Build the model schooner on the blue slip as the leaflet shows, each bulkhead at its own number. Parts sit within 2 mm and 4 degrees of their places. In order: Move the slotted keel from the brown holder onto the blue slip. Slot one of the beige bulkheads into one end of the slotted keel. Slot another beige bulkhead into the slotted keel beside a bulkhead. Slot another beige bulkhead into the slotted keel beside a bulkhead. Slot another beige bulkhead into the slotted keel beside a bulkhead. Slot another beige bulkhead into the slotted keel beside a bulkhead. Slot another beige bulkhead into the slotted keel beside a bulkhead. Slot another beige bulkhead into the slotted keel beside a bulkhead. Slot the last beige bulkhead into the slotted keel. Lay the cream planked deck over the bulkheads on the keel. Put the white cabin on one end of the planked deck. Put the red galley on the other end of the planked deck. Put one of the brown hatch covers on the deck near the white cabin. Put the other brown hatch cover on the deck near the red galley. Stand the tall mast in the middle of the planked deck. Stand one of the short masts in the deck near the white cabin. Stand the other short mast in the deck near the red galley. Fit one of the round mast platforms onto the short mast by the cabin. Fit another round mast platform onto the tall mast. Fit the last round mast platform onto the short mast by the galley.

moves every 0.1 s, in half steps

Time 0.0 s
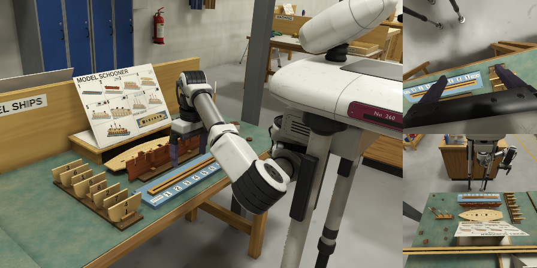C524 R500624480500600499434499425110e537598404

hold
R500496500
R500482500e500482500
R500464500e500464500
R500450500e500452500
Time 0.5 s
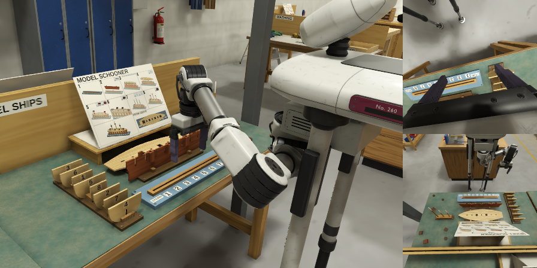C524 R500619480500600499434499425110e537594404

R500446500e498452501
R500450500e498452501
R500454500e500454500
R500456500e502454499
R500458500e502456499
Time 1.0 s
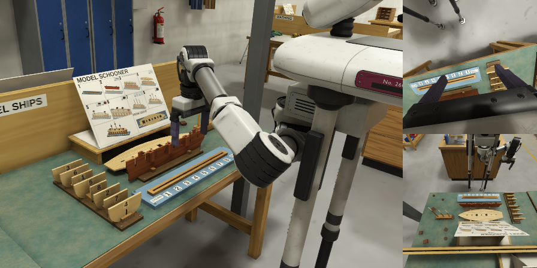C524 R500607480500600499434499425110e536582404

R500470500e501464497
hold
R500498500
hold
hold
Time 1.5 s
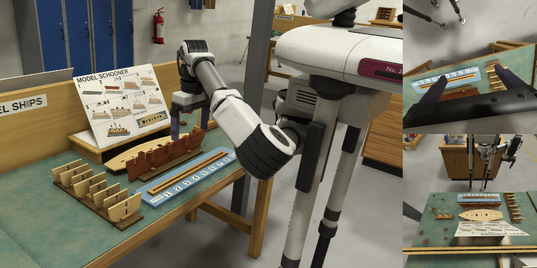C524 R500604480500600499434499425110e537578404

hold
hold
B501505501
B503512501
B506521502
B508528503
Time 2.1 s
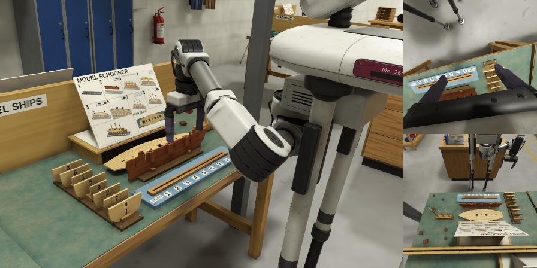C524 R495604476500600499434499425110e533577401

B509534504
B509538505
B510541505
B510541505
B510539504
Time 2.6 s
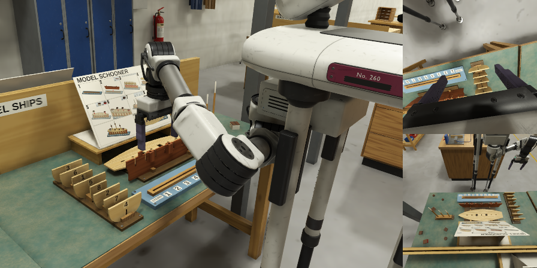C524 R477604462500600499436500423110e517578388

B509535504
B508530504
B506523503
B504515502
B502507501
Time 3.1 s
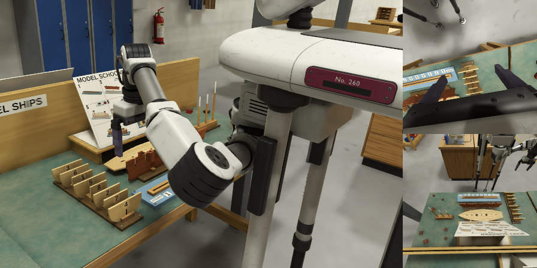C524 R466604453500600499436500423110e506578379

hold
hold
hold
hold
R500490510500496500500e506470505
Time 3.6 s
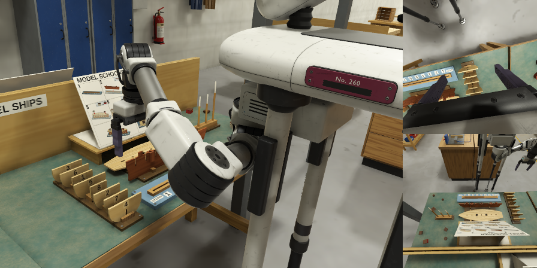C524 R466604454500600499437500423110e505578379

R501484529500490500460e507440514
R500496563500476500460e486426532
R501516597500464500460e455432548
R505532620500456500460e420458563
R509536630502454499460e401476576
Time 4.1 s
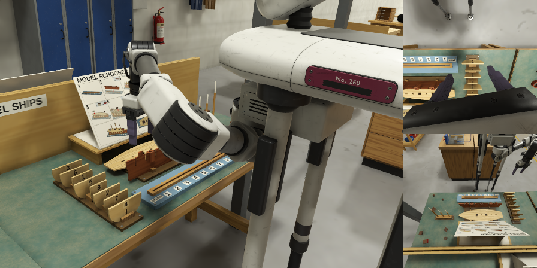C524 R467606475500600499460499408071e498562389

R513536632502452499466e392494587
R513534632503450501500e389510599
R515536633501450502500e387526610
R513538635500452500500e399520621
R513538635502452499500e413520628
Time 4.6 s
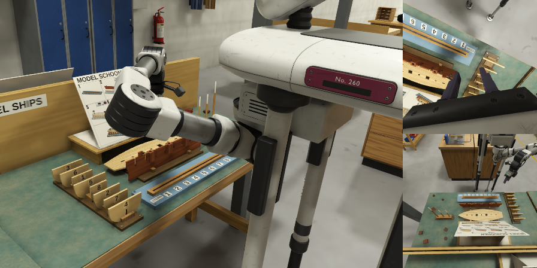C524 R470615505500600499497499400044e471564415

R515536633503450501500e430516631
R515536631501450502500e440526634
R513538632500452500500e455520636
R515540633502452499500e472508636
R515538633501450502500e487498636
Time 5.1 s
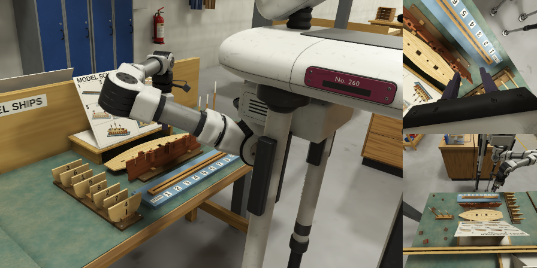C524 R474625542501600499544499410044e458567450

R515538633501450502500
R513540632501452502500
R513552620503456501500
R511566604501462502500
R507580570500472500500
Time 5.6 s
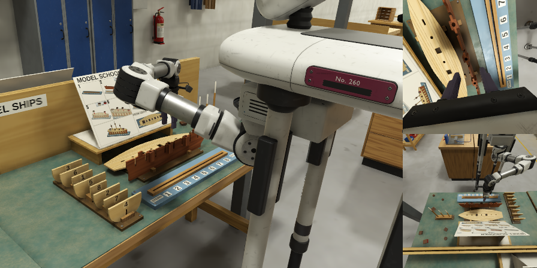C524 R477637571500600499574500433044e459571482

R504584541500484500500
R501566516503494501500
R501540504
R500518500
R500508500
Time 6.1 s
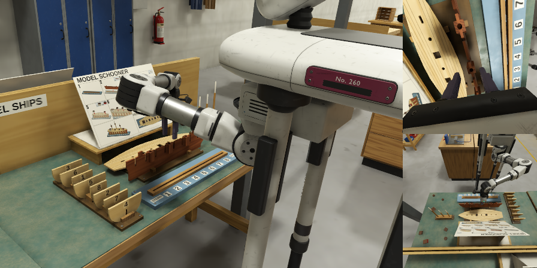C524 R478649575500600500577500436044e459578488

R500504500
hold
hold
hold
R499514496
R499532491500498500488
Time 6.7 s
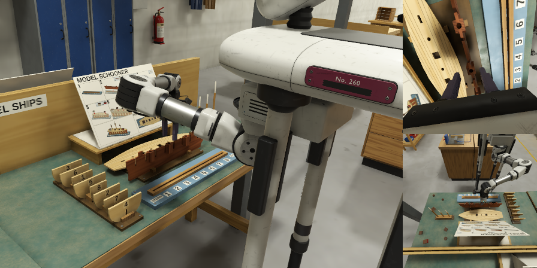C524 R478652574500600500577500436044e459578487

R499552491
R499560496
R502556499
R500544500
R500528500
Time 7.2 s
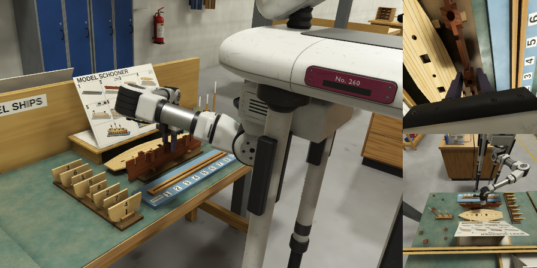C524 R477665573500600500578500437032e458585488

R500514500501500502467
R500504500
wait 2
R500498500
R500486500
R500466500
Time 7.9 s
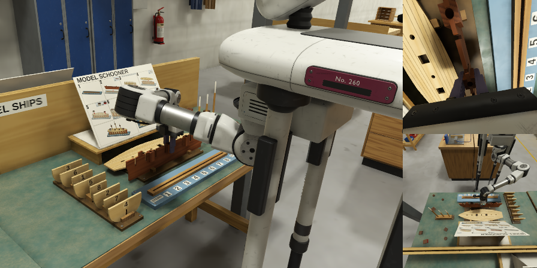C524 R477665573499600500577501437021e458585488

R505438497
R514422488
R537432469
R562454450
R583490433
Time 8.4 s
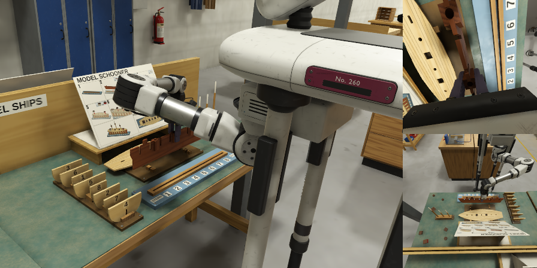C524 R484650567499600501578502437021e458575483

R589516429
R581534434
R564536448
R537530469
R518520487
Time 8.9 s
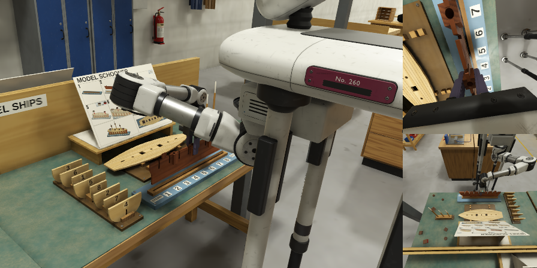C524 R502657553499600501577501437021e457574479

R505512497
R502506499
hold
hold
hold
R501504502502500496500
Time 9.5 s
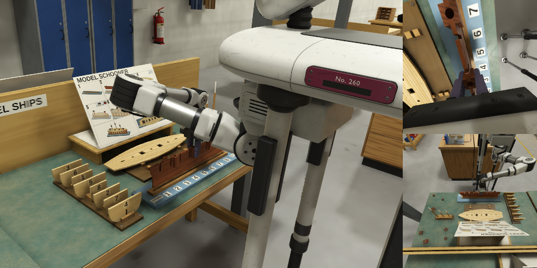C524 R502658553499600500577501437021e457575479

R501508502504498495500
R500510500
R499512498502500499500
R499510498
R498510497500500500500
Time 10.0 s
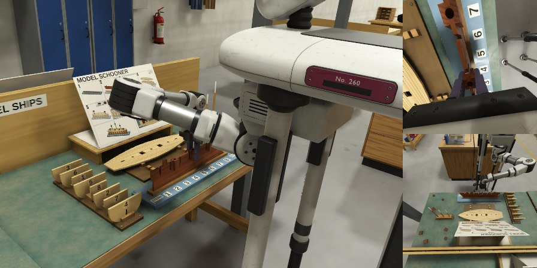C524 R502661553501600502578500437021e456578478

R499510498498500501500
R502514499497500502500
R501516502
R501516502498500501500
R500510500498500501500
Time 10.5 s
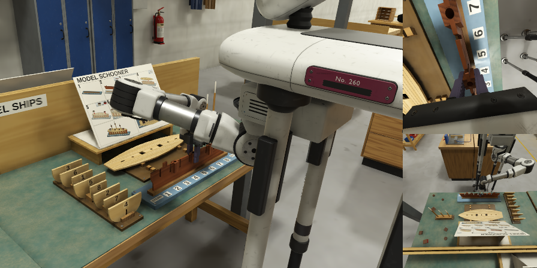C524 R502664553500600500578500437021e456579480

hold
hold
hold
R500506500500500500512
hold
hold
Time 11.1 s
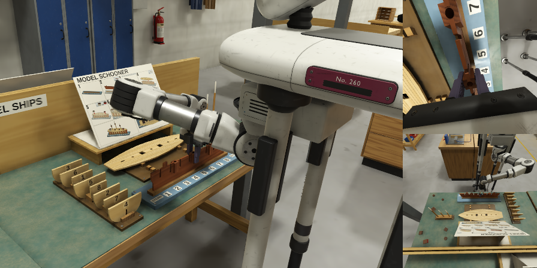C524 R502665553499600500578501437030e457579480

hold
hold
hold
R500490500
R500474500
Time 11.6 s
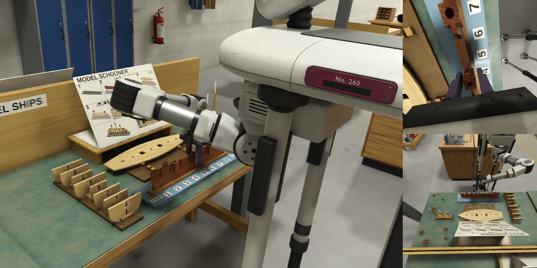C524 R502665553499600500578501437033e457579480

R500450500
R499428498
R495412496
R488408494
R468416488500500500493e499480457
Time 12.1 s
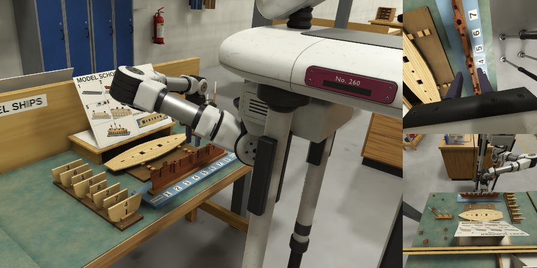C524 R501644552499600501578501437033e458569475

R441430475e494494439
R413456463
R392484453
R381506448
R378514446
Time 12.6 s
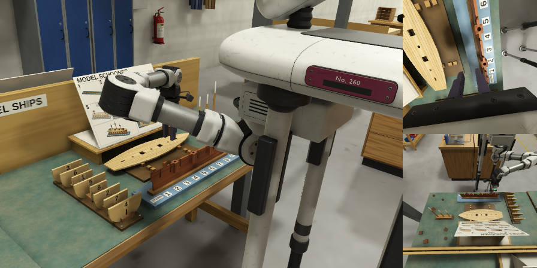C524 R476637541500600501578500437026e456570456

R378514446
R378512446
R379512445
R378514446
R378514446
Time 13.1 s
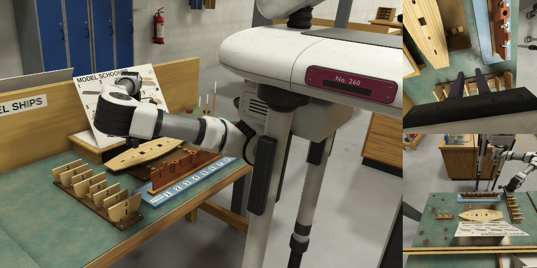C524 R445640527500600500578500437026e457576439

R380514447
R380512447
R379512448
R380520447
R385530450
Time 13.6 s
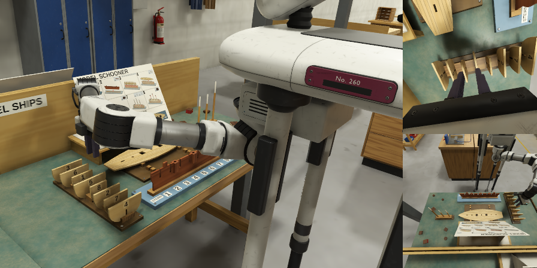C524 R414644514500600500578500437026e457581434

R409546461
R441564475
R470562489
R489546498
R498524501
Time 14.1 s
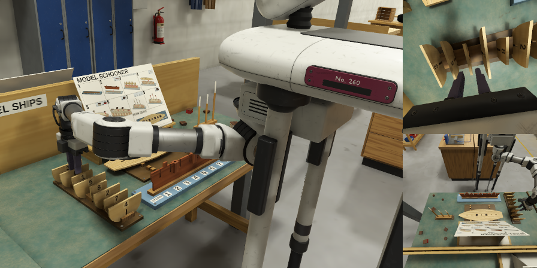C524 R403656509500600500578500437026e455589436

R501510502
R501504502
hold
hold
R500500500
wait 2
R500518500
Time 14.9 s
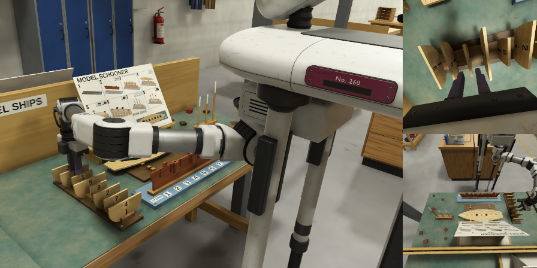C524 R403658509500600500578501437026e455590436

R501538497498500501494
R502548499
R500542500
R500530500
R500516500500500500479
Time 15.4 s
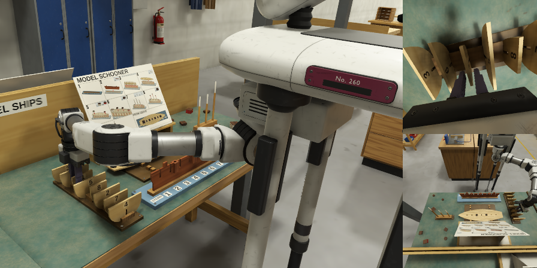C524 R403667509499600499578500437020e455595437

hold
hold
hold
R500498500
R500486500
R500466500
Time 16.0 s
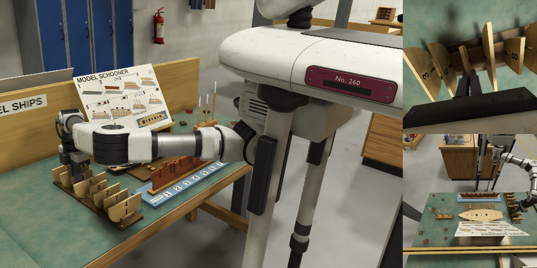C524 R403667509499600499578500437005e455594437

R504440499500496500500
R514422500500492500500
R533416502500480500500
R557418505502468499500
R584432505502450499500
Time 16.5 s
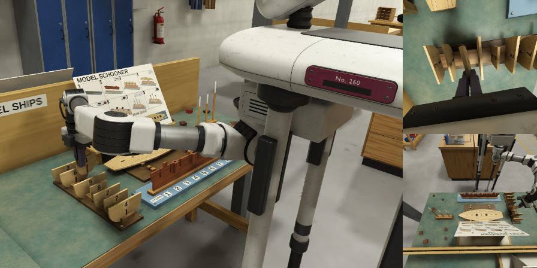C524 R409649509499600500585501448005e457584433

R607444506499436498500
R618452508499430498500
R621454509501428497500
R622456508501428497500
R622456508501428497500e518474480
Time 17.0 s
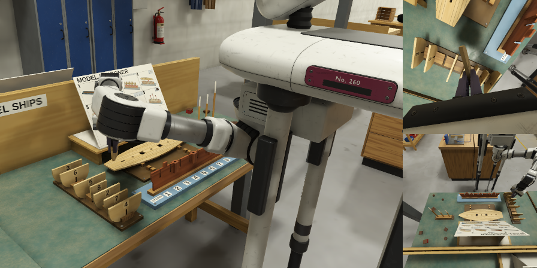C524 R438636511499600500600501505005e463570425

R622454508500428500500e514482485
R622456508502426499500e508496490
R622460508501426497500e503494498
R618474508501430497500e496502508
R592516507499444498500e492504513
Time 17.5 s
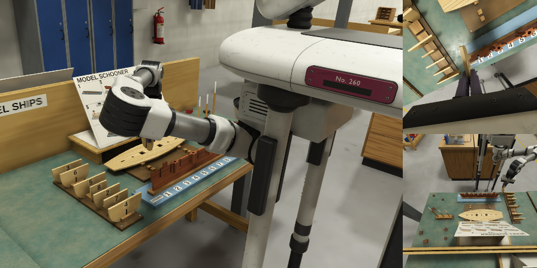C524 R469626513499600500577501563005e465567423

R565560506499460498500e487512514
R537582504501476497500
R518576502
R507554503
R501532502501498502500
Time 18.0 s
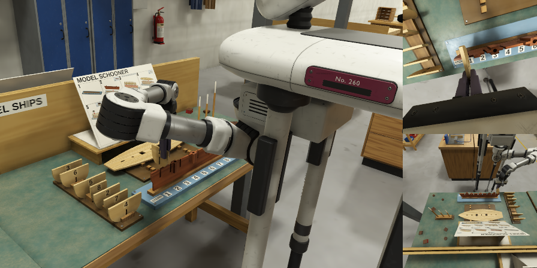C524 R479642513500600499563500577005e462572426

R500514500
R500506500500500500500
R500502500
hold
hold
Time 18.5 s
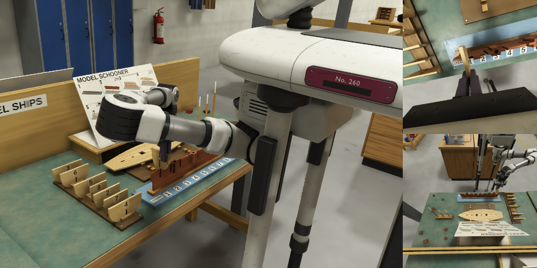C524 R479645513499600500563501578005e462573426

hold
R497510499
R497524499
R497540499
R500546500
R500538500
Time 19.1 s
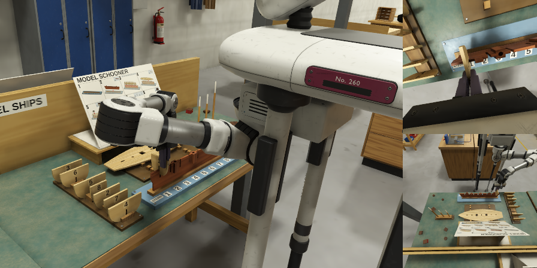C524 R478652513499600499563501578005e461576427

R500526500
R500514500
R500508500
R500504500
hold
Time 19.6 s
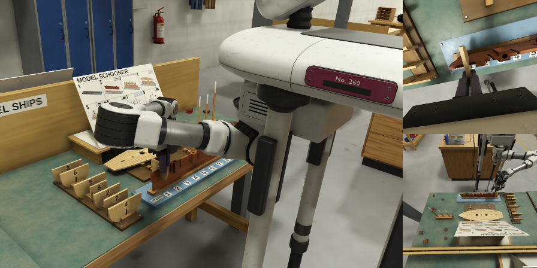C524 R478656513499600500563501578005e460578427

hold
hold
R500518500
R500534500
R500538500
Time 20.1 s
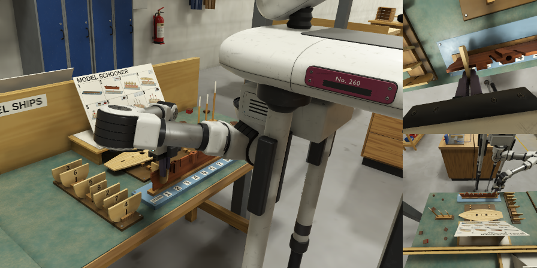C524 R478659513499600499563501578005e459579428

R500528500500500500515
R500516500
hold
hold
hold
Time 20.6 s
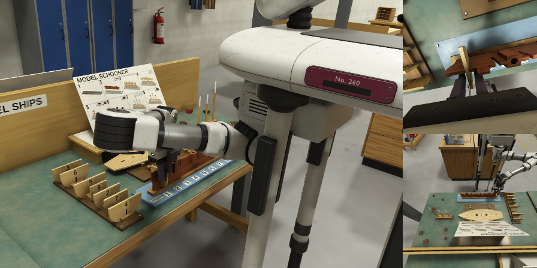C524 R478663513499600499563501578020e459581429

hold
R500496500
R500482500
R500464500
R499438498500502500500
R495418496500506500500
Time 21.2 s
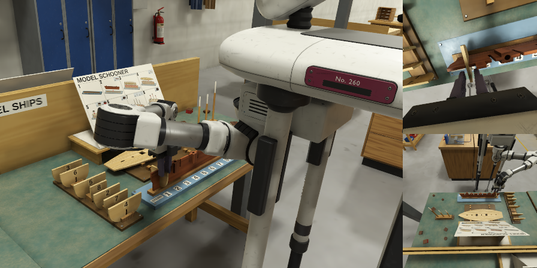C524 R478656513499600499563501578020e460578427

R480410489500518500500e521470471
R465418481500532500506
R442448469500552500500
R426478459500568500500
R418498455499578498500
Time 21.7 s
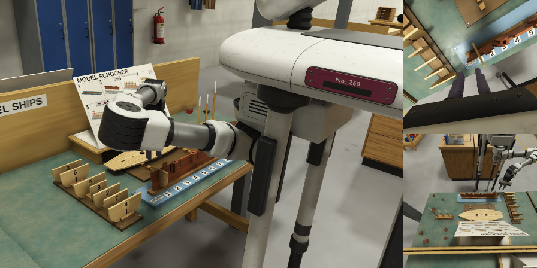C524 R467640507499600500586501551026e465575417

R415504454500578500500
R415508454500578500500
R417508453498578501500
R418508455498578501500
R418510455501578502500
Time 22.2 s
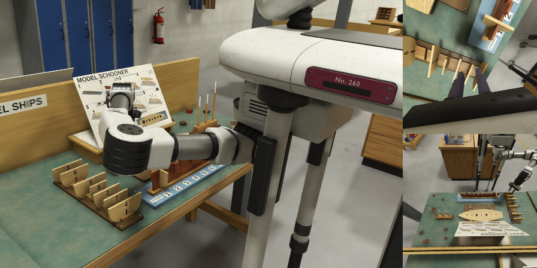C524 R446641496500600499599500485026e468583409

R420524455501576502500
R426540459498570501500
R446562472498552501500
R470574484500530500500
R488562494501512502500
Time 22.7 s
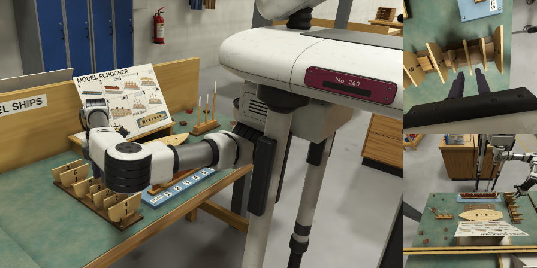C524 R430653487500600499579499438026e469593406

R497538499
R500516500
R500508500
hold
hold
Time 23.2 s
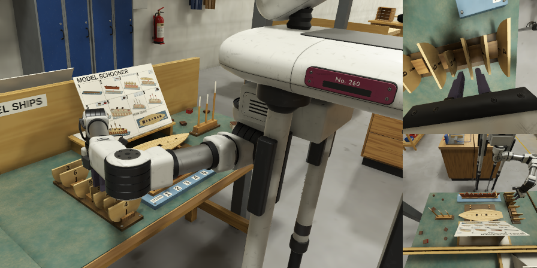C524 R429658487499600500578500437026e469595406

hold
hold
R501520502
R503538501499500498494
R503548501
R500544500e500528500
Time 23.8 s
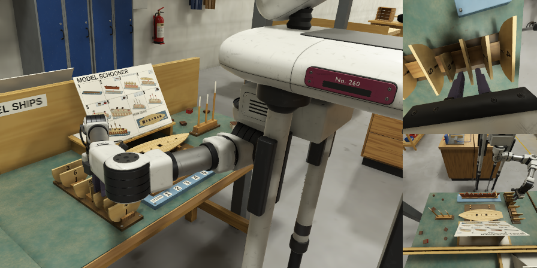C524 R430664487500600499578499437026e469598406

R500530500
R499516498
R499504498501500502480
hold
R500500500
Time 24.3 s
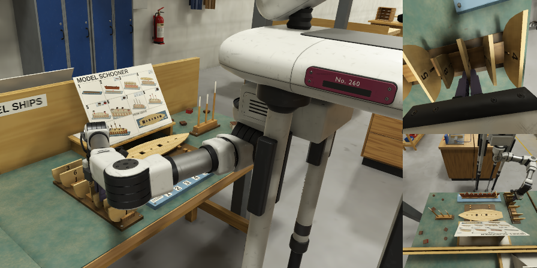C524 R430669487500600500578500437005e469601406

R500498500
R500484500
R501466502
R504440502500498500500
R509422506499494498500
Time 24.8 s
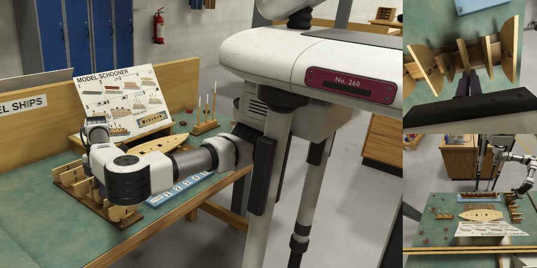C524 R430662487499600500578500438005e469598406

R521412512499484498500
R536416524500472500500
R559426539500454500500
R580438552500438500500
R590448559499428498500
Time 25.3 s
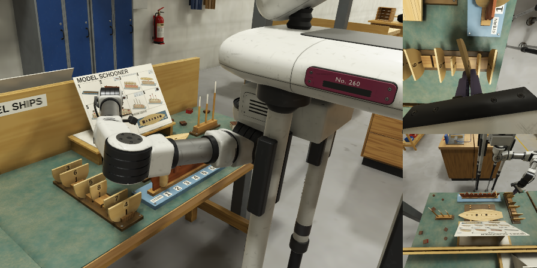C524 R442642494499600499594501465005e468586408

R593454560499426498500
R593456560502426499500
R593454560502426499500
R594454562502424499500
R594456562500424500500
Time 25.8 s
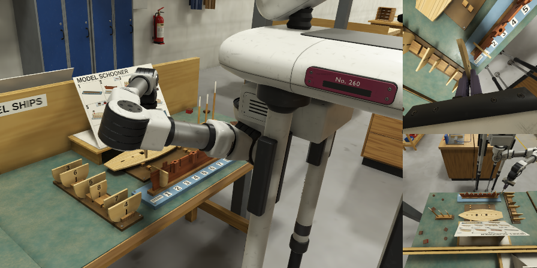C524 R466630510499600500595501530005e465572420

R593464560500426500500e482462569
R589478558502430499500e477484572
R571522546501442497500e477500562
R547564533501460497500
R526584516502478499500
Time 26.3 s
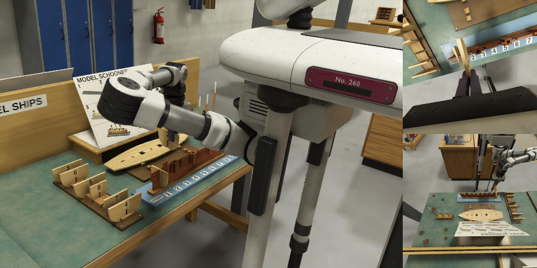C524 R485631522500600499567501575005e461566436

R512578506501490502500
R504556502
R501532502500498500500
R498514501
hold
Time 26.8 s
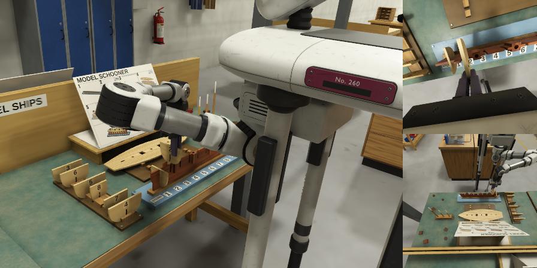C524 R487644524499600500563501578005e458570440

R500502500
hold
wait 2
R499510498
R499524498
R499540498
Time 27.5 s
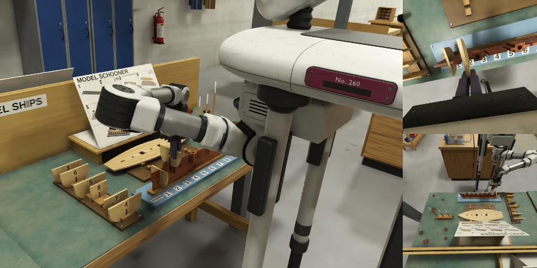C524 R486648523499600499563501578005e458571440

R500548500
R500540500
R500524500
R500512500
R500508500
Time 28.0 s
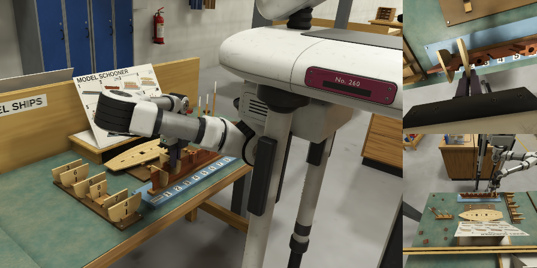C524 R486655523499600500563501578005e457575441

hold
hold
hold
R500518500
R500536500
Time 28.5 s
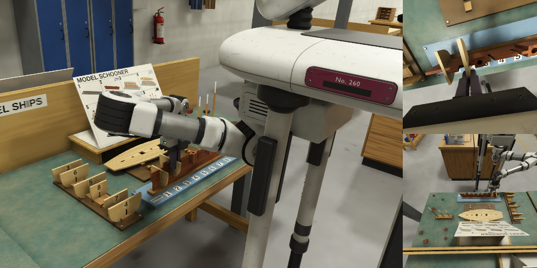C524 R486658523499600499563501578005e456576442

R500538500
R500528500500500500515
R500516500
hold
hold
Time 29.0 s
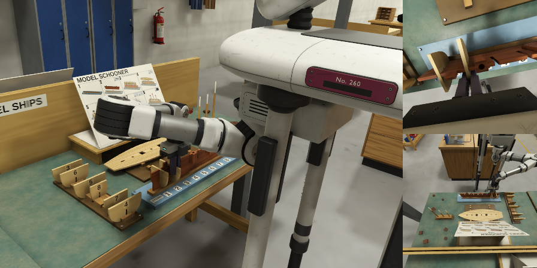C524 R486663523499600499563501578013e455579443

hold
hold
R500496500
R500482500
R500462500
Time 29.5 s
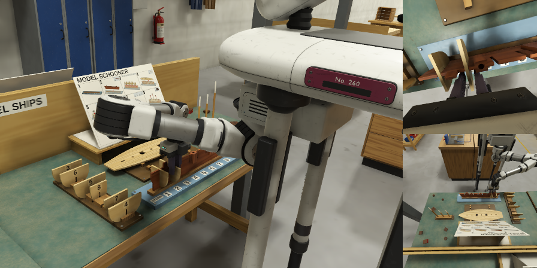C524 R486661523499600499563501578020e455578443

R499434498
R494414499500502500500
R480408499500510500500
R461416500500518500506e512480472
R425440501500534500500
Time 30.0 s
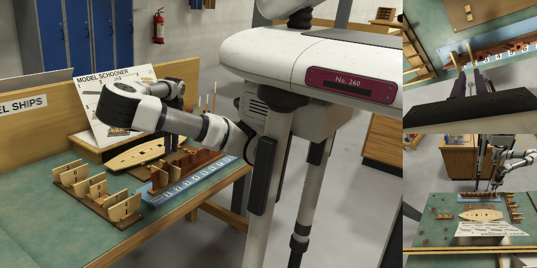C524 R483642523499600500567501574020e459570438

R391468500499548498500
R368490499499558498500
R364502500500560500500
R364506500501562502500
R361508499501562502500
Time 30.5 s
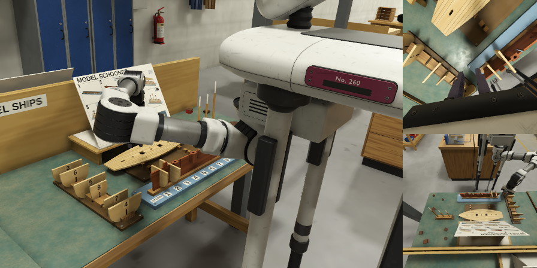C524 R448638523500600500596500528026e458577434

R361508499500562500500
R361508499498562501500
R362508501499562503500
R361508499501560502500
R361508499501560502500
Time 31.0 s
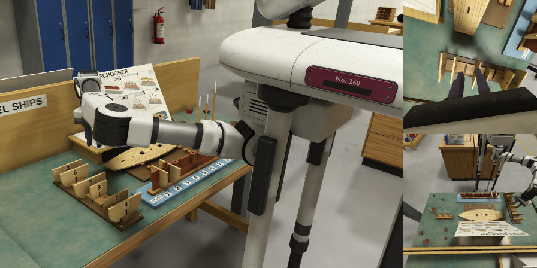C524 R413639523501600500597499475026e455584442

R364512500499560503500
R372526501499558503500
R388546500499550503500
R422570500499534503500
R457580501499518503500
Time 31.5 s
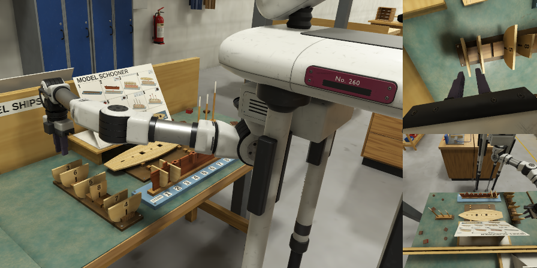C524 R387647523501600500580499440026e452591461

R483566500499508503500
R496542501
R498520501
R500510500
hold
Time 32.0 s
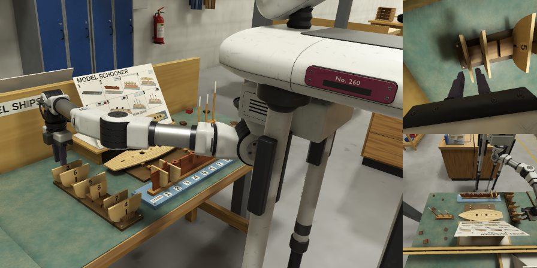C524 R385657523500600500578500437026e452597463

R500502500
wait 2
R500512500
R500524500501500502494
R500538500
R500544500
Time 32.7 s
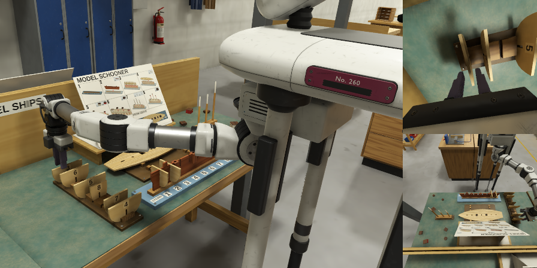C524 R385661523499600500578501437021e452599462

R500538500
R500524500
R500512500
R500508500500500500480
hold
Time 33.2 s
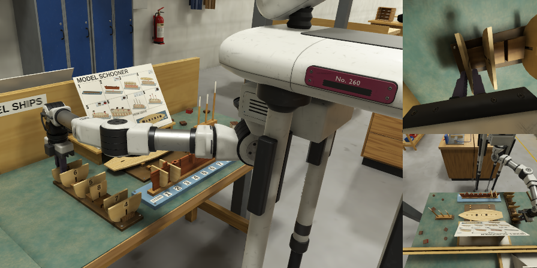C524 R385668523499600500578501437006e452602463

hold
hold
R500498500
R500484500
R502464499500498500500
R507436500500496500500
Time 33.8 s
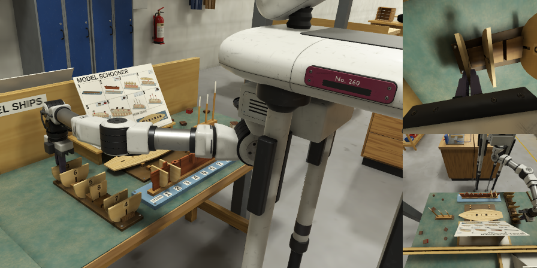C524 R385665523499600500578501437005e452600462

R518416502500492500500
R542410505500484500500
R568418507499472498500
R597436511501460497500
R618452513501452497500
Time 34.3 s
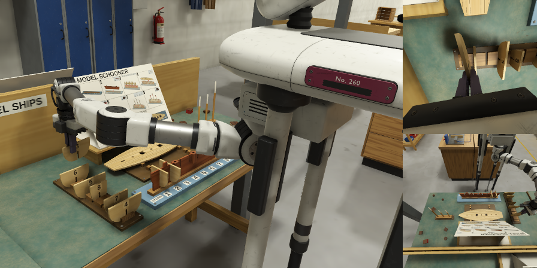C524 R398645525499600500588501453005e453589452

R630462512501448497500
R633462513501446497500
R633464513501446497500e511474466
R631462514501446497500
R631462514499446498500
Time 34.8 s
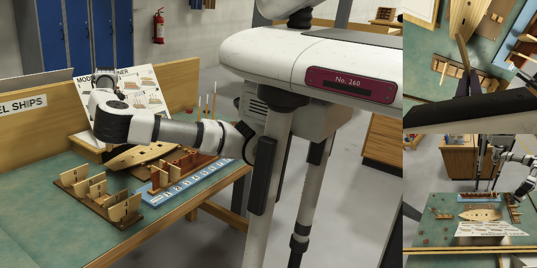C524 R432635528499600500600501498005e455581441

R631462514499446498500
R634464514501446497500
R632464515502444499500
R632462515502444499500
R632464515501446497500e505468528
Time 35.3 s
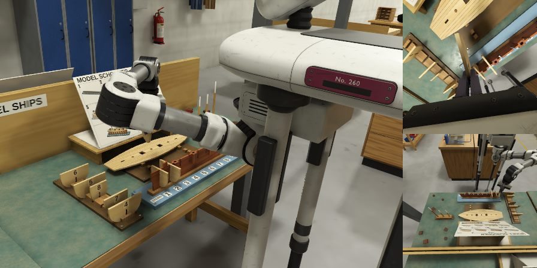C524 R465626531498600500589502545005e459569441

R634470514501446497500e499484537
R628486513499448498500e491500547
R601526513499458498500e484522547
R570568510501472497500e483534539
R538592505502484499500e485540527
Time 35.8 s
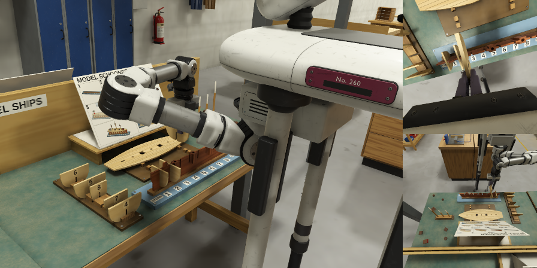C524 R492629533499600499566501575005e457570451

R518590502502492499500e489536520
R508568502
R503542501
R500520500
R500508500
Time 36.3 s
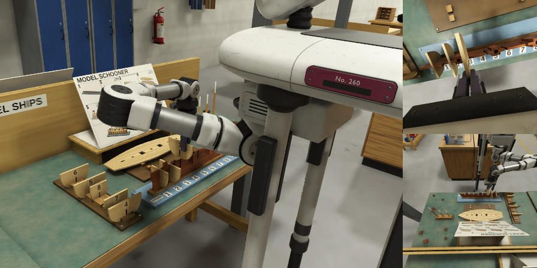C524 R495644534500600500563500578005e455576454

hold
hold
hold
R499510498
R499524498
R499540498
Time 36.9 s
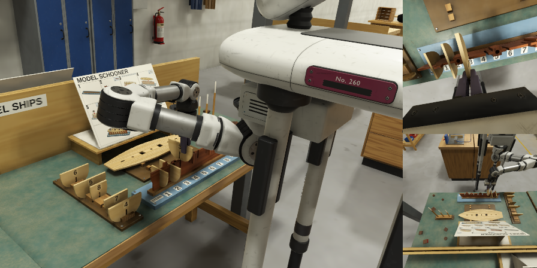C524 R495647533500600500563500578005e454577454

R500548500
R500540500
R500526500
R500514500
R500508500
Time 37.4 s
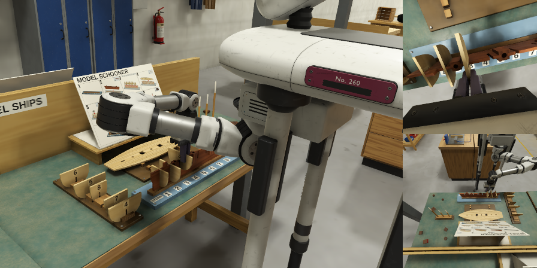C524 R495655533500600500563500578005e453581455

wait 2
R500500500
hold
R500504500
R500518500
R500534500
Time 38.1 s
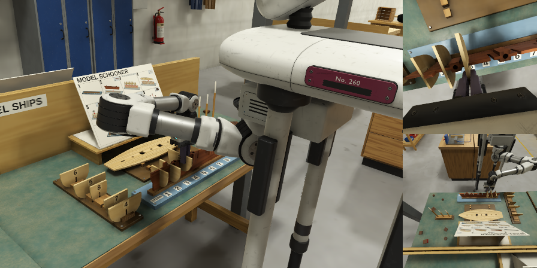C524 R494657533499600500563500578005e453582455

R500536500
R500528500500500500515
R500516500
hold
hold
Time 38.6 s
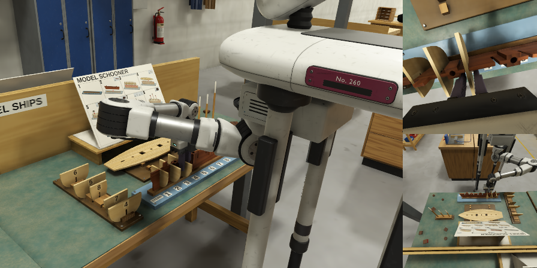C524 R494663533499600500563500578020e453585456

R500496500
R500484500
R500466500
R500440500
R498420497
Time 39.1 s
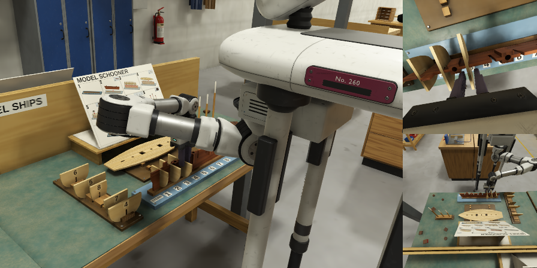C524 R494656534499600500563500578020e453581455

R492412488500506500500
R482418478500516500506e512472460
R465436453498536501500e510492427
R447458430500552500500
R433484410499566498500
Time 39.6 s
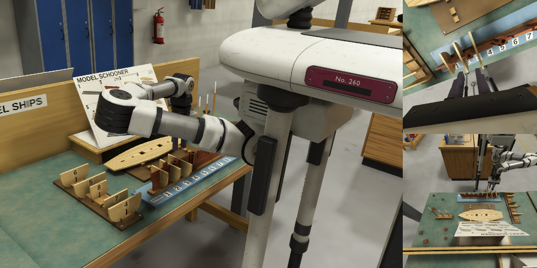C524 R488638525499600500579501562026e456576440

R426504403499572498500
R423514400498574501500
R423514400498574501500
R423512400498574501500
R423512400500576500500
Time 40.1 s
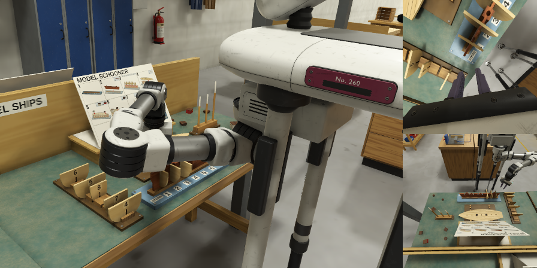C524 R469640499500600500600500502026e467587410

R422512398500576500500
R424516401498574501500
R430532410498568501500
R440548424498558501500
R460564450498538501500
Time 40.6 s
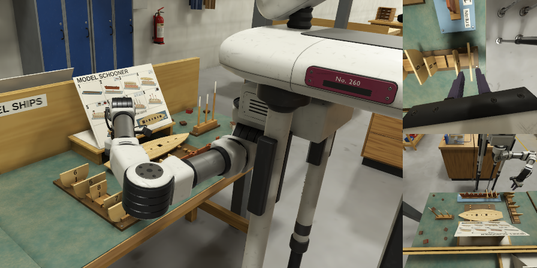C524 R450647476500600500583500444026e482597392

R480568475498520501500e515544487
R493552493500508500500e507536495
R499530498
R500514500
R500506500
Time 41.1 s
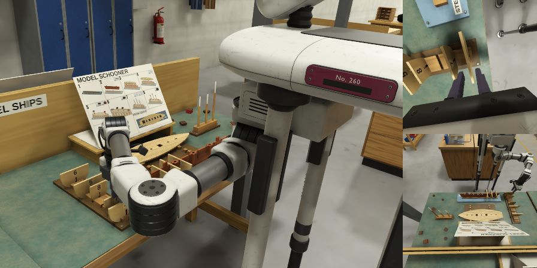C524 R448658472500600499578499437026e484603390

R498502501
hold
hold
hold
R500520500
R500538500500500500494
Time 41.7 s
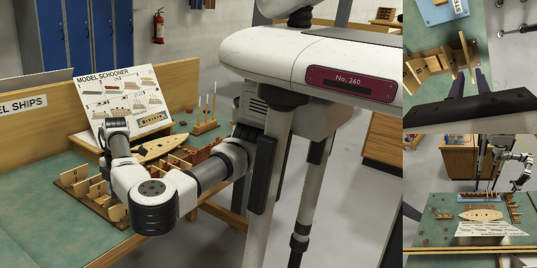C524 R447660472500600499578500437026e484604390

R500548500
R500544500
R500530500
R500516500499500503480
hold
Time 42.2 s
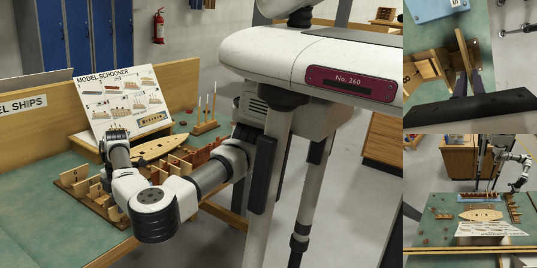C524 R447669472500600499578500437006e484608390

R502502499500500500500
R500502500
R500498500
R500484500
R500464500
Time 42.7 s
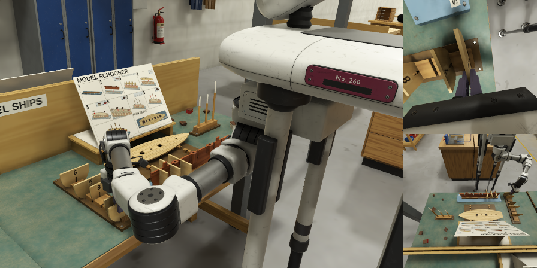C524 R447668472500600499578500437005e484608390

R502436503
R506416508500496500500
R514406517500490500500e485456510
R522408528500482500500e479460515
R542420554500466500500
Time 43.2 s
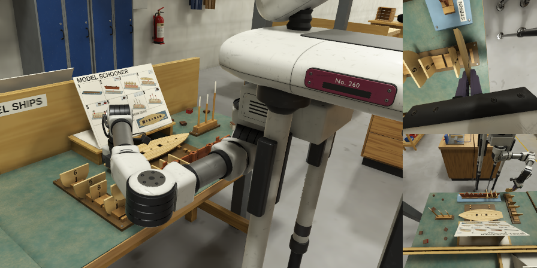C524 R450648475499600499582500443005e482598392

R560432580500450500500
R574452597501440497500
R579458603502436499500
R580462605502434499500
R582462604502434499500
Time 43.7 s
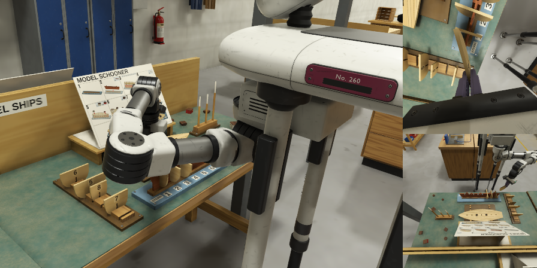C524 R468634499499600499599501490005e467584410

R580462605502434499500
R580462605502434499500
R580462605502432499500
R580464605502432499500e479452631
R581470607500434500500e481476642
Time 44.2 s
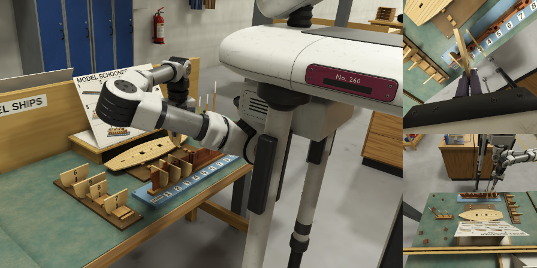C524 R489624525499600499588501547005e459567441

R578486602502438499500e486498641
R560528580500450500500e491506611
R541572552502466499500e494520575
R521594527502480499500
R509592513
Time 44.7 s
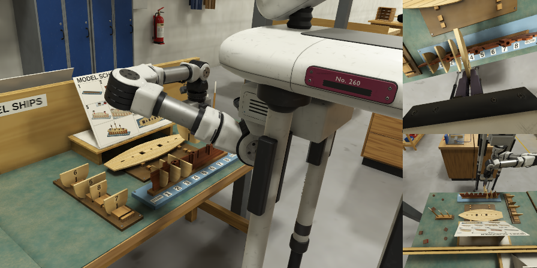C524 R503633543499600499564501577005e457570467

R502570503501496502500
R500544500
R499522498
hold
R498502501
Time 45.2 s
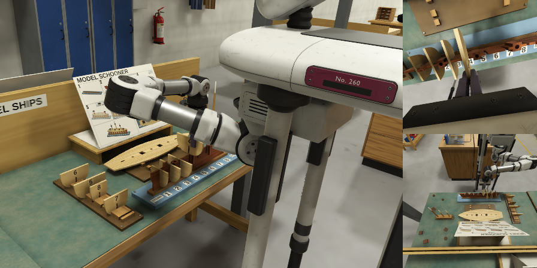C524 R503644544499600500563501578005e456574469

hold
hold
hold
R499512498
R499524498
R499540498
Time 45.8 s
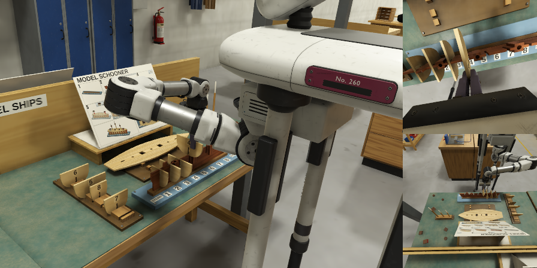C524 R503647544499600500563501578005e455575469

R500548500502500499500
R502540499
R500524500
R500512500
R500508500
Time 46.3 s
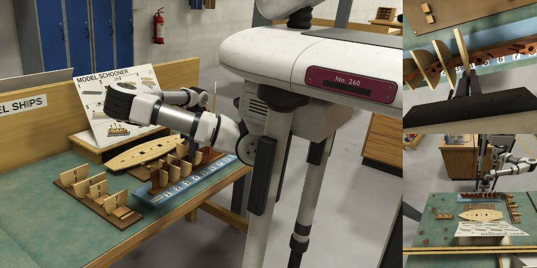C524 R503655544499600500563500578005e454579470

hold
hold
hold
R500518500
R500536500
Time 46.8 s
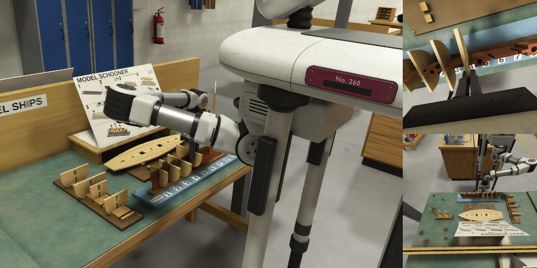C524 R503658544499600500563500578005e454580470

R500540500
R500528500500500500515
R500514500
hold
hold
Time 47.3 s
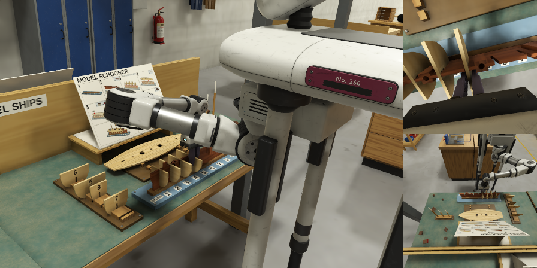C524 R503663544499600500563500578018e454583471

R498504501
hold
R500496500
R500482500
R500464500
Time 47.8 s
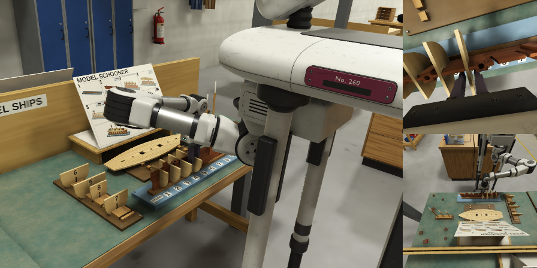C524 R503661544499600500563500578020e454582471

R499436498
R496416498500502500500e505464479
R485408493500508500500e507464471
R468414486497516499506e505468458
R436436471498530501500e500486430
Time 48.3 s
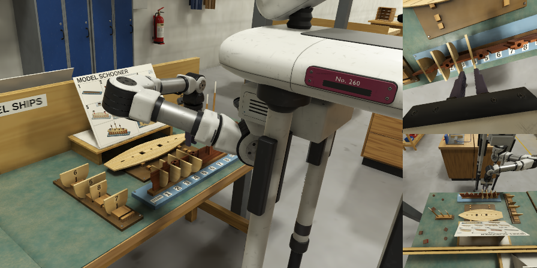C524 R498640542499600500569501572020e455574465

R406464456500546500500e498514409
R385488446500556500500
R378502443500560500500
R377508442498562501500
R377510442498562501500
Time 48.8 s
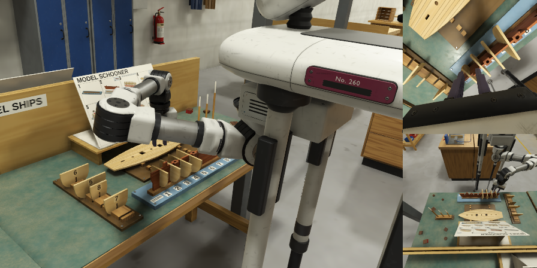C524 R469638528499600500595501530026e456580441

R377510442500562500500
R377510442500562500500
R378510443498562501500
R378510443499562503500
R376510444499562503500
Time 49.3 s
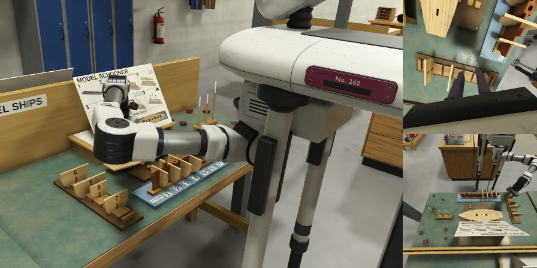C524 R437640513500600500597500477026e459587427

R378512443500562500500
R386524448500558500500
R399542453501552502500
R430562468499536503500
R460574484499520503500
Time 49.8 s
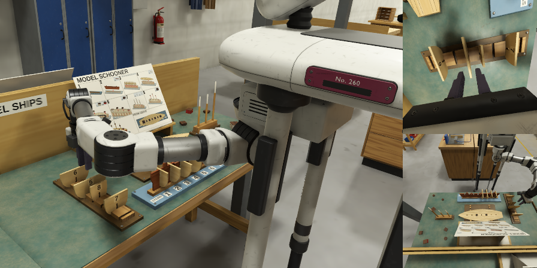C524 R413650502500600500579500439026e459593424

R485562496
R496540501
R500518500500502500500
R500508500
hold
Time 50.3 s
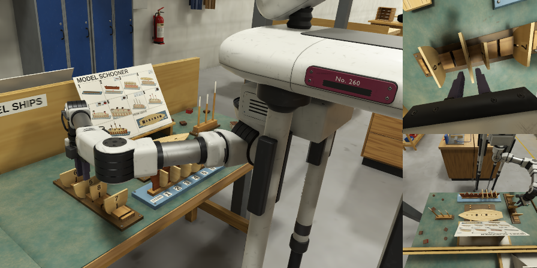C524 R412658501500600500577500437026e459598424

hold
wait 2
R500520500
R500538500498498501494e499528503
R500550500e499530503
R501544502
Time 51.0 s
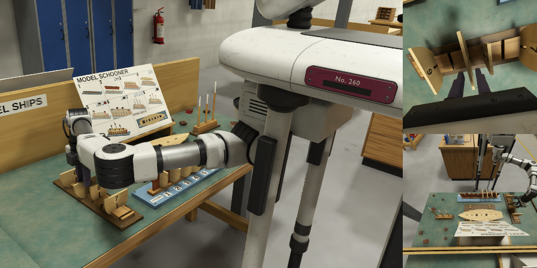C524 R412665501499600499578500438025e459602425

R500530500
R500514500500500500480
R500506500
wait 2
R500500500
R500486500
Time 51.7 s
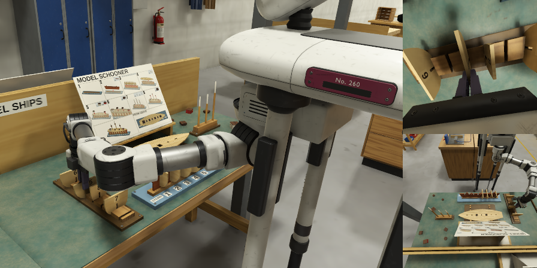C524 R412668501499600499578500438005e459603425

R501464502
R508436504501498502500
R517418510500494500500
R538414520500482500500
R563422534502470499500
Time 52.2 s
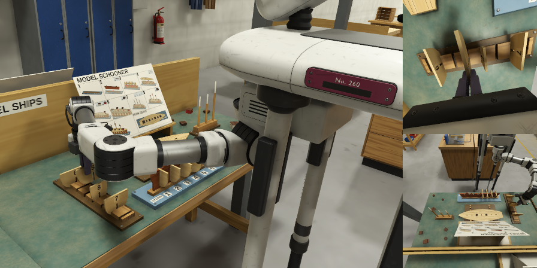C524 R416652503499600499581501442005e459595425

R591438547502460499500
R606454555499452498500
R615464561499448498500e491480526
R616466563500448500500
R616464563502448499500
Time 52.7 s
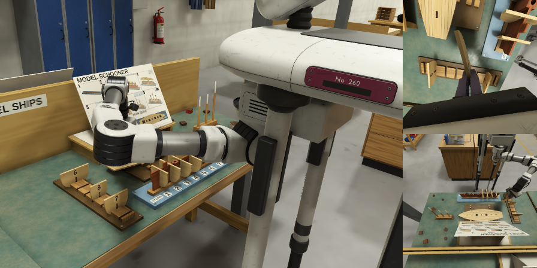C524 R442640517498600499598501480005e458588429

R616464563501446497500
R616464563501446497500
R616466563500446500500
R616464563500448500500
R616464563502448499500
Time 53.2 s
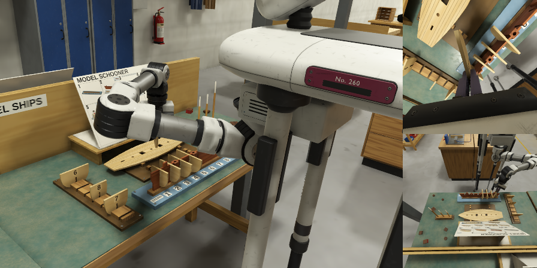C524 R472631533499600499597502526005e455577445

R614464562502446499500
R614464562502446499500
R616468563500446500500e513462603
R613482561500448500500e510492610
R593522550501458497500
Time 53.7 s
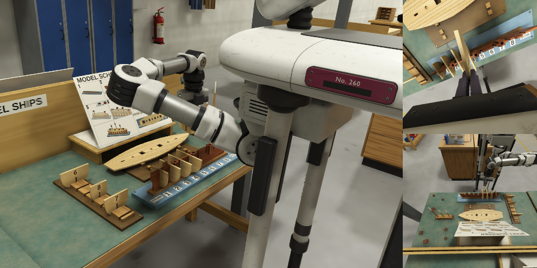C524 R502623549499600499574501567005e458567471

R564564536502470499500
R537588518502482499500
R518588509502490499500
R505568504
R501542502
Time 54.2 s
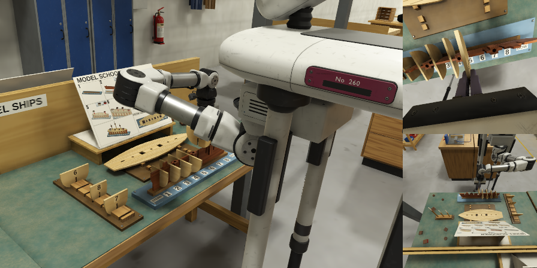C524 R511640554500600500563500578005e458573482

R499520498
R500508500
hold
hold
R499500498
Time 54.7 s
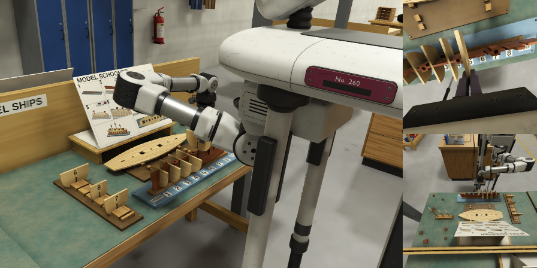C524 R511644554500600500563500578005e458574482

hold
hold
hold
R499510498
R499522498498498501500
R499538498
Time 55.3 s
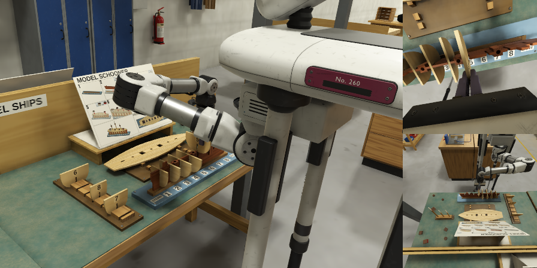C524 R511647554499600500562501578005e458575482

R502548499500500500500
R502542499
R500526500
R500512500
R499510498
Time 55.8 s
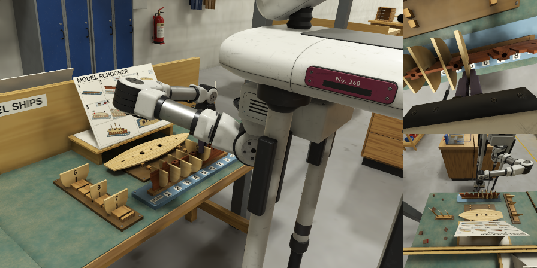C524 R511655554499600500563500578005e457579484

hold
hold
hold
R499518498
R499536498
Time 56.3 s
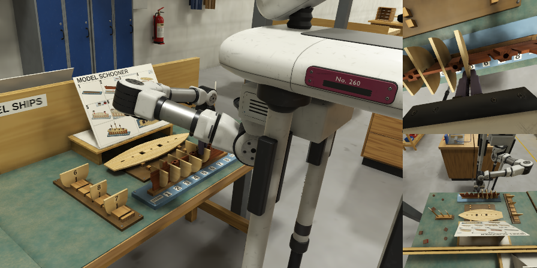C524 R511658554500600500563500578005e457580484

R499538498
R499530498500498500515
R499516498
hold
hold
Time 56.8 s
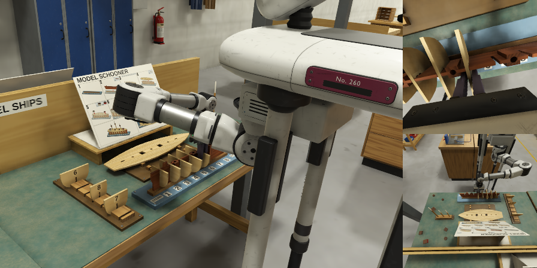C524 R511663554499600500562500578019e457583485

hold
hold
R500496500
R500484500e501498497
R500466500e501488494
R500440500e503472491
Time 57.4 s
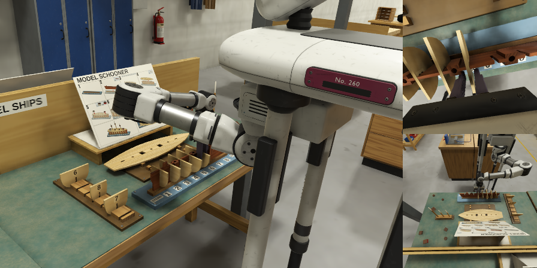C524 R511660553500600500562500578020e457582484

R496420501500502500500e504460485
R485414496500508500500e503462476
R468418488498514501506e498468462
R436440478498524501500
R406464470500536500500
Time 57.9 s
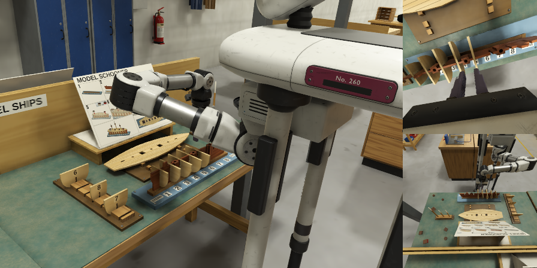C524 R504640551499600500570501572020e457574476

R386488465499544498500
R378502461500546500500
R378508461500548500500
R377508459500548500500
R375508460500548500500
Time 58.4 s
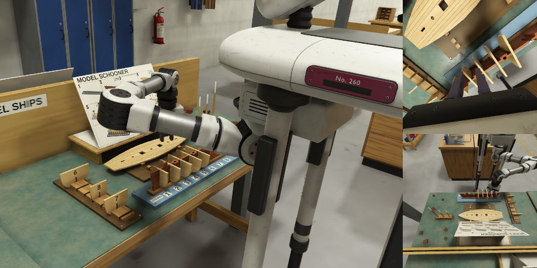C524 R474639542500600500592500538026e454580454

R375510460499548503500
R378510461499550503500
R378508461501550502500
R377508459500548500500
R375508460498548501500
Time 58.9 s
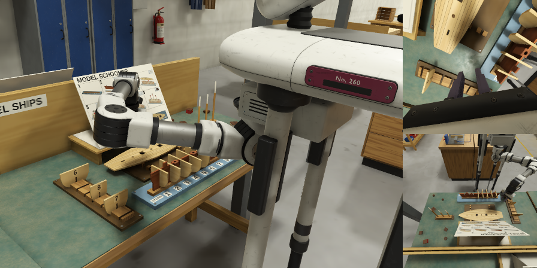C524 R442641531500600500600500497026e454585442

R376508462498548501500e501522487
R378508461501548502500
R377510459501548502500
R378510461501548502500
R383522464499546503500
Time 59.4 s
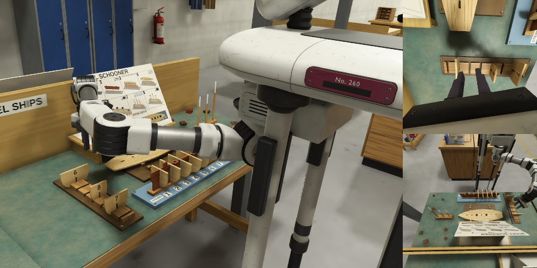C524 R410643521500600500590500456026e454590442

R396536470499542503500
R428554480498530501500
R459564490500516500500
R484552499501506502500
R497532502
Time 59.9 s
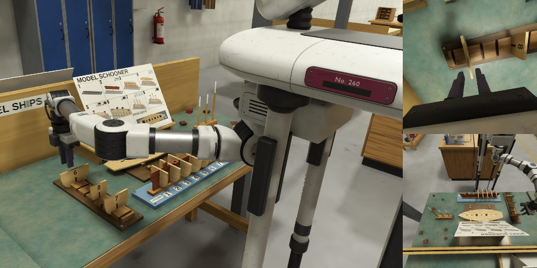C524 R394656516500600500578500437026e453597447

R501514502
hold
hold
hold
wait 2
R500512500
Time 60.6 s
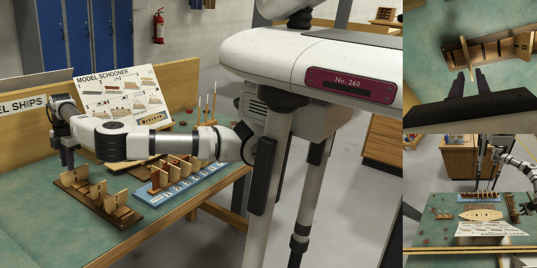C524 R394657516499600500578501437026e453598447

R500526500500500500494
R501540502
R501544502
R500538500
R500524500
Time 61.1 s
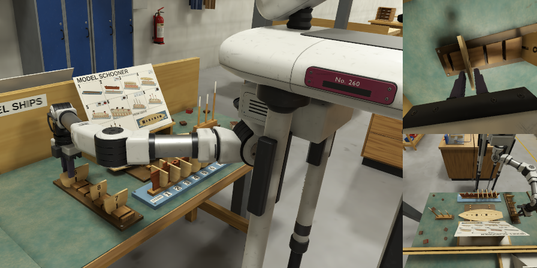C524 R394666516499600500578501437020e453602448

R500514500
R500506500500500500480
hold
R500500500
hold
R500498500
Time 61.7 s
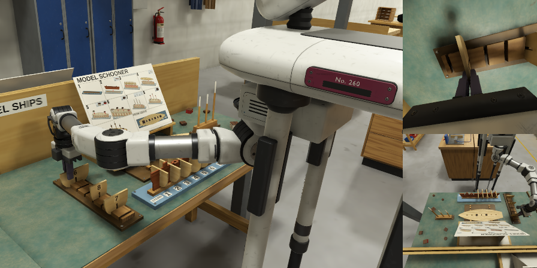C524 R394668516499600500578501437005e453603448

R500484500
R500464500
R506438501
R516420506500496500500
R535414515500488500500
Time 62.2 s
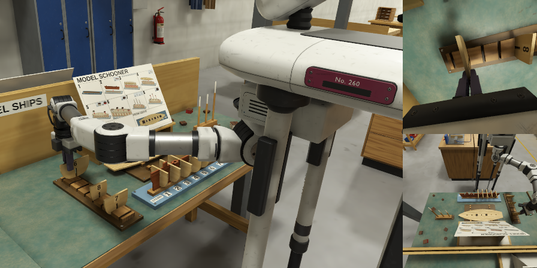C524 R395657517499600500578501438005e453597446

R556422522499478498500
R586440533499468498500
R607456543500462500500
R620468546500458500500
R620470546501456497500e502484499
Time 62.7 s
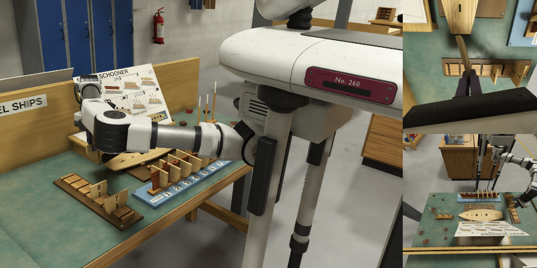C524 R418642525498600500593502462005e454588442

R621472548501456497500e500486510
R622472549501456497500
R622474547500456500500
R622472547500456500500
R621472548500456500500
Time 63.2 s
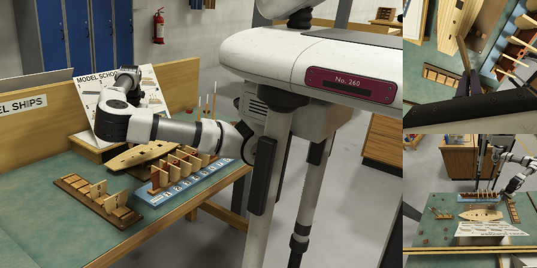C524 R449635537498600500600502500005e454582447

R621472548501456497500
R621472548501456497500
R621472548502456499500
R621472548500456500500
R621472548500456500500
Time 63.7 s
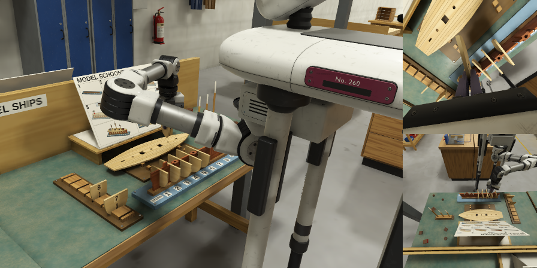C524 R480628549499600500592501538005e456573462

R621472548499456498500
R620472546502456499500e520480588
R620480546502456499500e519500594
R616496544502458499500e524502595
R590536535499468498500e523504579
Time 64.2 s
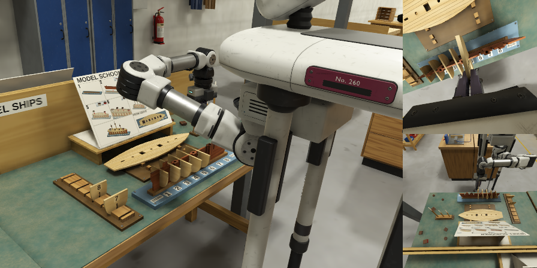C524 R511623561499600500571501570005e461568486

R560570524500478500500e514516556
R532588512502486499500
R516584506
R507562503
R501538502500500500500
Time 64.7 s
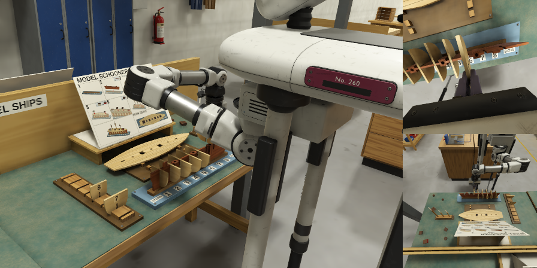C524 R519641564499600500563500578005e463574495

R497518499
hold
R500502500
hold
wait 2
R500512500
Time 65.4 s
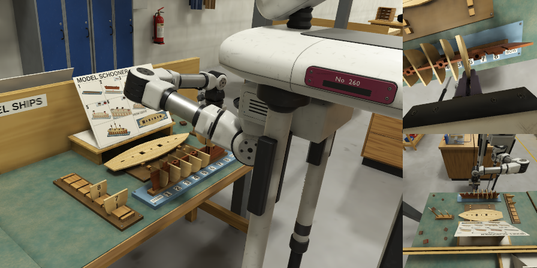C524 R519644564499600500563500578005e463575495

R500524500
R500540500
R500546500
R500540500
R500524500
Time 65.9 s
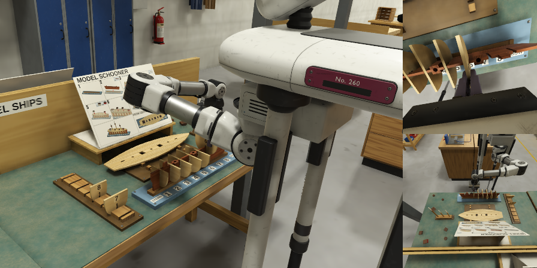C524 R519653564499600500563500578005e462579497

R500512500
R502508499
hold
R500502500
hold
hold
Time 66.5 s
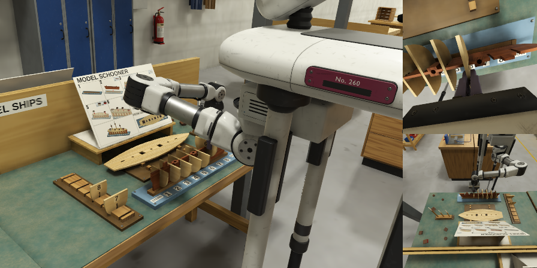C524 R519655564499600500563500578005e462580497

R500518500
R500536500
R500540500
R500528500500498500515
R500514500
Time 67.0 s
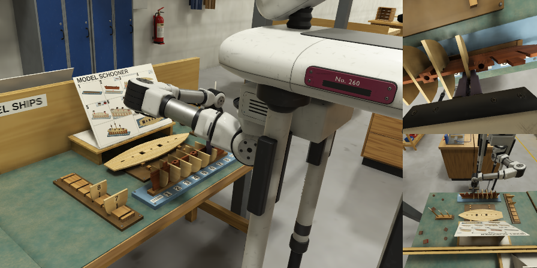C524 R519662564499600500563501578005e462583498

hold
hold
R500498500
R500482500
R500462500
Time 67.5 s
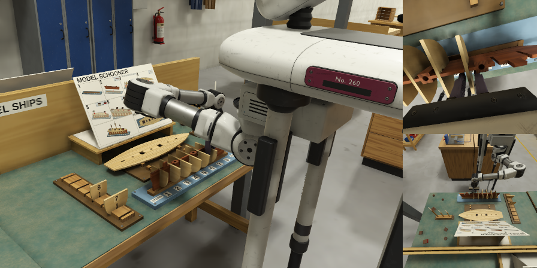C524 R519661564499600500562500578020e462583498

R499436498500502500500
R497418495500504500500
R484410484500508500500
R471416469500516500506
R446442443500530500500e474486413
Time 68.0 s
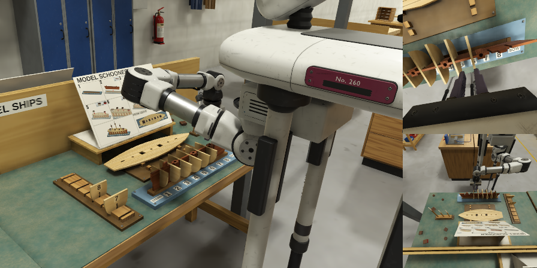C524 R516642561499600501567500574020e461573490

R423468420500544500500e466506385
R407492404497550499500e465522366
R405502401497554499500
R406506400498554501500
R406506400500554500500
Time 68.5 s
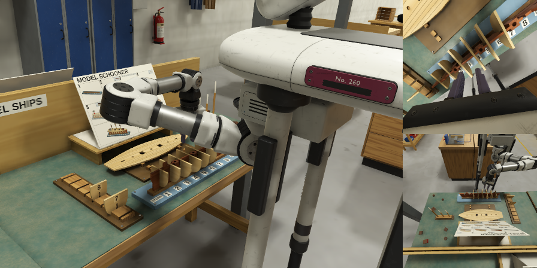C524 R494638538499600500592501539026e454577457

R406504400500554500500
R405506401498554501500
R405506401498552501500
R406504402498552501500e538536383
R407504401500554500500
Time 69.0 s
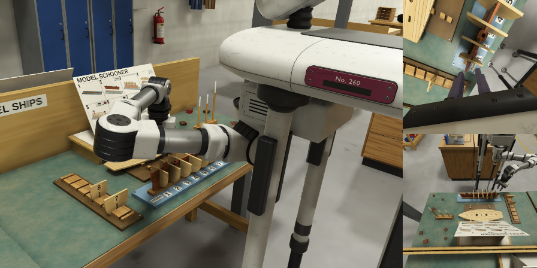C524 R472640515500600500600500498026e460586423

R405504401498554501500
R405506401498554501500
R407508401498554501500
R415524408500550500500
R424542421498544501500
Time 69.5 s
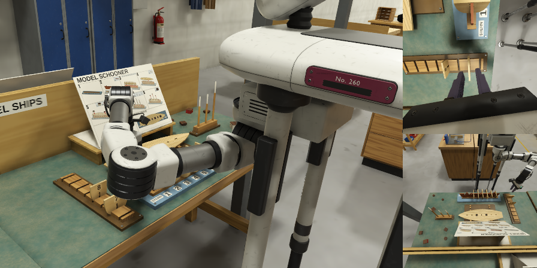C524 R446642487500600500586500449026e473593402

R448566446498530501500
R471578472498516501500
R489564491
R496540498e502526499
R500518500
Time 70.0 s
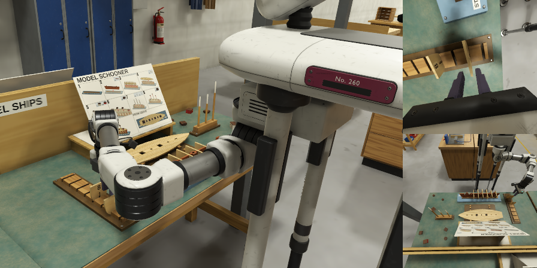C524 R438657479500600499578500437026e476601398

R501508502500502500500
R500502500
hold
hold
hold
R501512502
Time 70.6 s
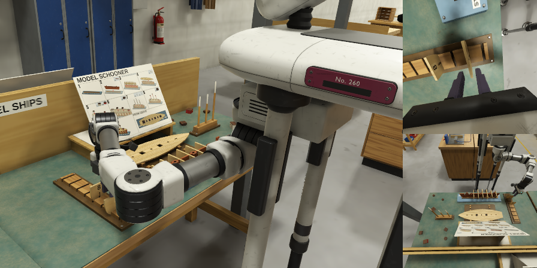C524 R439658479500600499577500437026e476602398

R503524501500500500494
R503538501
R500544500
R498538501
R500526500
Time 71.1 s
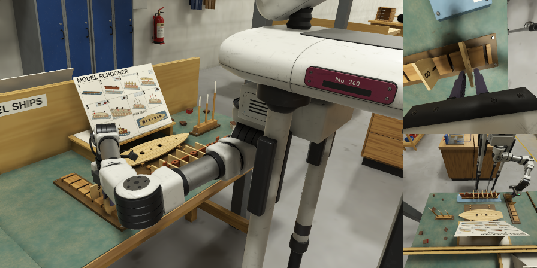C524 R439667479500600499577500437020e476606398

R500514500
R500508500500500500480
R500502500
hold
hold
R500498500
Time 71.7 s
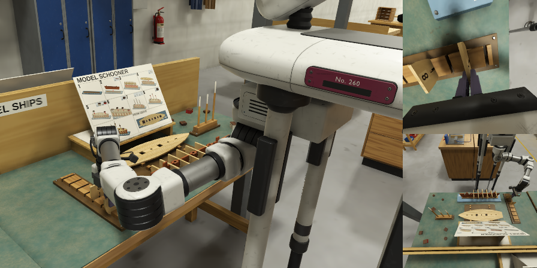C524 R439669479500600499577500437005e476607398

R500484500
R500464500
R502438503
R506418505500498500500
R515408514500494500500
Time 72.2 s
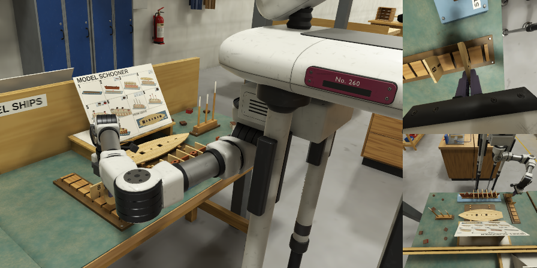C524 R439657480499600499578500437005e476601398

R524412525500488500500
R544424550500476500500e477468526
R564438572500466500500e465470544
R580456588500458500500e456468560
R587470593500456500500e453466569
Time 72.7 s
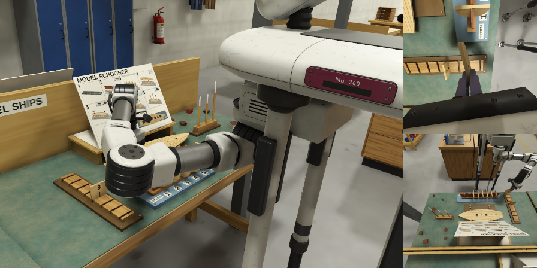C524 R452639494499600499590501457005e469591406

R588476595502454499500e454462581
R589476597502454499500
R590476596502454499500
R590476596502454499500
R589476597502454499500
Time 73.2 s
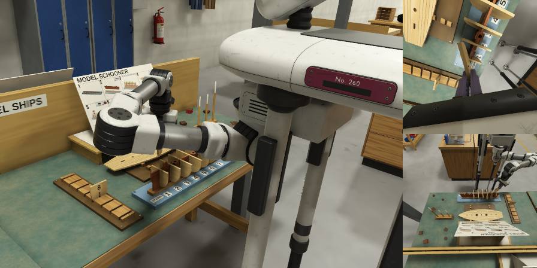C524 R475633518499600499600501496005e458580431

R589476597502452499500
R589476597502452499500
R589476597502454499500
R589474597500454500500e509458630
R589474597500454500500e511490636
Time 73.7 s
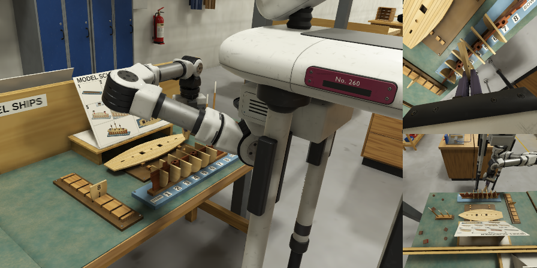C524 R498627543499600499593501536005e457568464

R589476597502454499500e521498636
R589478597502454499500e533490628
R588486595502454499500e539502626
R584502590500456500500e543512619
R565540569500466500500e537520591
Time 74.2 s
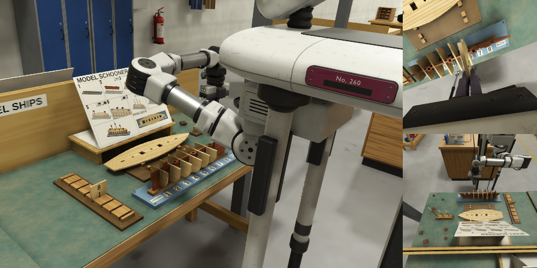C524 R521623567500600499572501570005e466568497

R545574547503476501500e522528560
R521590524503488501500
R510588510502494499500
R502566503
R500540500
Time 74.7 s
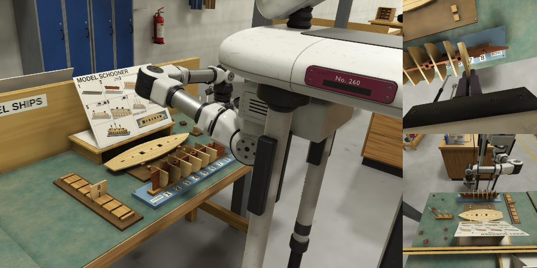C524 R528640574500600500563500578005e469576507

R500516500
R498506501
R498502501
hold
hold
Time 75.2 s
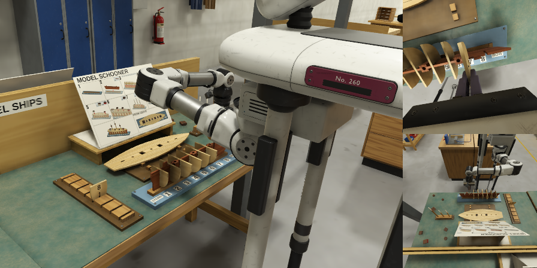C524 R528644574500600500563500578005e469577507

R499510498
R497524499
R497540499
R500548500
R502540499
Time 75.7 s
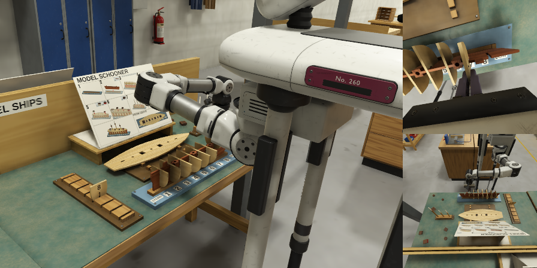C524 R527651574500600500563500578005e468580508

R500526500
R500514500
R500508500
R500504500
hold
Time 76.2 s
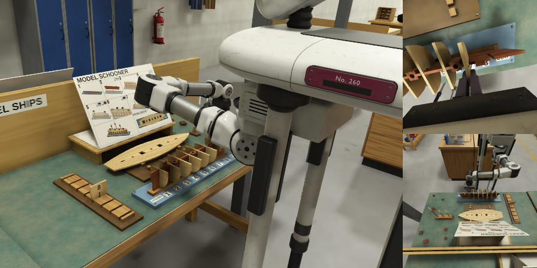C524 R527655574500600500563500578005e468582508

hold
hold
R500518500
R500534500
R500538500
R500528500500500500515
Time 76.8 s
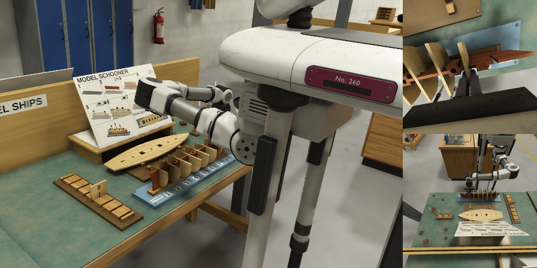C524 R527661574500600500563500578005e468585509

R500516500
hold
R500504500
R500498500
R500484500
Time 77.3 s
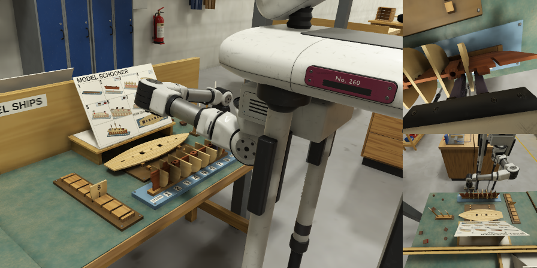C524 R527662574500600500563500578020e468586509

R500464500
R500440500
R496420498
R487410492500504500500
R476414483500510500506
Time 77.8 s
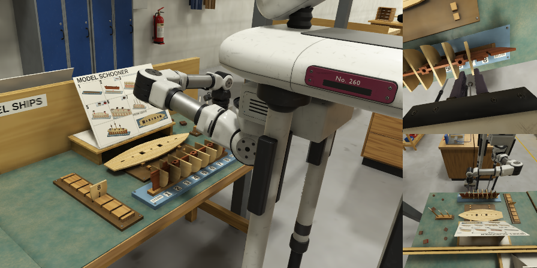C524 R526644573500600501564500577020e468578506

R460424470500518500500
R442438455498526501500
R421460438498534501500e460500411
R406482427500540500500e457512391
R398500422500542500500e458524383
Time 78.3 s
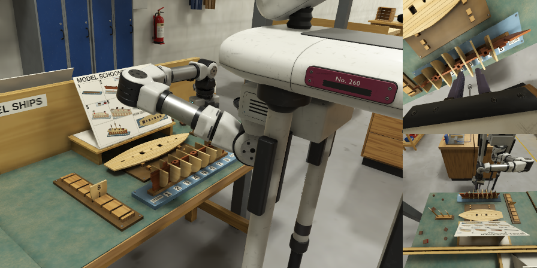C524 R507633559499600501583500556026e459574486

R397510421500544500500
R398514422498544501500
R395514422498544501500
R397514421498544501500
R397514421500544500500
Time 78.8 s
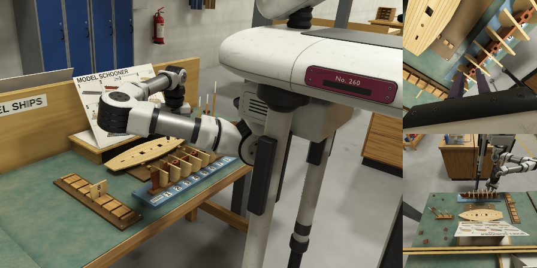C524 R480637539499600500598501520026e453581456

R398514422500546500500
R396514424498546501500
R395514422498544501500
R397514421498544501500e521528418
R397514421500544500500e522532426
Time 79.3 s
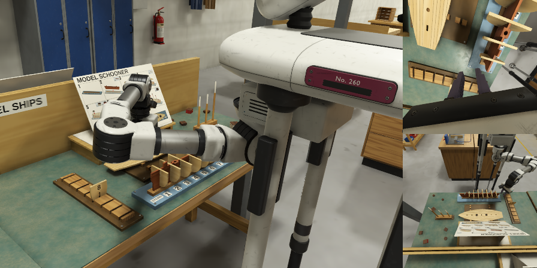C524 R454640519499600500598501481026e457588431

R398516422500544500500
R396518424498544501500
R399522424498544501500
R404530428499542503500
R414540435501538502500
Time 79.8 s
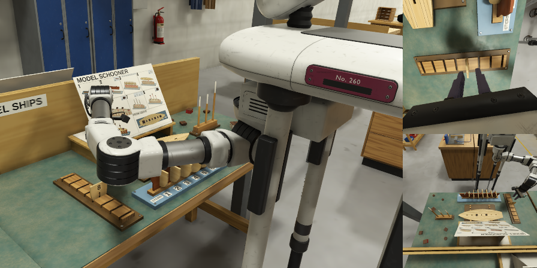C524 R430645501500600500586500449026e462594417

R438554453500528500500
R461560471498518501500
R482550488
R495532496
R500514500
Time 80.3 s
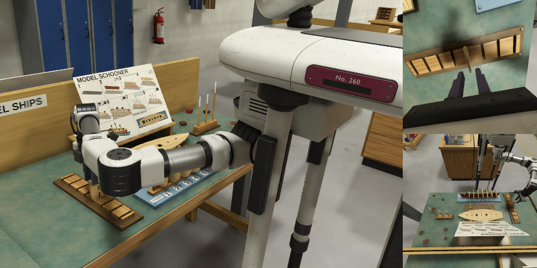C524 R421658494499600499578500437026e463600415

R501506502
hold
hold
R500500500
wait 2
R500512500
R500524500502500499494
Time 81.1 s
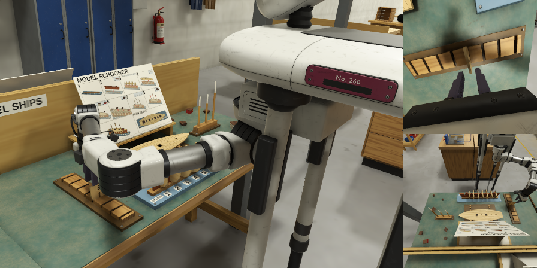C524 R421659494499600499578500437026e463600415

R500538500
R500544500
R500538500
R500526500e499518503
R500512500e502514499
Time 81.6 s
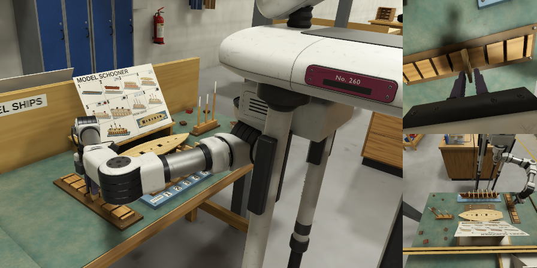C524 R421667494500600500578500437020e464605415

R500506500500500500480
hold
hold
hold
R500498500
R500484500
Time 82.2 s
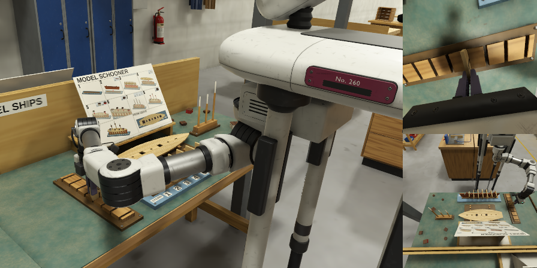C524 R421668494500600500578500437005e464606415

R501464502
R506436505500498500500
R515418511500494500500
R537414528500486500500
R558426545500478500500
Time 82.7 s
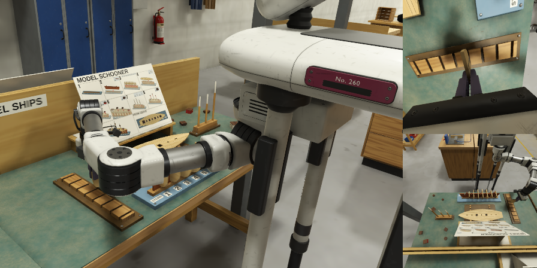C524 R424652497499600500581501441005e463598415

R582446565500470500500
R597464577499462498500
R604474584499458498500
R604476584500458500500e474484561
R605476585502458499500e474486571
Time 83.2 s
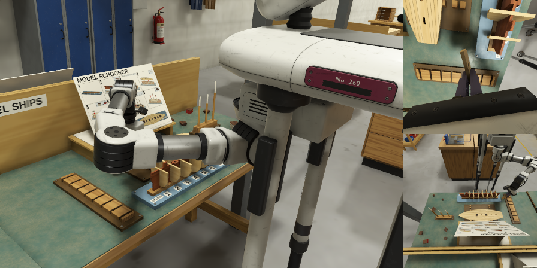C524 R446643514499600499594501466005e458591427

R606476582502458499500
R606476582502458499500
R606476582500458500500
R605476585500458500500
R605476585502458499500
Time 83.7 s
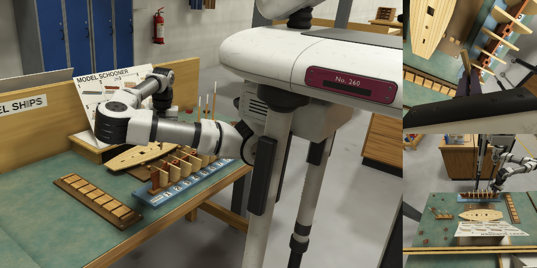C524 R473637535499600499600501503005e453584451

R604476584502458499500
R606476582502458499500
R604474584500458500500
R604474584500458500500
R604476584502458499500e539474619
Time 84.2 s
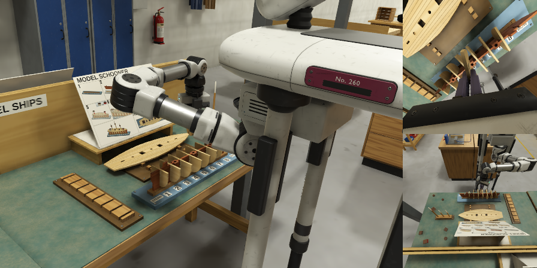C524 R500630556499600500592502539005e458574481

R606476582502458499500
R606476582502458499500
R603482582500458500500
R592514573500464500500
R574550558502470499500
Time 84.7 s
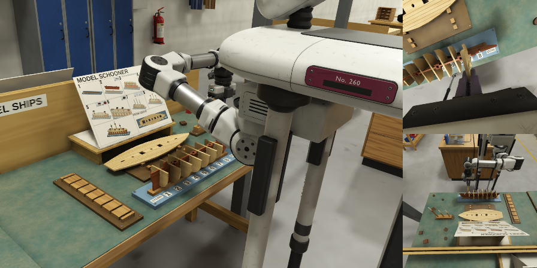C524 R529626579499600499570501571005e473568509

R546576539502482499500
R523584518502490499500
R506568505
R501544502
R500520500
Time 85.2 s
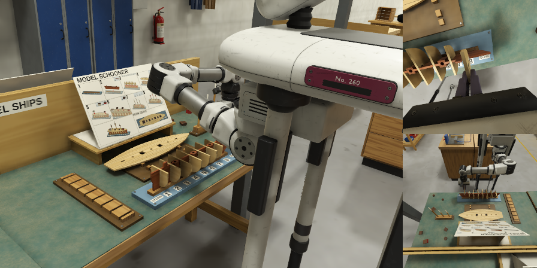C524 R536642584500600500563500578005e477576517

hold
R500502500
hold
R500502500
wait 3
R500510500
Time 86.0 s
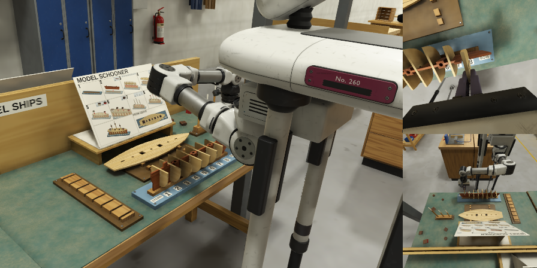C524 R536644584500600500563500578005e477576517

R501524497
R501540497
R500546500
R500538500
R500526500501498502500
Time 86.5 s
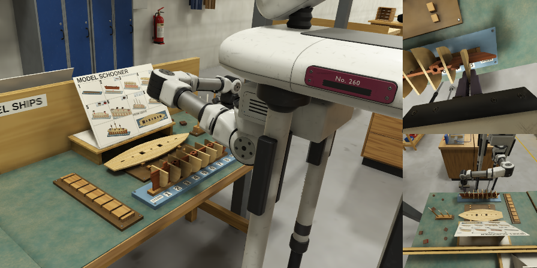C524 R536653584500600500563500578005e476580518

R500514500
R500508500
hold
hold
hold
R500518500
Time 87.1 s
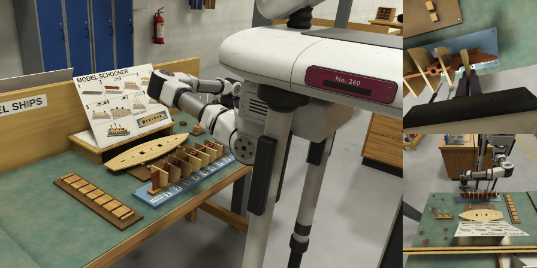C524 R536655584499600501562500578005e476581519

R500536500
R500540500
R500530500500500500515
R500516500
hold
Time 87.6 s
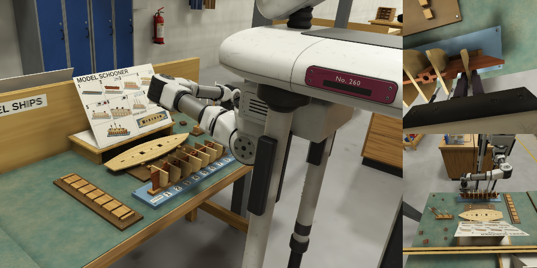C524 R536662584499600501562500578018e476585520

hold
R500496500
R500482500
R500464500e495492493
R498438501e495480489
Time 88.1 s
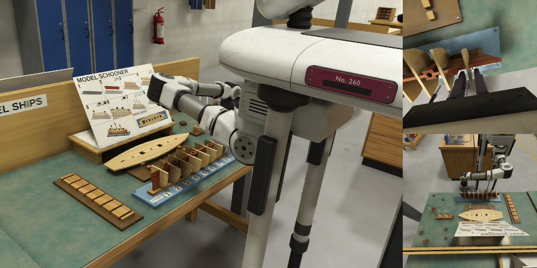C524 R536658584499600501562500578020e476584519

R496418501500504500500e498462487
R488408501501514502500
R478412500501526502540
R461436503502544506540
R443466505503562508540
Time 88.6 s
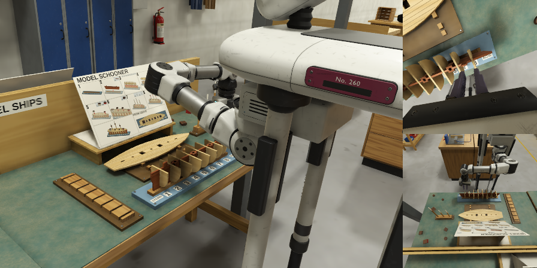C524 R530638585496600503579501561020e475574514

R435494504502574510540
R433510505502576510540
R433516505502576513540
R433516505502576513540
R433516505500576514527
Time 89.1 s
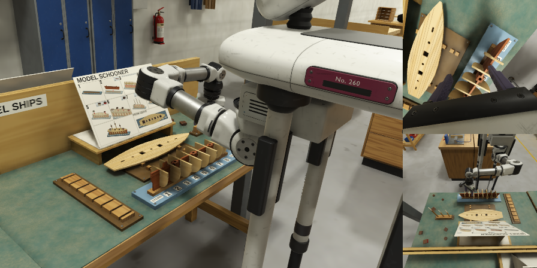C524 R513640586490599509599510499089e469576507

R433518505499576516500
R433518505497574517500
R433516505495574518500
R433514505495574518500
R433516505494574519500
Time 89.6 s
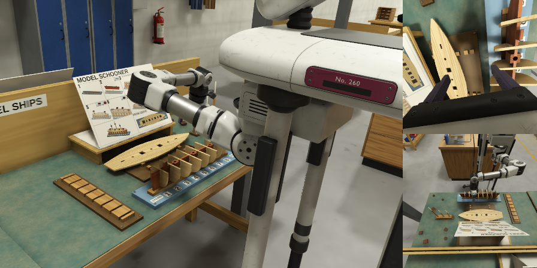C524 R495644587482597514575523438094e464578500

R433518505492574520500
R435516504492574520500
R435516504490574521500
R433516505489572522500
R433516505489572522500
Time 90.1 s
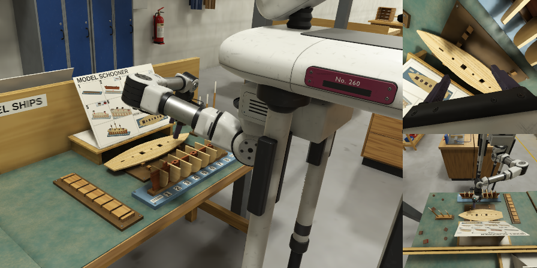C524 R478649589475595519517524405094e461579495

R433516505487572524500
R435514504487572524500
R435516504485570525500
R433528505484570526500
R437544504484566526500
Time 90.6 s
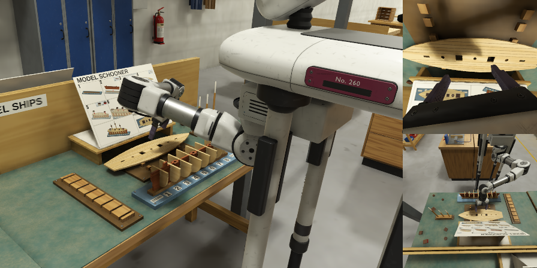C524 R461654590469592525454508412094e460580490

R453562503489550520500
R472570502494530512500
R488556501496514505500
R497536499
R500516500
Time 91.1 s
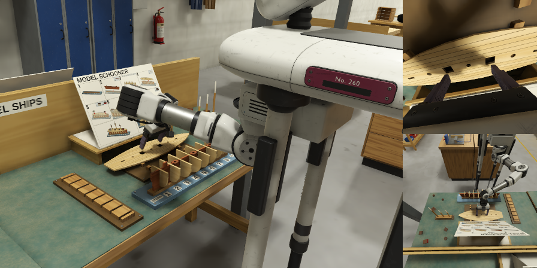C524 R456667590467591527437500423094e459586491

hold
R500502500
hold
hold
hold
R502508499
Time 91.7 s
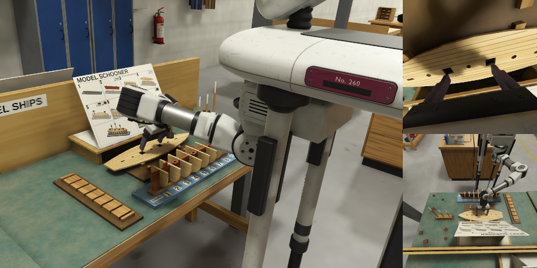C524 R456668590467590527437500422094e459586491

R503518498501500502500
R502522499
R500518500
R500512500
R500506500500500500460
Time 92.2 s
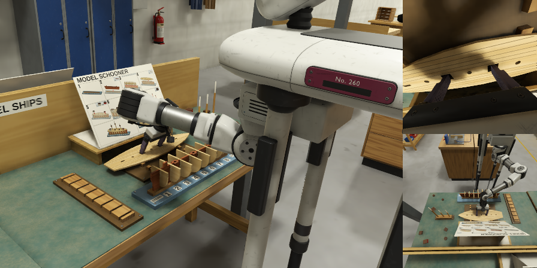C524 R456672590466590527437500422094e458589492

R500502500500500500460
R500500500500500500460
hold
hold
R500500500500500500460
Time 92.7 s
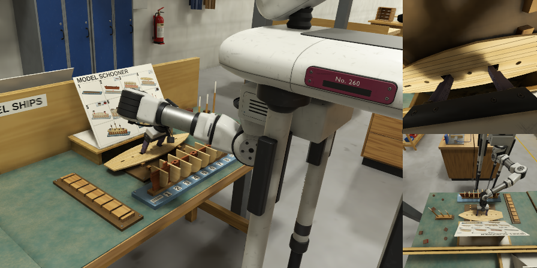C524 R456672590466590527437500422081e458589492

R500498500500500500490
R502482499500500500490e498496494
R505462497500500500490
R519438485
R537422472
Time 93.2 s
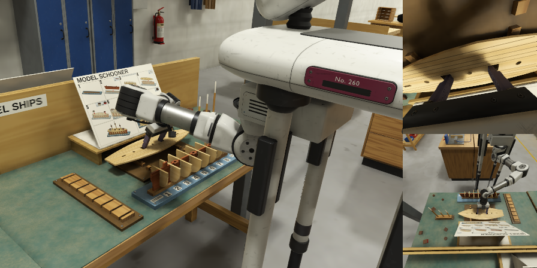C524 R458664588466590527437500422081e458585490

R564426448
R586438431
R600450419
R603454417
R606456417e497484468
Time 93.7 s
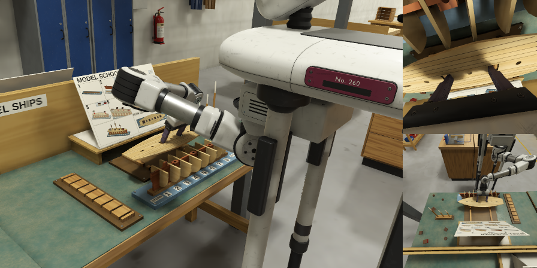C524 R481649570466590527437500422081e458571480

R604458418e495500475
R596468424e498498487
R583482433
R555500457
R528512478
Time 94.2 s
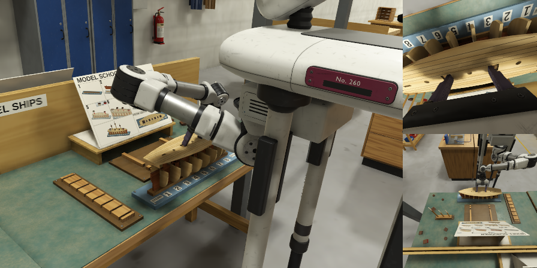C524 R501645554466590527437500422081e458569477

R510514493
R503508498
hold
hold
R500500500
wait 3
R502506499
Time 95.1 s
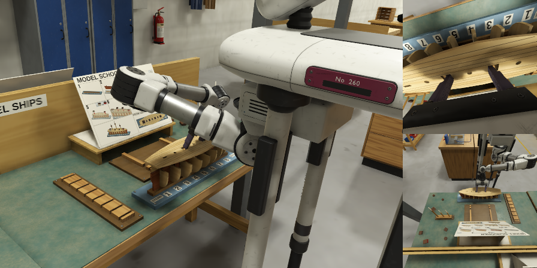C524 R501646553466590527437500422081e458570478

R502514499
R502518499
R500516500
R502518499
R502520499
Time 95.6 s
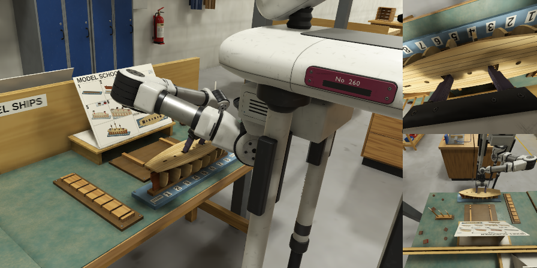C524 R502651553466590527437500422081e458572479

R500520500
R500518500
R500512500
hold
hold
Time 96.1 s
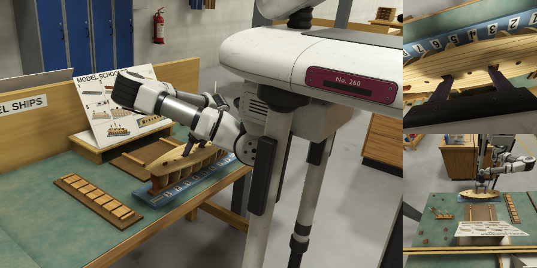C524 R502654553466590527437499422081e458574480

R500504500499500498513
hold
hold
hold
R500498500
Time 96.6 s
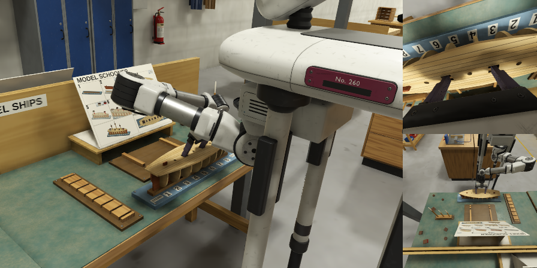C524 R502654553466590527437499422094e458574480

R500484500
R500466500
R500456500501500502500
R499460498
R500476500
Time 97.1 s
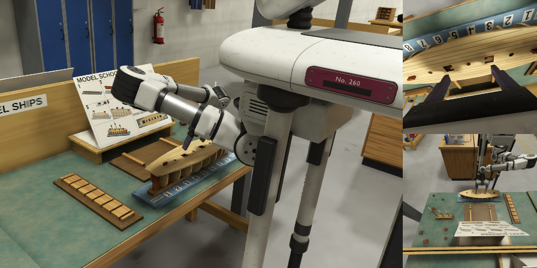C524 R502646553466590527437500422094e458570478

R500490500
hold
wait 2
B500498500
B500496500
B500493500
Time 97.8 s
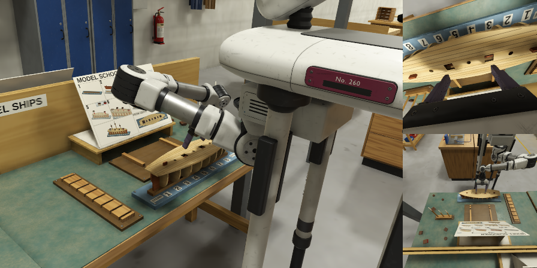C524 R502646553466590527437499422094e459569478

B501490500
B501487500
B501485500
B501482500
B502479500
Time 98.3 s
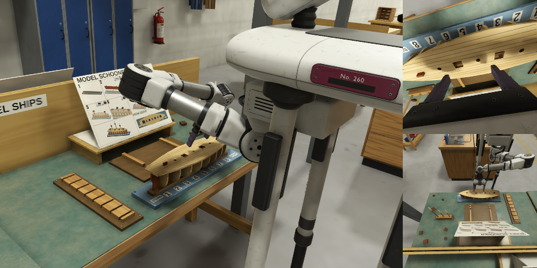C524 R506646559466590527437499422094e463569483

B502476500
B502474501
B502472501
B502470500
B502467500
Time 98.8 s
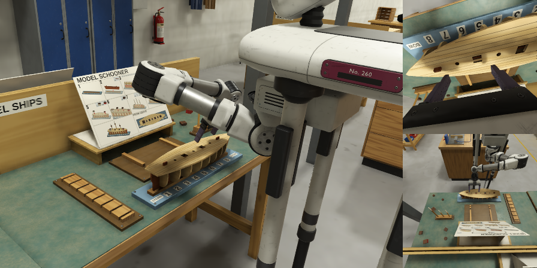C524 R513646568466590527437499422094e471569494

B503465500
B503463501
B503461500
B503459500
B503458500
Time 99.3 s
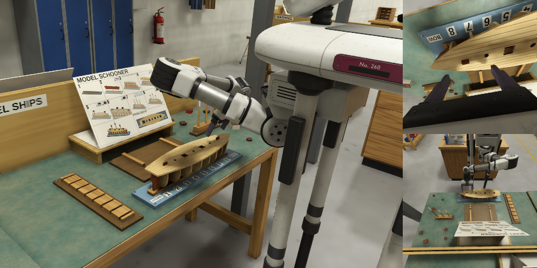C524 R525646586466590527437499422094e482569510

B503457501
B503456501
B504454501
B504453500
B503452500
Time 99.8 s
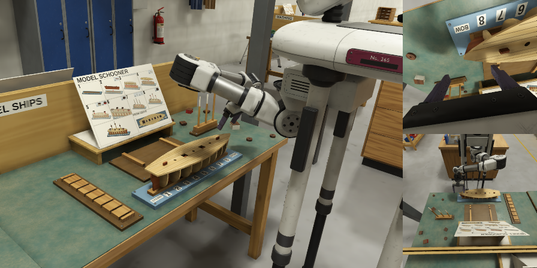C524 R538646604466590527437499422094e495569529

B503452500
B503452501
B504452501
B504451500
B504451500
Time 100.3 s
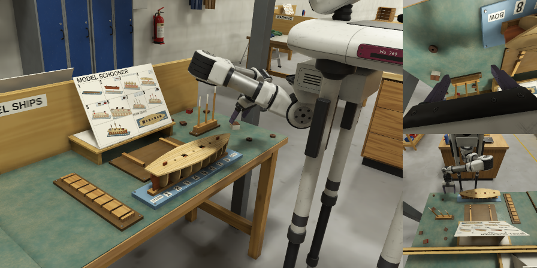C524 R552646624466590527437499422094e510569549

B503452500
B503452501
B504453501
B504454501
B503455500
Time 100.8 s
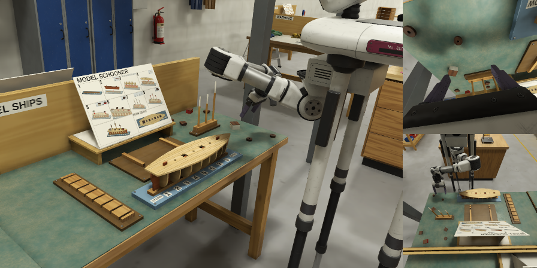C524 R566646644466590527438499422094e523569568

B503455500
B503457500
B503458500
B503460500
B503462501
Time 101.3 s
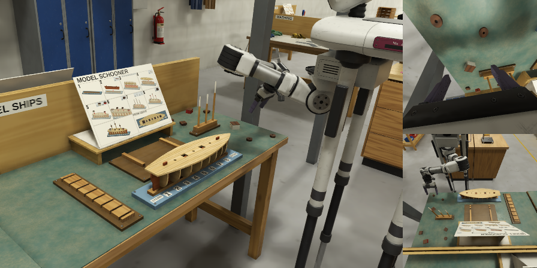C524 R579646662466590527438499422094e536569586

B503464501
B503466501
B502468500
B502470500
B502472500
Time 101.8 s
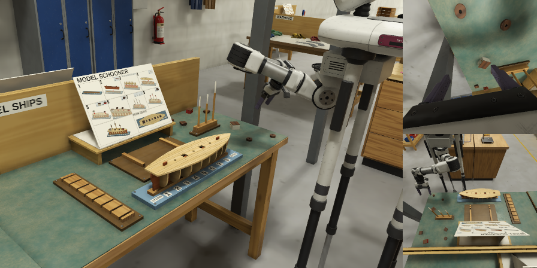C524 R589646676466590527438499422094e546569600

B502475500
B502478500
B501480500
B501483500
B501486500
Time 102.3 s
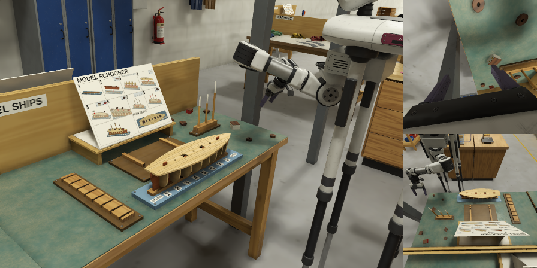C524 R595646685466590527438499422094e553569609

B501489500
B501491501
B500494500
hold
hold
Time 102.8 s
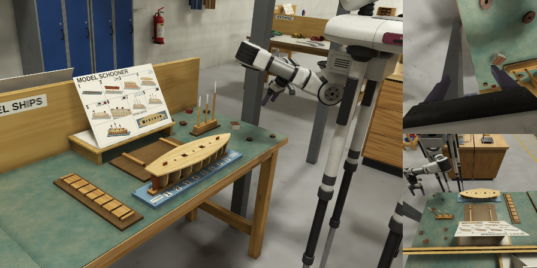C524 R597646688466590527438499422094e555569612

hold
hold
hold
R489494498496504498500
R469490494491512497472
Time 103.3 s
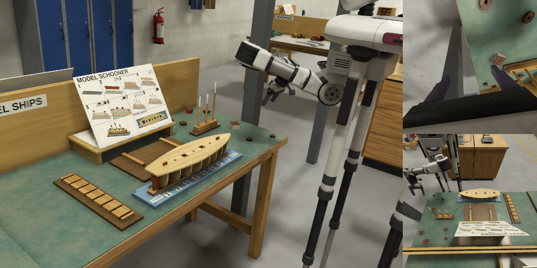C524 R597646688466590527438499422094e555569611

R437502490482526491500
R409520485473538485500
R387534481467546481500
R380540478466552480500e486546444
R383550479470552477500
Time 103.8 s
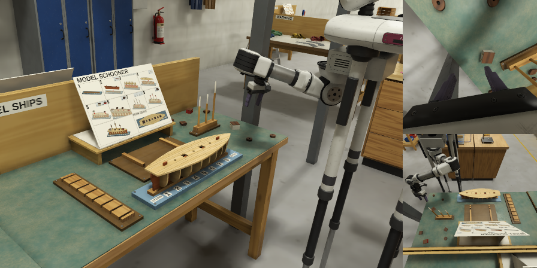C524 R577649685482597514417493444066e551575595

R394560481475548478500
R425574486484534484500
R457580491492520491500
R483566497496510498500
R496542501
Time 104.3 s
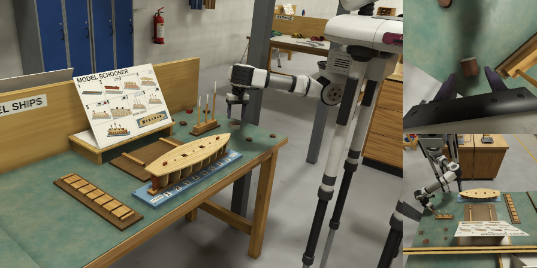C524 R556668681500600500404500473066e549588594

R501520502
R500508500500500500500
R500502500
hold
hold
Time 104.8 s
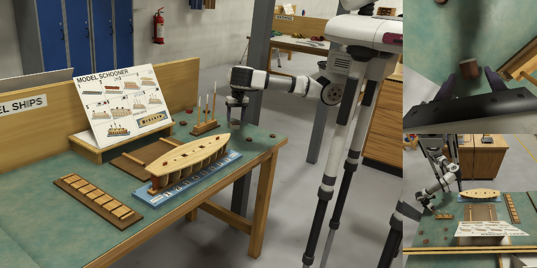C524 R556670681499600500404499473066e549590595

R500518500
R500536500500500500488
R500544500
R501540502
R500528500
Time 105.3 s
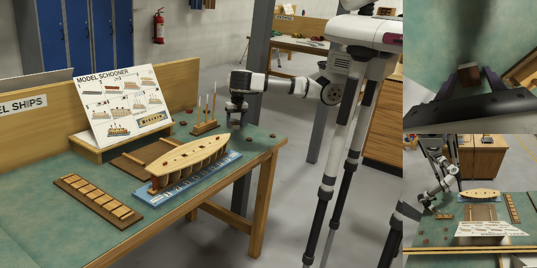C524 R556679681499600500404499473057e548594596

R500514500
R500504500500500500460
R501502502500500500460
R500500500500500500460
R500498500500500500490
R500484500500500500490
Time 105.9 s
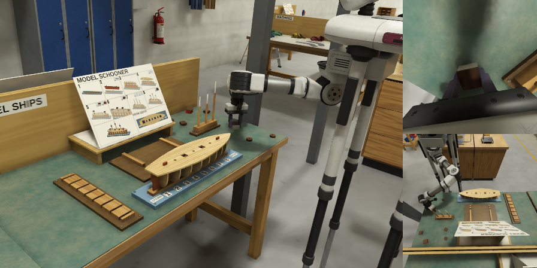C524 R556680681499600500404499473041e548595596

R499462498500498500490
R496436491500496500500
R491418480500492500500
R478416454500482500500
R465426429500472500500
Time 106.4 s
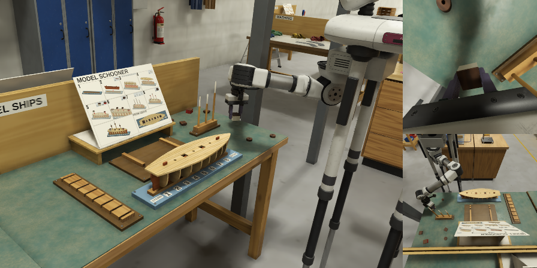C524 R554664677499600500406499467041e549585589

R453452401500462500500
R445474385499456498500
R442486377499452498500
R441486376500452500500
R441484376498452501500
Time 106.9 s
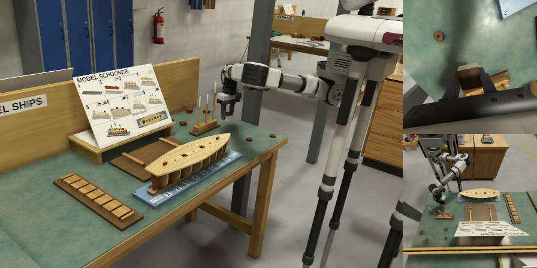C524 R541656648499600500425500434041e557579561

R442486377497452499500
R440486378499452498500
R441486376500452500500
R441486376500452500500
R442486377498452501500
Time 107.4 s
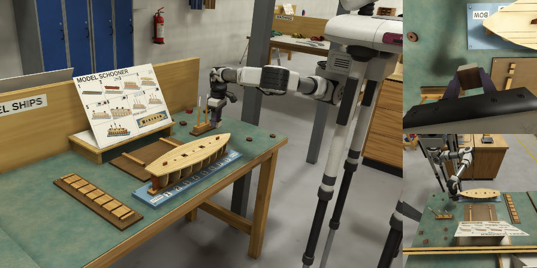C524 R526652616500600500459500409041e570576540

R440486378498452501500
R442486377498452501500
R441486376500450500500
R441486376500452500500
R440486378500452500500
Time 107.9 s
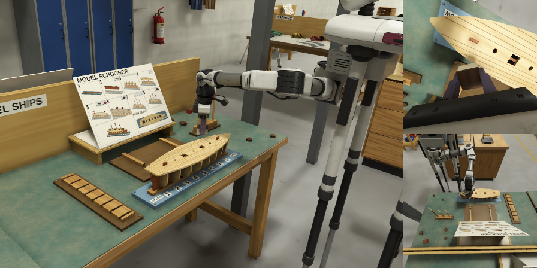C524 R510648585500600500501500400041e580575530

R440486378498452501500
R441486376498452501500
R441486376498452501500
R442486377500452500500
R440486378500452500500
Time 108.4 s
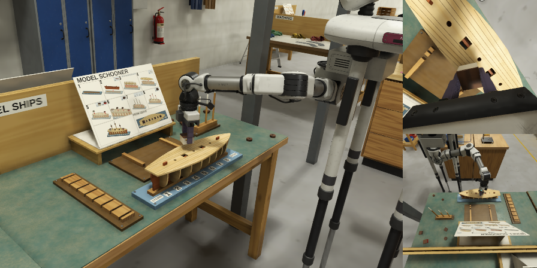C524 R495644553500600500543500410041e581577528

R440488378498452501500
R441488380498452501500
R448494393498458501500
R455502410498464501500
R469510441497476499500
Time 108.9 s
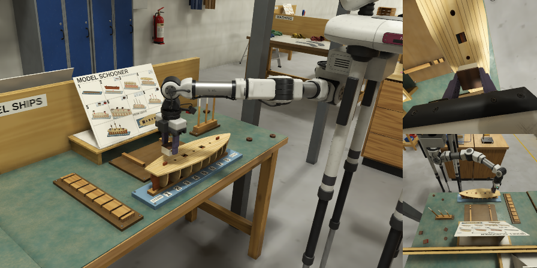C524 R481642525499600501574501433041e571584536

R483516473497488499500
R493514493
hold
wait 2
R500500500
hold
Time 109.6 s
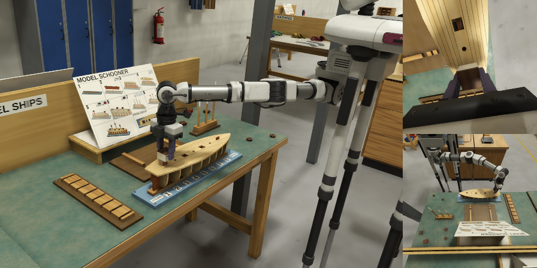C524 R479644521499600499578500437041e568586540

hold
R498508501
R497516502
R497520502
R498520501
R498518501501500502500
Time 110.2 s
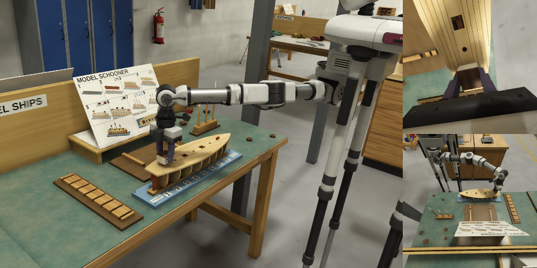C524 R479648521500600499578500437041e567588540

R500518500
R500518500
R500518500
hold
R500504500
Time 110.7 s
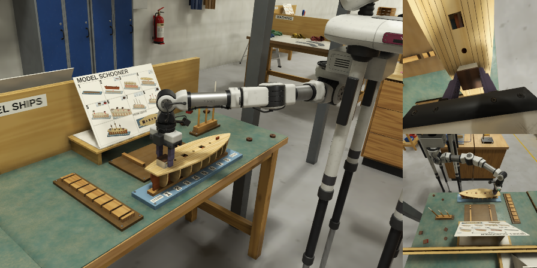C524 R479651521499600500578501437041e567590539

hold
hold
R500504500500500500513
hold
hold
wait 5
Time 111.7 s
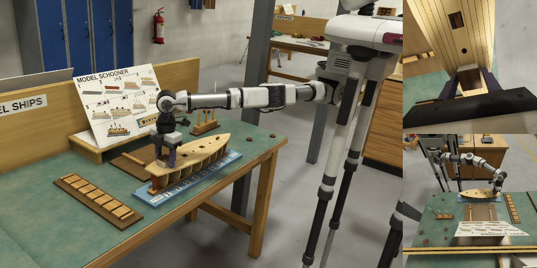C524 R479652521499600500578501437054e568590539

R500490500
R500472500
R499448503
R501424504
R502412520501504502500
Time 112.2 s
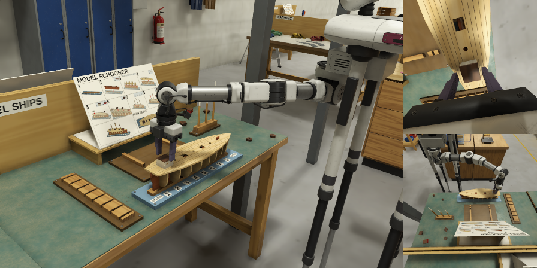C524 R479642522499600500578501437054e568586540

R504414544502508503500
R505436577501514504506
R506466610502520506500
R508488631503524508500
R511498639504524509500
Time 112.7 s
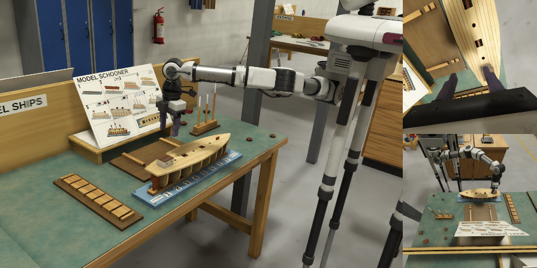C524 R480629543494600502568505427060e573575536

R511500639502524510500e509478499
R509502640502524510500e498482508
R509504640502526510500e491486516
R509502640502526510500
R509502640502524510500
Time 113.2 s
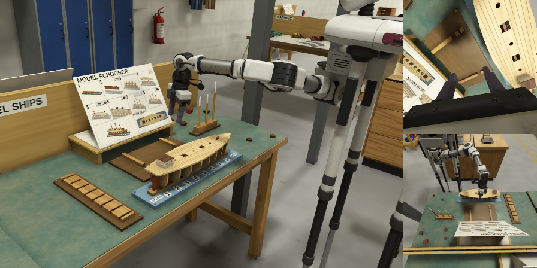C524 R483630579486599505550511414060e573571538

R508500638501524509500
R509500640500524510500
R508500638501524512500
R510500637501524512500
R508500638500524510500
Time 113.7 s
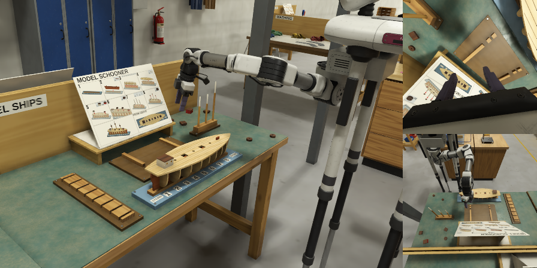C524 R485630614478597509530515406060e566570549

R509502640498524511500
R509502640498524511500
R510500637498524511500
R510500637497524514500
R510500637497524514500
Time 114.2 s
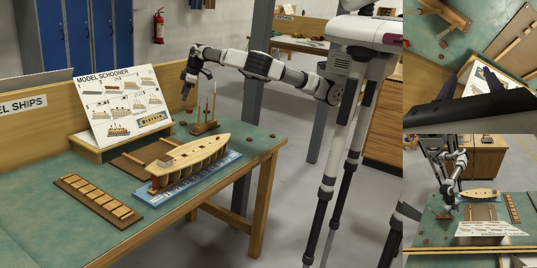C524 R488630650470595512507515401060e557570569

R508500638496522512500
R508500638496522512500
R511502639496522512500
R510500637497524514500
R508500638496524515500
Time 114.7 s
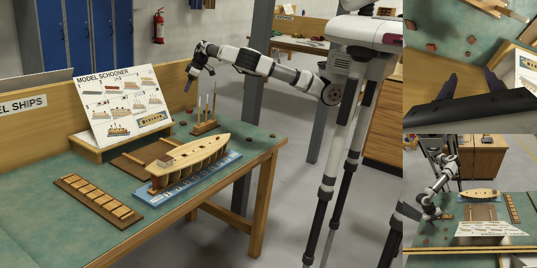C524 R491630685463592516486511402060e552572595

R508500638495522513500
R509500640495522513500
R509512632495520513500
R509532625495520513500
R505558601496516512500
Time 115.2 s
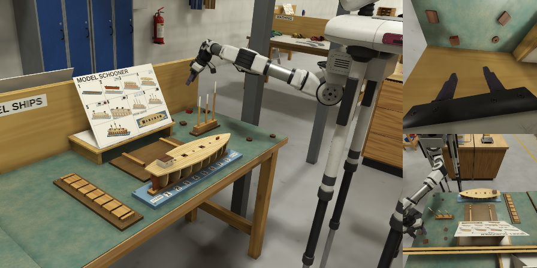C524 R493632720456588519467504406060e557579627

R503586568497510509500
R501604536499506506500
R499610520499504503500
R500606510
R500600507
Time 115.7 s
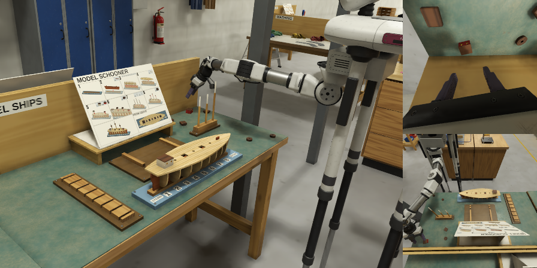C524 R494657731454586520461500408060e560594639

R499582503
R500556500
R499528498
R499512498
hold
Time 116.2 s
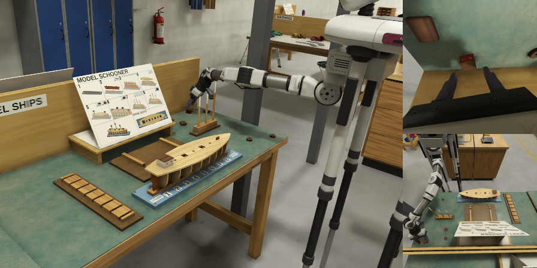C524 R493669731454586520461501408060e561601641

hold
hold
hold
R503516501
R503532501500502500488
R503540501
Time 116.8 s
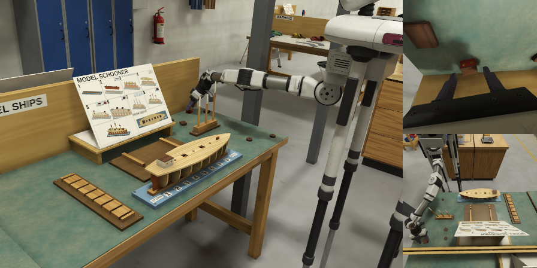C524 R494674731454586520461501408060e561603641

R500532500
R500520500
R500512500
R500504500500500500460
R500502500500500500460
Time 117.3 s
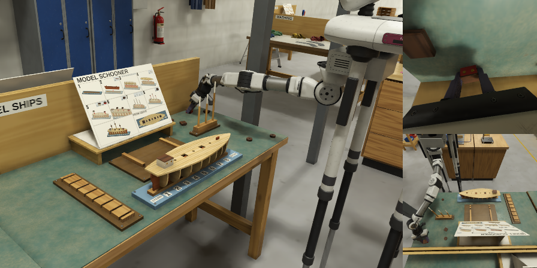C524 R494678731454586520460501408035e562606642

R500498500500500500464
R500496500
R500482500
R499464498
R501436494502496499500
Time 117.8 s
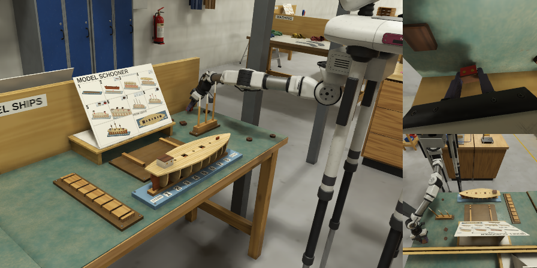C524 R494673731454586520461501408035e561603641

R502418489501494497500
R504408481501490494500
R506408474504488492500
R508412463505482489500
R511418453505478487500
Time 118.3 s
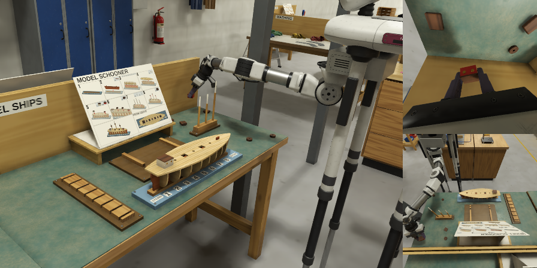C524 R496650724457588518472506404035e557589633

R513424445506472484500
R515430434507466483500
R517436420508458480500
R523442406508452477500
R526448390508442473500
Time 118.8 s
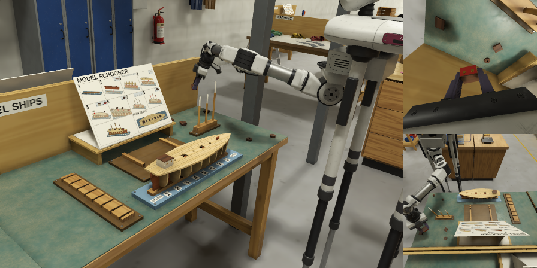C524 R500635707465593512502514401035e554577616

R528454379507436471500
R529464370504430471500
R532474366501428473500e507460408
R533484365499426474500e504482407
R532488366496426476500e506496406
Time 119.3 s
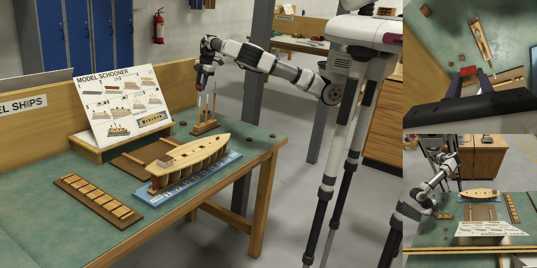C524 R508626671486599500566509425035e554567592

R532494366494424477500
R532498366491424480500
R532502366487424482500
R532504366483426483500e520506420
R532506366481426484500e521512422
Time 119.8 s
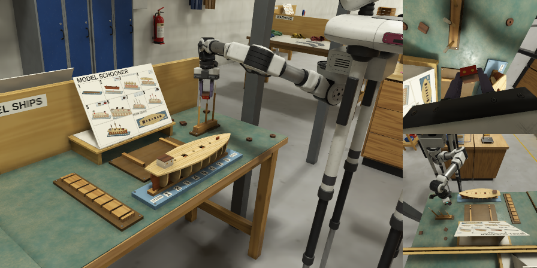C524 R516626637506599487598492481035e558565570

R532508366478426486500
R532508366475426488500
R533512368473428489500
R531518372471430493500
R528524376469434494500
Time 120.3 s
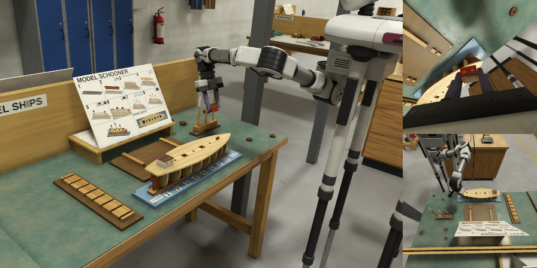C524 R524629604525594475588488545035e567563553

R526530387471442496500
R524536398472448498500
R521546418474458498500
R514554437480468499500
R508548463487482499500
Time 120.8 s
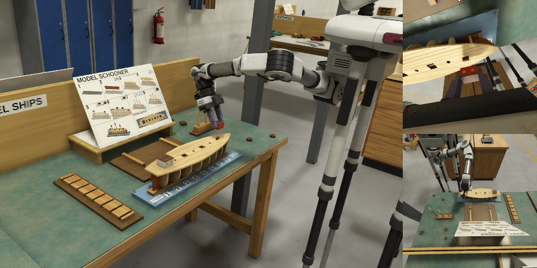C524 R528639583537587469565499576035e572564545

R504532485
R502516499
R500508500
hold
hold
hold
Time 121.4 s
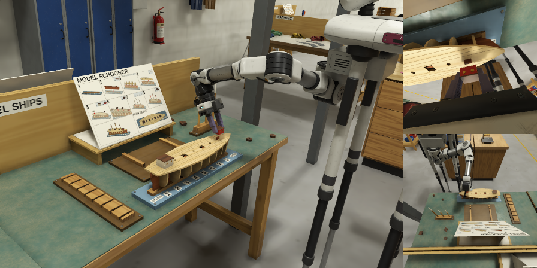C524 R529644581538587468563501577035e571566544

R498508501501500502500
R497516502
R498522501
R498522501
R500520500
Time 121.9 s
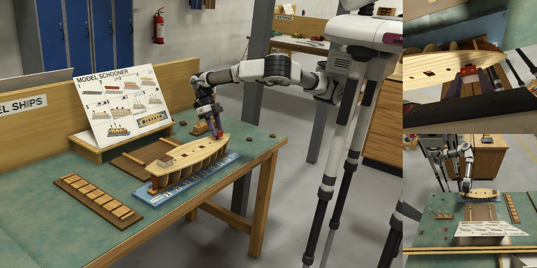C524 R528648581538587468563501577035e570568544

R500518500
R500518500
R500518500
R500512500
hold
hold
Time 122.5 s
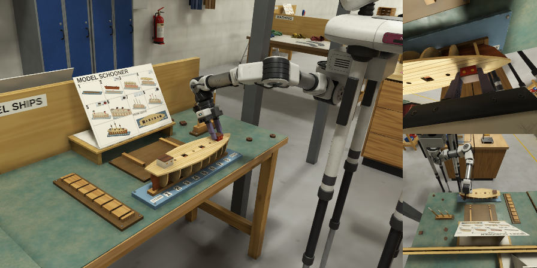C524 R528651581538587468563501577035e569570544

R500504500500500500513
hold
hold
hold
hold
hold
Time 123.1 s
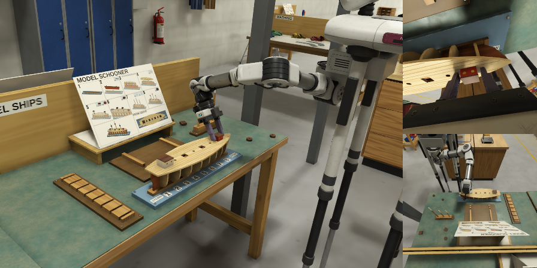C524 R528652581538587468563501577048e569570544

R500492500
R500476500
R499450503
R497426509503500501500
R487418531507502503508
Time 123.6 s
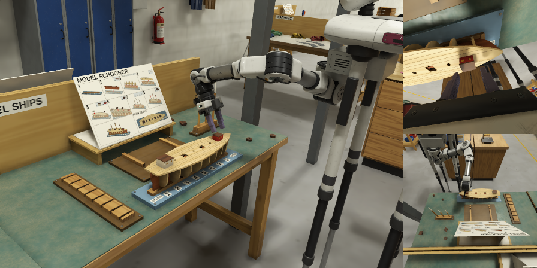C524 R528640583537587469563500577048e571565544

R475428559512506506500
R463450591516512509500
R455472614520514511500
R447488627522514514500
R446494630523514516500
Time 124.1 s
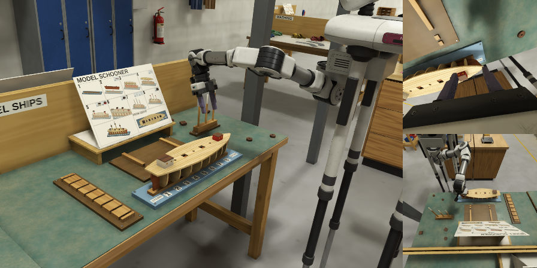C524 R517631609526594480571495570056e565563555

R447494631523516516500
R447494631521516517500
R445494631521516517500
R445494631523516518500
R445494631523516518500
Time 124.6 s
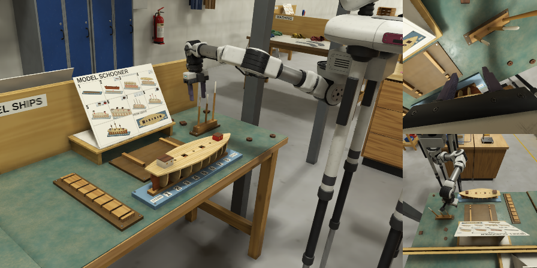C524 R504629642511599496581493558056e556569573

R446492632521516520500
R445494631519516521500
R445500631519516521500
R450526615517514517500
R461564591513510515500
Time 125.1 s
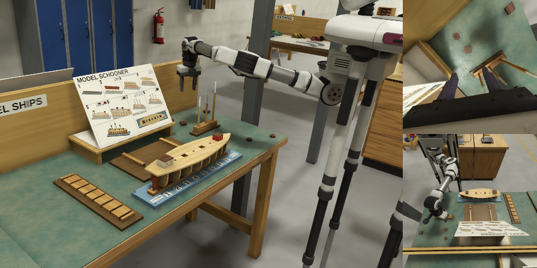C524 R491630674497599512589498545056e551575596

R473596560508506512500
R483608536506504508500
R491608518
R492608510502502503500
R495604506
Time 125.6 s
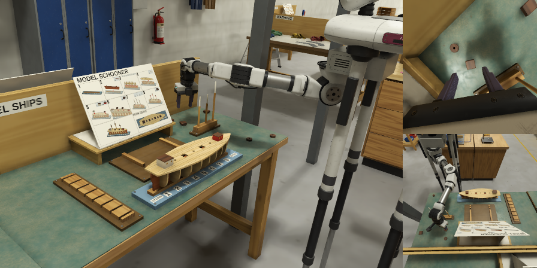C524 R488657682493599515590500543056e549589603

R497598502
R501578502501500502500
R500552500
R500526500
R500512500
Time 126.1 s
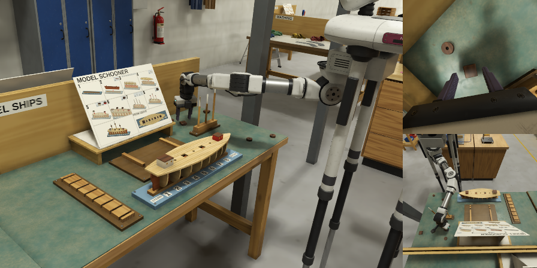C524 R488672682492598516590501543056e549598604

R500504500
R500502500
hold
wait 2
R500510500
R500522500500500500488
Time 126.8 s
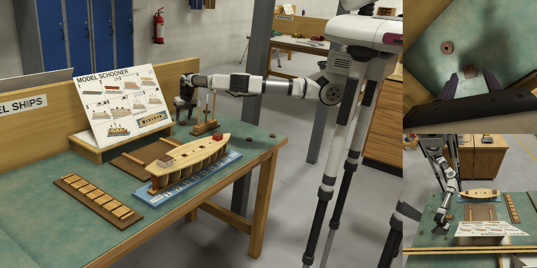C524 R488673682492598516590501543056e549599604

R500526500
R500522500
R501514502
R501508502
R498502501500500500460
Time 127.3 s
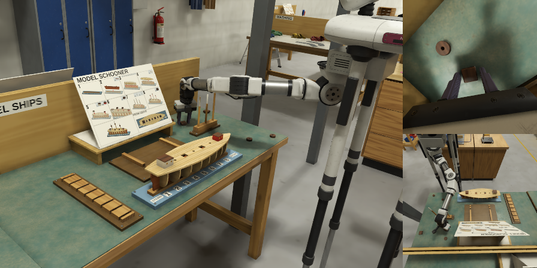C524 R488678682492598516590501543037e549602605

R499500498500500500460
R500500500500500500468
R500498500
R500482500
R499462498
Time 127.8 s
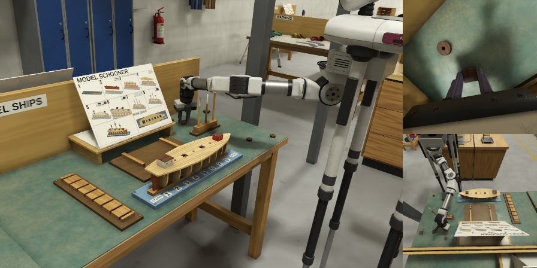C524 R487675682492598516590501543031e549601605

R499434496
R502416492
R501406480500498500500
R502408464
R504422432500494500500e504442432
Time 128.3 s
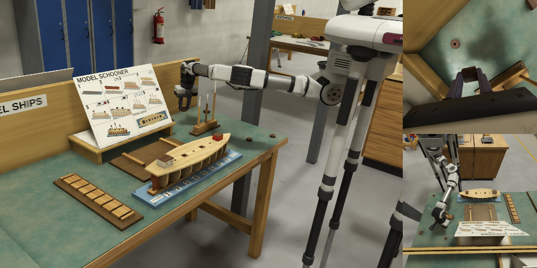C524 R488654676491598516590501544031e549590599

R505440402499490498500
R507464376501488497500
R507482366501488497500
R506492362499488498500
R509492362499488498500
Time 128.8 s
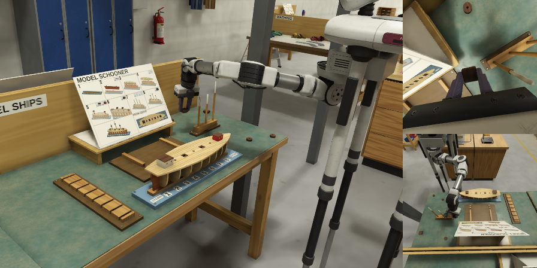C524 R489647644490598514585501553031e553580571

R509494362500486500500
R508494361500486500500
R506492362499488498500
R508492363499488498500
R508492363500488500500
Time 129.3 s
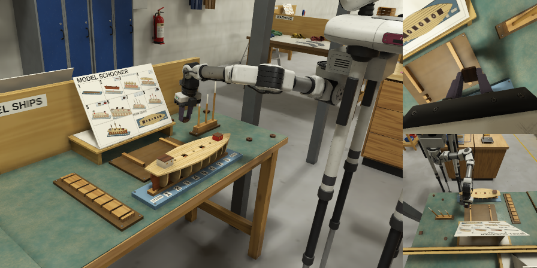C524 R491645609488598513578501562031e565576546

R508492363500486500500
R508492363500488500500
R508492363499488498500
R508492363499488498500
R508492363500486500500
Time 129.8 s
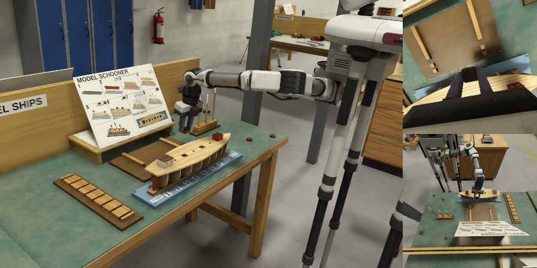C524 R493643574487599512571501570031e580575530

R508492363500486500500
R507494366500488500500
R506502379500490500500
R505512399500490500500
R503520434
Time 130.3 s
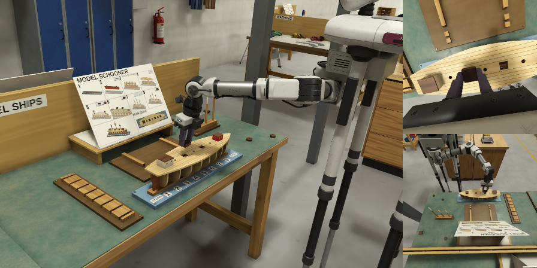C524 R495643544486598511563500577031e591578521

R501520470
R499516491
R501508497
R500504500
hold
hold
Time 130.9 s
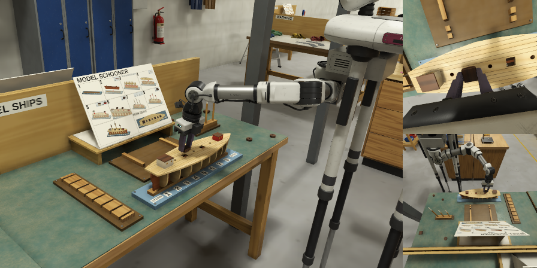C524 R495646541486598511563501577031e591580520

R500510500500498500500
R502520499
R502524499
R500520500
R500518500
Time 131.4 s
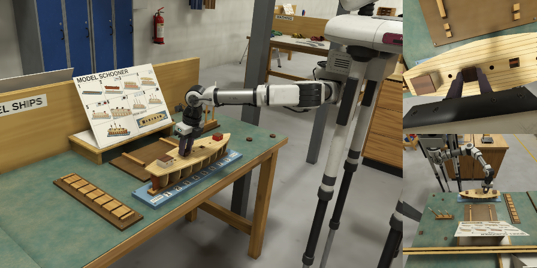C524 R495650541486598510563501578031e591582519

R500516500
R500514500
hold
hold
R500504500500500500513
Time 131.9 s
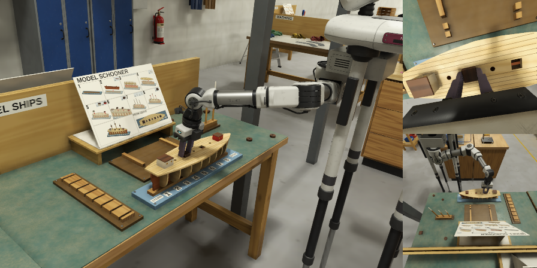C524 R495652541486598510563501578031e591583519

hold
hold
R500502500
R500498500
R500484500
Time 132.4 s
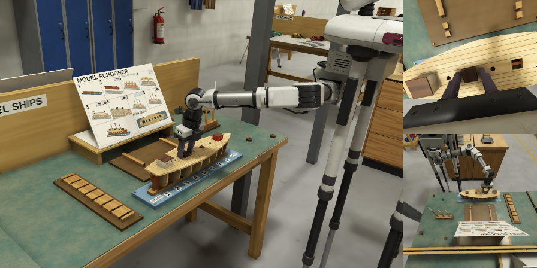C524 R495652541486598510563501578044e591583519

R501462502
R500436507
R501416516
R502414535
R507422556500500500512
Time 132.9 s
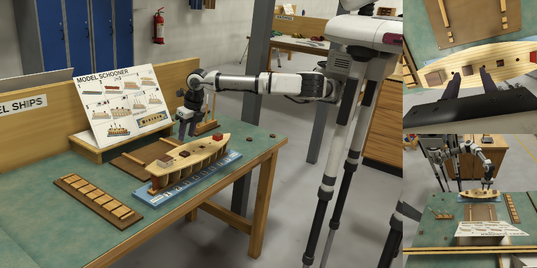C524 R495636545486598510563501578044e592575521

R511438587500498500500
R514454612
R516476628e475490520
R515490633e467500523
R516500635502498499500e463494531
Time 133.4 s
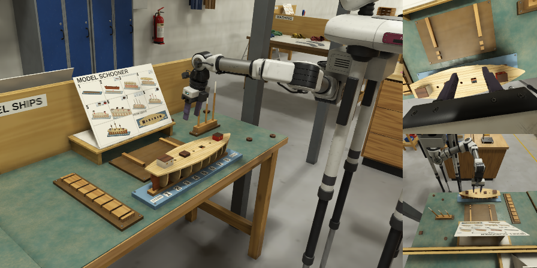C524 R499627576485598510562501579056e588568526

R517502637e456500535
R518502636500498500500e447518536
R517502634e446510545
R517502634
R517502637
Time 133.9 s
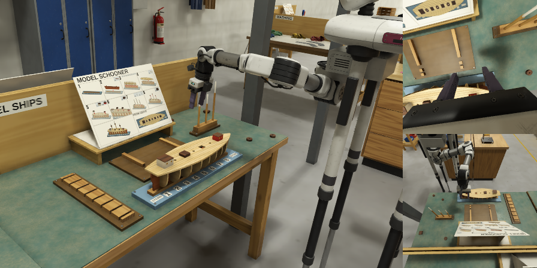C524 R504627611485598510561501580056e575568537

R517504637500498500500
R516504635e443508576
R516502635e441524580
R517502634502498499500e445520586
R517502634
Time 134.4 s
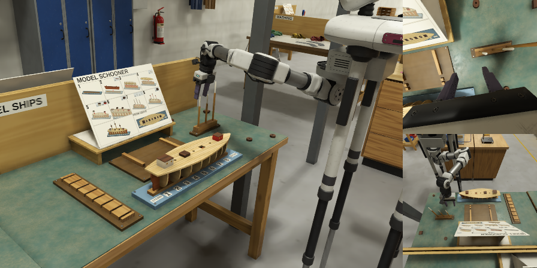C524 R508628646486598510559501581056e561570558

R517502634
R517502637501498502500
R516502635
R516502635
R517502634
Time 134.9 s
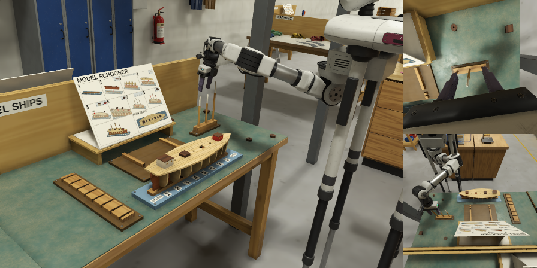C524 R513628677485598510558501581056e553570587

R518502636500498500500
R517504634
R516510635
R516520632501498502500
R515546621
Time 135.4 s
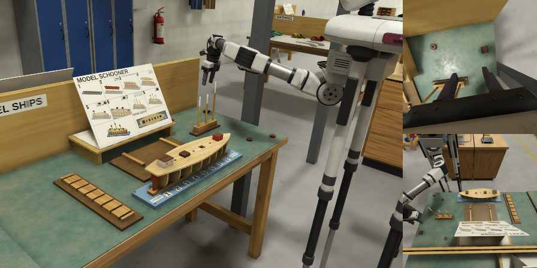C524 R518631715486598510557500582056e555575621

R511570604
R506588576
R503596554
R501602533
R500604522
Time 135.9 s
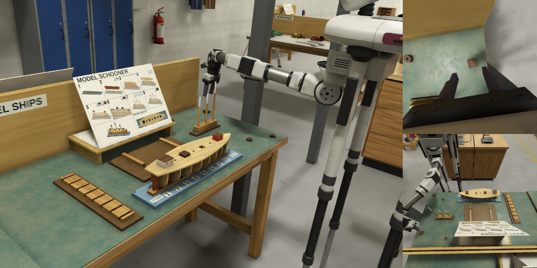C524 R520654731485598510557500582056e562589641

R499602513
R500592507
R499566503
R500540500
R500518500
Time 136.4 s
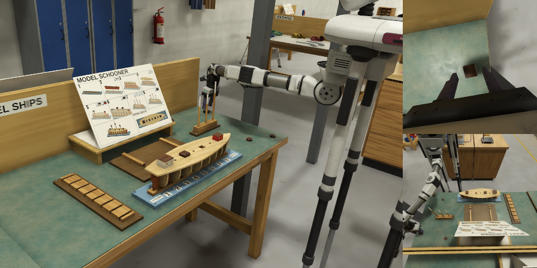C524 R520671732485598510557500582056e563600645

R499508498
R500504500
hold
R500500500
hold
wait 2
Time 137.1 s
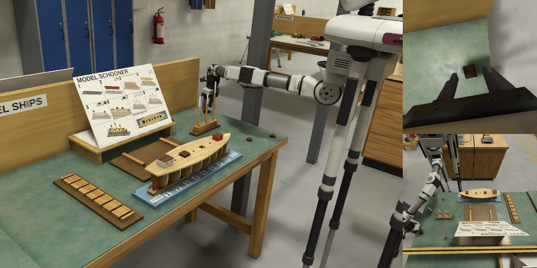C524 R520672732485598510557500582056e563601645

R500512500
R500522500500498500488
R500526500
R500520500500500500500
R500514500
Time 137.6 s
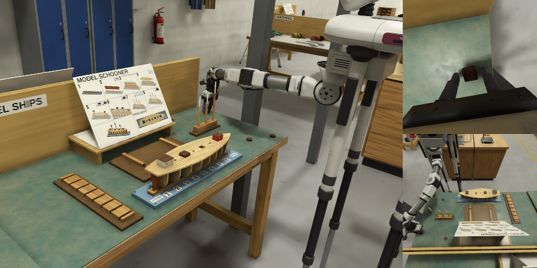C524 R520677732485598510556500583044e564603645

R500508500500500500460
R500502500500500500460
R500500500500500500468
hold
R500498500
R500482500
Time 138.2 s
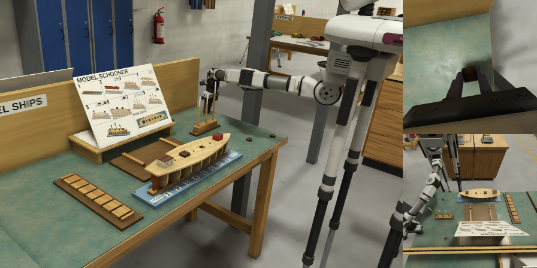C524 R520677732485598510556500583031e564603645

R500462500
R499434498
R501414497
R501402494
R501402494
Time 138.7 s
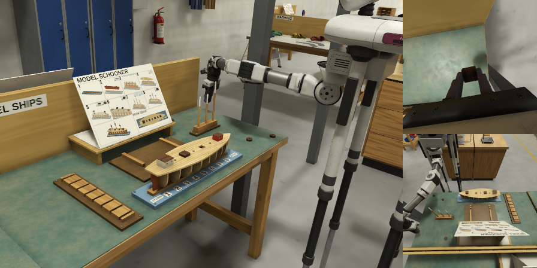C524 R520660732485598510556500583031e562594643

R498402490
R498402487
R500402483
R500404478
R498404470
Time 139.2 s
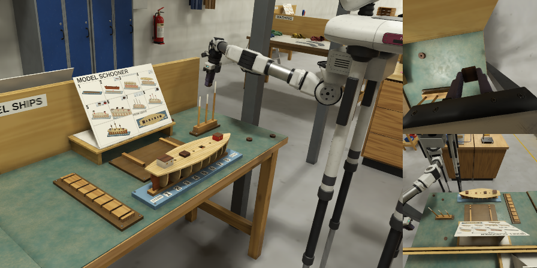C524 R520633727485598510556500583031e561581638

R496404456
R497410429500502500500
R496422403
R493458381
R494494368499502498500
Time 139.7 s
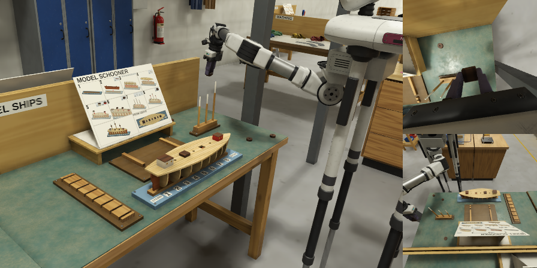C524 R519615705484598511557500582031e557568617

R493518364
R493522364
R495524363499502498500
R495526363
R495526363
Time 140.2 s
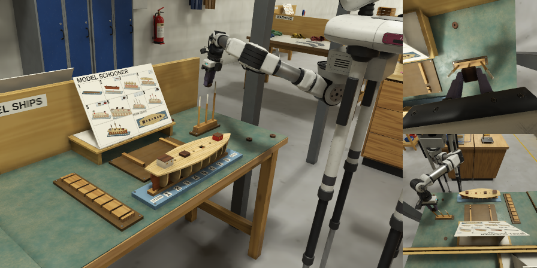C524 R517621670484598510559501581031e555566582

R493526364501502497500
R493524364
R493524364499502498500
R495524363
R496524364500502500500
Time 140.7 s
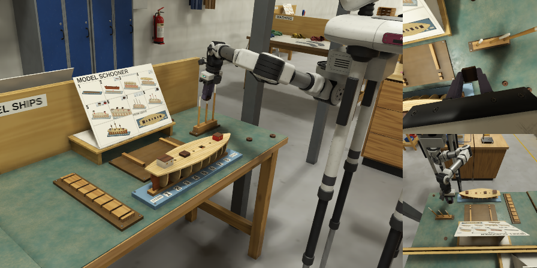C524 R515627638485598510560501580031e565569552

R494524365500502500500
R493524364
R493524364499502498500
R493522364
R494524365500502500500
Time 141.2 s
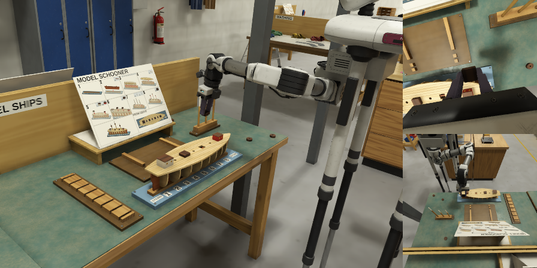C524 R513634600486598510561500579031e581574529

R493524364
R494526365498502501500
R494530368
R495536384
R496540406499502498500
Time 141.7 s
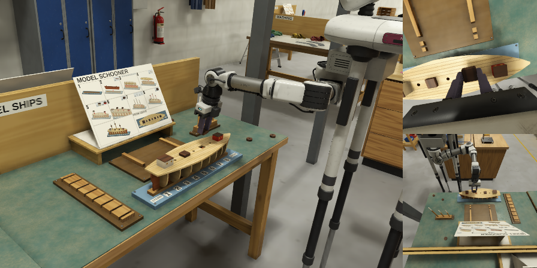C524 R512641567486598510562501578031e597581516

R498536441
R499528471
R499516491
R499508498
hold
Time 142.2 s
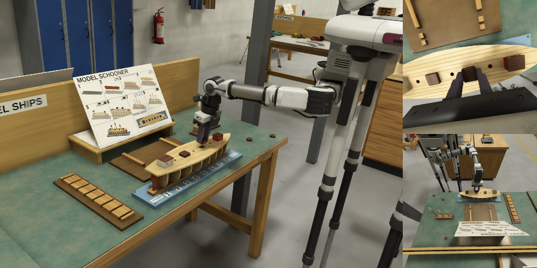C524 R511647561486599510563501578031e599585514

hold
hold
R500510500
R500520500501498502500
R500524500
R500520500
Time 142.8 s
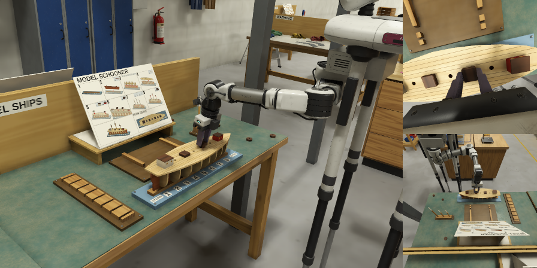C524 R511650561486598510562501578031e599586514

R500518500
R500516500
R500512500
hold
hold
R500506500499500498513
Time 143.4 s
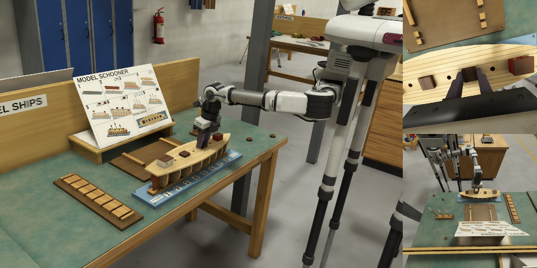C524 R511652561485598510562501578031e599588514

hold
hold
hold
hold
hold
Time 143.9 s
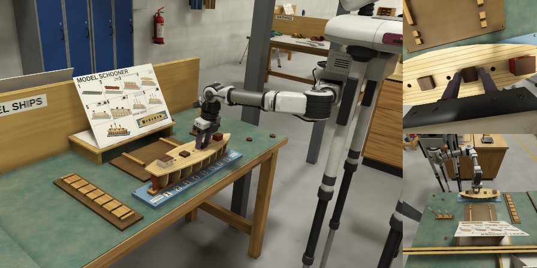C524 R511653561486599510562501578044e599588514

R500498500
R500482500
R498460501e506490498
R500434507e506474501
R501416516500502500483e502460506
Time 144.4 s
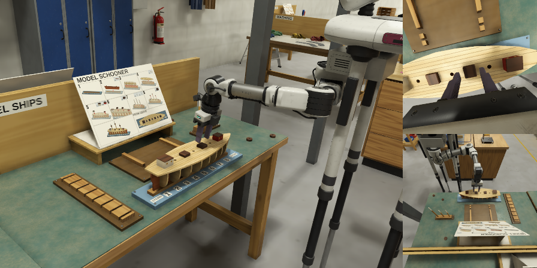C524 R511643562486598510562501578044e599585514

R506408540498506501500e490452514
R508414565497508499500
R513432596496512498500
R515448616495514496500
R517458630495516496500
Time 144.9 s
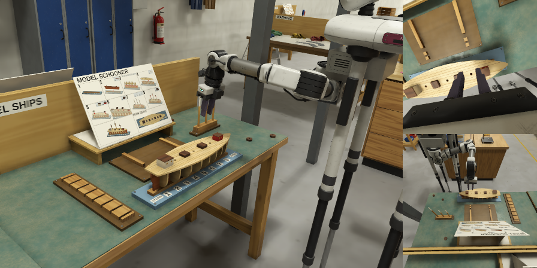C524 R514625584488599508570503572027e593574521

R516460632495518496500
R516462632495518496500
R515460631495518496500e427486570
R515460631495516496500e425500574
R515462631497516495500
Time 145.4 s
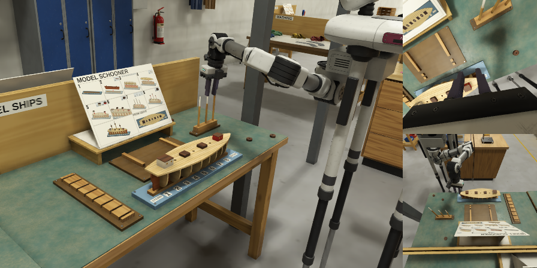C524 R519615618492600505580503560027e575568538

R515462631498516497500
R518460631496518498500
R518460631495518496500
R515462631497516495500
R515462631497516495500
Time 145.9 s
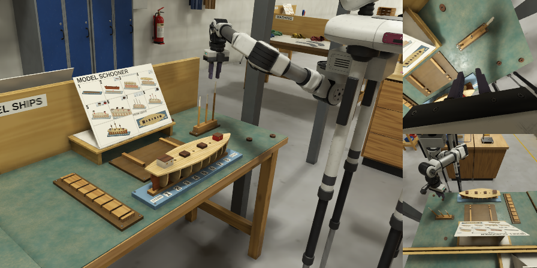C524 R523605652496600502588502548027e561562565

R517464630498516497500
R517480627496516498500
R513504617498516497500
R509542584499512498500
R505570545500506500500
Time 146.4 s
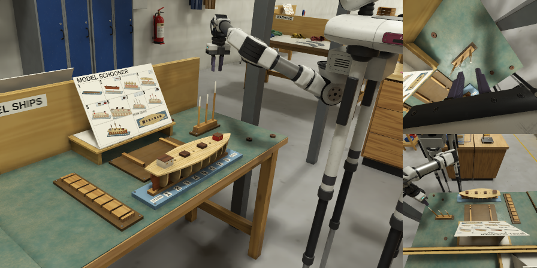C524 R527606679499600500593501536027e556562594

R500566514
R501542504
R500522500
R500510500
hold
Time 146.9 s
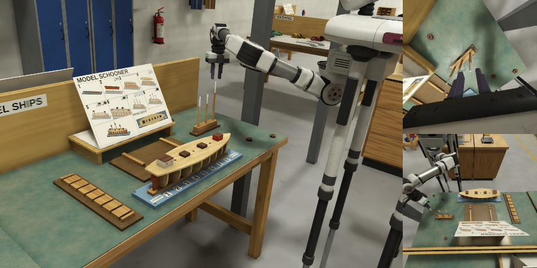C524 R527614680499600500593501536027e554566595

hold
hold
R500518500
R500538500500500500494
R500558500
R500566500
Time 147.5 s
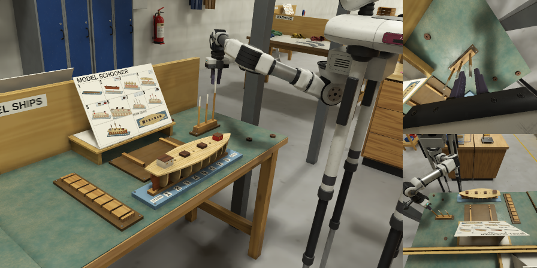C524 R527623680499600500593501536021e553569594

R500560500
R500546500
R500528500
R500514500500500500479
hold
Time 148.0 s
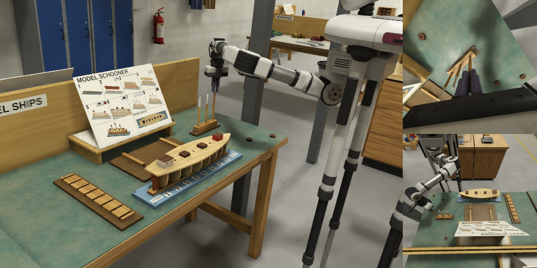C524 R527631680499600500593501536007e552574593

hold
R500500500
R500498500
R500482500
R500462500
R501434497
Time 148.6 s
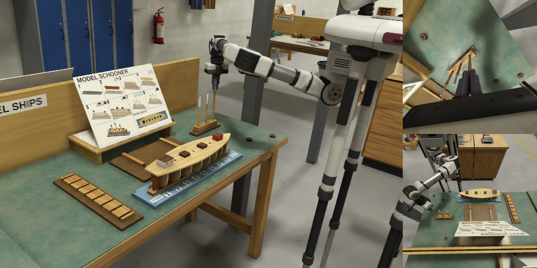C524 R527626680499600500593501536005e552572594

R499414491
R495406475498504501500
R493414454500506500500
R485438418500510500500
R480460387499512498500
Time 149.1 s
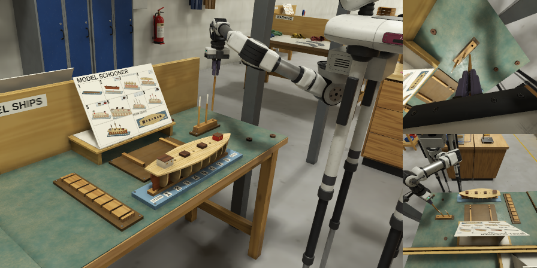C524 R525607668498600500595501531005e556563587

R477478368499514498500
R476486363499516498500
R476490363500516500500
R476492363500516500500
R476492363497516499500
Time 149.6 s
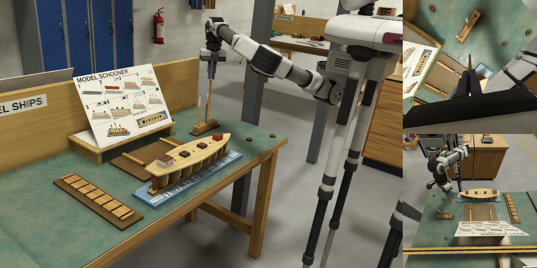C524 R519603633499600500598501517005e563564559

R476492363497516499500
R475490366499516498500
R477490365500516500500
R476492363500516500500
R476492363498516501500
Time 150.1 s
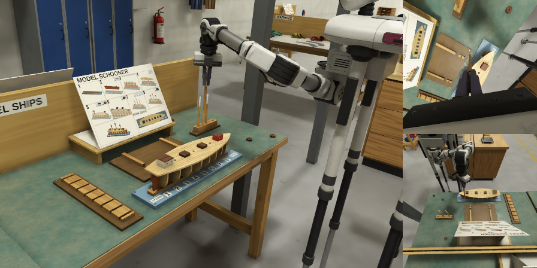C524 R512601598499600500600501503005e574567539

R474490365497516499500
R475490366499516498500
R475490366500516500500e542488469
R477492368498514501500e538484474
R479500378498514501500e527496479
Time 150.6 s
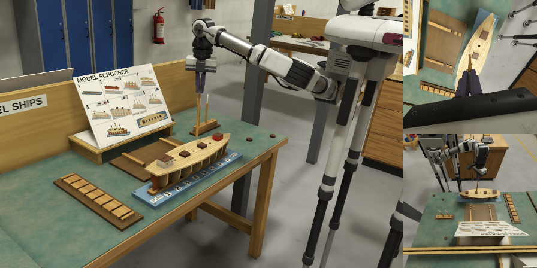C524 R506598564499600500599501489005e584567529

R482510396500512500500
R487520431499508498500
R494520467
R499516491498502501500
R499508498
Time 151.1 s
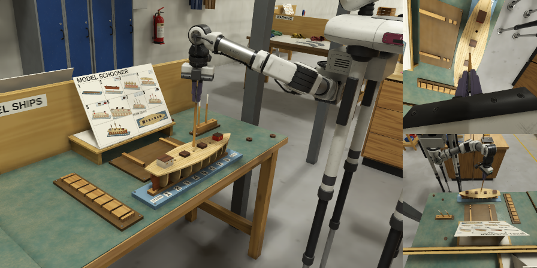C524 R504602552499600499599501484005e586570526

hold
R499502503
hold
hold
hold
R501508502
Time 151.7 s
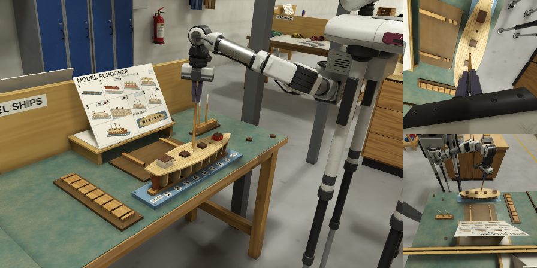C524 R503603552499600499599501484005e586570526

R501516502
R501520502502500499500
R500520500
R500518500
R500516500
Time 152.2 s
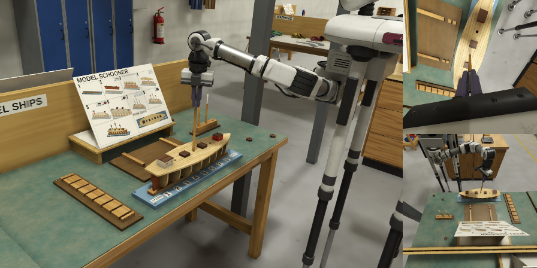C524 R504607552500600500599500484005e586573525

R500512500
R500508500
hold
hold
R500512500
R498524501
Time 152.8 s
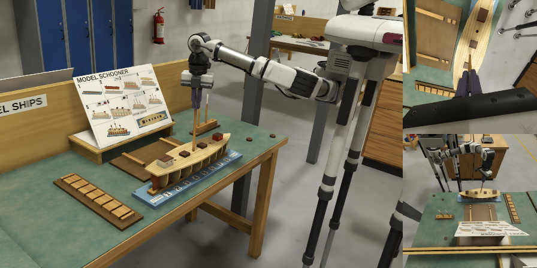C524 R504609552500600500599500484005e587574525

R500536500
R500538500
R500532500
R500520500500500500515
R500510500
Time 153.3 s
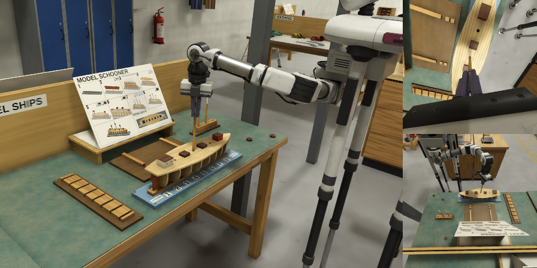C524 R503617552500600500599500484005e587578523

hold
hold
hold
hold
R500496500
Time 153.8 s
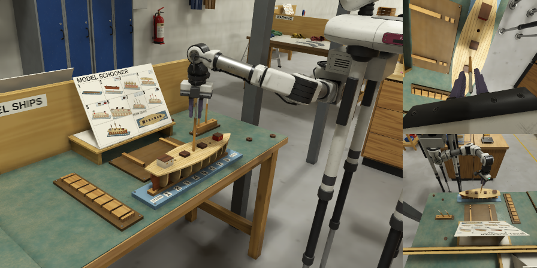C524 R503618552500600500599500484020e587578523

R500482500
R500462500
R500436500
R501416502
R502406506
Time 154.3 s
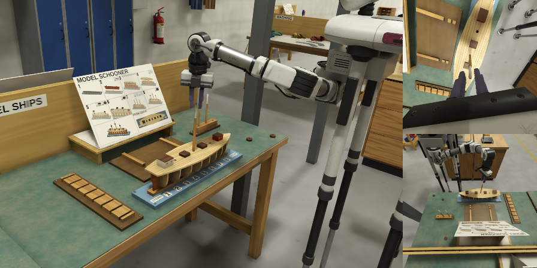C524 R504608552500600500599500484020e586572525

R501408516500502500506
R501424543500506500500
R502446577500512500500
R502482605500516500500
R505514623500518500500
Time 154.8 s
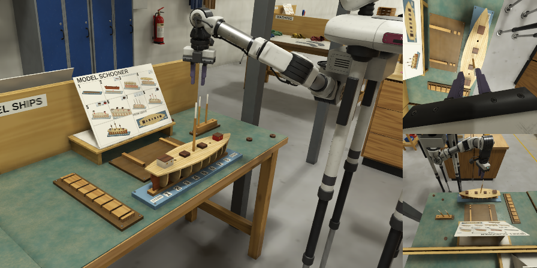C524 R504590566499600500597501477026e582564533

R505532630500518500500
R505536630500518500500
R505536630500518500500
R505536630500518500500
R505534630500520500500
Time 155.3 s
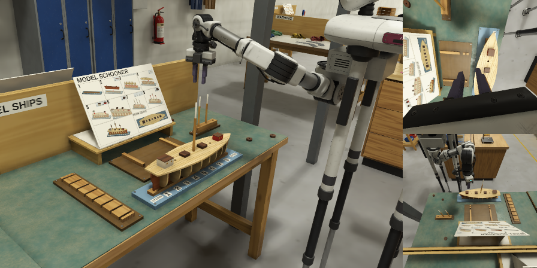C524 R506597596499600499593500463026e571566543

R505534630500520500500
R505534630500518500500
R503534631503518501500
R503534631503518501500
R504536629500518500500
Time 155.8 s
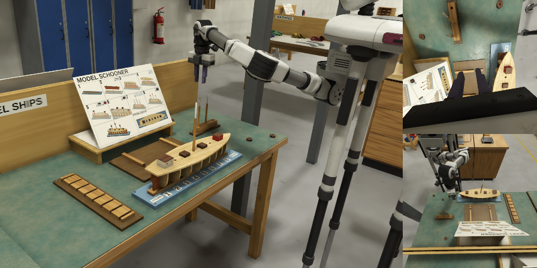C524 R507607633500600500585500447026e559569562

R505546620500518500500
R504558607501516502500
R504572575501510502500
R502578542500506500500
R501560516
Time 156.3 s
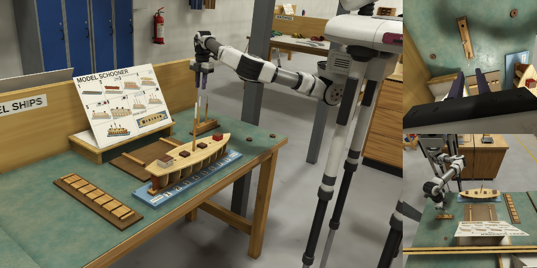C524 R508623656500600499578500438026e552576579

R499538503
R500518500
hold
hold
R499500498
hold
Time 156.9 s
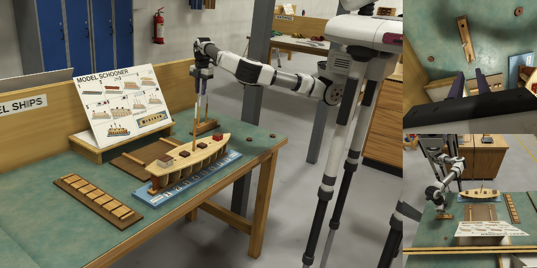C524 R508628657500600500578500437026e552579579

hold
hold
R500516500
R501532502501500502494
R500552500
R500558500
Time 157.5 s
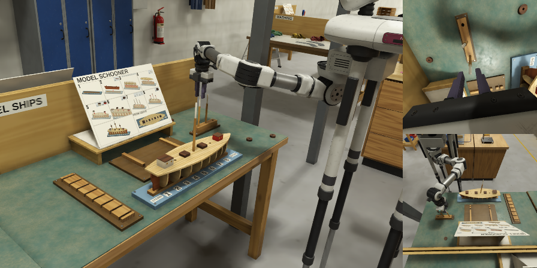C524 R508634657499600500578501437026e551582578

R500552500
R500536500
R500520500
R502510499500500500479
hold
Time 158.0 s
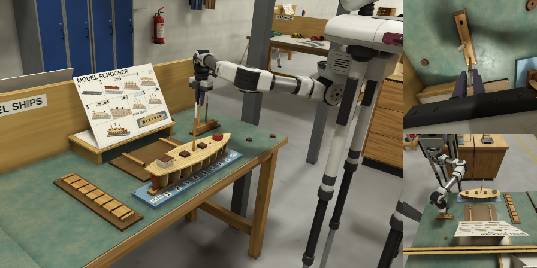C524 R508642657499600500578501437006e551586577

R500502500
hold
R500498500
R500484500
R500464500
R499436498
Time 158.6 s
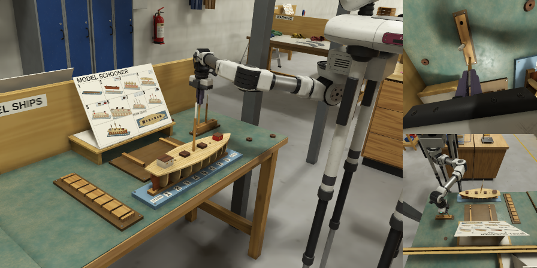C524 R508639656499600500578501437005e551584577

R498418494500502500500
R496412473500504500500
R493418451499506498500
R485440415499510498500
R480462387500514500500
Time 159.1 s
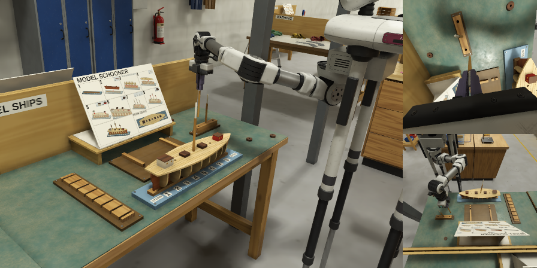C524 R506619647499600500575501434005e554575572

R478480369500514500500
R479486368500516500500
R479490368499516498500
R478490367499516498500
R478490367499516498500
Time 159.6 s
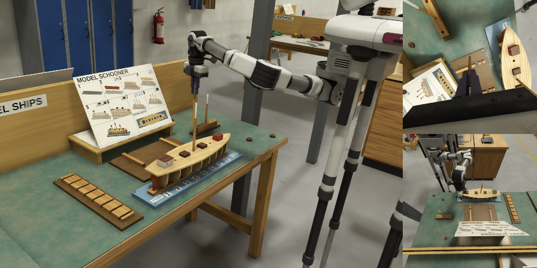C524 R501615613500600500565500424005e563575550

R478490367500516500500
R478488367498516501500
R478488367498514501500
R479488368500514500500
R479490368500516500500
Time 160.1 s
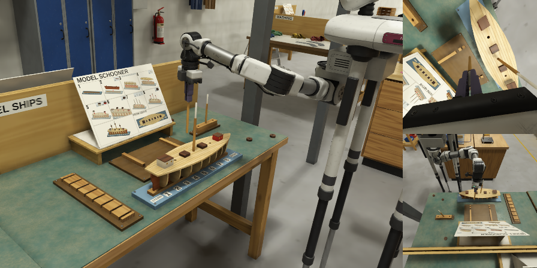C524 R495612579499600500554501416005e572576537

R478490367498516501500
R478490367498516501500
R478490367498516501500
R479490371497516499500
R481500384497514499500
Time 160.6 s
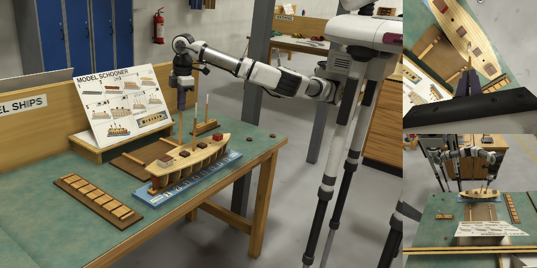C524 R490610549499600500542501409005e576576533

R484510407500512500500
R489518442
R493520473498504501500
R497516492
hold
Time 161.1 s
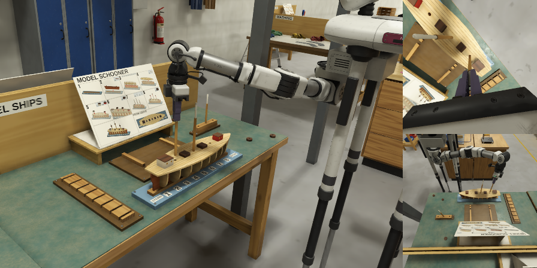C524 R487613531499600500535500406005e575578534

hold
R499500503
hold
hold
hold
R500508500
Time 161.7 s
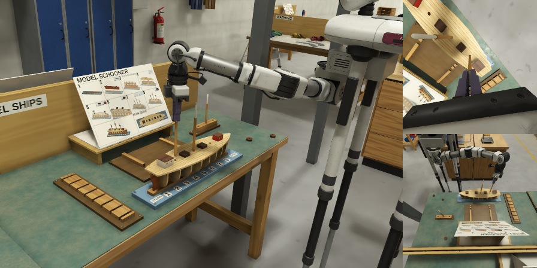C524 R487613531499600500536500407005e575578534

R501518502501500502500
R500522500
R500520500
R500518500
R502516499
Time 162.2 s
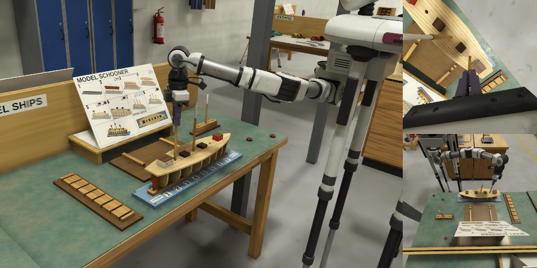C524 R487618532499600500536500407005e576580532

R502512499
R500508500
hold
hold
hold
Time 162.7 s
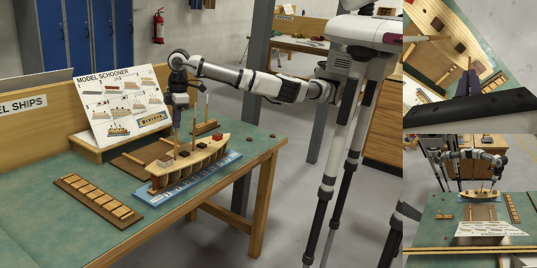C524 R487620532499600500536500407005e576581532

R500510500
R500522500
R500536500
R500538500
R500532500
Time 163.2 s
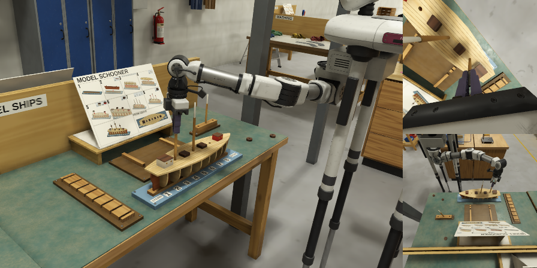C524 R487625531499600500536500407005e576584530

R500520500500500500515
R500510500
hold
hold
hold
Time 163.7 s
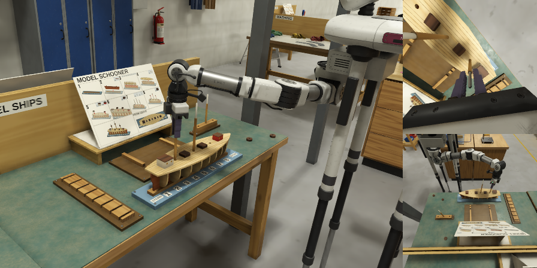C524 R487629531499600500536500407020e577585530

R500500500
R500496500
R500484500
R500464500
R500436500
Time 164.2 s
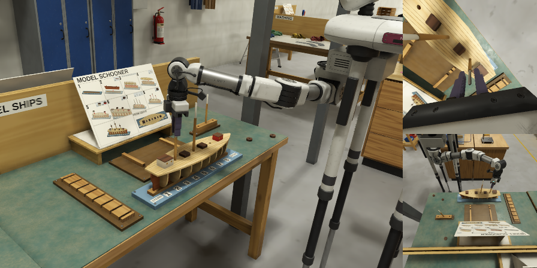C524 R487627531499600500536501407020e577584530

R499416503
R503410515
R507416531500502500506
R514436566498504501500
R521462597500506500500
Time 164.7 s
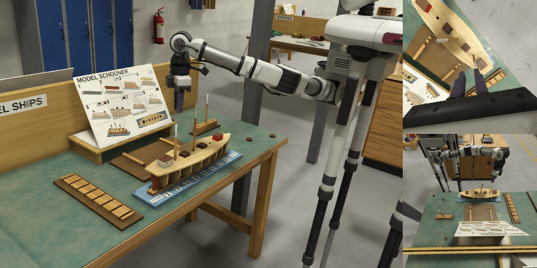C524 R489605538498600500534500406020e576573534

R524488619500506500500
R527504627499506498500
R528512632499508498500
R529512633502508499500
R529512633502508499500
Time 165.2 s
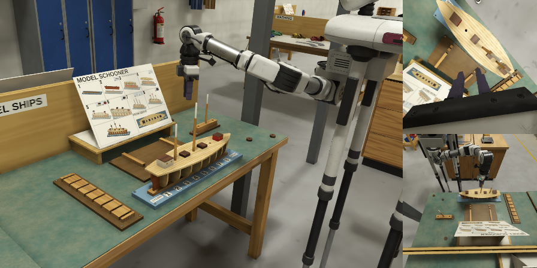C524 R495605567498600499529499404026e575573535

R528512632502506499500
R528512632502506499500
R528512632502506499500
R528512632502508499500
R528510632502508499500
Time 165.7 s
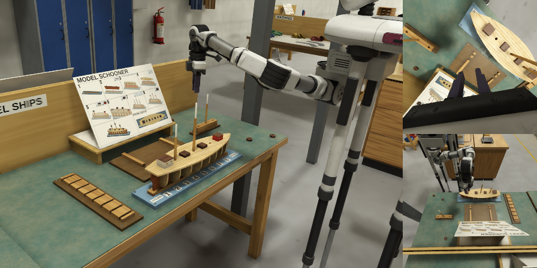C524 R503608604499600499523500403026e568573545

R529510630500508500500
R529510630500508500500
R528512632502508499500
R528510632502506499500
R528510632500506500500
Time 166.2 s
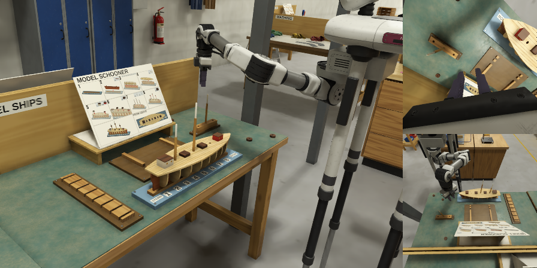C524 R511611637500600500516500401026e558572563

R528512629501506502500
R527526623503508501500
R523540611502506499500
R516560579500504500500
R510570546
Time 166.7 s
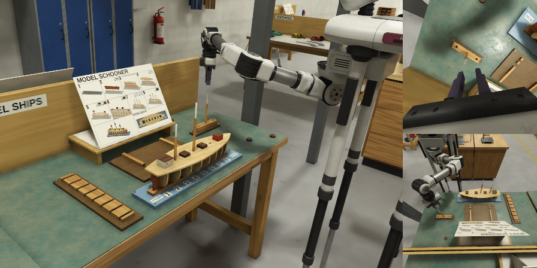C524 R517619666500600500511500401026e552575585

R504558517
R501534504
R500516500
R500508500
hold
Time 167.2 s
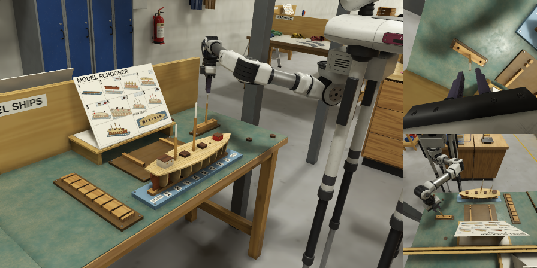C524 R517628669499600500511500401026e551579585

hold
hold
R502516499
R502532499500502500494
R502552499
R500560500
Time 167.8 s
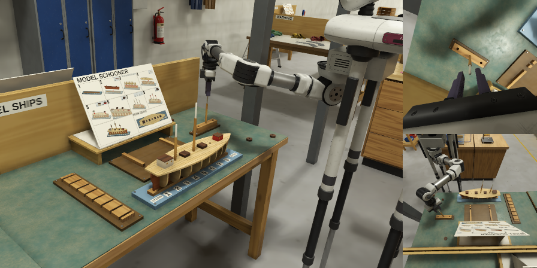C524 R518634668499600500510500401026e550582585

R500552500
R500536500
R500520500
R500510500502500499480
R500504500
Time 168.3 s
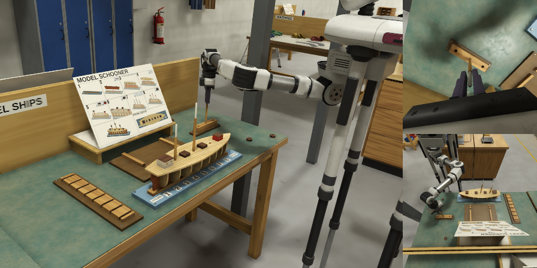C524 R518642668500600500510500401006e550586584

hold
hold
R500498500
R500486500
R500466500
R501438497
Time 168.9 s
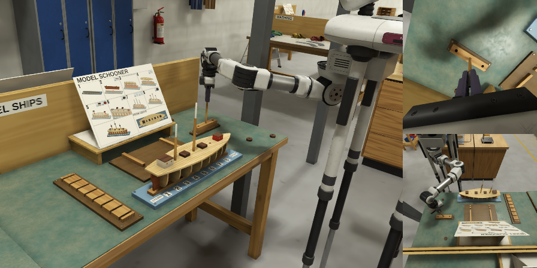C524 R518640668500600500510501401005e550585584

R500418493
R501412473
R501420448
R501440414
R502460387
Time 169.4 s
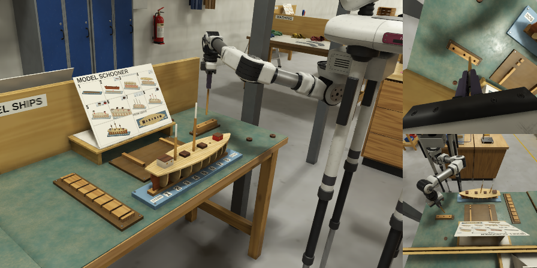C524 R518620658499600501510501401005e553576576

R503474371
R504480368
R504482368
R504484368497500499500
R504482368
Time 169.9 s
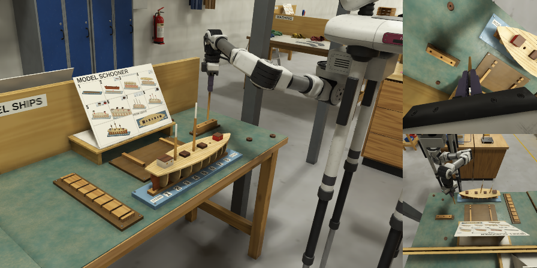C524 R519615628499600501510501401005e564575549

R504482368
R504482368e576476420
R504484368e579474428
R505482367e573486437
R503488371
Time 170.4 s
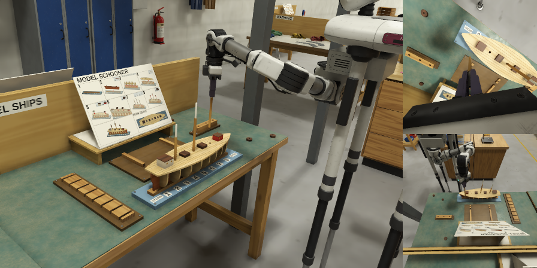C524 R520610591500600500510500401005e582572529

R502502387
R502516411
R501522446
R501520477
R499514496
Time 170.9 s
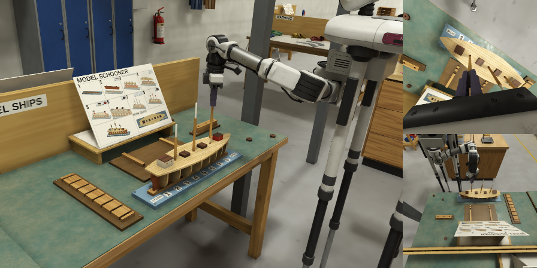C524 R520613572500600499510499401005e591575521

R500508500
hold
hold
hold
R500510500
R502518499
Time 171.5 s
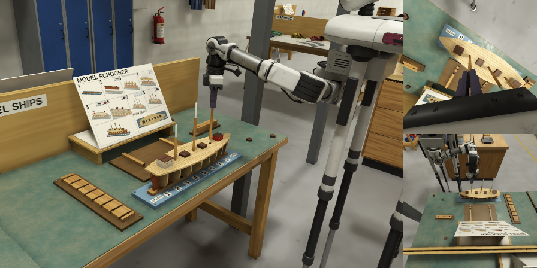C524 R520615572500600499510499401005e591576521

R502522499
R500520500
R500518500
R500514500
R500510500
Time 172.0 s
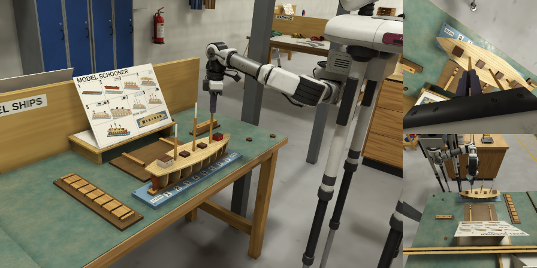C524 R520620572500600499510499401005e592579520

R500508500
hold
hold
hold
R500512500
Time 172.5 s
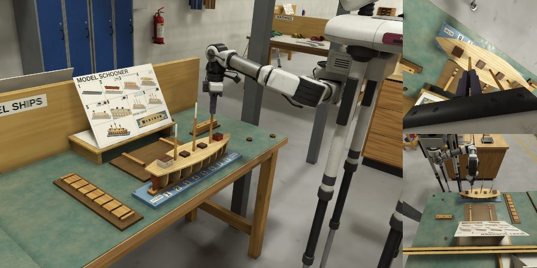C524 R520621572500600499510499401005e592579520

R500524500
R500534500
R500536500
R500530500
R500522500500500500515
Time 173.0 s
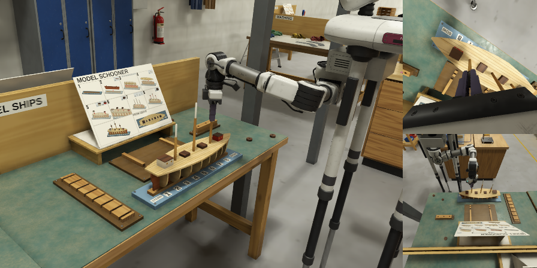C524 R520629572500600499510499401005e592583519

R500510500
hold
hold
R500496500
R500480500
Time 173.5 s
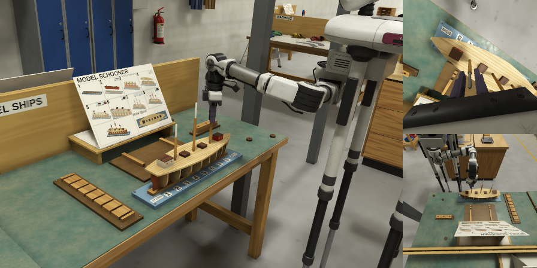C524 R520629572500600499510499401020e592584519

R500462500
R500434500
R502416503
R510408515
R523424533500498500533
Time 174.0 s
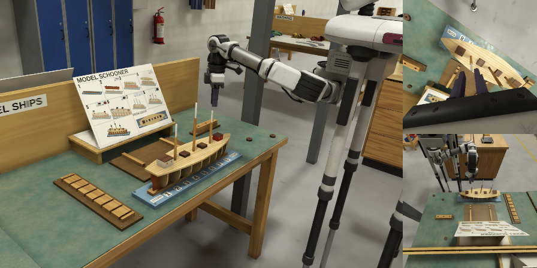C524 R522610574500600499510499401020e591575521

R541468559
R557516582500498500500
R565556594502498499500e492506503
R567574593502496499500
R565584591
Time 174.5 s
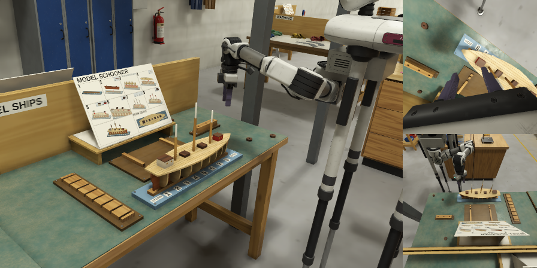C524 R537619594499600499513499401053e590573523

R564586589500496500500
R563586590
R564584589502496499500
R564586589
R564586589502498499500
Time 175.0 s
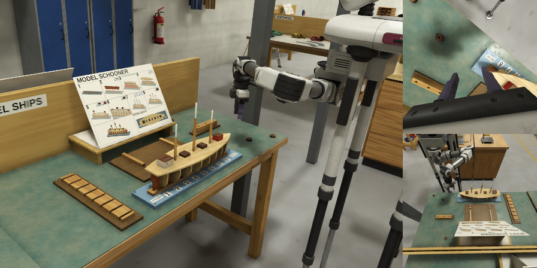C524 R553642617500600499516499401053e579579530

R564584589500498500500
R563584588500496500500
R562586586
R559588581503498501500
R548584569503498501500
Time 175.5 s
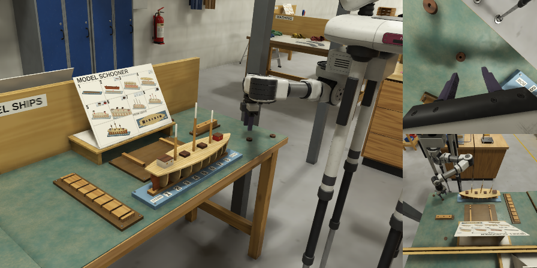C524 R568664639499600499518499402053e561587549

R535578551
R519558528500498500500
R508538509
R500518500
R500508500
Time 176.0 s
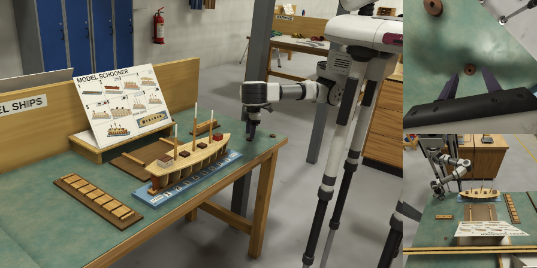C524 R572675644499600499520499402053e556595558

R500502500
R500502500
hold
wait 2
R500510500
R502520499500500500488
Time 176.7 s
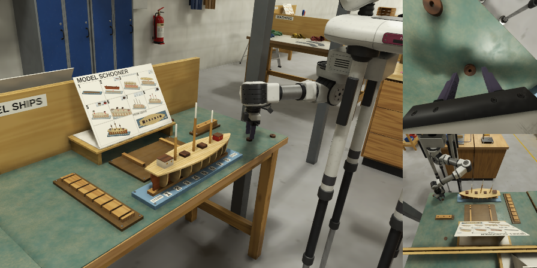C524 R572676644499600499519500402053e556595559

R502524499
R502520499
R500514500
R500508500500500500460
R500504500500500500460
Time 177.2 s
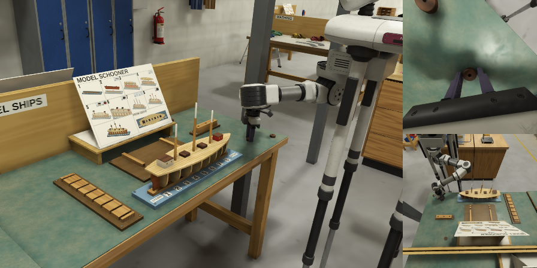C524 R572681644499600499519500402034e556598559

R500502500500500500471
hold
R500498500
R500484500
R499466498e504488492
R497440495
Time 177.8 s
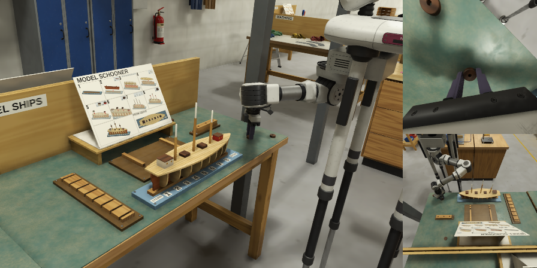C524 R572676643499600500519500402029e556596558

R494420492
R491410487
R485410481
R477412470500498500500
R469414458
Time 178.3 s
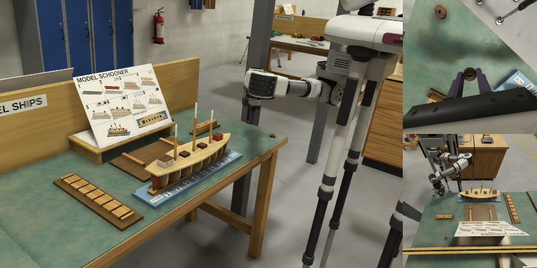C524 R568653638499600500520500402029e561584551

R457414442499498498500
R445418428499496498500e558474429
R435428413e564488424
R430440405500496500500
R427446402500496500500
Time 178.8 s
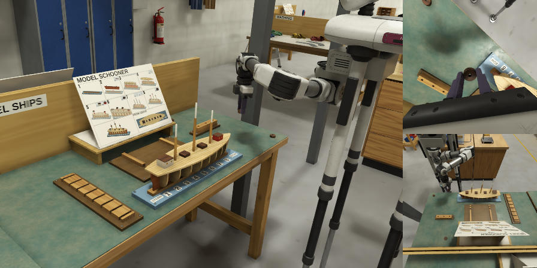C524 R553635618500600500523500403029e576578533

R426448403498496501500
R426450403498496501500
R426450403498494501500
R427450402
R428448404498496501500
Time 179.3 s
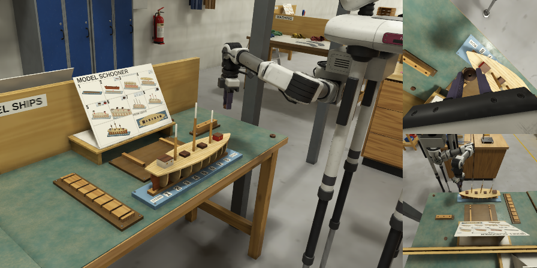C524 R534621594500600500526500403029e588577523

R428450404498496501500
R427450405498494501500
R426450403
R426450403500496500500
R426450403500496500500
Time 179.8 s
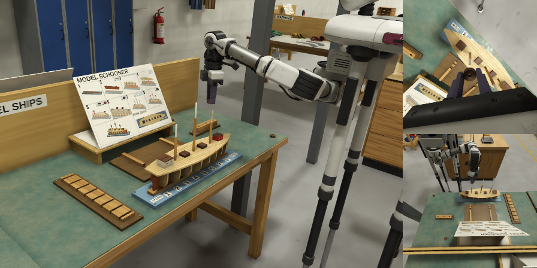C524 R516608569500600501530501405029e590574522

R427450405498494501500
R427450405
R426452403498496501500
R423464400498496501500
R424484401498494501500
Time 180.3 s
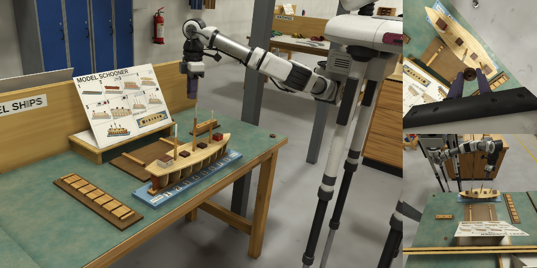C524 R497596544500600501533501406029e582570530

R434520415
R447552434497496502500
R464574459
R481578479
R491562494
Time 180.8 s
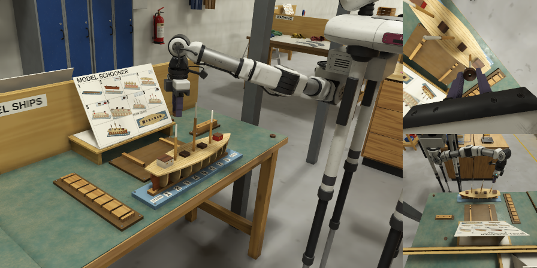C524 R487610532499600500536501407029e575575535

R497538499
R498518501
hold
hold
R500500500
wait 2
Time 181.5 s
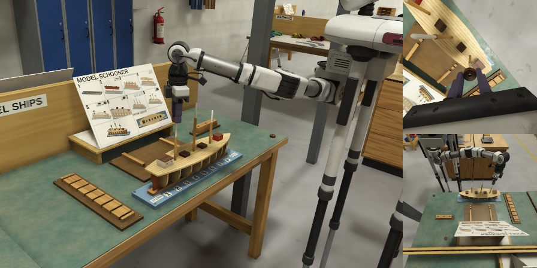C524 R487614531499600500536500407029e575578534

R500508500
R500516500
R500520500
R500516500
R500512500
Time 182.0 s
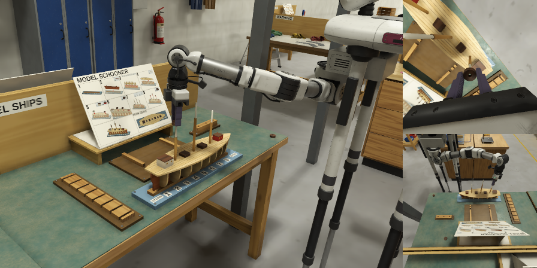C524 R487617531499600500536500407029e575580533

R500510500
hold
hold
hold
R500514500
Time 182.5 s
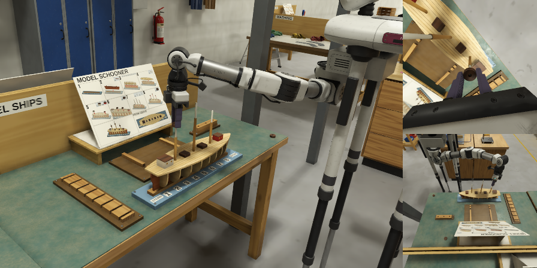C524 R487618531499600500536500407029e576580532

R500528500
R500544500
R500546500
R500540500
R500524500500500500513
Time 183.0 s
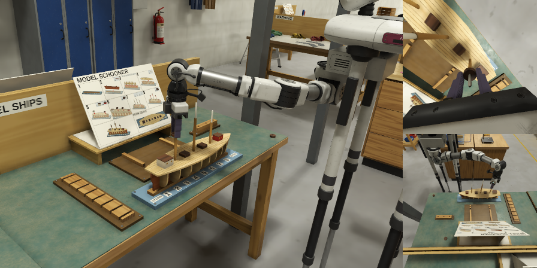C524 R487628531499600500536500407029e576585530

R500510500
R500504500
hold
hold
hold
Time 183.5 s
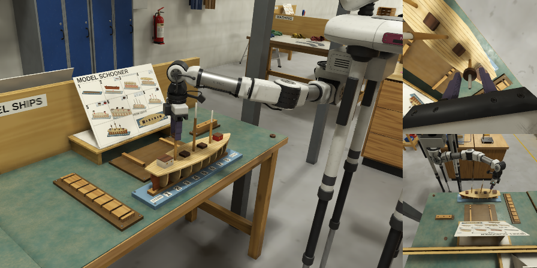C524 R487629531499600500536500407042e576586530

R500496500
R500482500
R500462500
R500434500
R499414503
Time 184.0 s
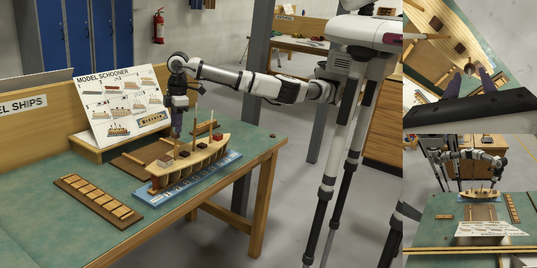C524 R487620531499600500536500407042e576582532

R500408517500494500500
R496418537501488502512
R491450575505474504500
R487484608509462506500
R485512630512456506500
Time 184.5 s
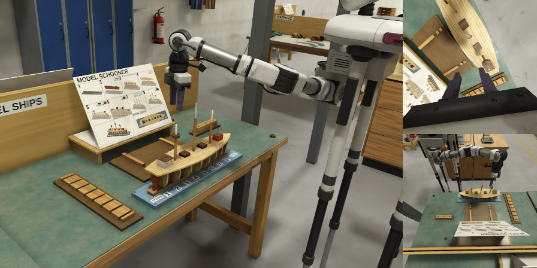C524 R486606545496600503551504414042e574574536

R487524636513456505500
R487530636513454505500
R485530637513454505500
R485530637515454504500
R485530637516454501500
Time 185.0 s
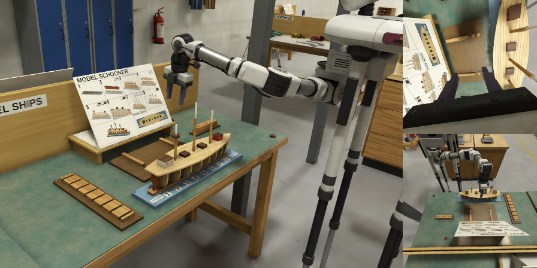C524 R482614584488599512582517445054e569578540

R487528636517454500500
R487528636517454500500
R486528634517454500500
R484528635517454500500
R485528637519456499500
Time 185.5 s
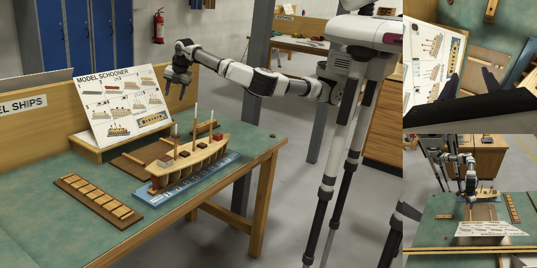C524 R479620615482596520596521481054e561582552

R487530636519456499500
R486528634520456498500
R486528634520456498500
R484528635522456497500
R485528637522456497500
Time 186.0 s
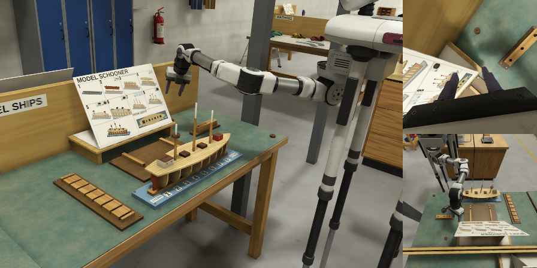C524 R475628653475592529595518526054e553586570

R486528634521456495500
R486528634523458494500
R485538630523460494500
R486554617521462495500
R488576588517472496500
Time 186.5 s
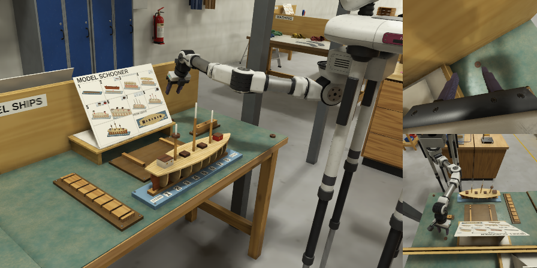C524 R472639686468588536580504560054e549592594

R491596557510482498500
R494606531507488500500
R495608518
R497602507503496501500
R498592504
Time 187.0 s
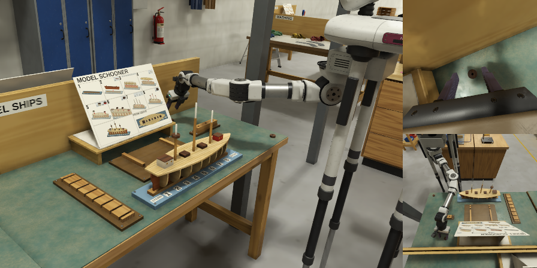C524 R471665693467586538575500566054e549605602

R500568500
R500542500
R499518498
R500508500
hold
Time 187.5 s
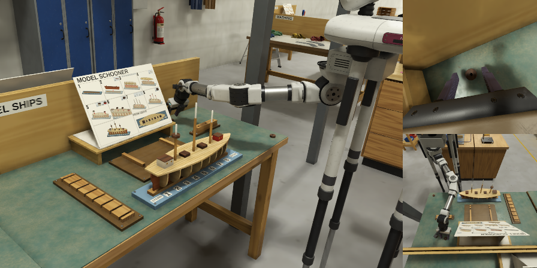C524 R470673693466586538575500566054e550611604

hold
hold
R500510500
R500522500500500500488
R500526500
R500522500
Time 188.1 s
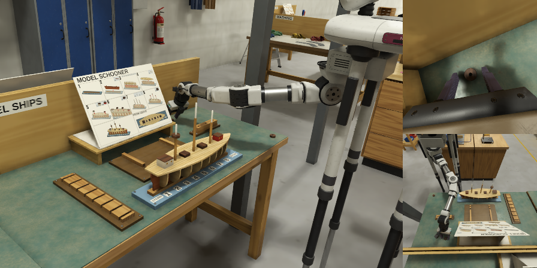C524 R470677693466586538575500566054e550613604

R500514500
R500508500500500500460
R500502500500500500460
R500502500500500500471
hold
R500498500
R501484497
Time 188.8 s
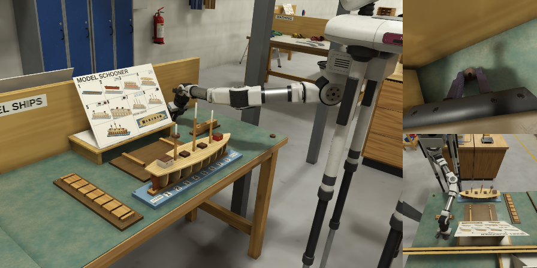C524 R470678693466586538575500566029e550614605

R502464492500502500500
R508440470500504500500
R513428442499506498500
R519424411499508498500
R524430394499512498500
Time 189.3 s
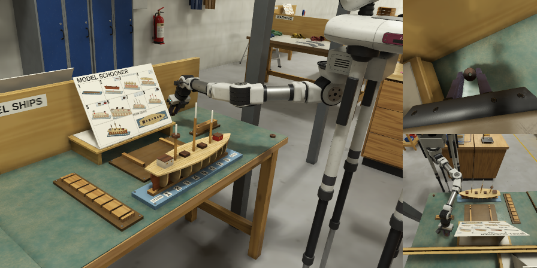C524 R473664682468586539578501563029e549606590

R528436383499514498500
R529436380499514498500
R528438379499514498500
R526436380499514498500
R528438379499512498500
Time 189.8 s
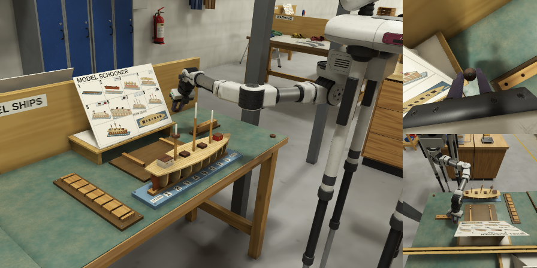C524 R480648652473587541585501553029e555599560

R529436380499512498500
R529438380499514498500
R527436381499514498500
R526436380501514497500
R528436379502514499500
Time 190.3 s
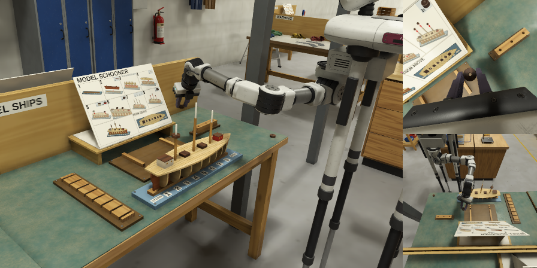C524 R487632621478587543590501544029e568594538

R528438379500514500500
R529436380500514500500
R528436379499512498500
R528436379502512499500
R528436379502514499500
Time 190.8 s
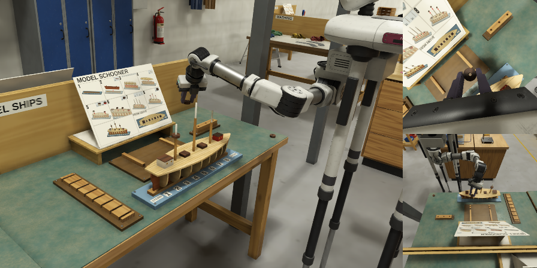C524 R495616591483587546594501533029e582590525

R528436379500514500500
R527436381500514500500
R527438381500512500500
R526448390502512499500
R522460405502510499500
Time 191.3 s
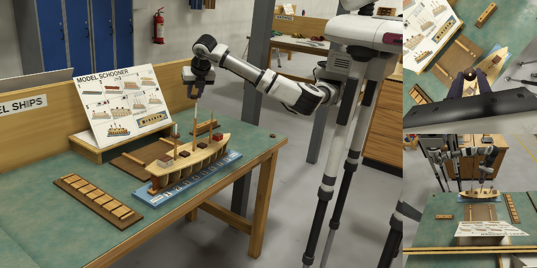C524 R502600561488587548597501522029e590585519

R514482437500508500500
R508500465
R503510486
hold
hold
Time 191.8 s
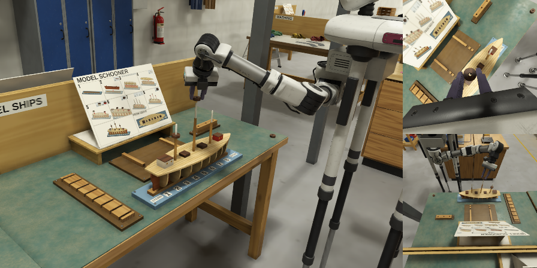C524 R504599552490587549598501519029e592585518

R498502501
hold
hold
hold
R500506500
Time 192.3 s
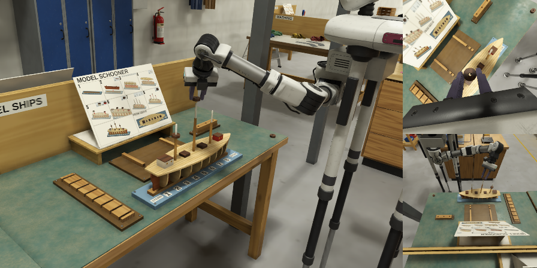C524 R503599552490587549598501519029e592585518

R500514500
R500518500
R500518500
R500514500
R500510500
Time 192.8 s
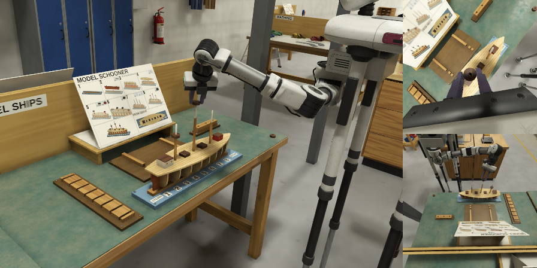C524 R503603552490587549598501519029e593587518

hold
hold
hold
R500516500
R500536500
R500554500
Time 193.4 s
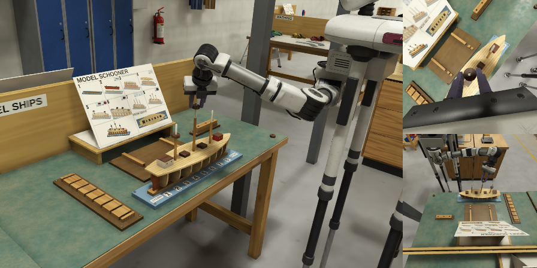C524 R503608552490587548598501519029e593589517

R500558500
R500546500
R500530500500500500513
R500514500
hold
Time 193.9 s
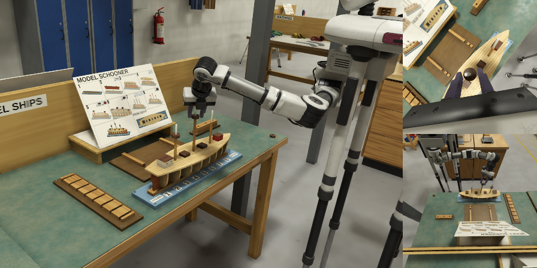C524 R503617552490587549598501519041e595595516

hold
R500498500
R500482500
R500462500
R500434500
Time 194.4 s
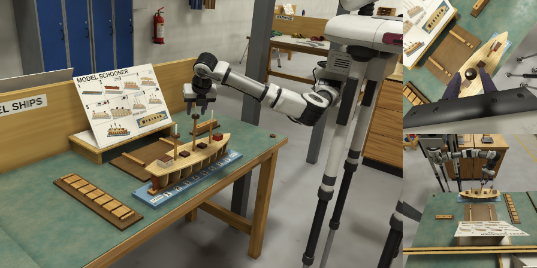C524 R503612552490587549598501519042e594593516

R501416502
R502404503
R508408512500502500512
R529432536496504501500
R551466560491508501500
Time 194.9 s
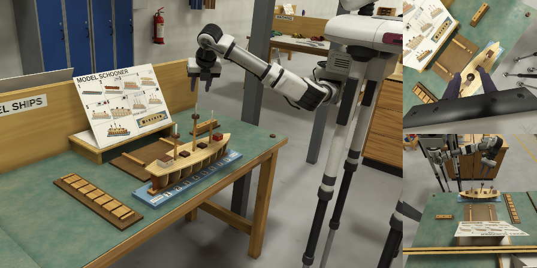C524 R508592557491588547599501517042e592581519

R566508578488508504500
R573542588488510504500
R578562592488512504500
R578566592488512501500e534516482
R581566592488512501500e525508487
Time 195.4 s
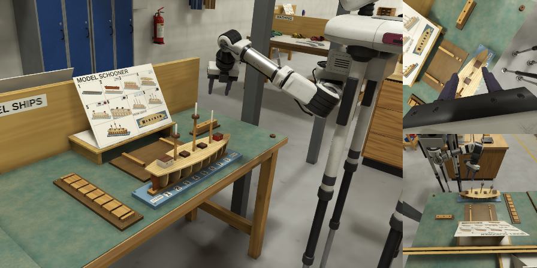C524 R526604579492592537600506508054e601584513

R581564592488512501500e513506494
R579564593488512501500e499510498
R578564592488512501500e489502505
R578564592488512501500e480498509
R578564592488512501500
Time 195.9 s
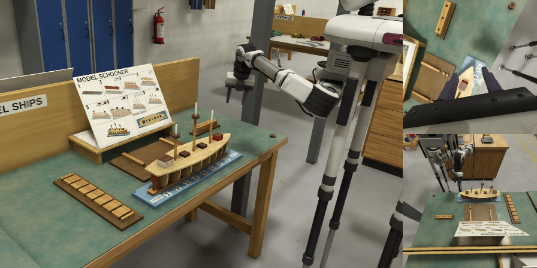C524 R547620602494596527600507497054e601584513

R578564592487512499500
R578562592487512499500
R580562591488512501500
R580562591488512501500
R580562591489514498500
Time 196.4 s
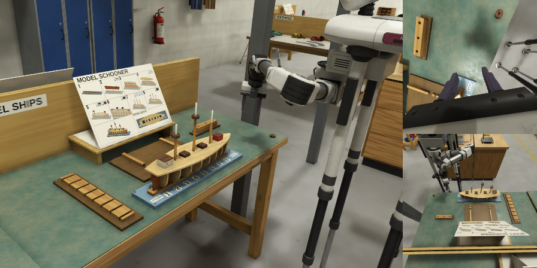C524 R567636625496599516599507485054e585579524

R579560589489514498500
R582560587489512498500
R584560586489512498500
R585560585489512498500
R587562581489512498500
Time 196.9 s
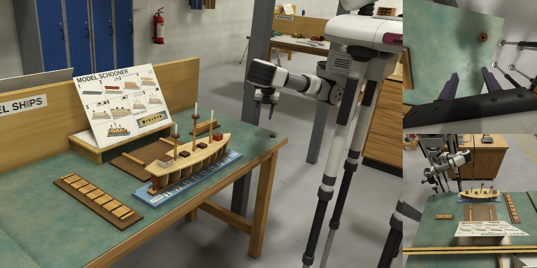C524 R586651645498600507597504475054e560575557

R589568572490512500500
R585574560492510498500
R562580540494508499500
R536580524496504498500
R516560509499502498500
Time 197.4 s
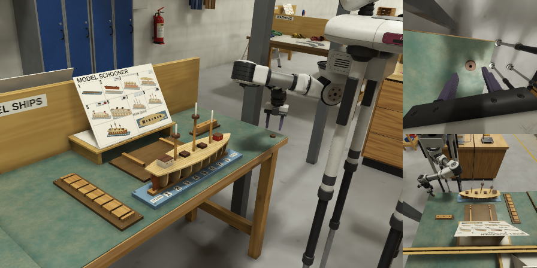C524 R603670659499600500595501468054e549584593

R505538504
R500518500
hold
R499502498
hold
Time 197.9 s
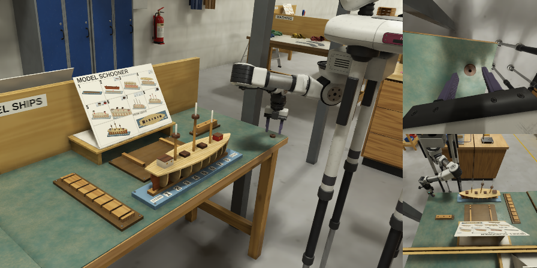C524 R604676659499600500595501468054e549587594

hold
hold
R500510500
R500522500500500500488
R501526502
R501520502
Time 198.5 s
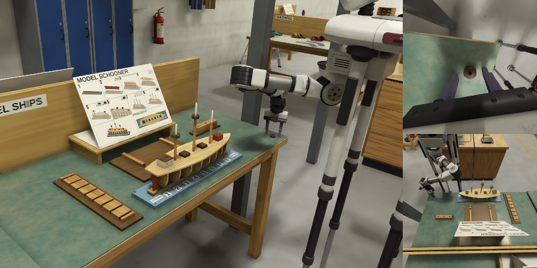C524 R604680659499600500595501468054e549589595

R500512500
R500508500
R500504500500500500460
R500502500500500500460
R500500500500500500470
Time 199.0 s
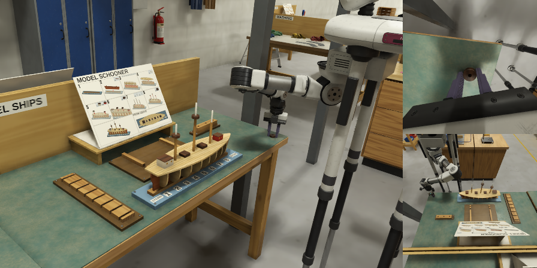C524 R603681659499600500595501468029e549591596

R500496500
R499482498
R494464495e503478483
R473442482500506500500e507460447
R450426466500510500500e515444409
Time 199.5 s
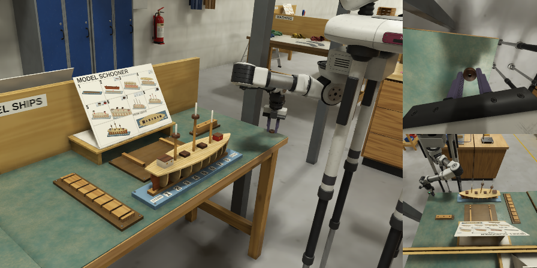C524 R600672657499600500594501465029e549586591

R425426445500514500500e530438375
R412432429498518501500e543444358
R407438418498520501500
R411440413500522500500
R413440409500522500500
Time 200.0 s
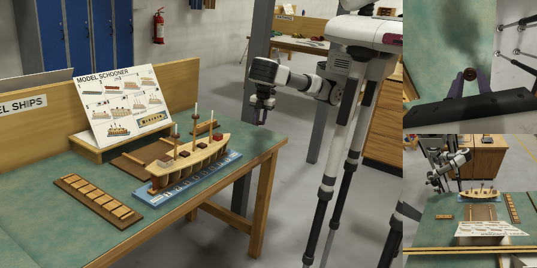C524 R581657640499600500588501452029e561573556

R415440408498520501500
R415438408498520501500
R416438407497520499500
R416440407499520498500
R416440407500520500500
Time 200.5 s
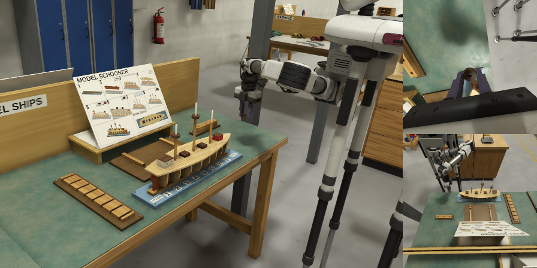C524 R557639614500600500576500435029e582570530

R419440408500522500500
R419438408498522501500
R418440406498522501500
R418440406498520501500
R416440407498520501500
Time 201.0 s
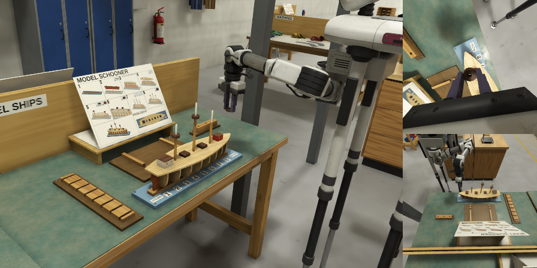C524 R537623590500600500563500422029e593571521

R419440410498520501500
R425450416498520501500
R434462426498516501500
R453482450498512501500
R472500473
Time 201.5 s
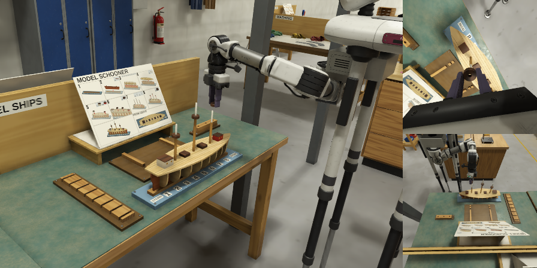C524 R521613572500600500551500414029e593571521

R489510491
R496508498
hold
hold
hold
R500510500
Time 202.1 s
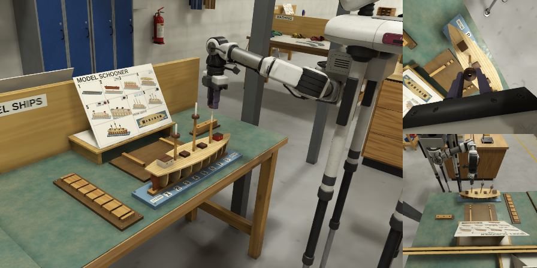C524 R520614572500600499551500414029e593572521

R500516500
R500520500
R500516500
R500514500
R500510500
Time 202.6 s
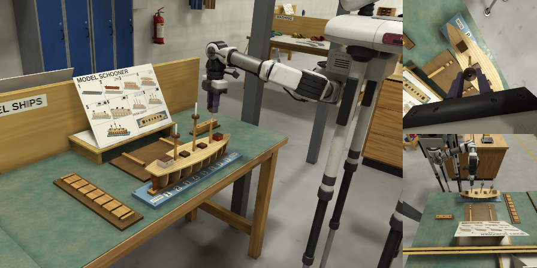C524 R520619572500600499551500414029e593574520

hold
hold
hold
R500514500
R500528500
R500544500
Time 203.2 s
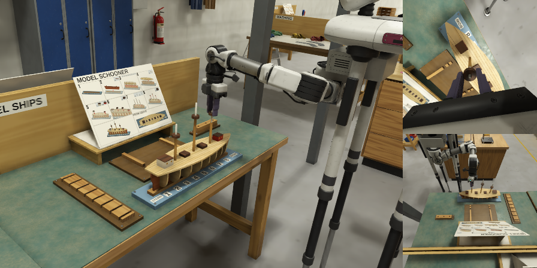C524 R520623572500600499551500414029e593576520

R500548500
R500540500
R500524500500500500513
R500510500
hold
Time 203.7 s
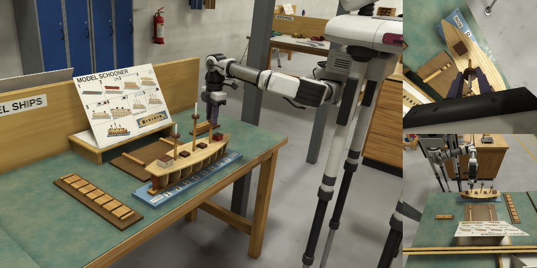C524 R520630572500600499551500414037e592580519

hold
R500498500
R500482500
R500462500
R500434500
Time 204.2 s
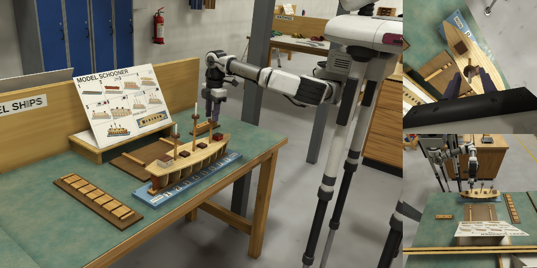C524 R520625572500600499551500414042e593578519

R502410499
R510398493
R521400485500500500528
R530410477
R534422472
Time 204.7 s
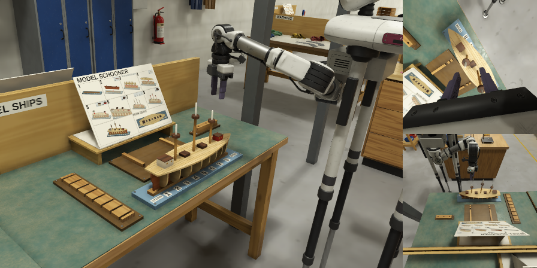C524 R525601568499600500551500414051e596567521

R526446477
R517468486
R508488494
R503494498
hold
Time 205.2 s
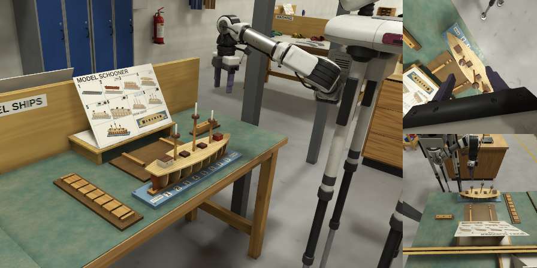C524 R528594566499600500551500414070e600564520

hold
hold
hold
hold
hold
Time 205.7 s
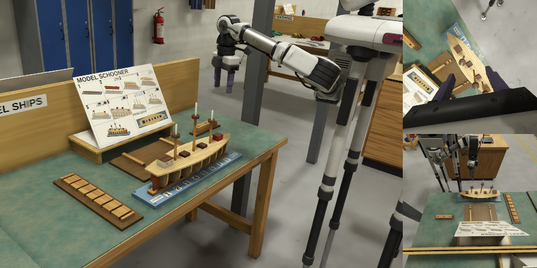C524 R528594566500600499551500414070e600564520

hold
hold
hold
hold
hold
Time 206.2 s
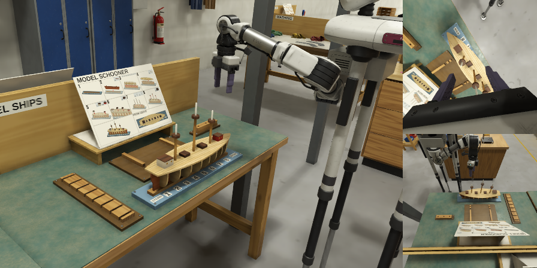C524 R528594566500600499551500414070e600564520

done
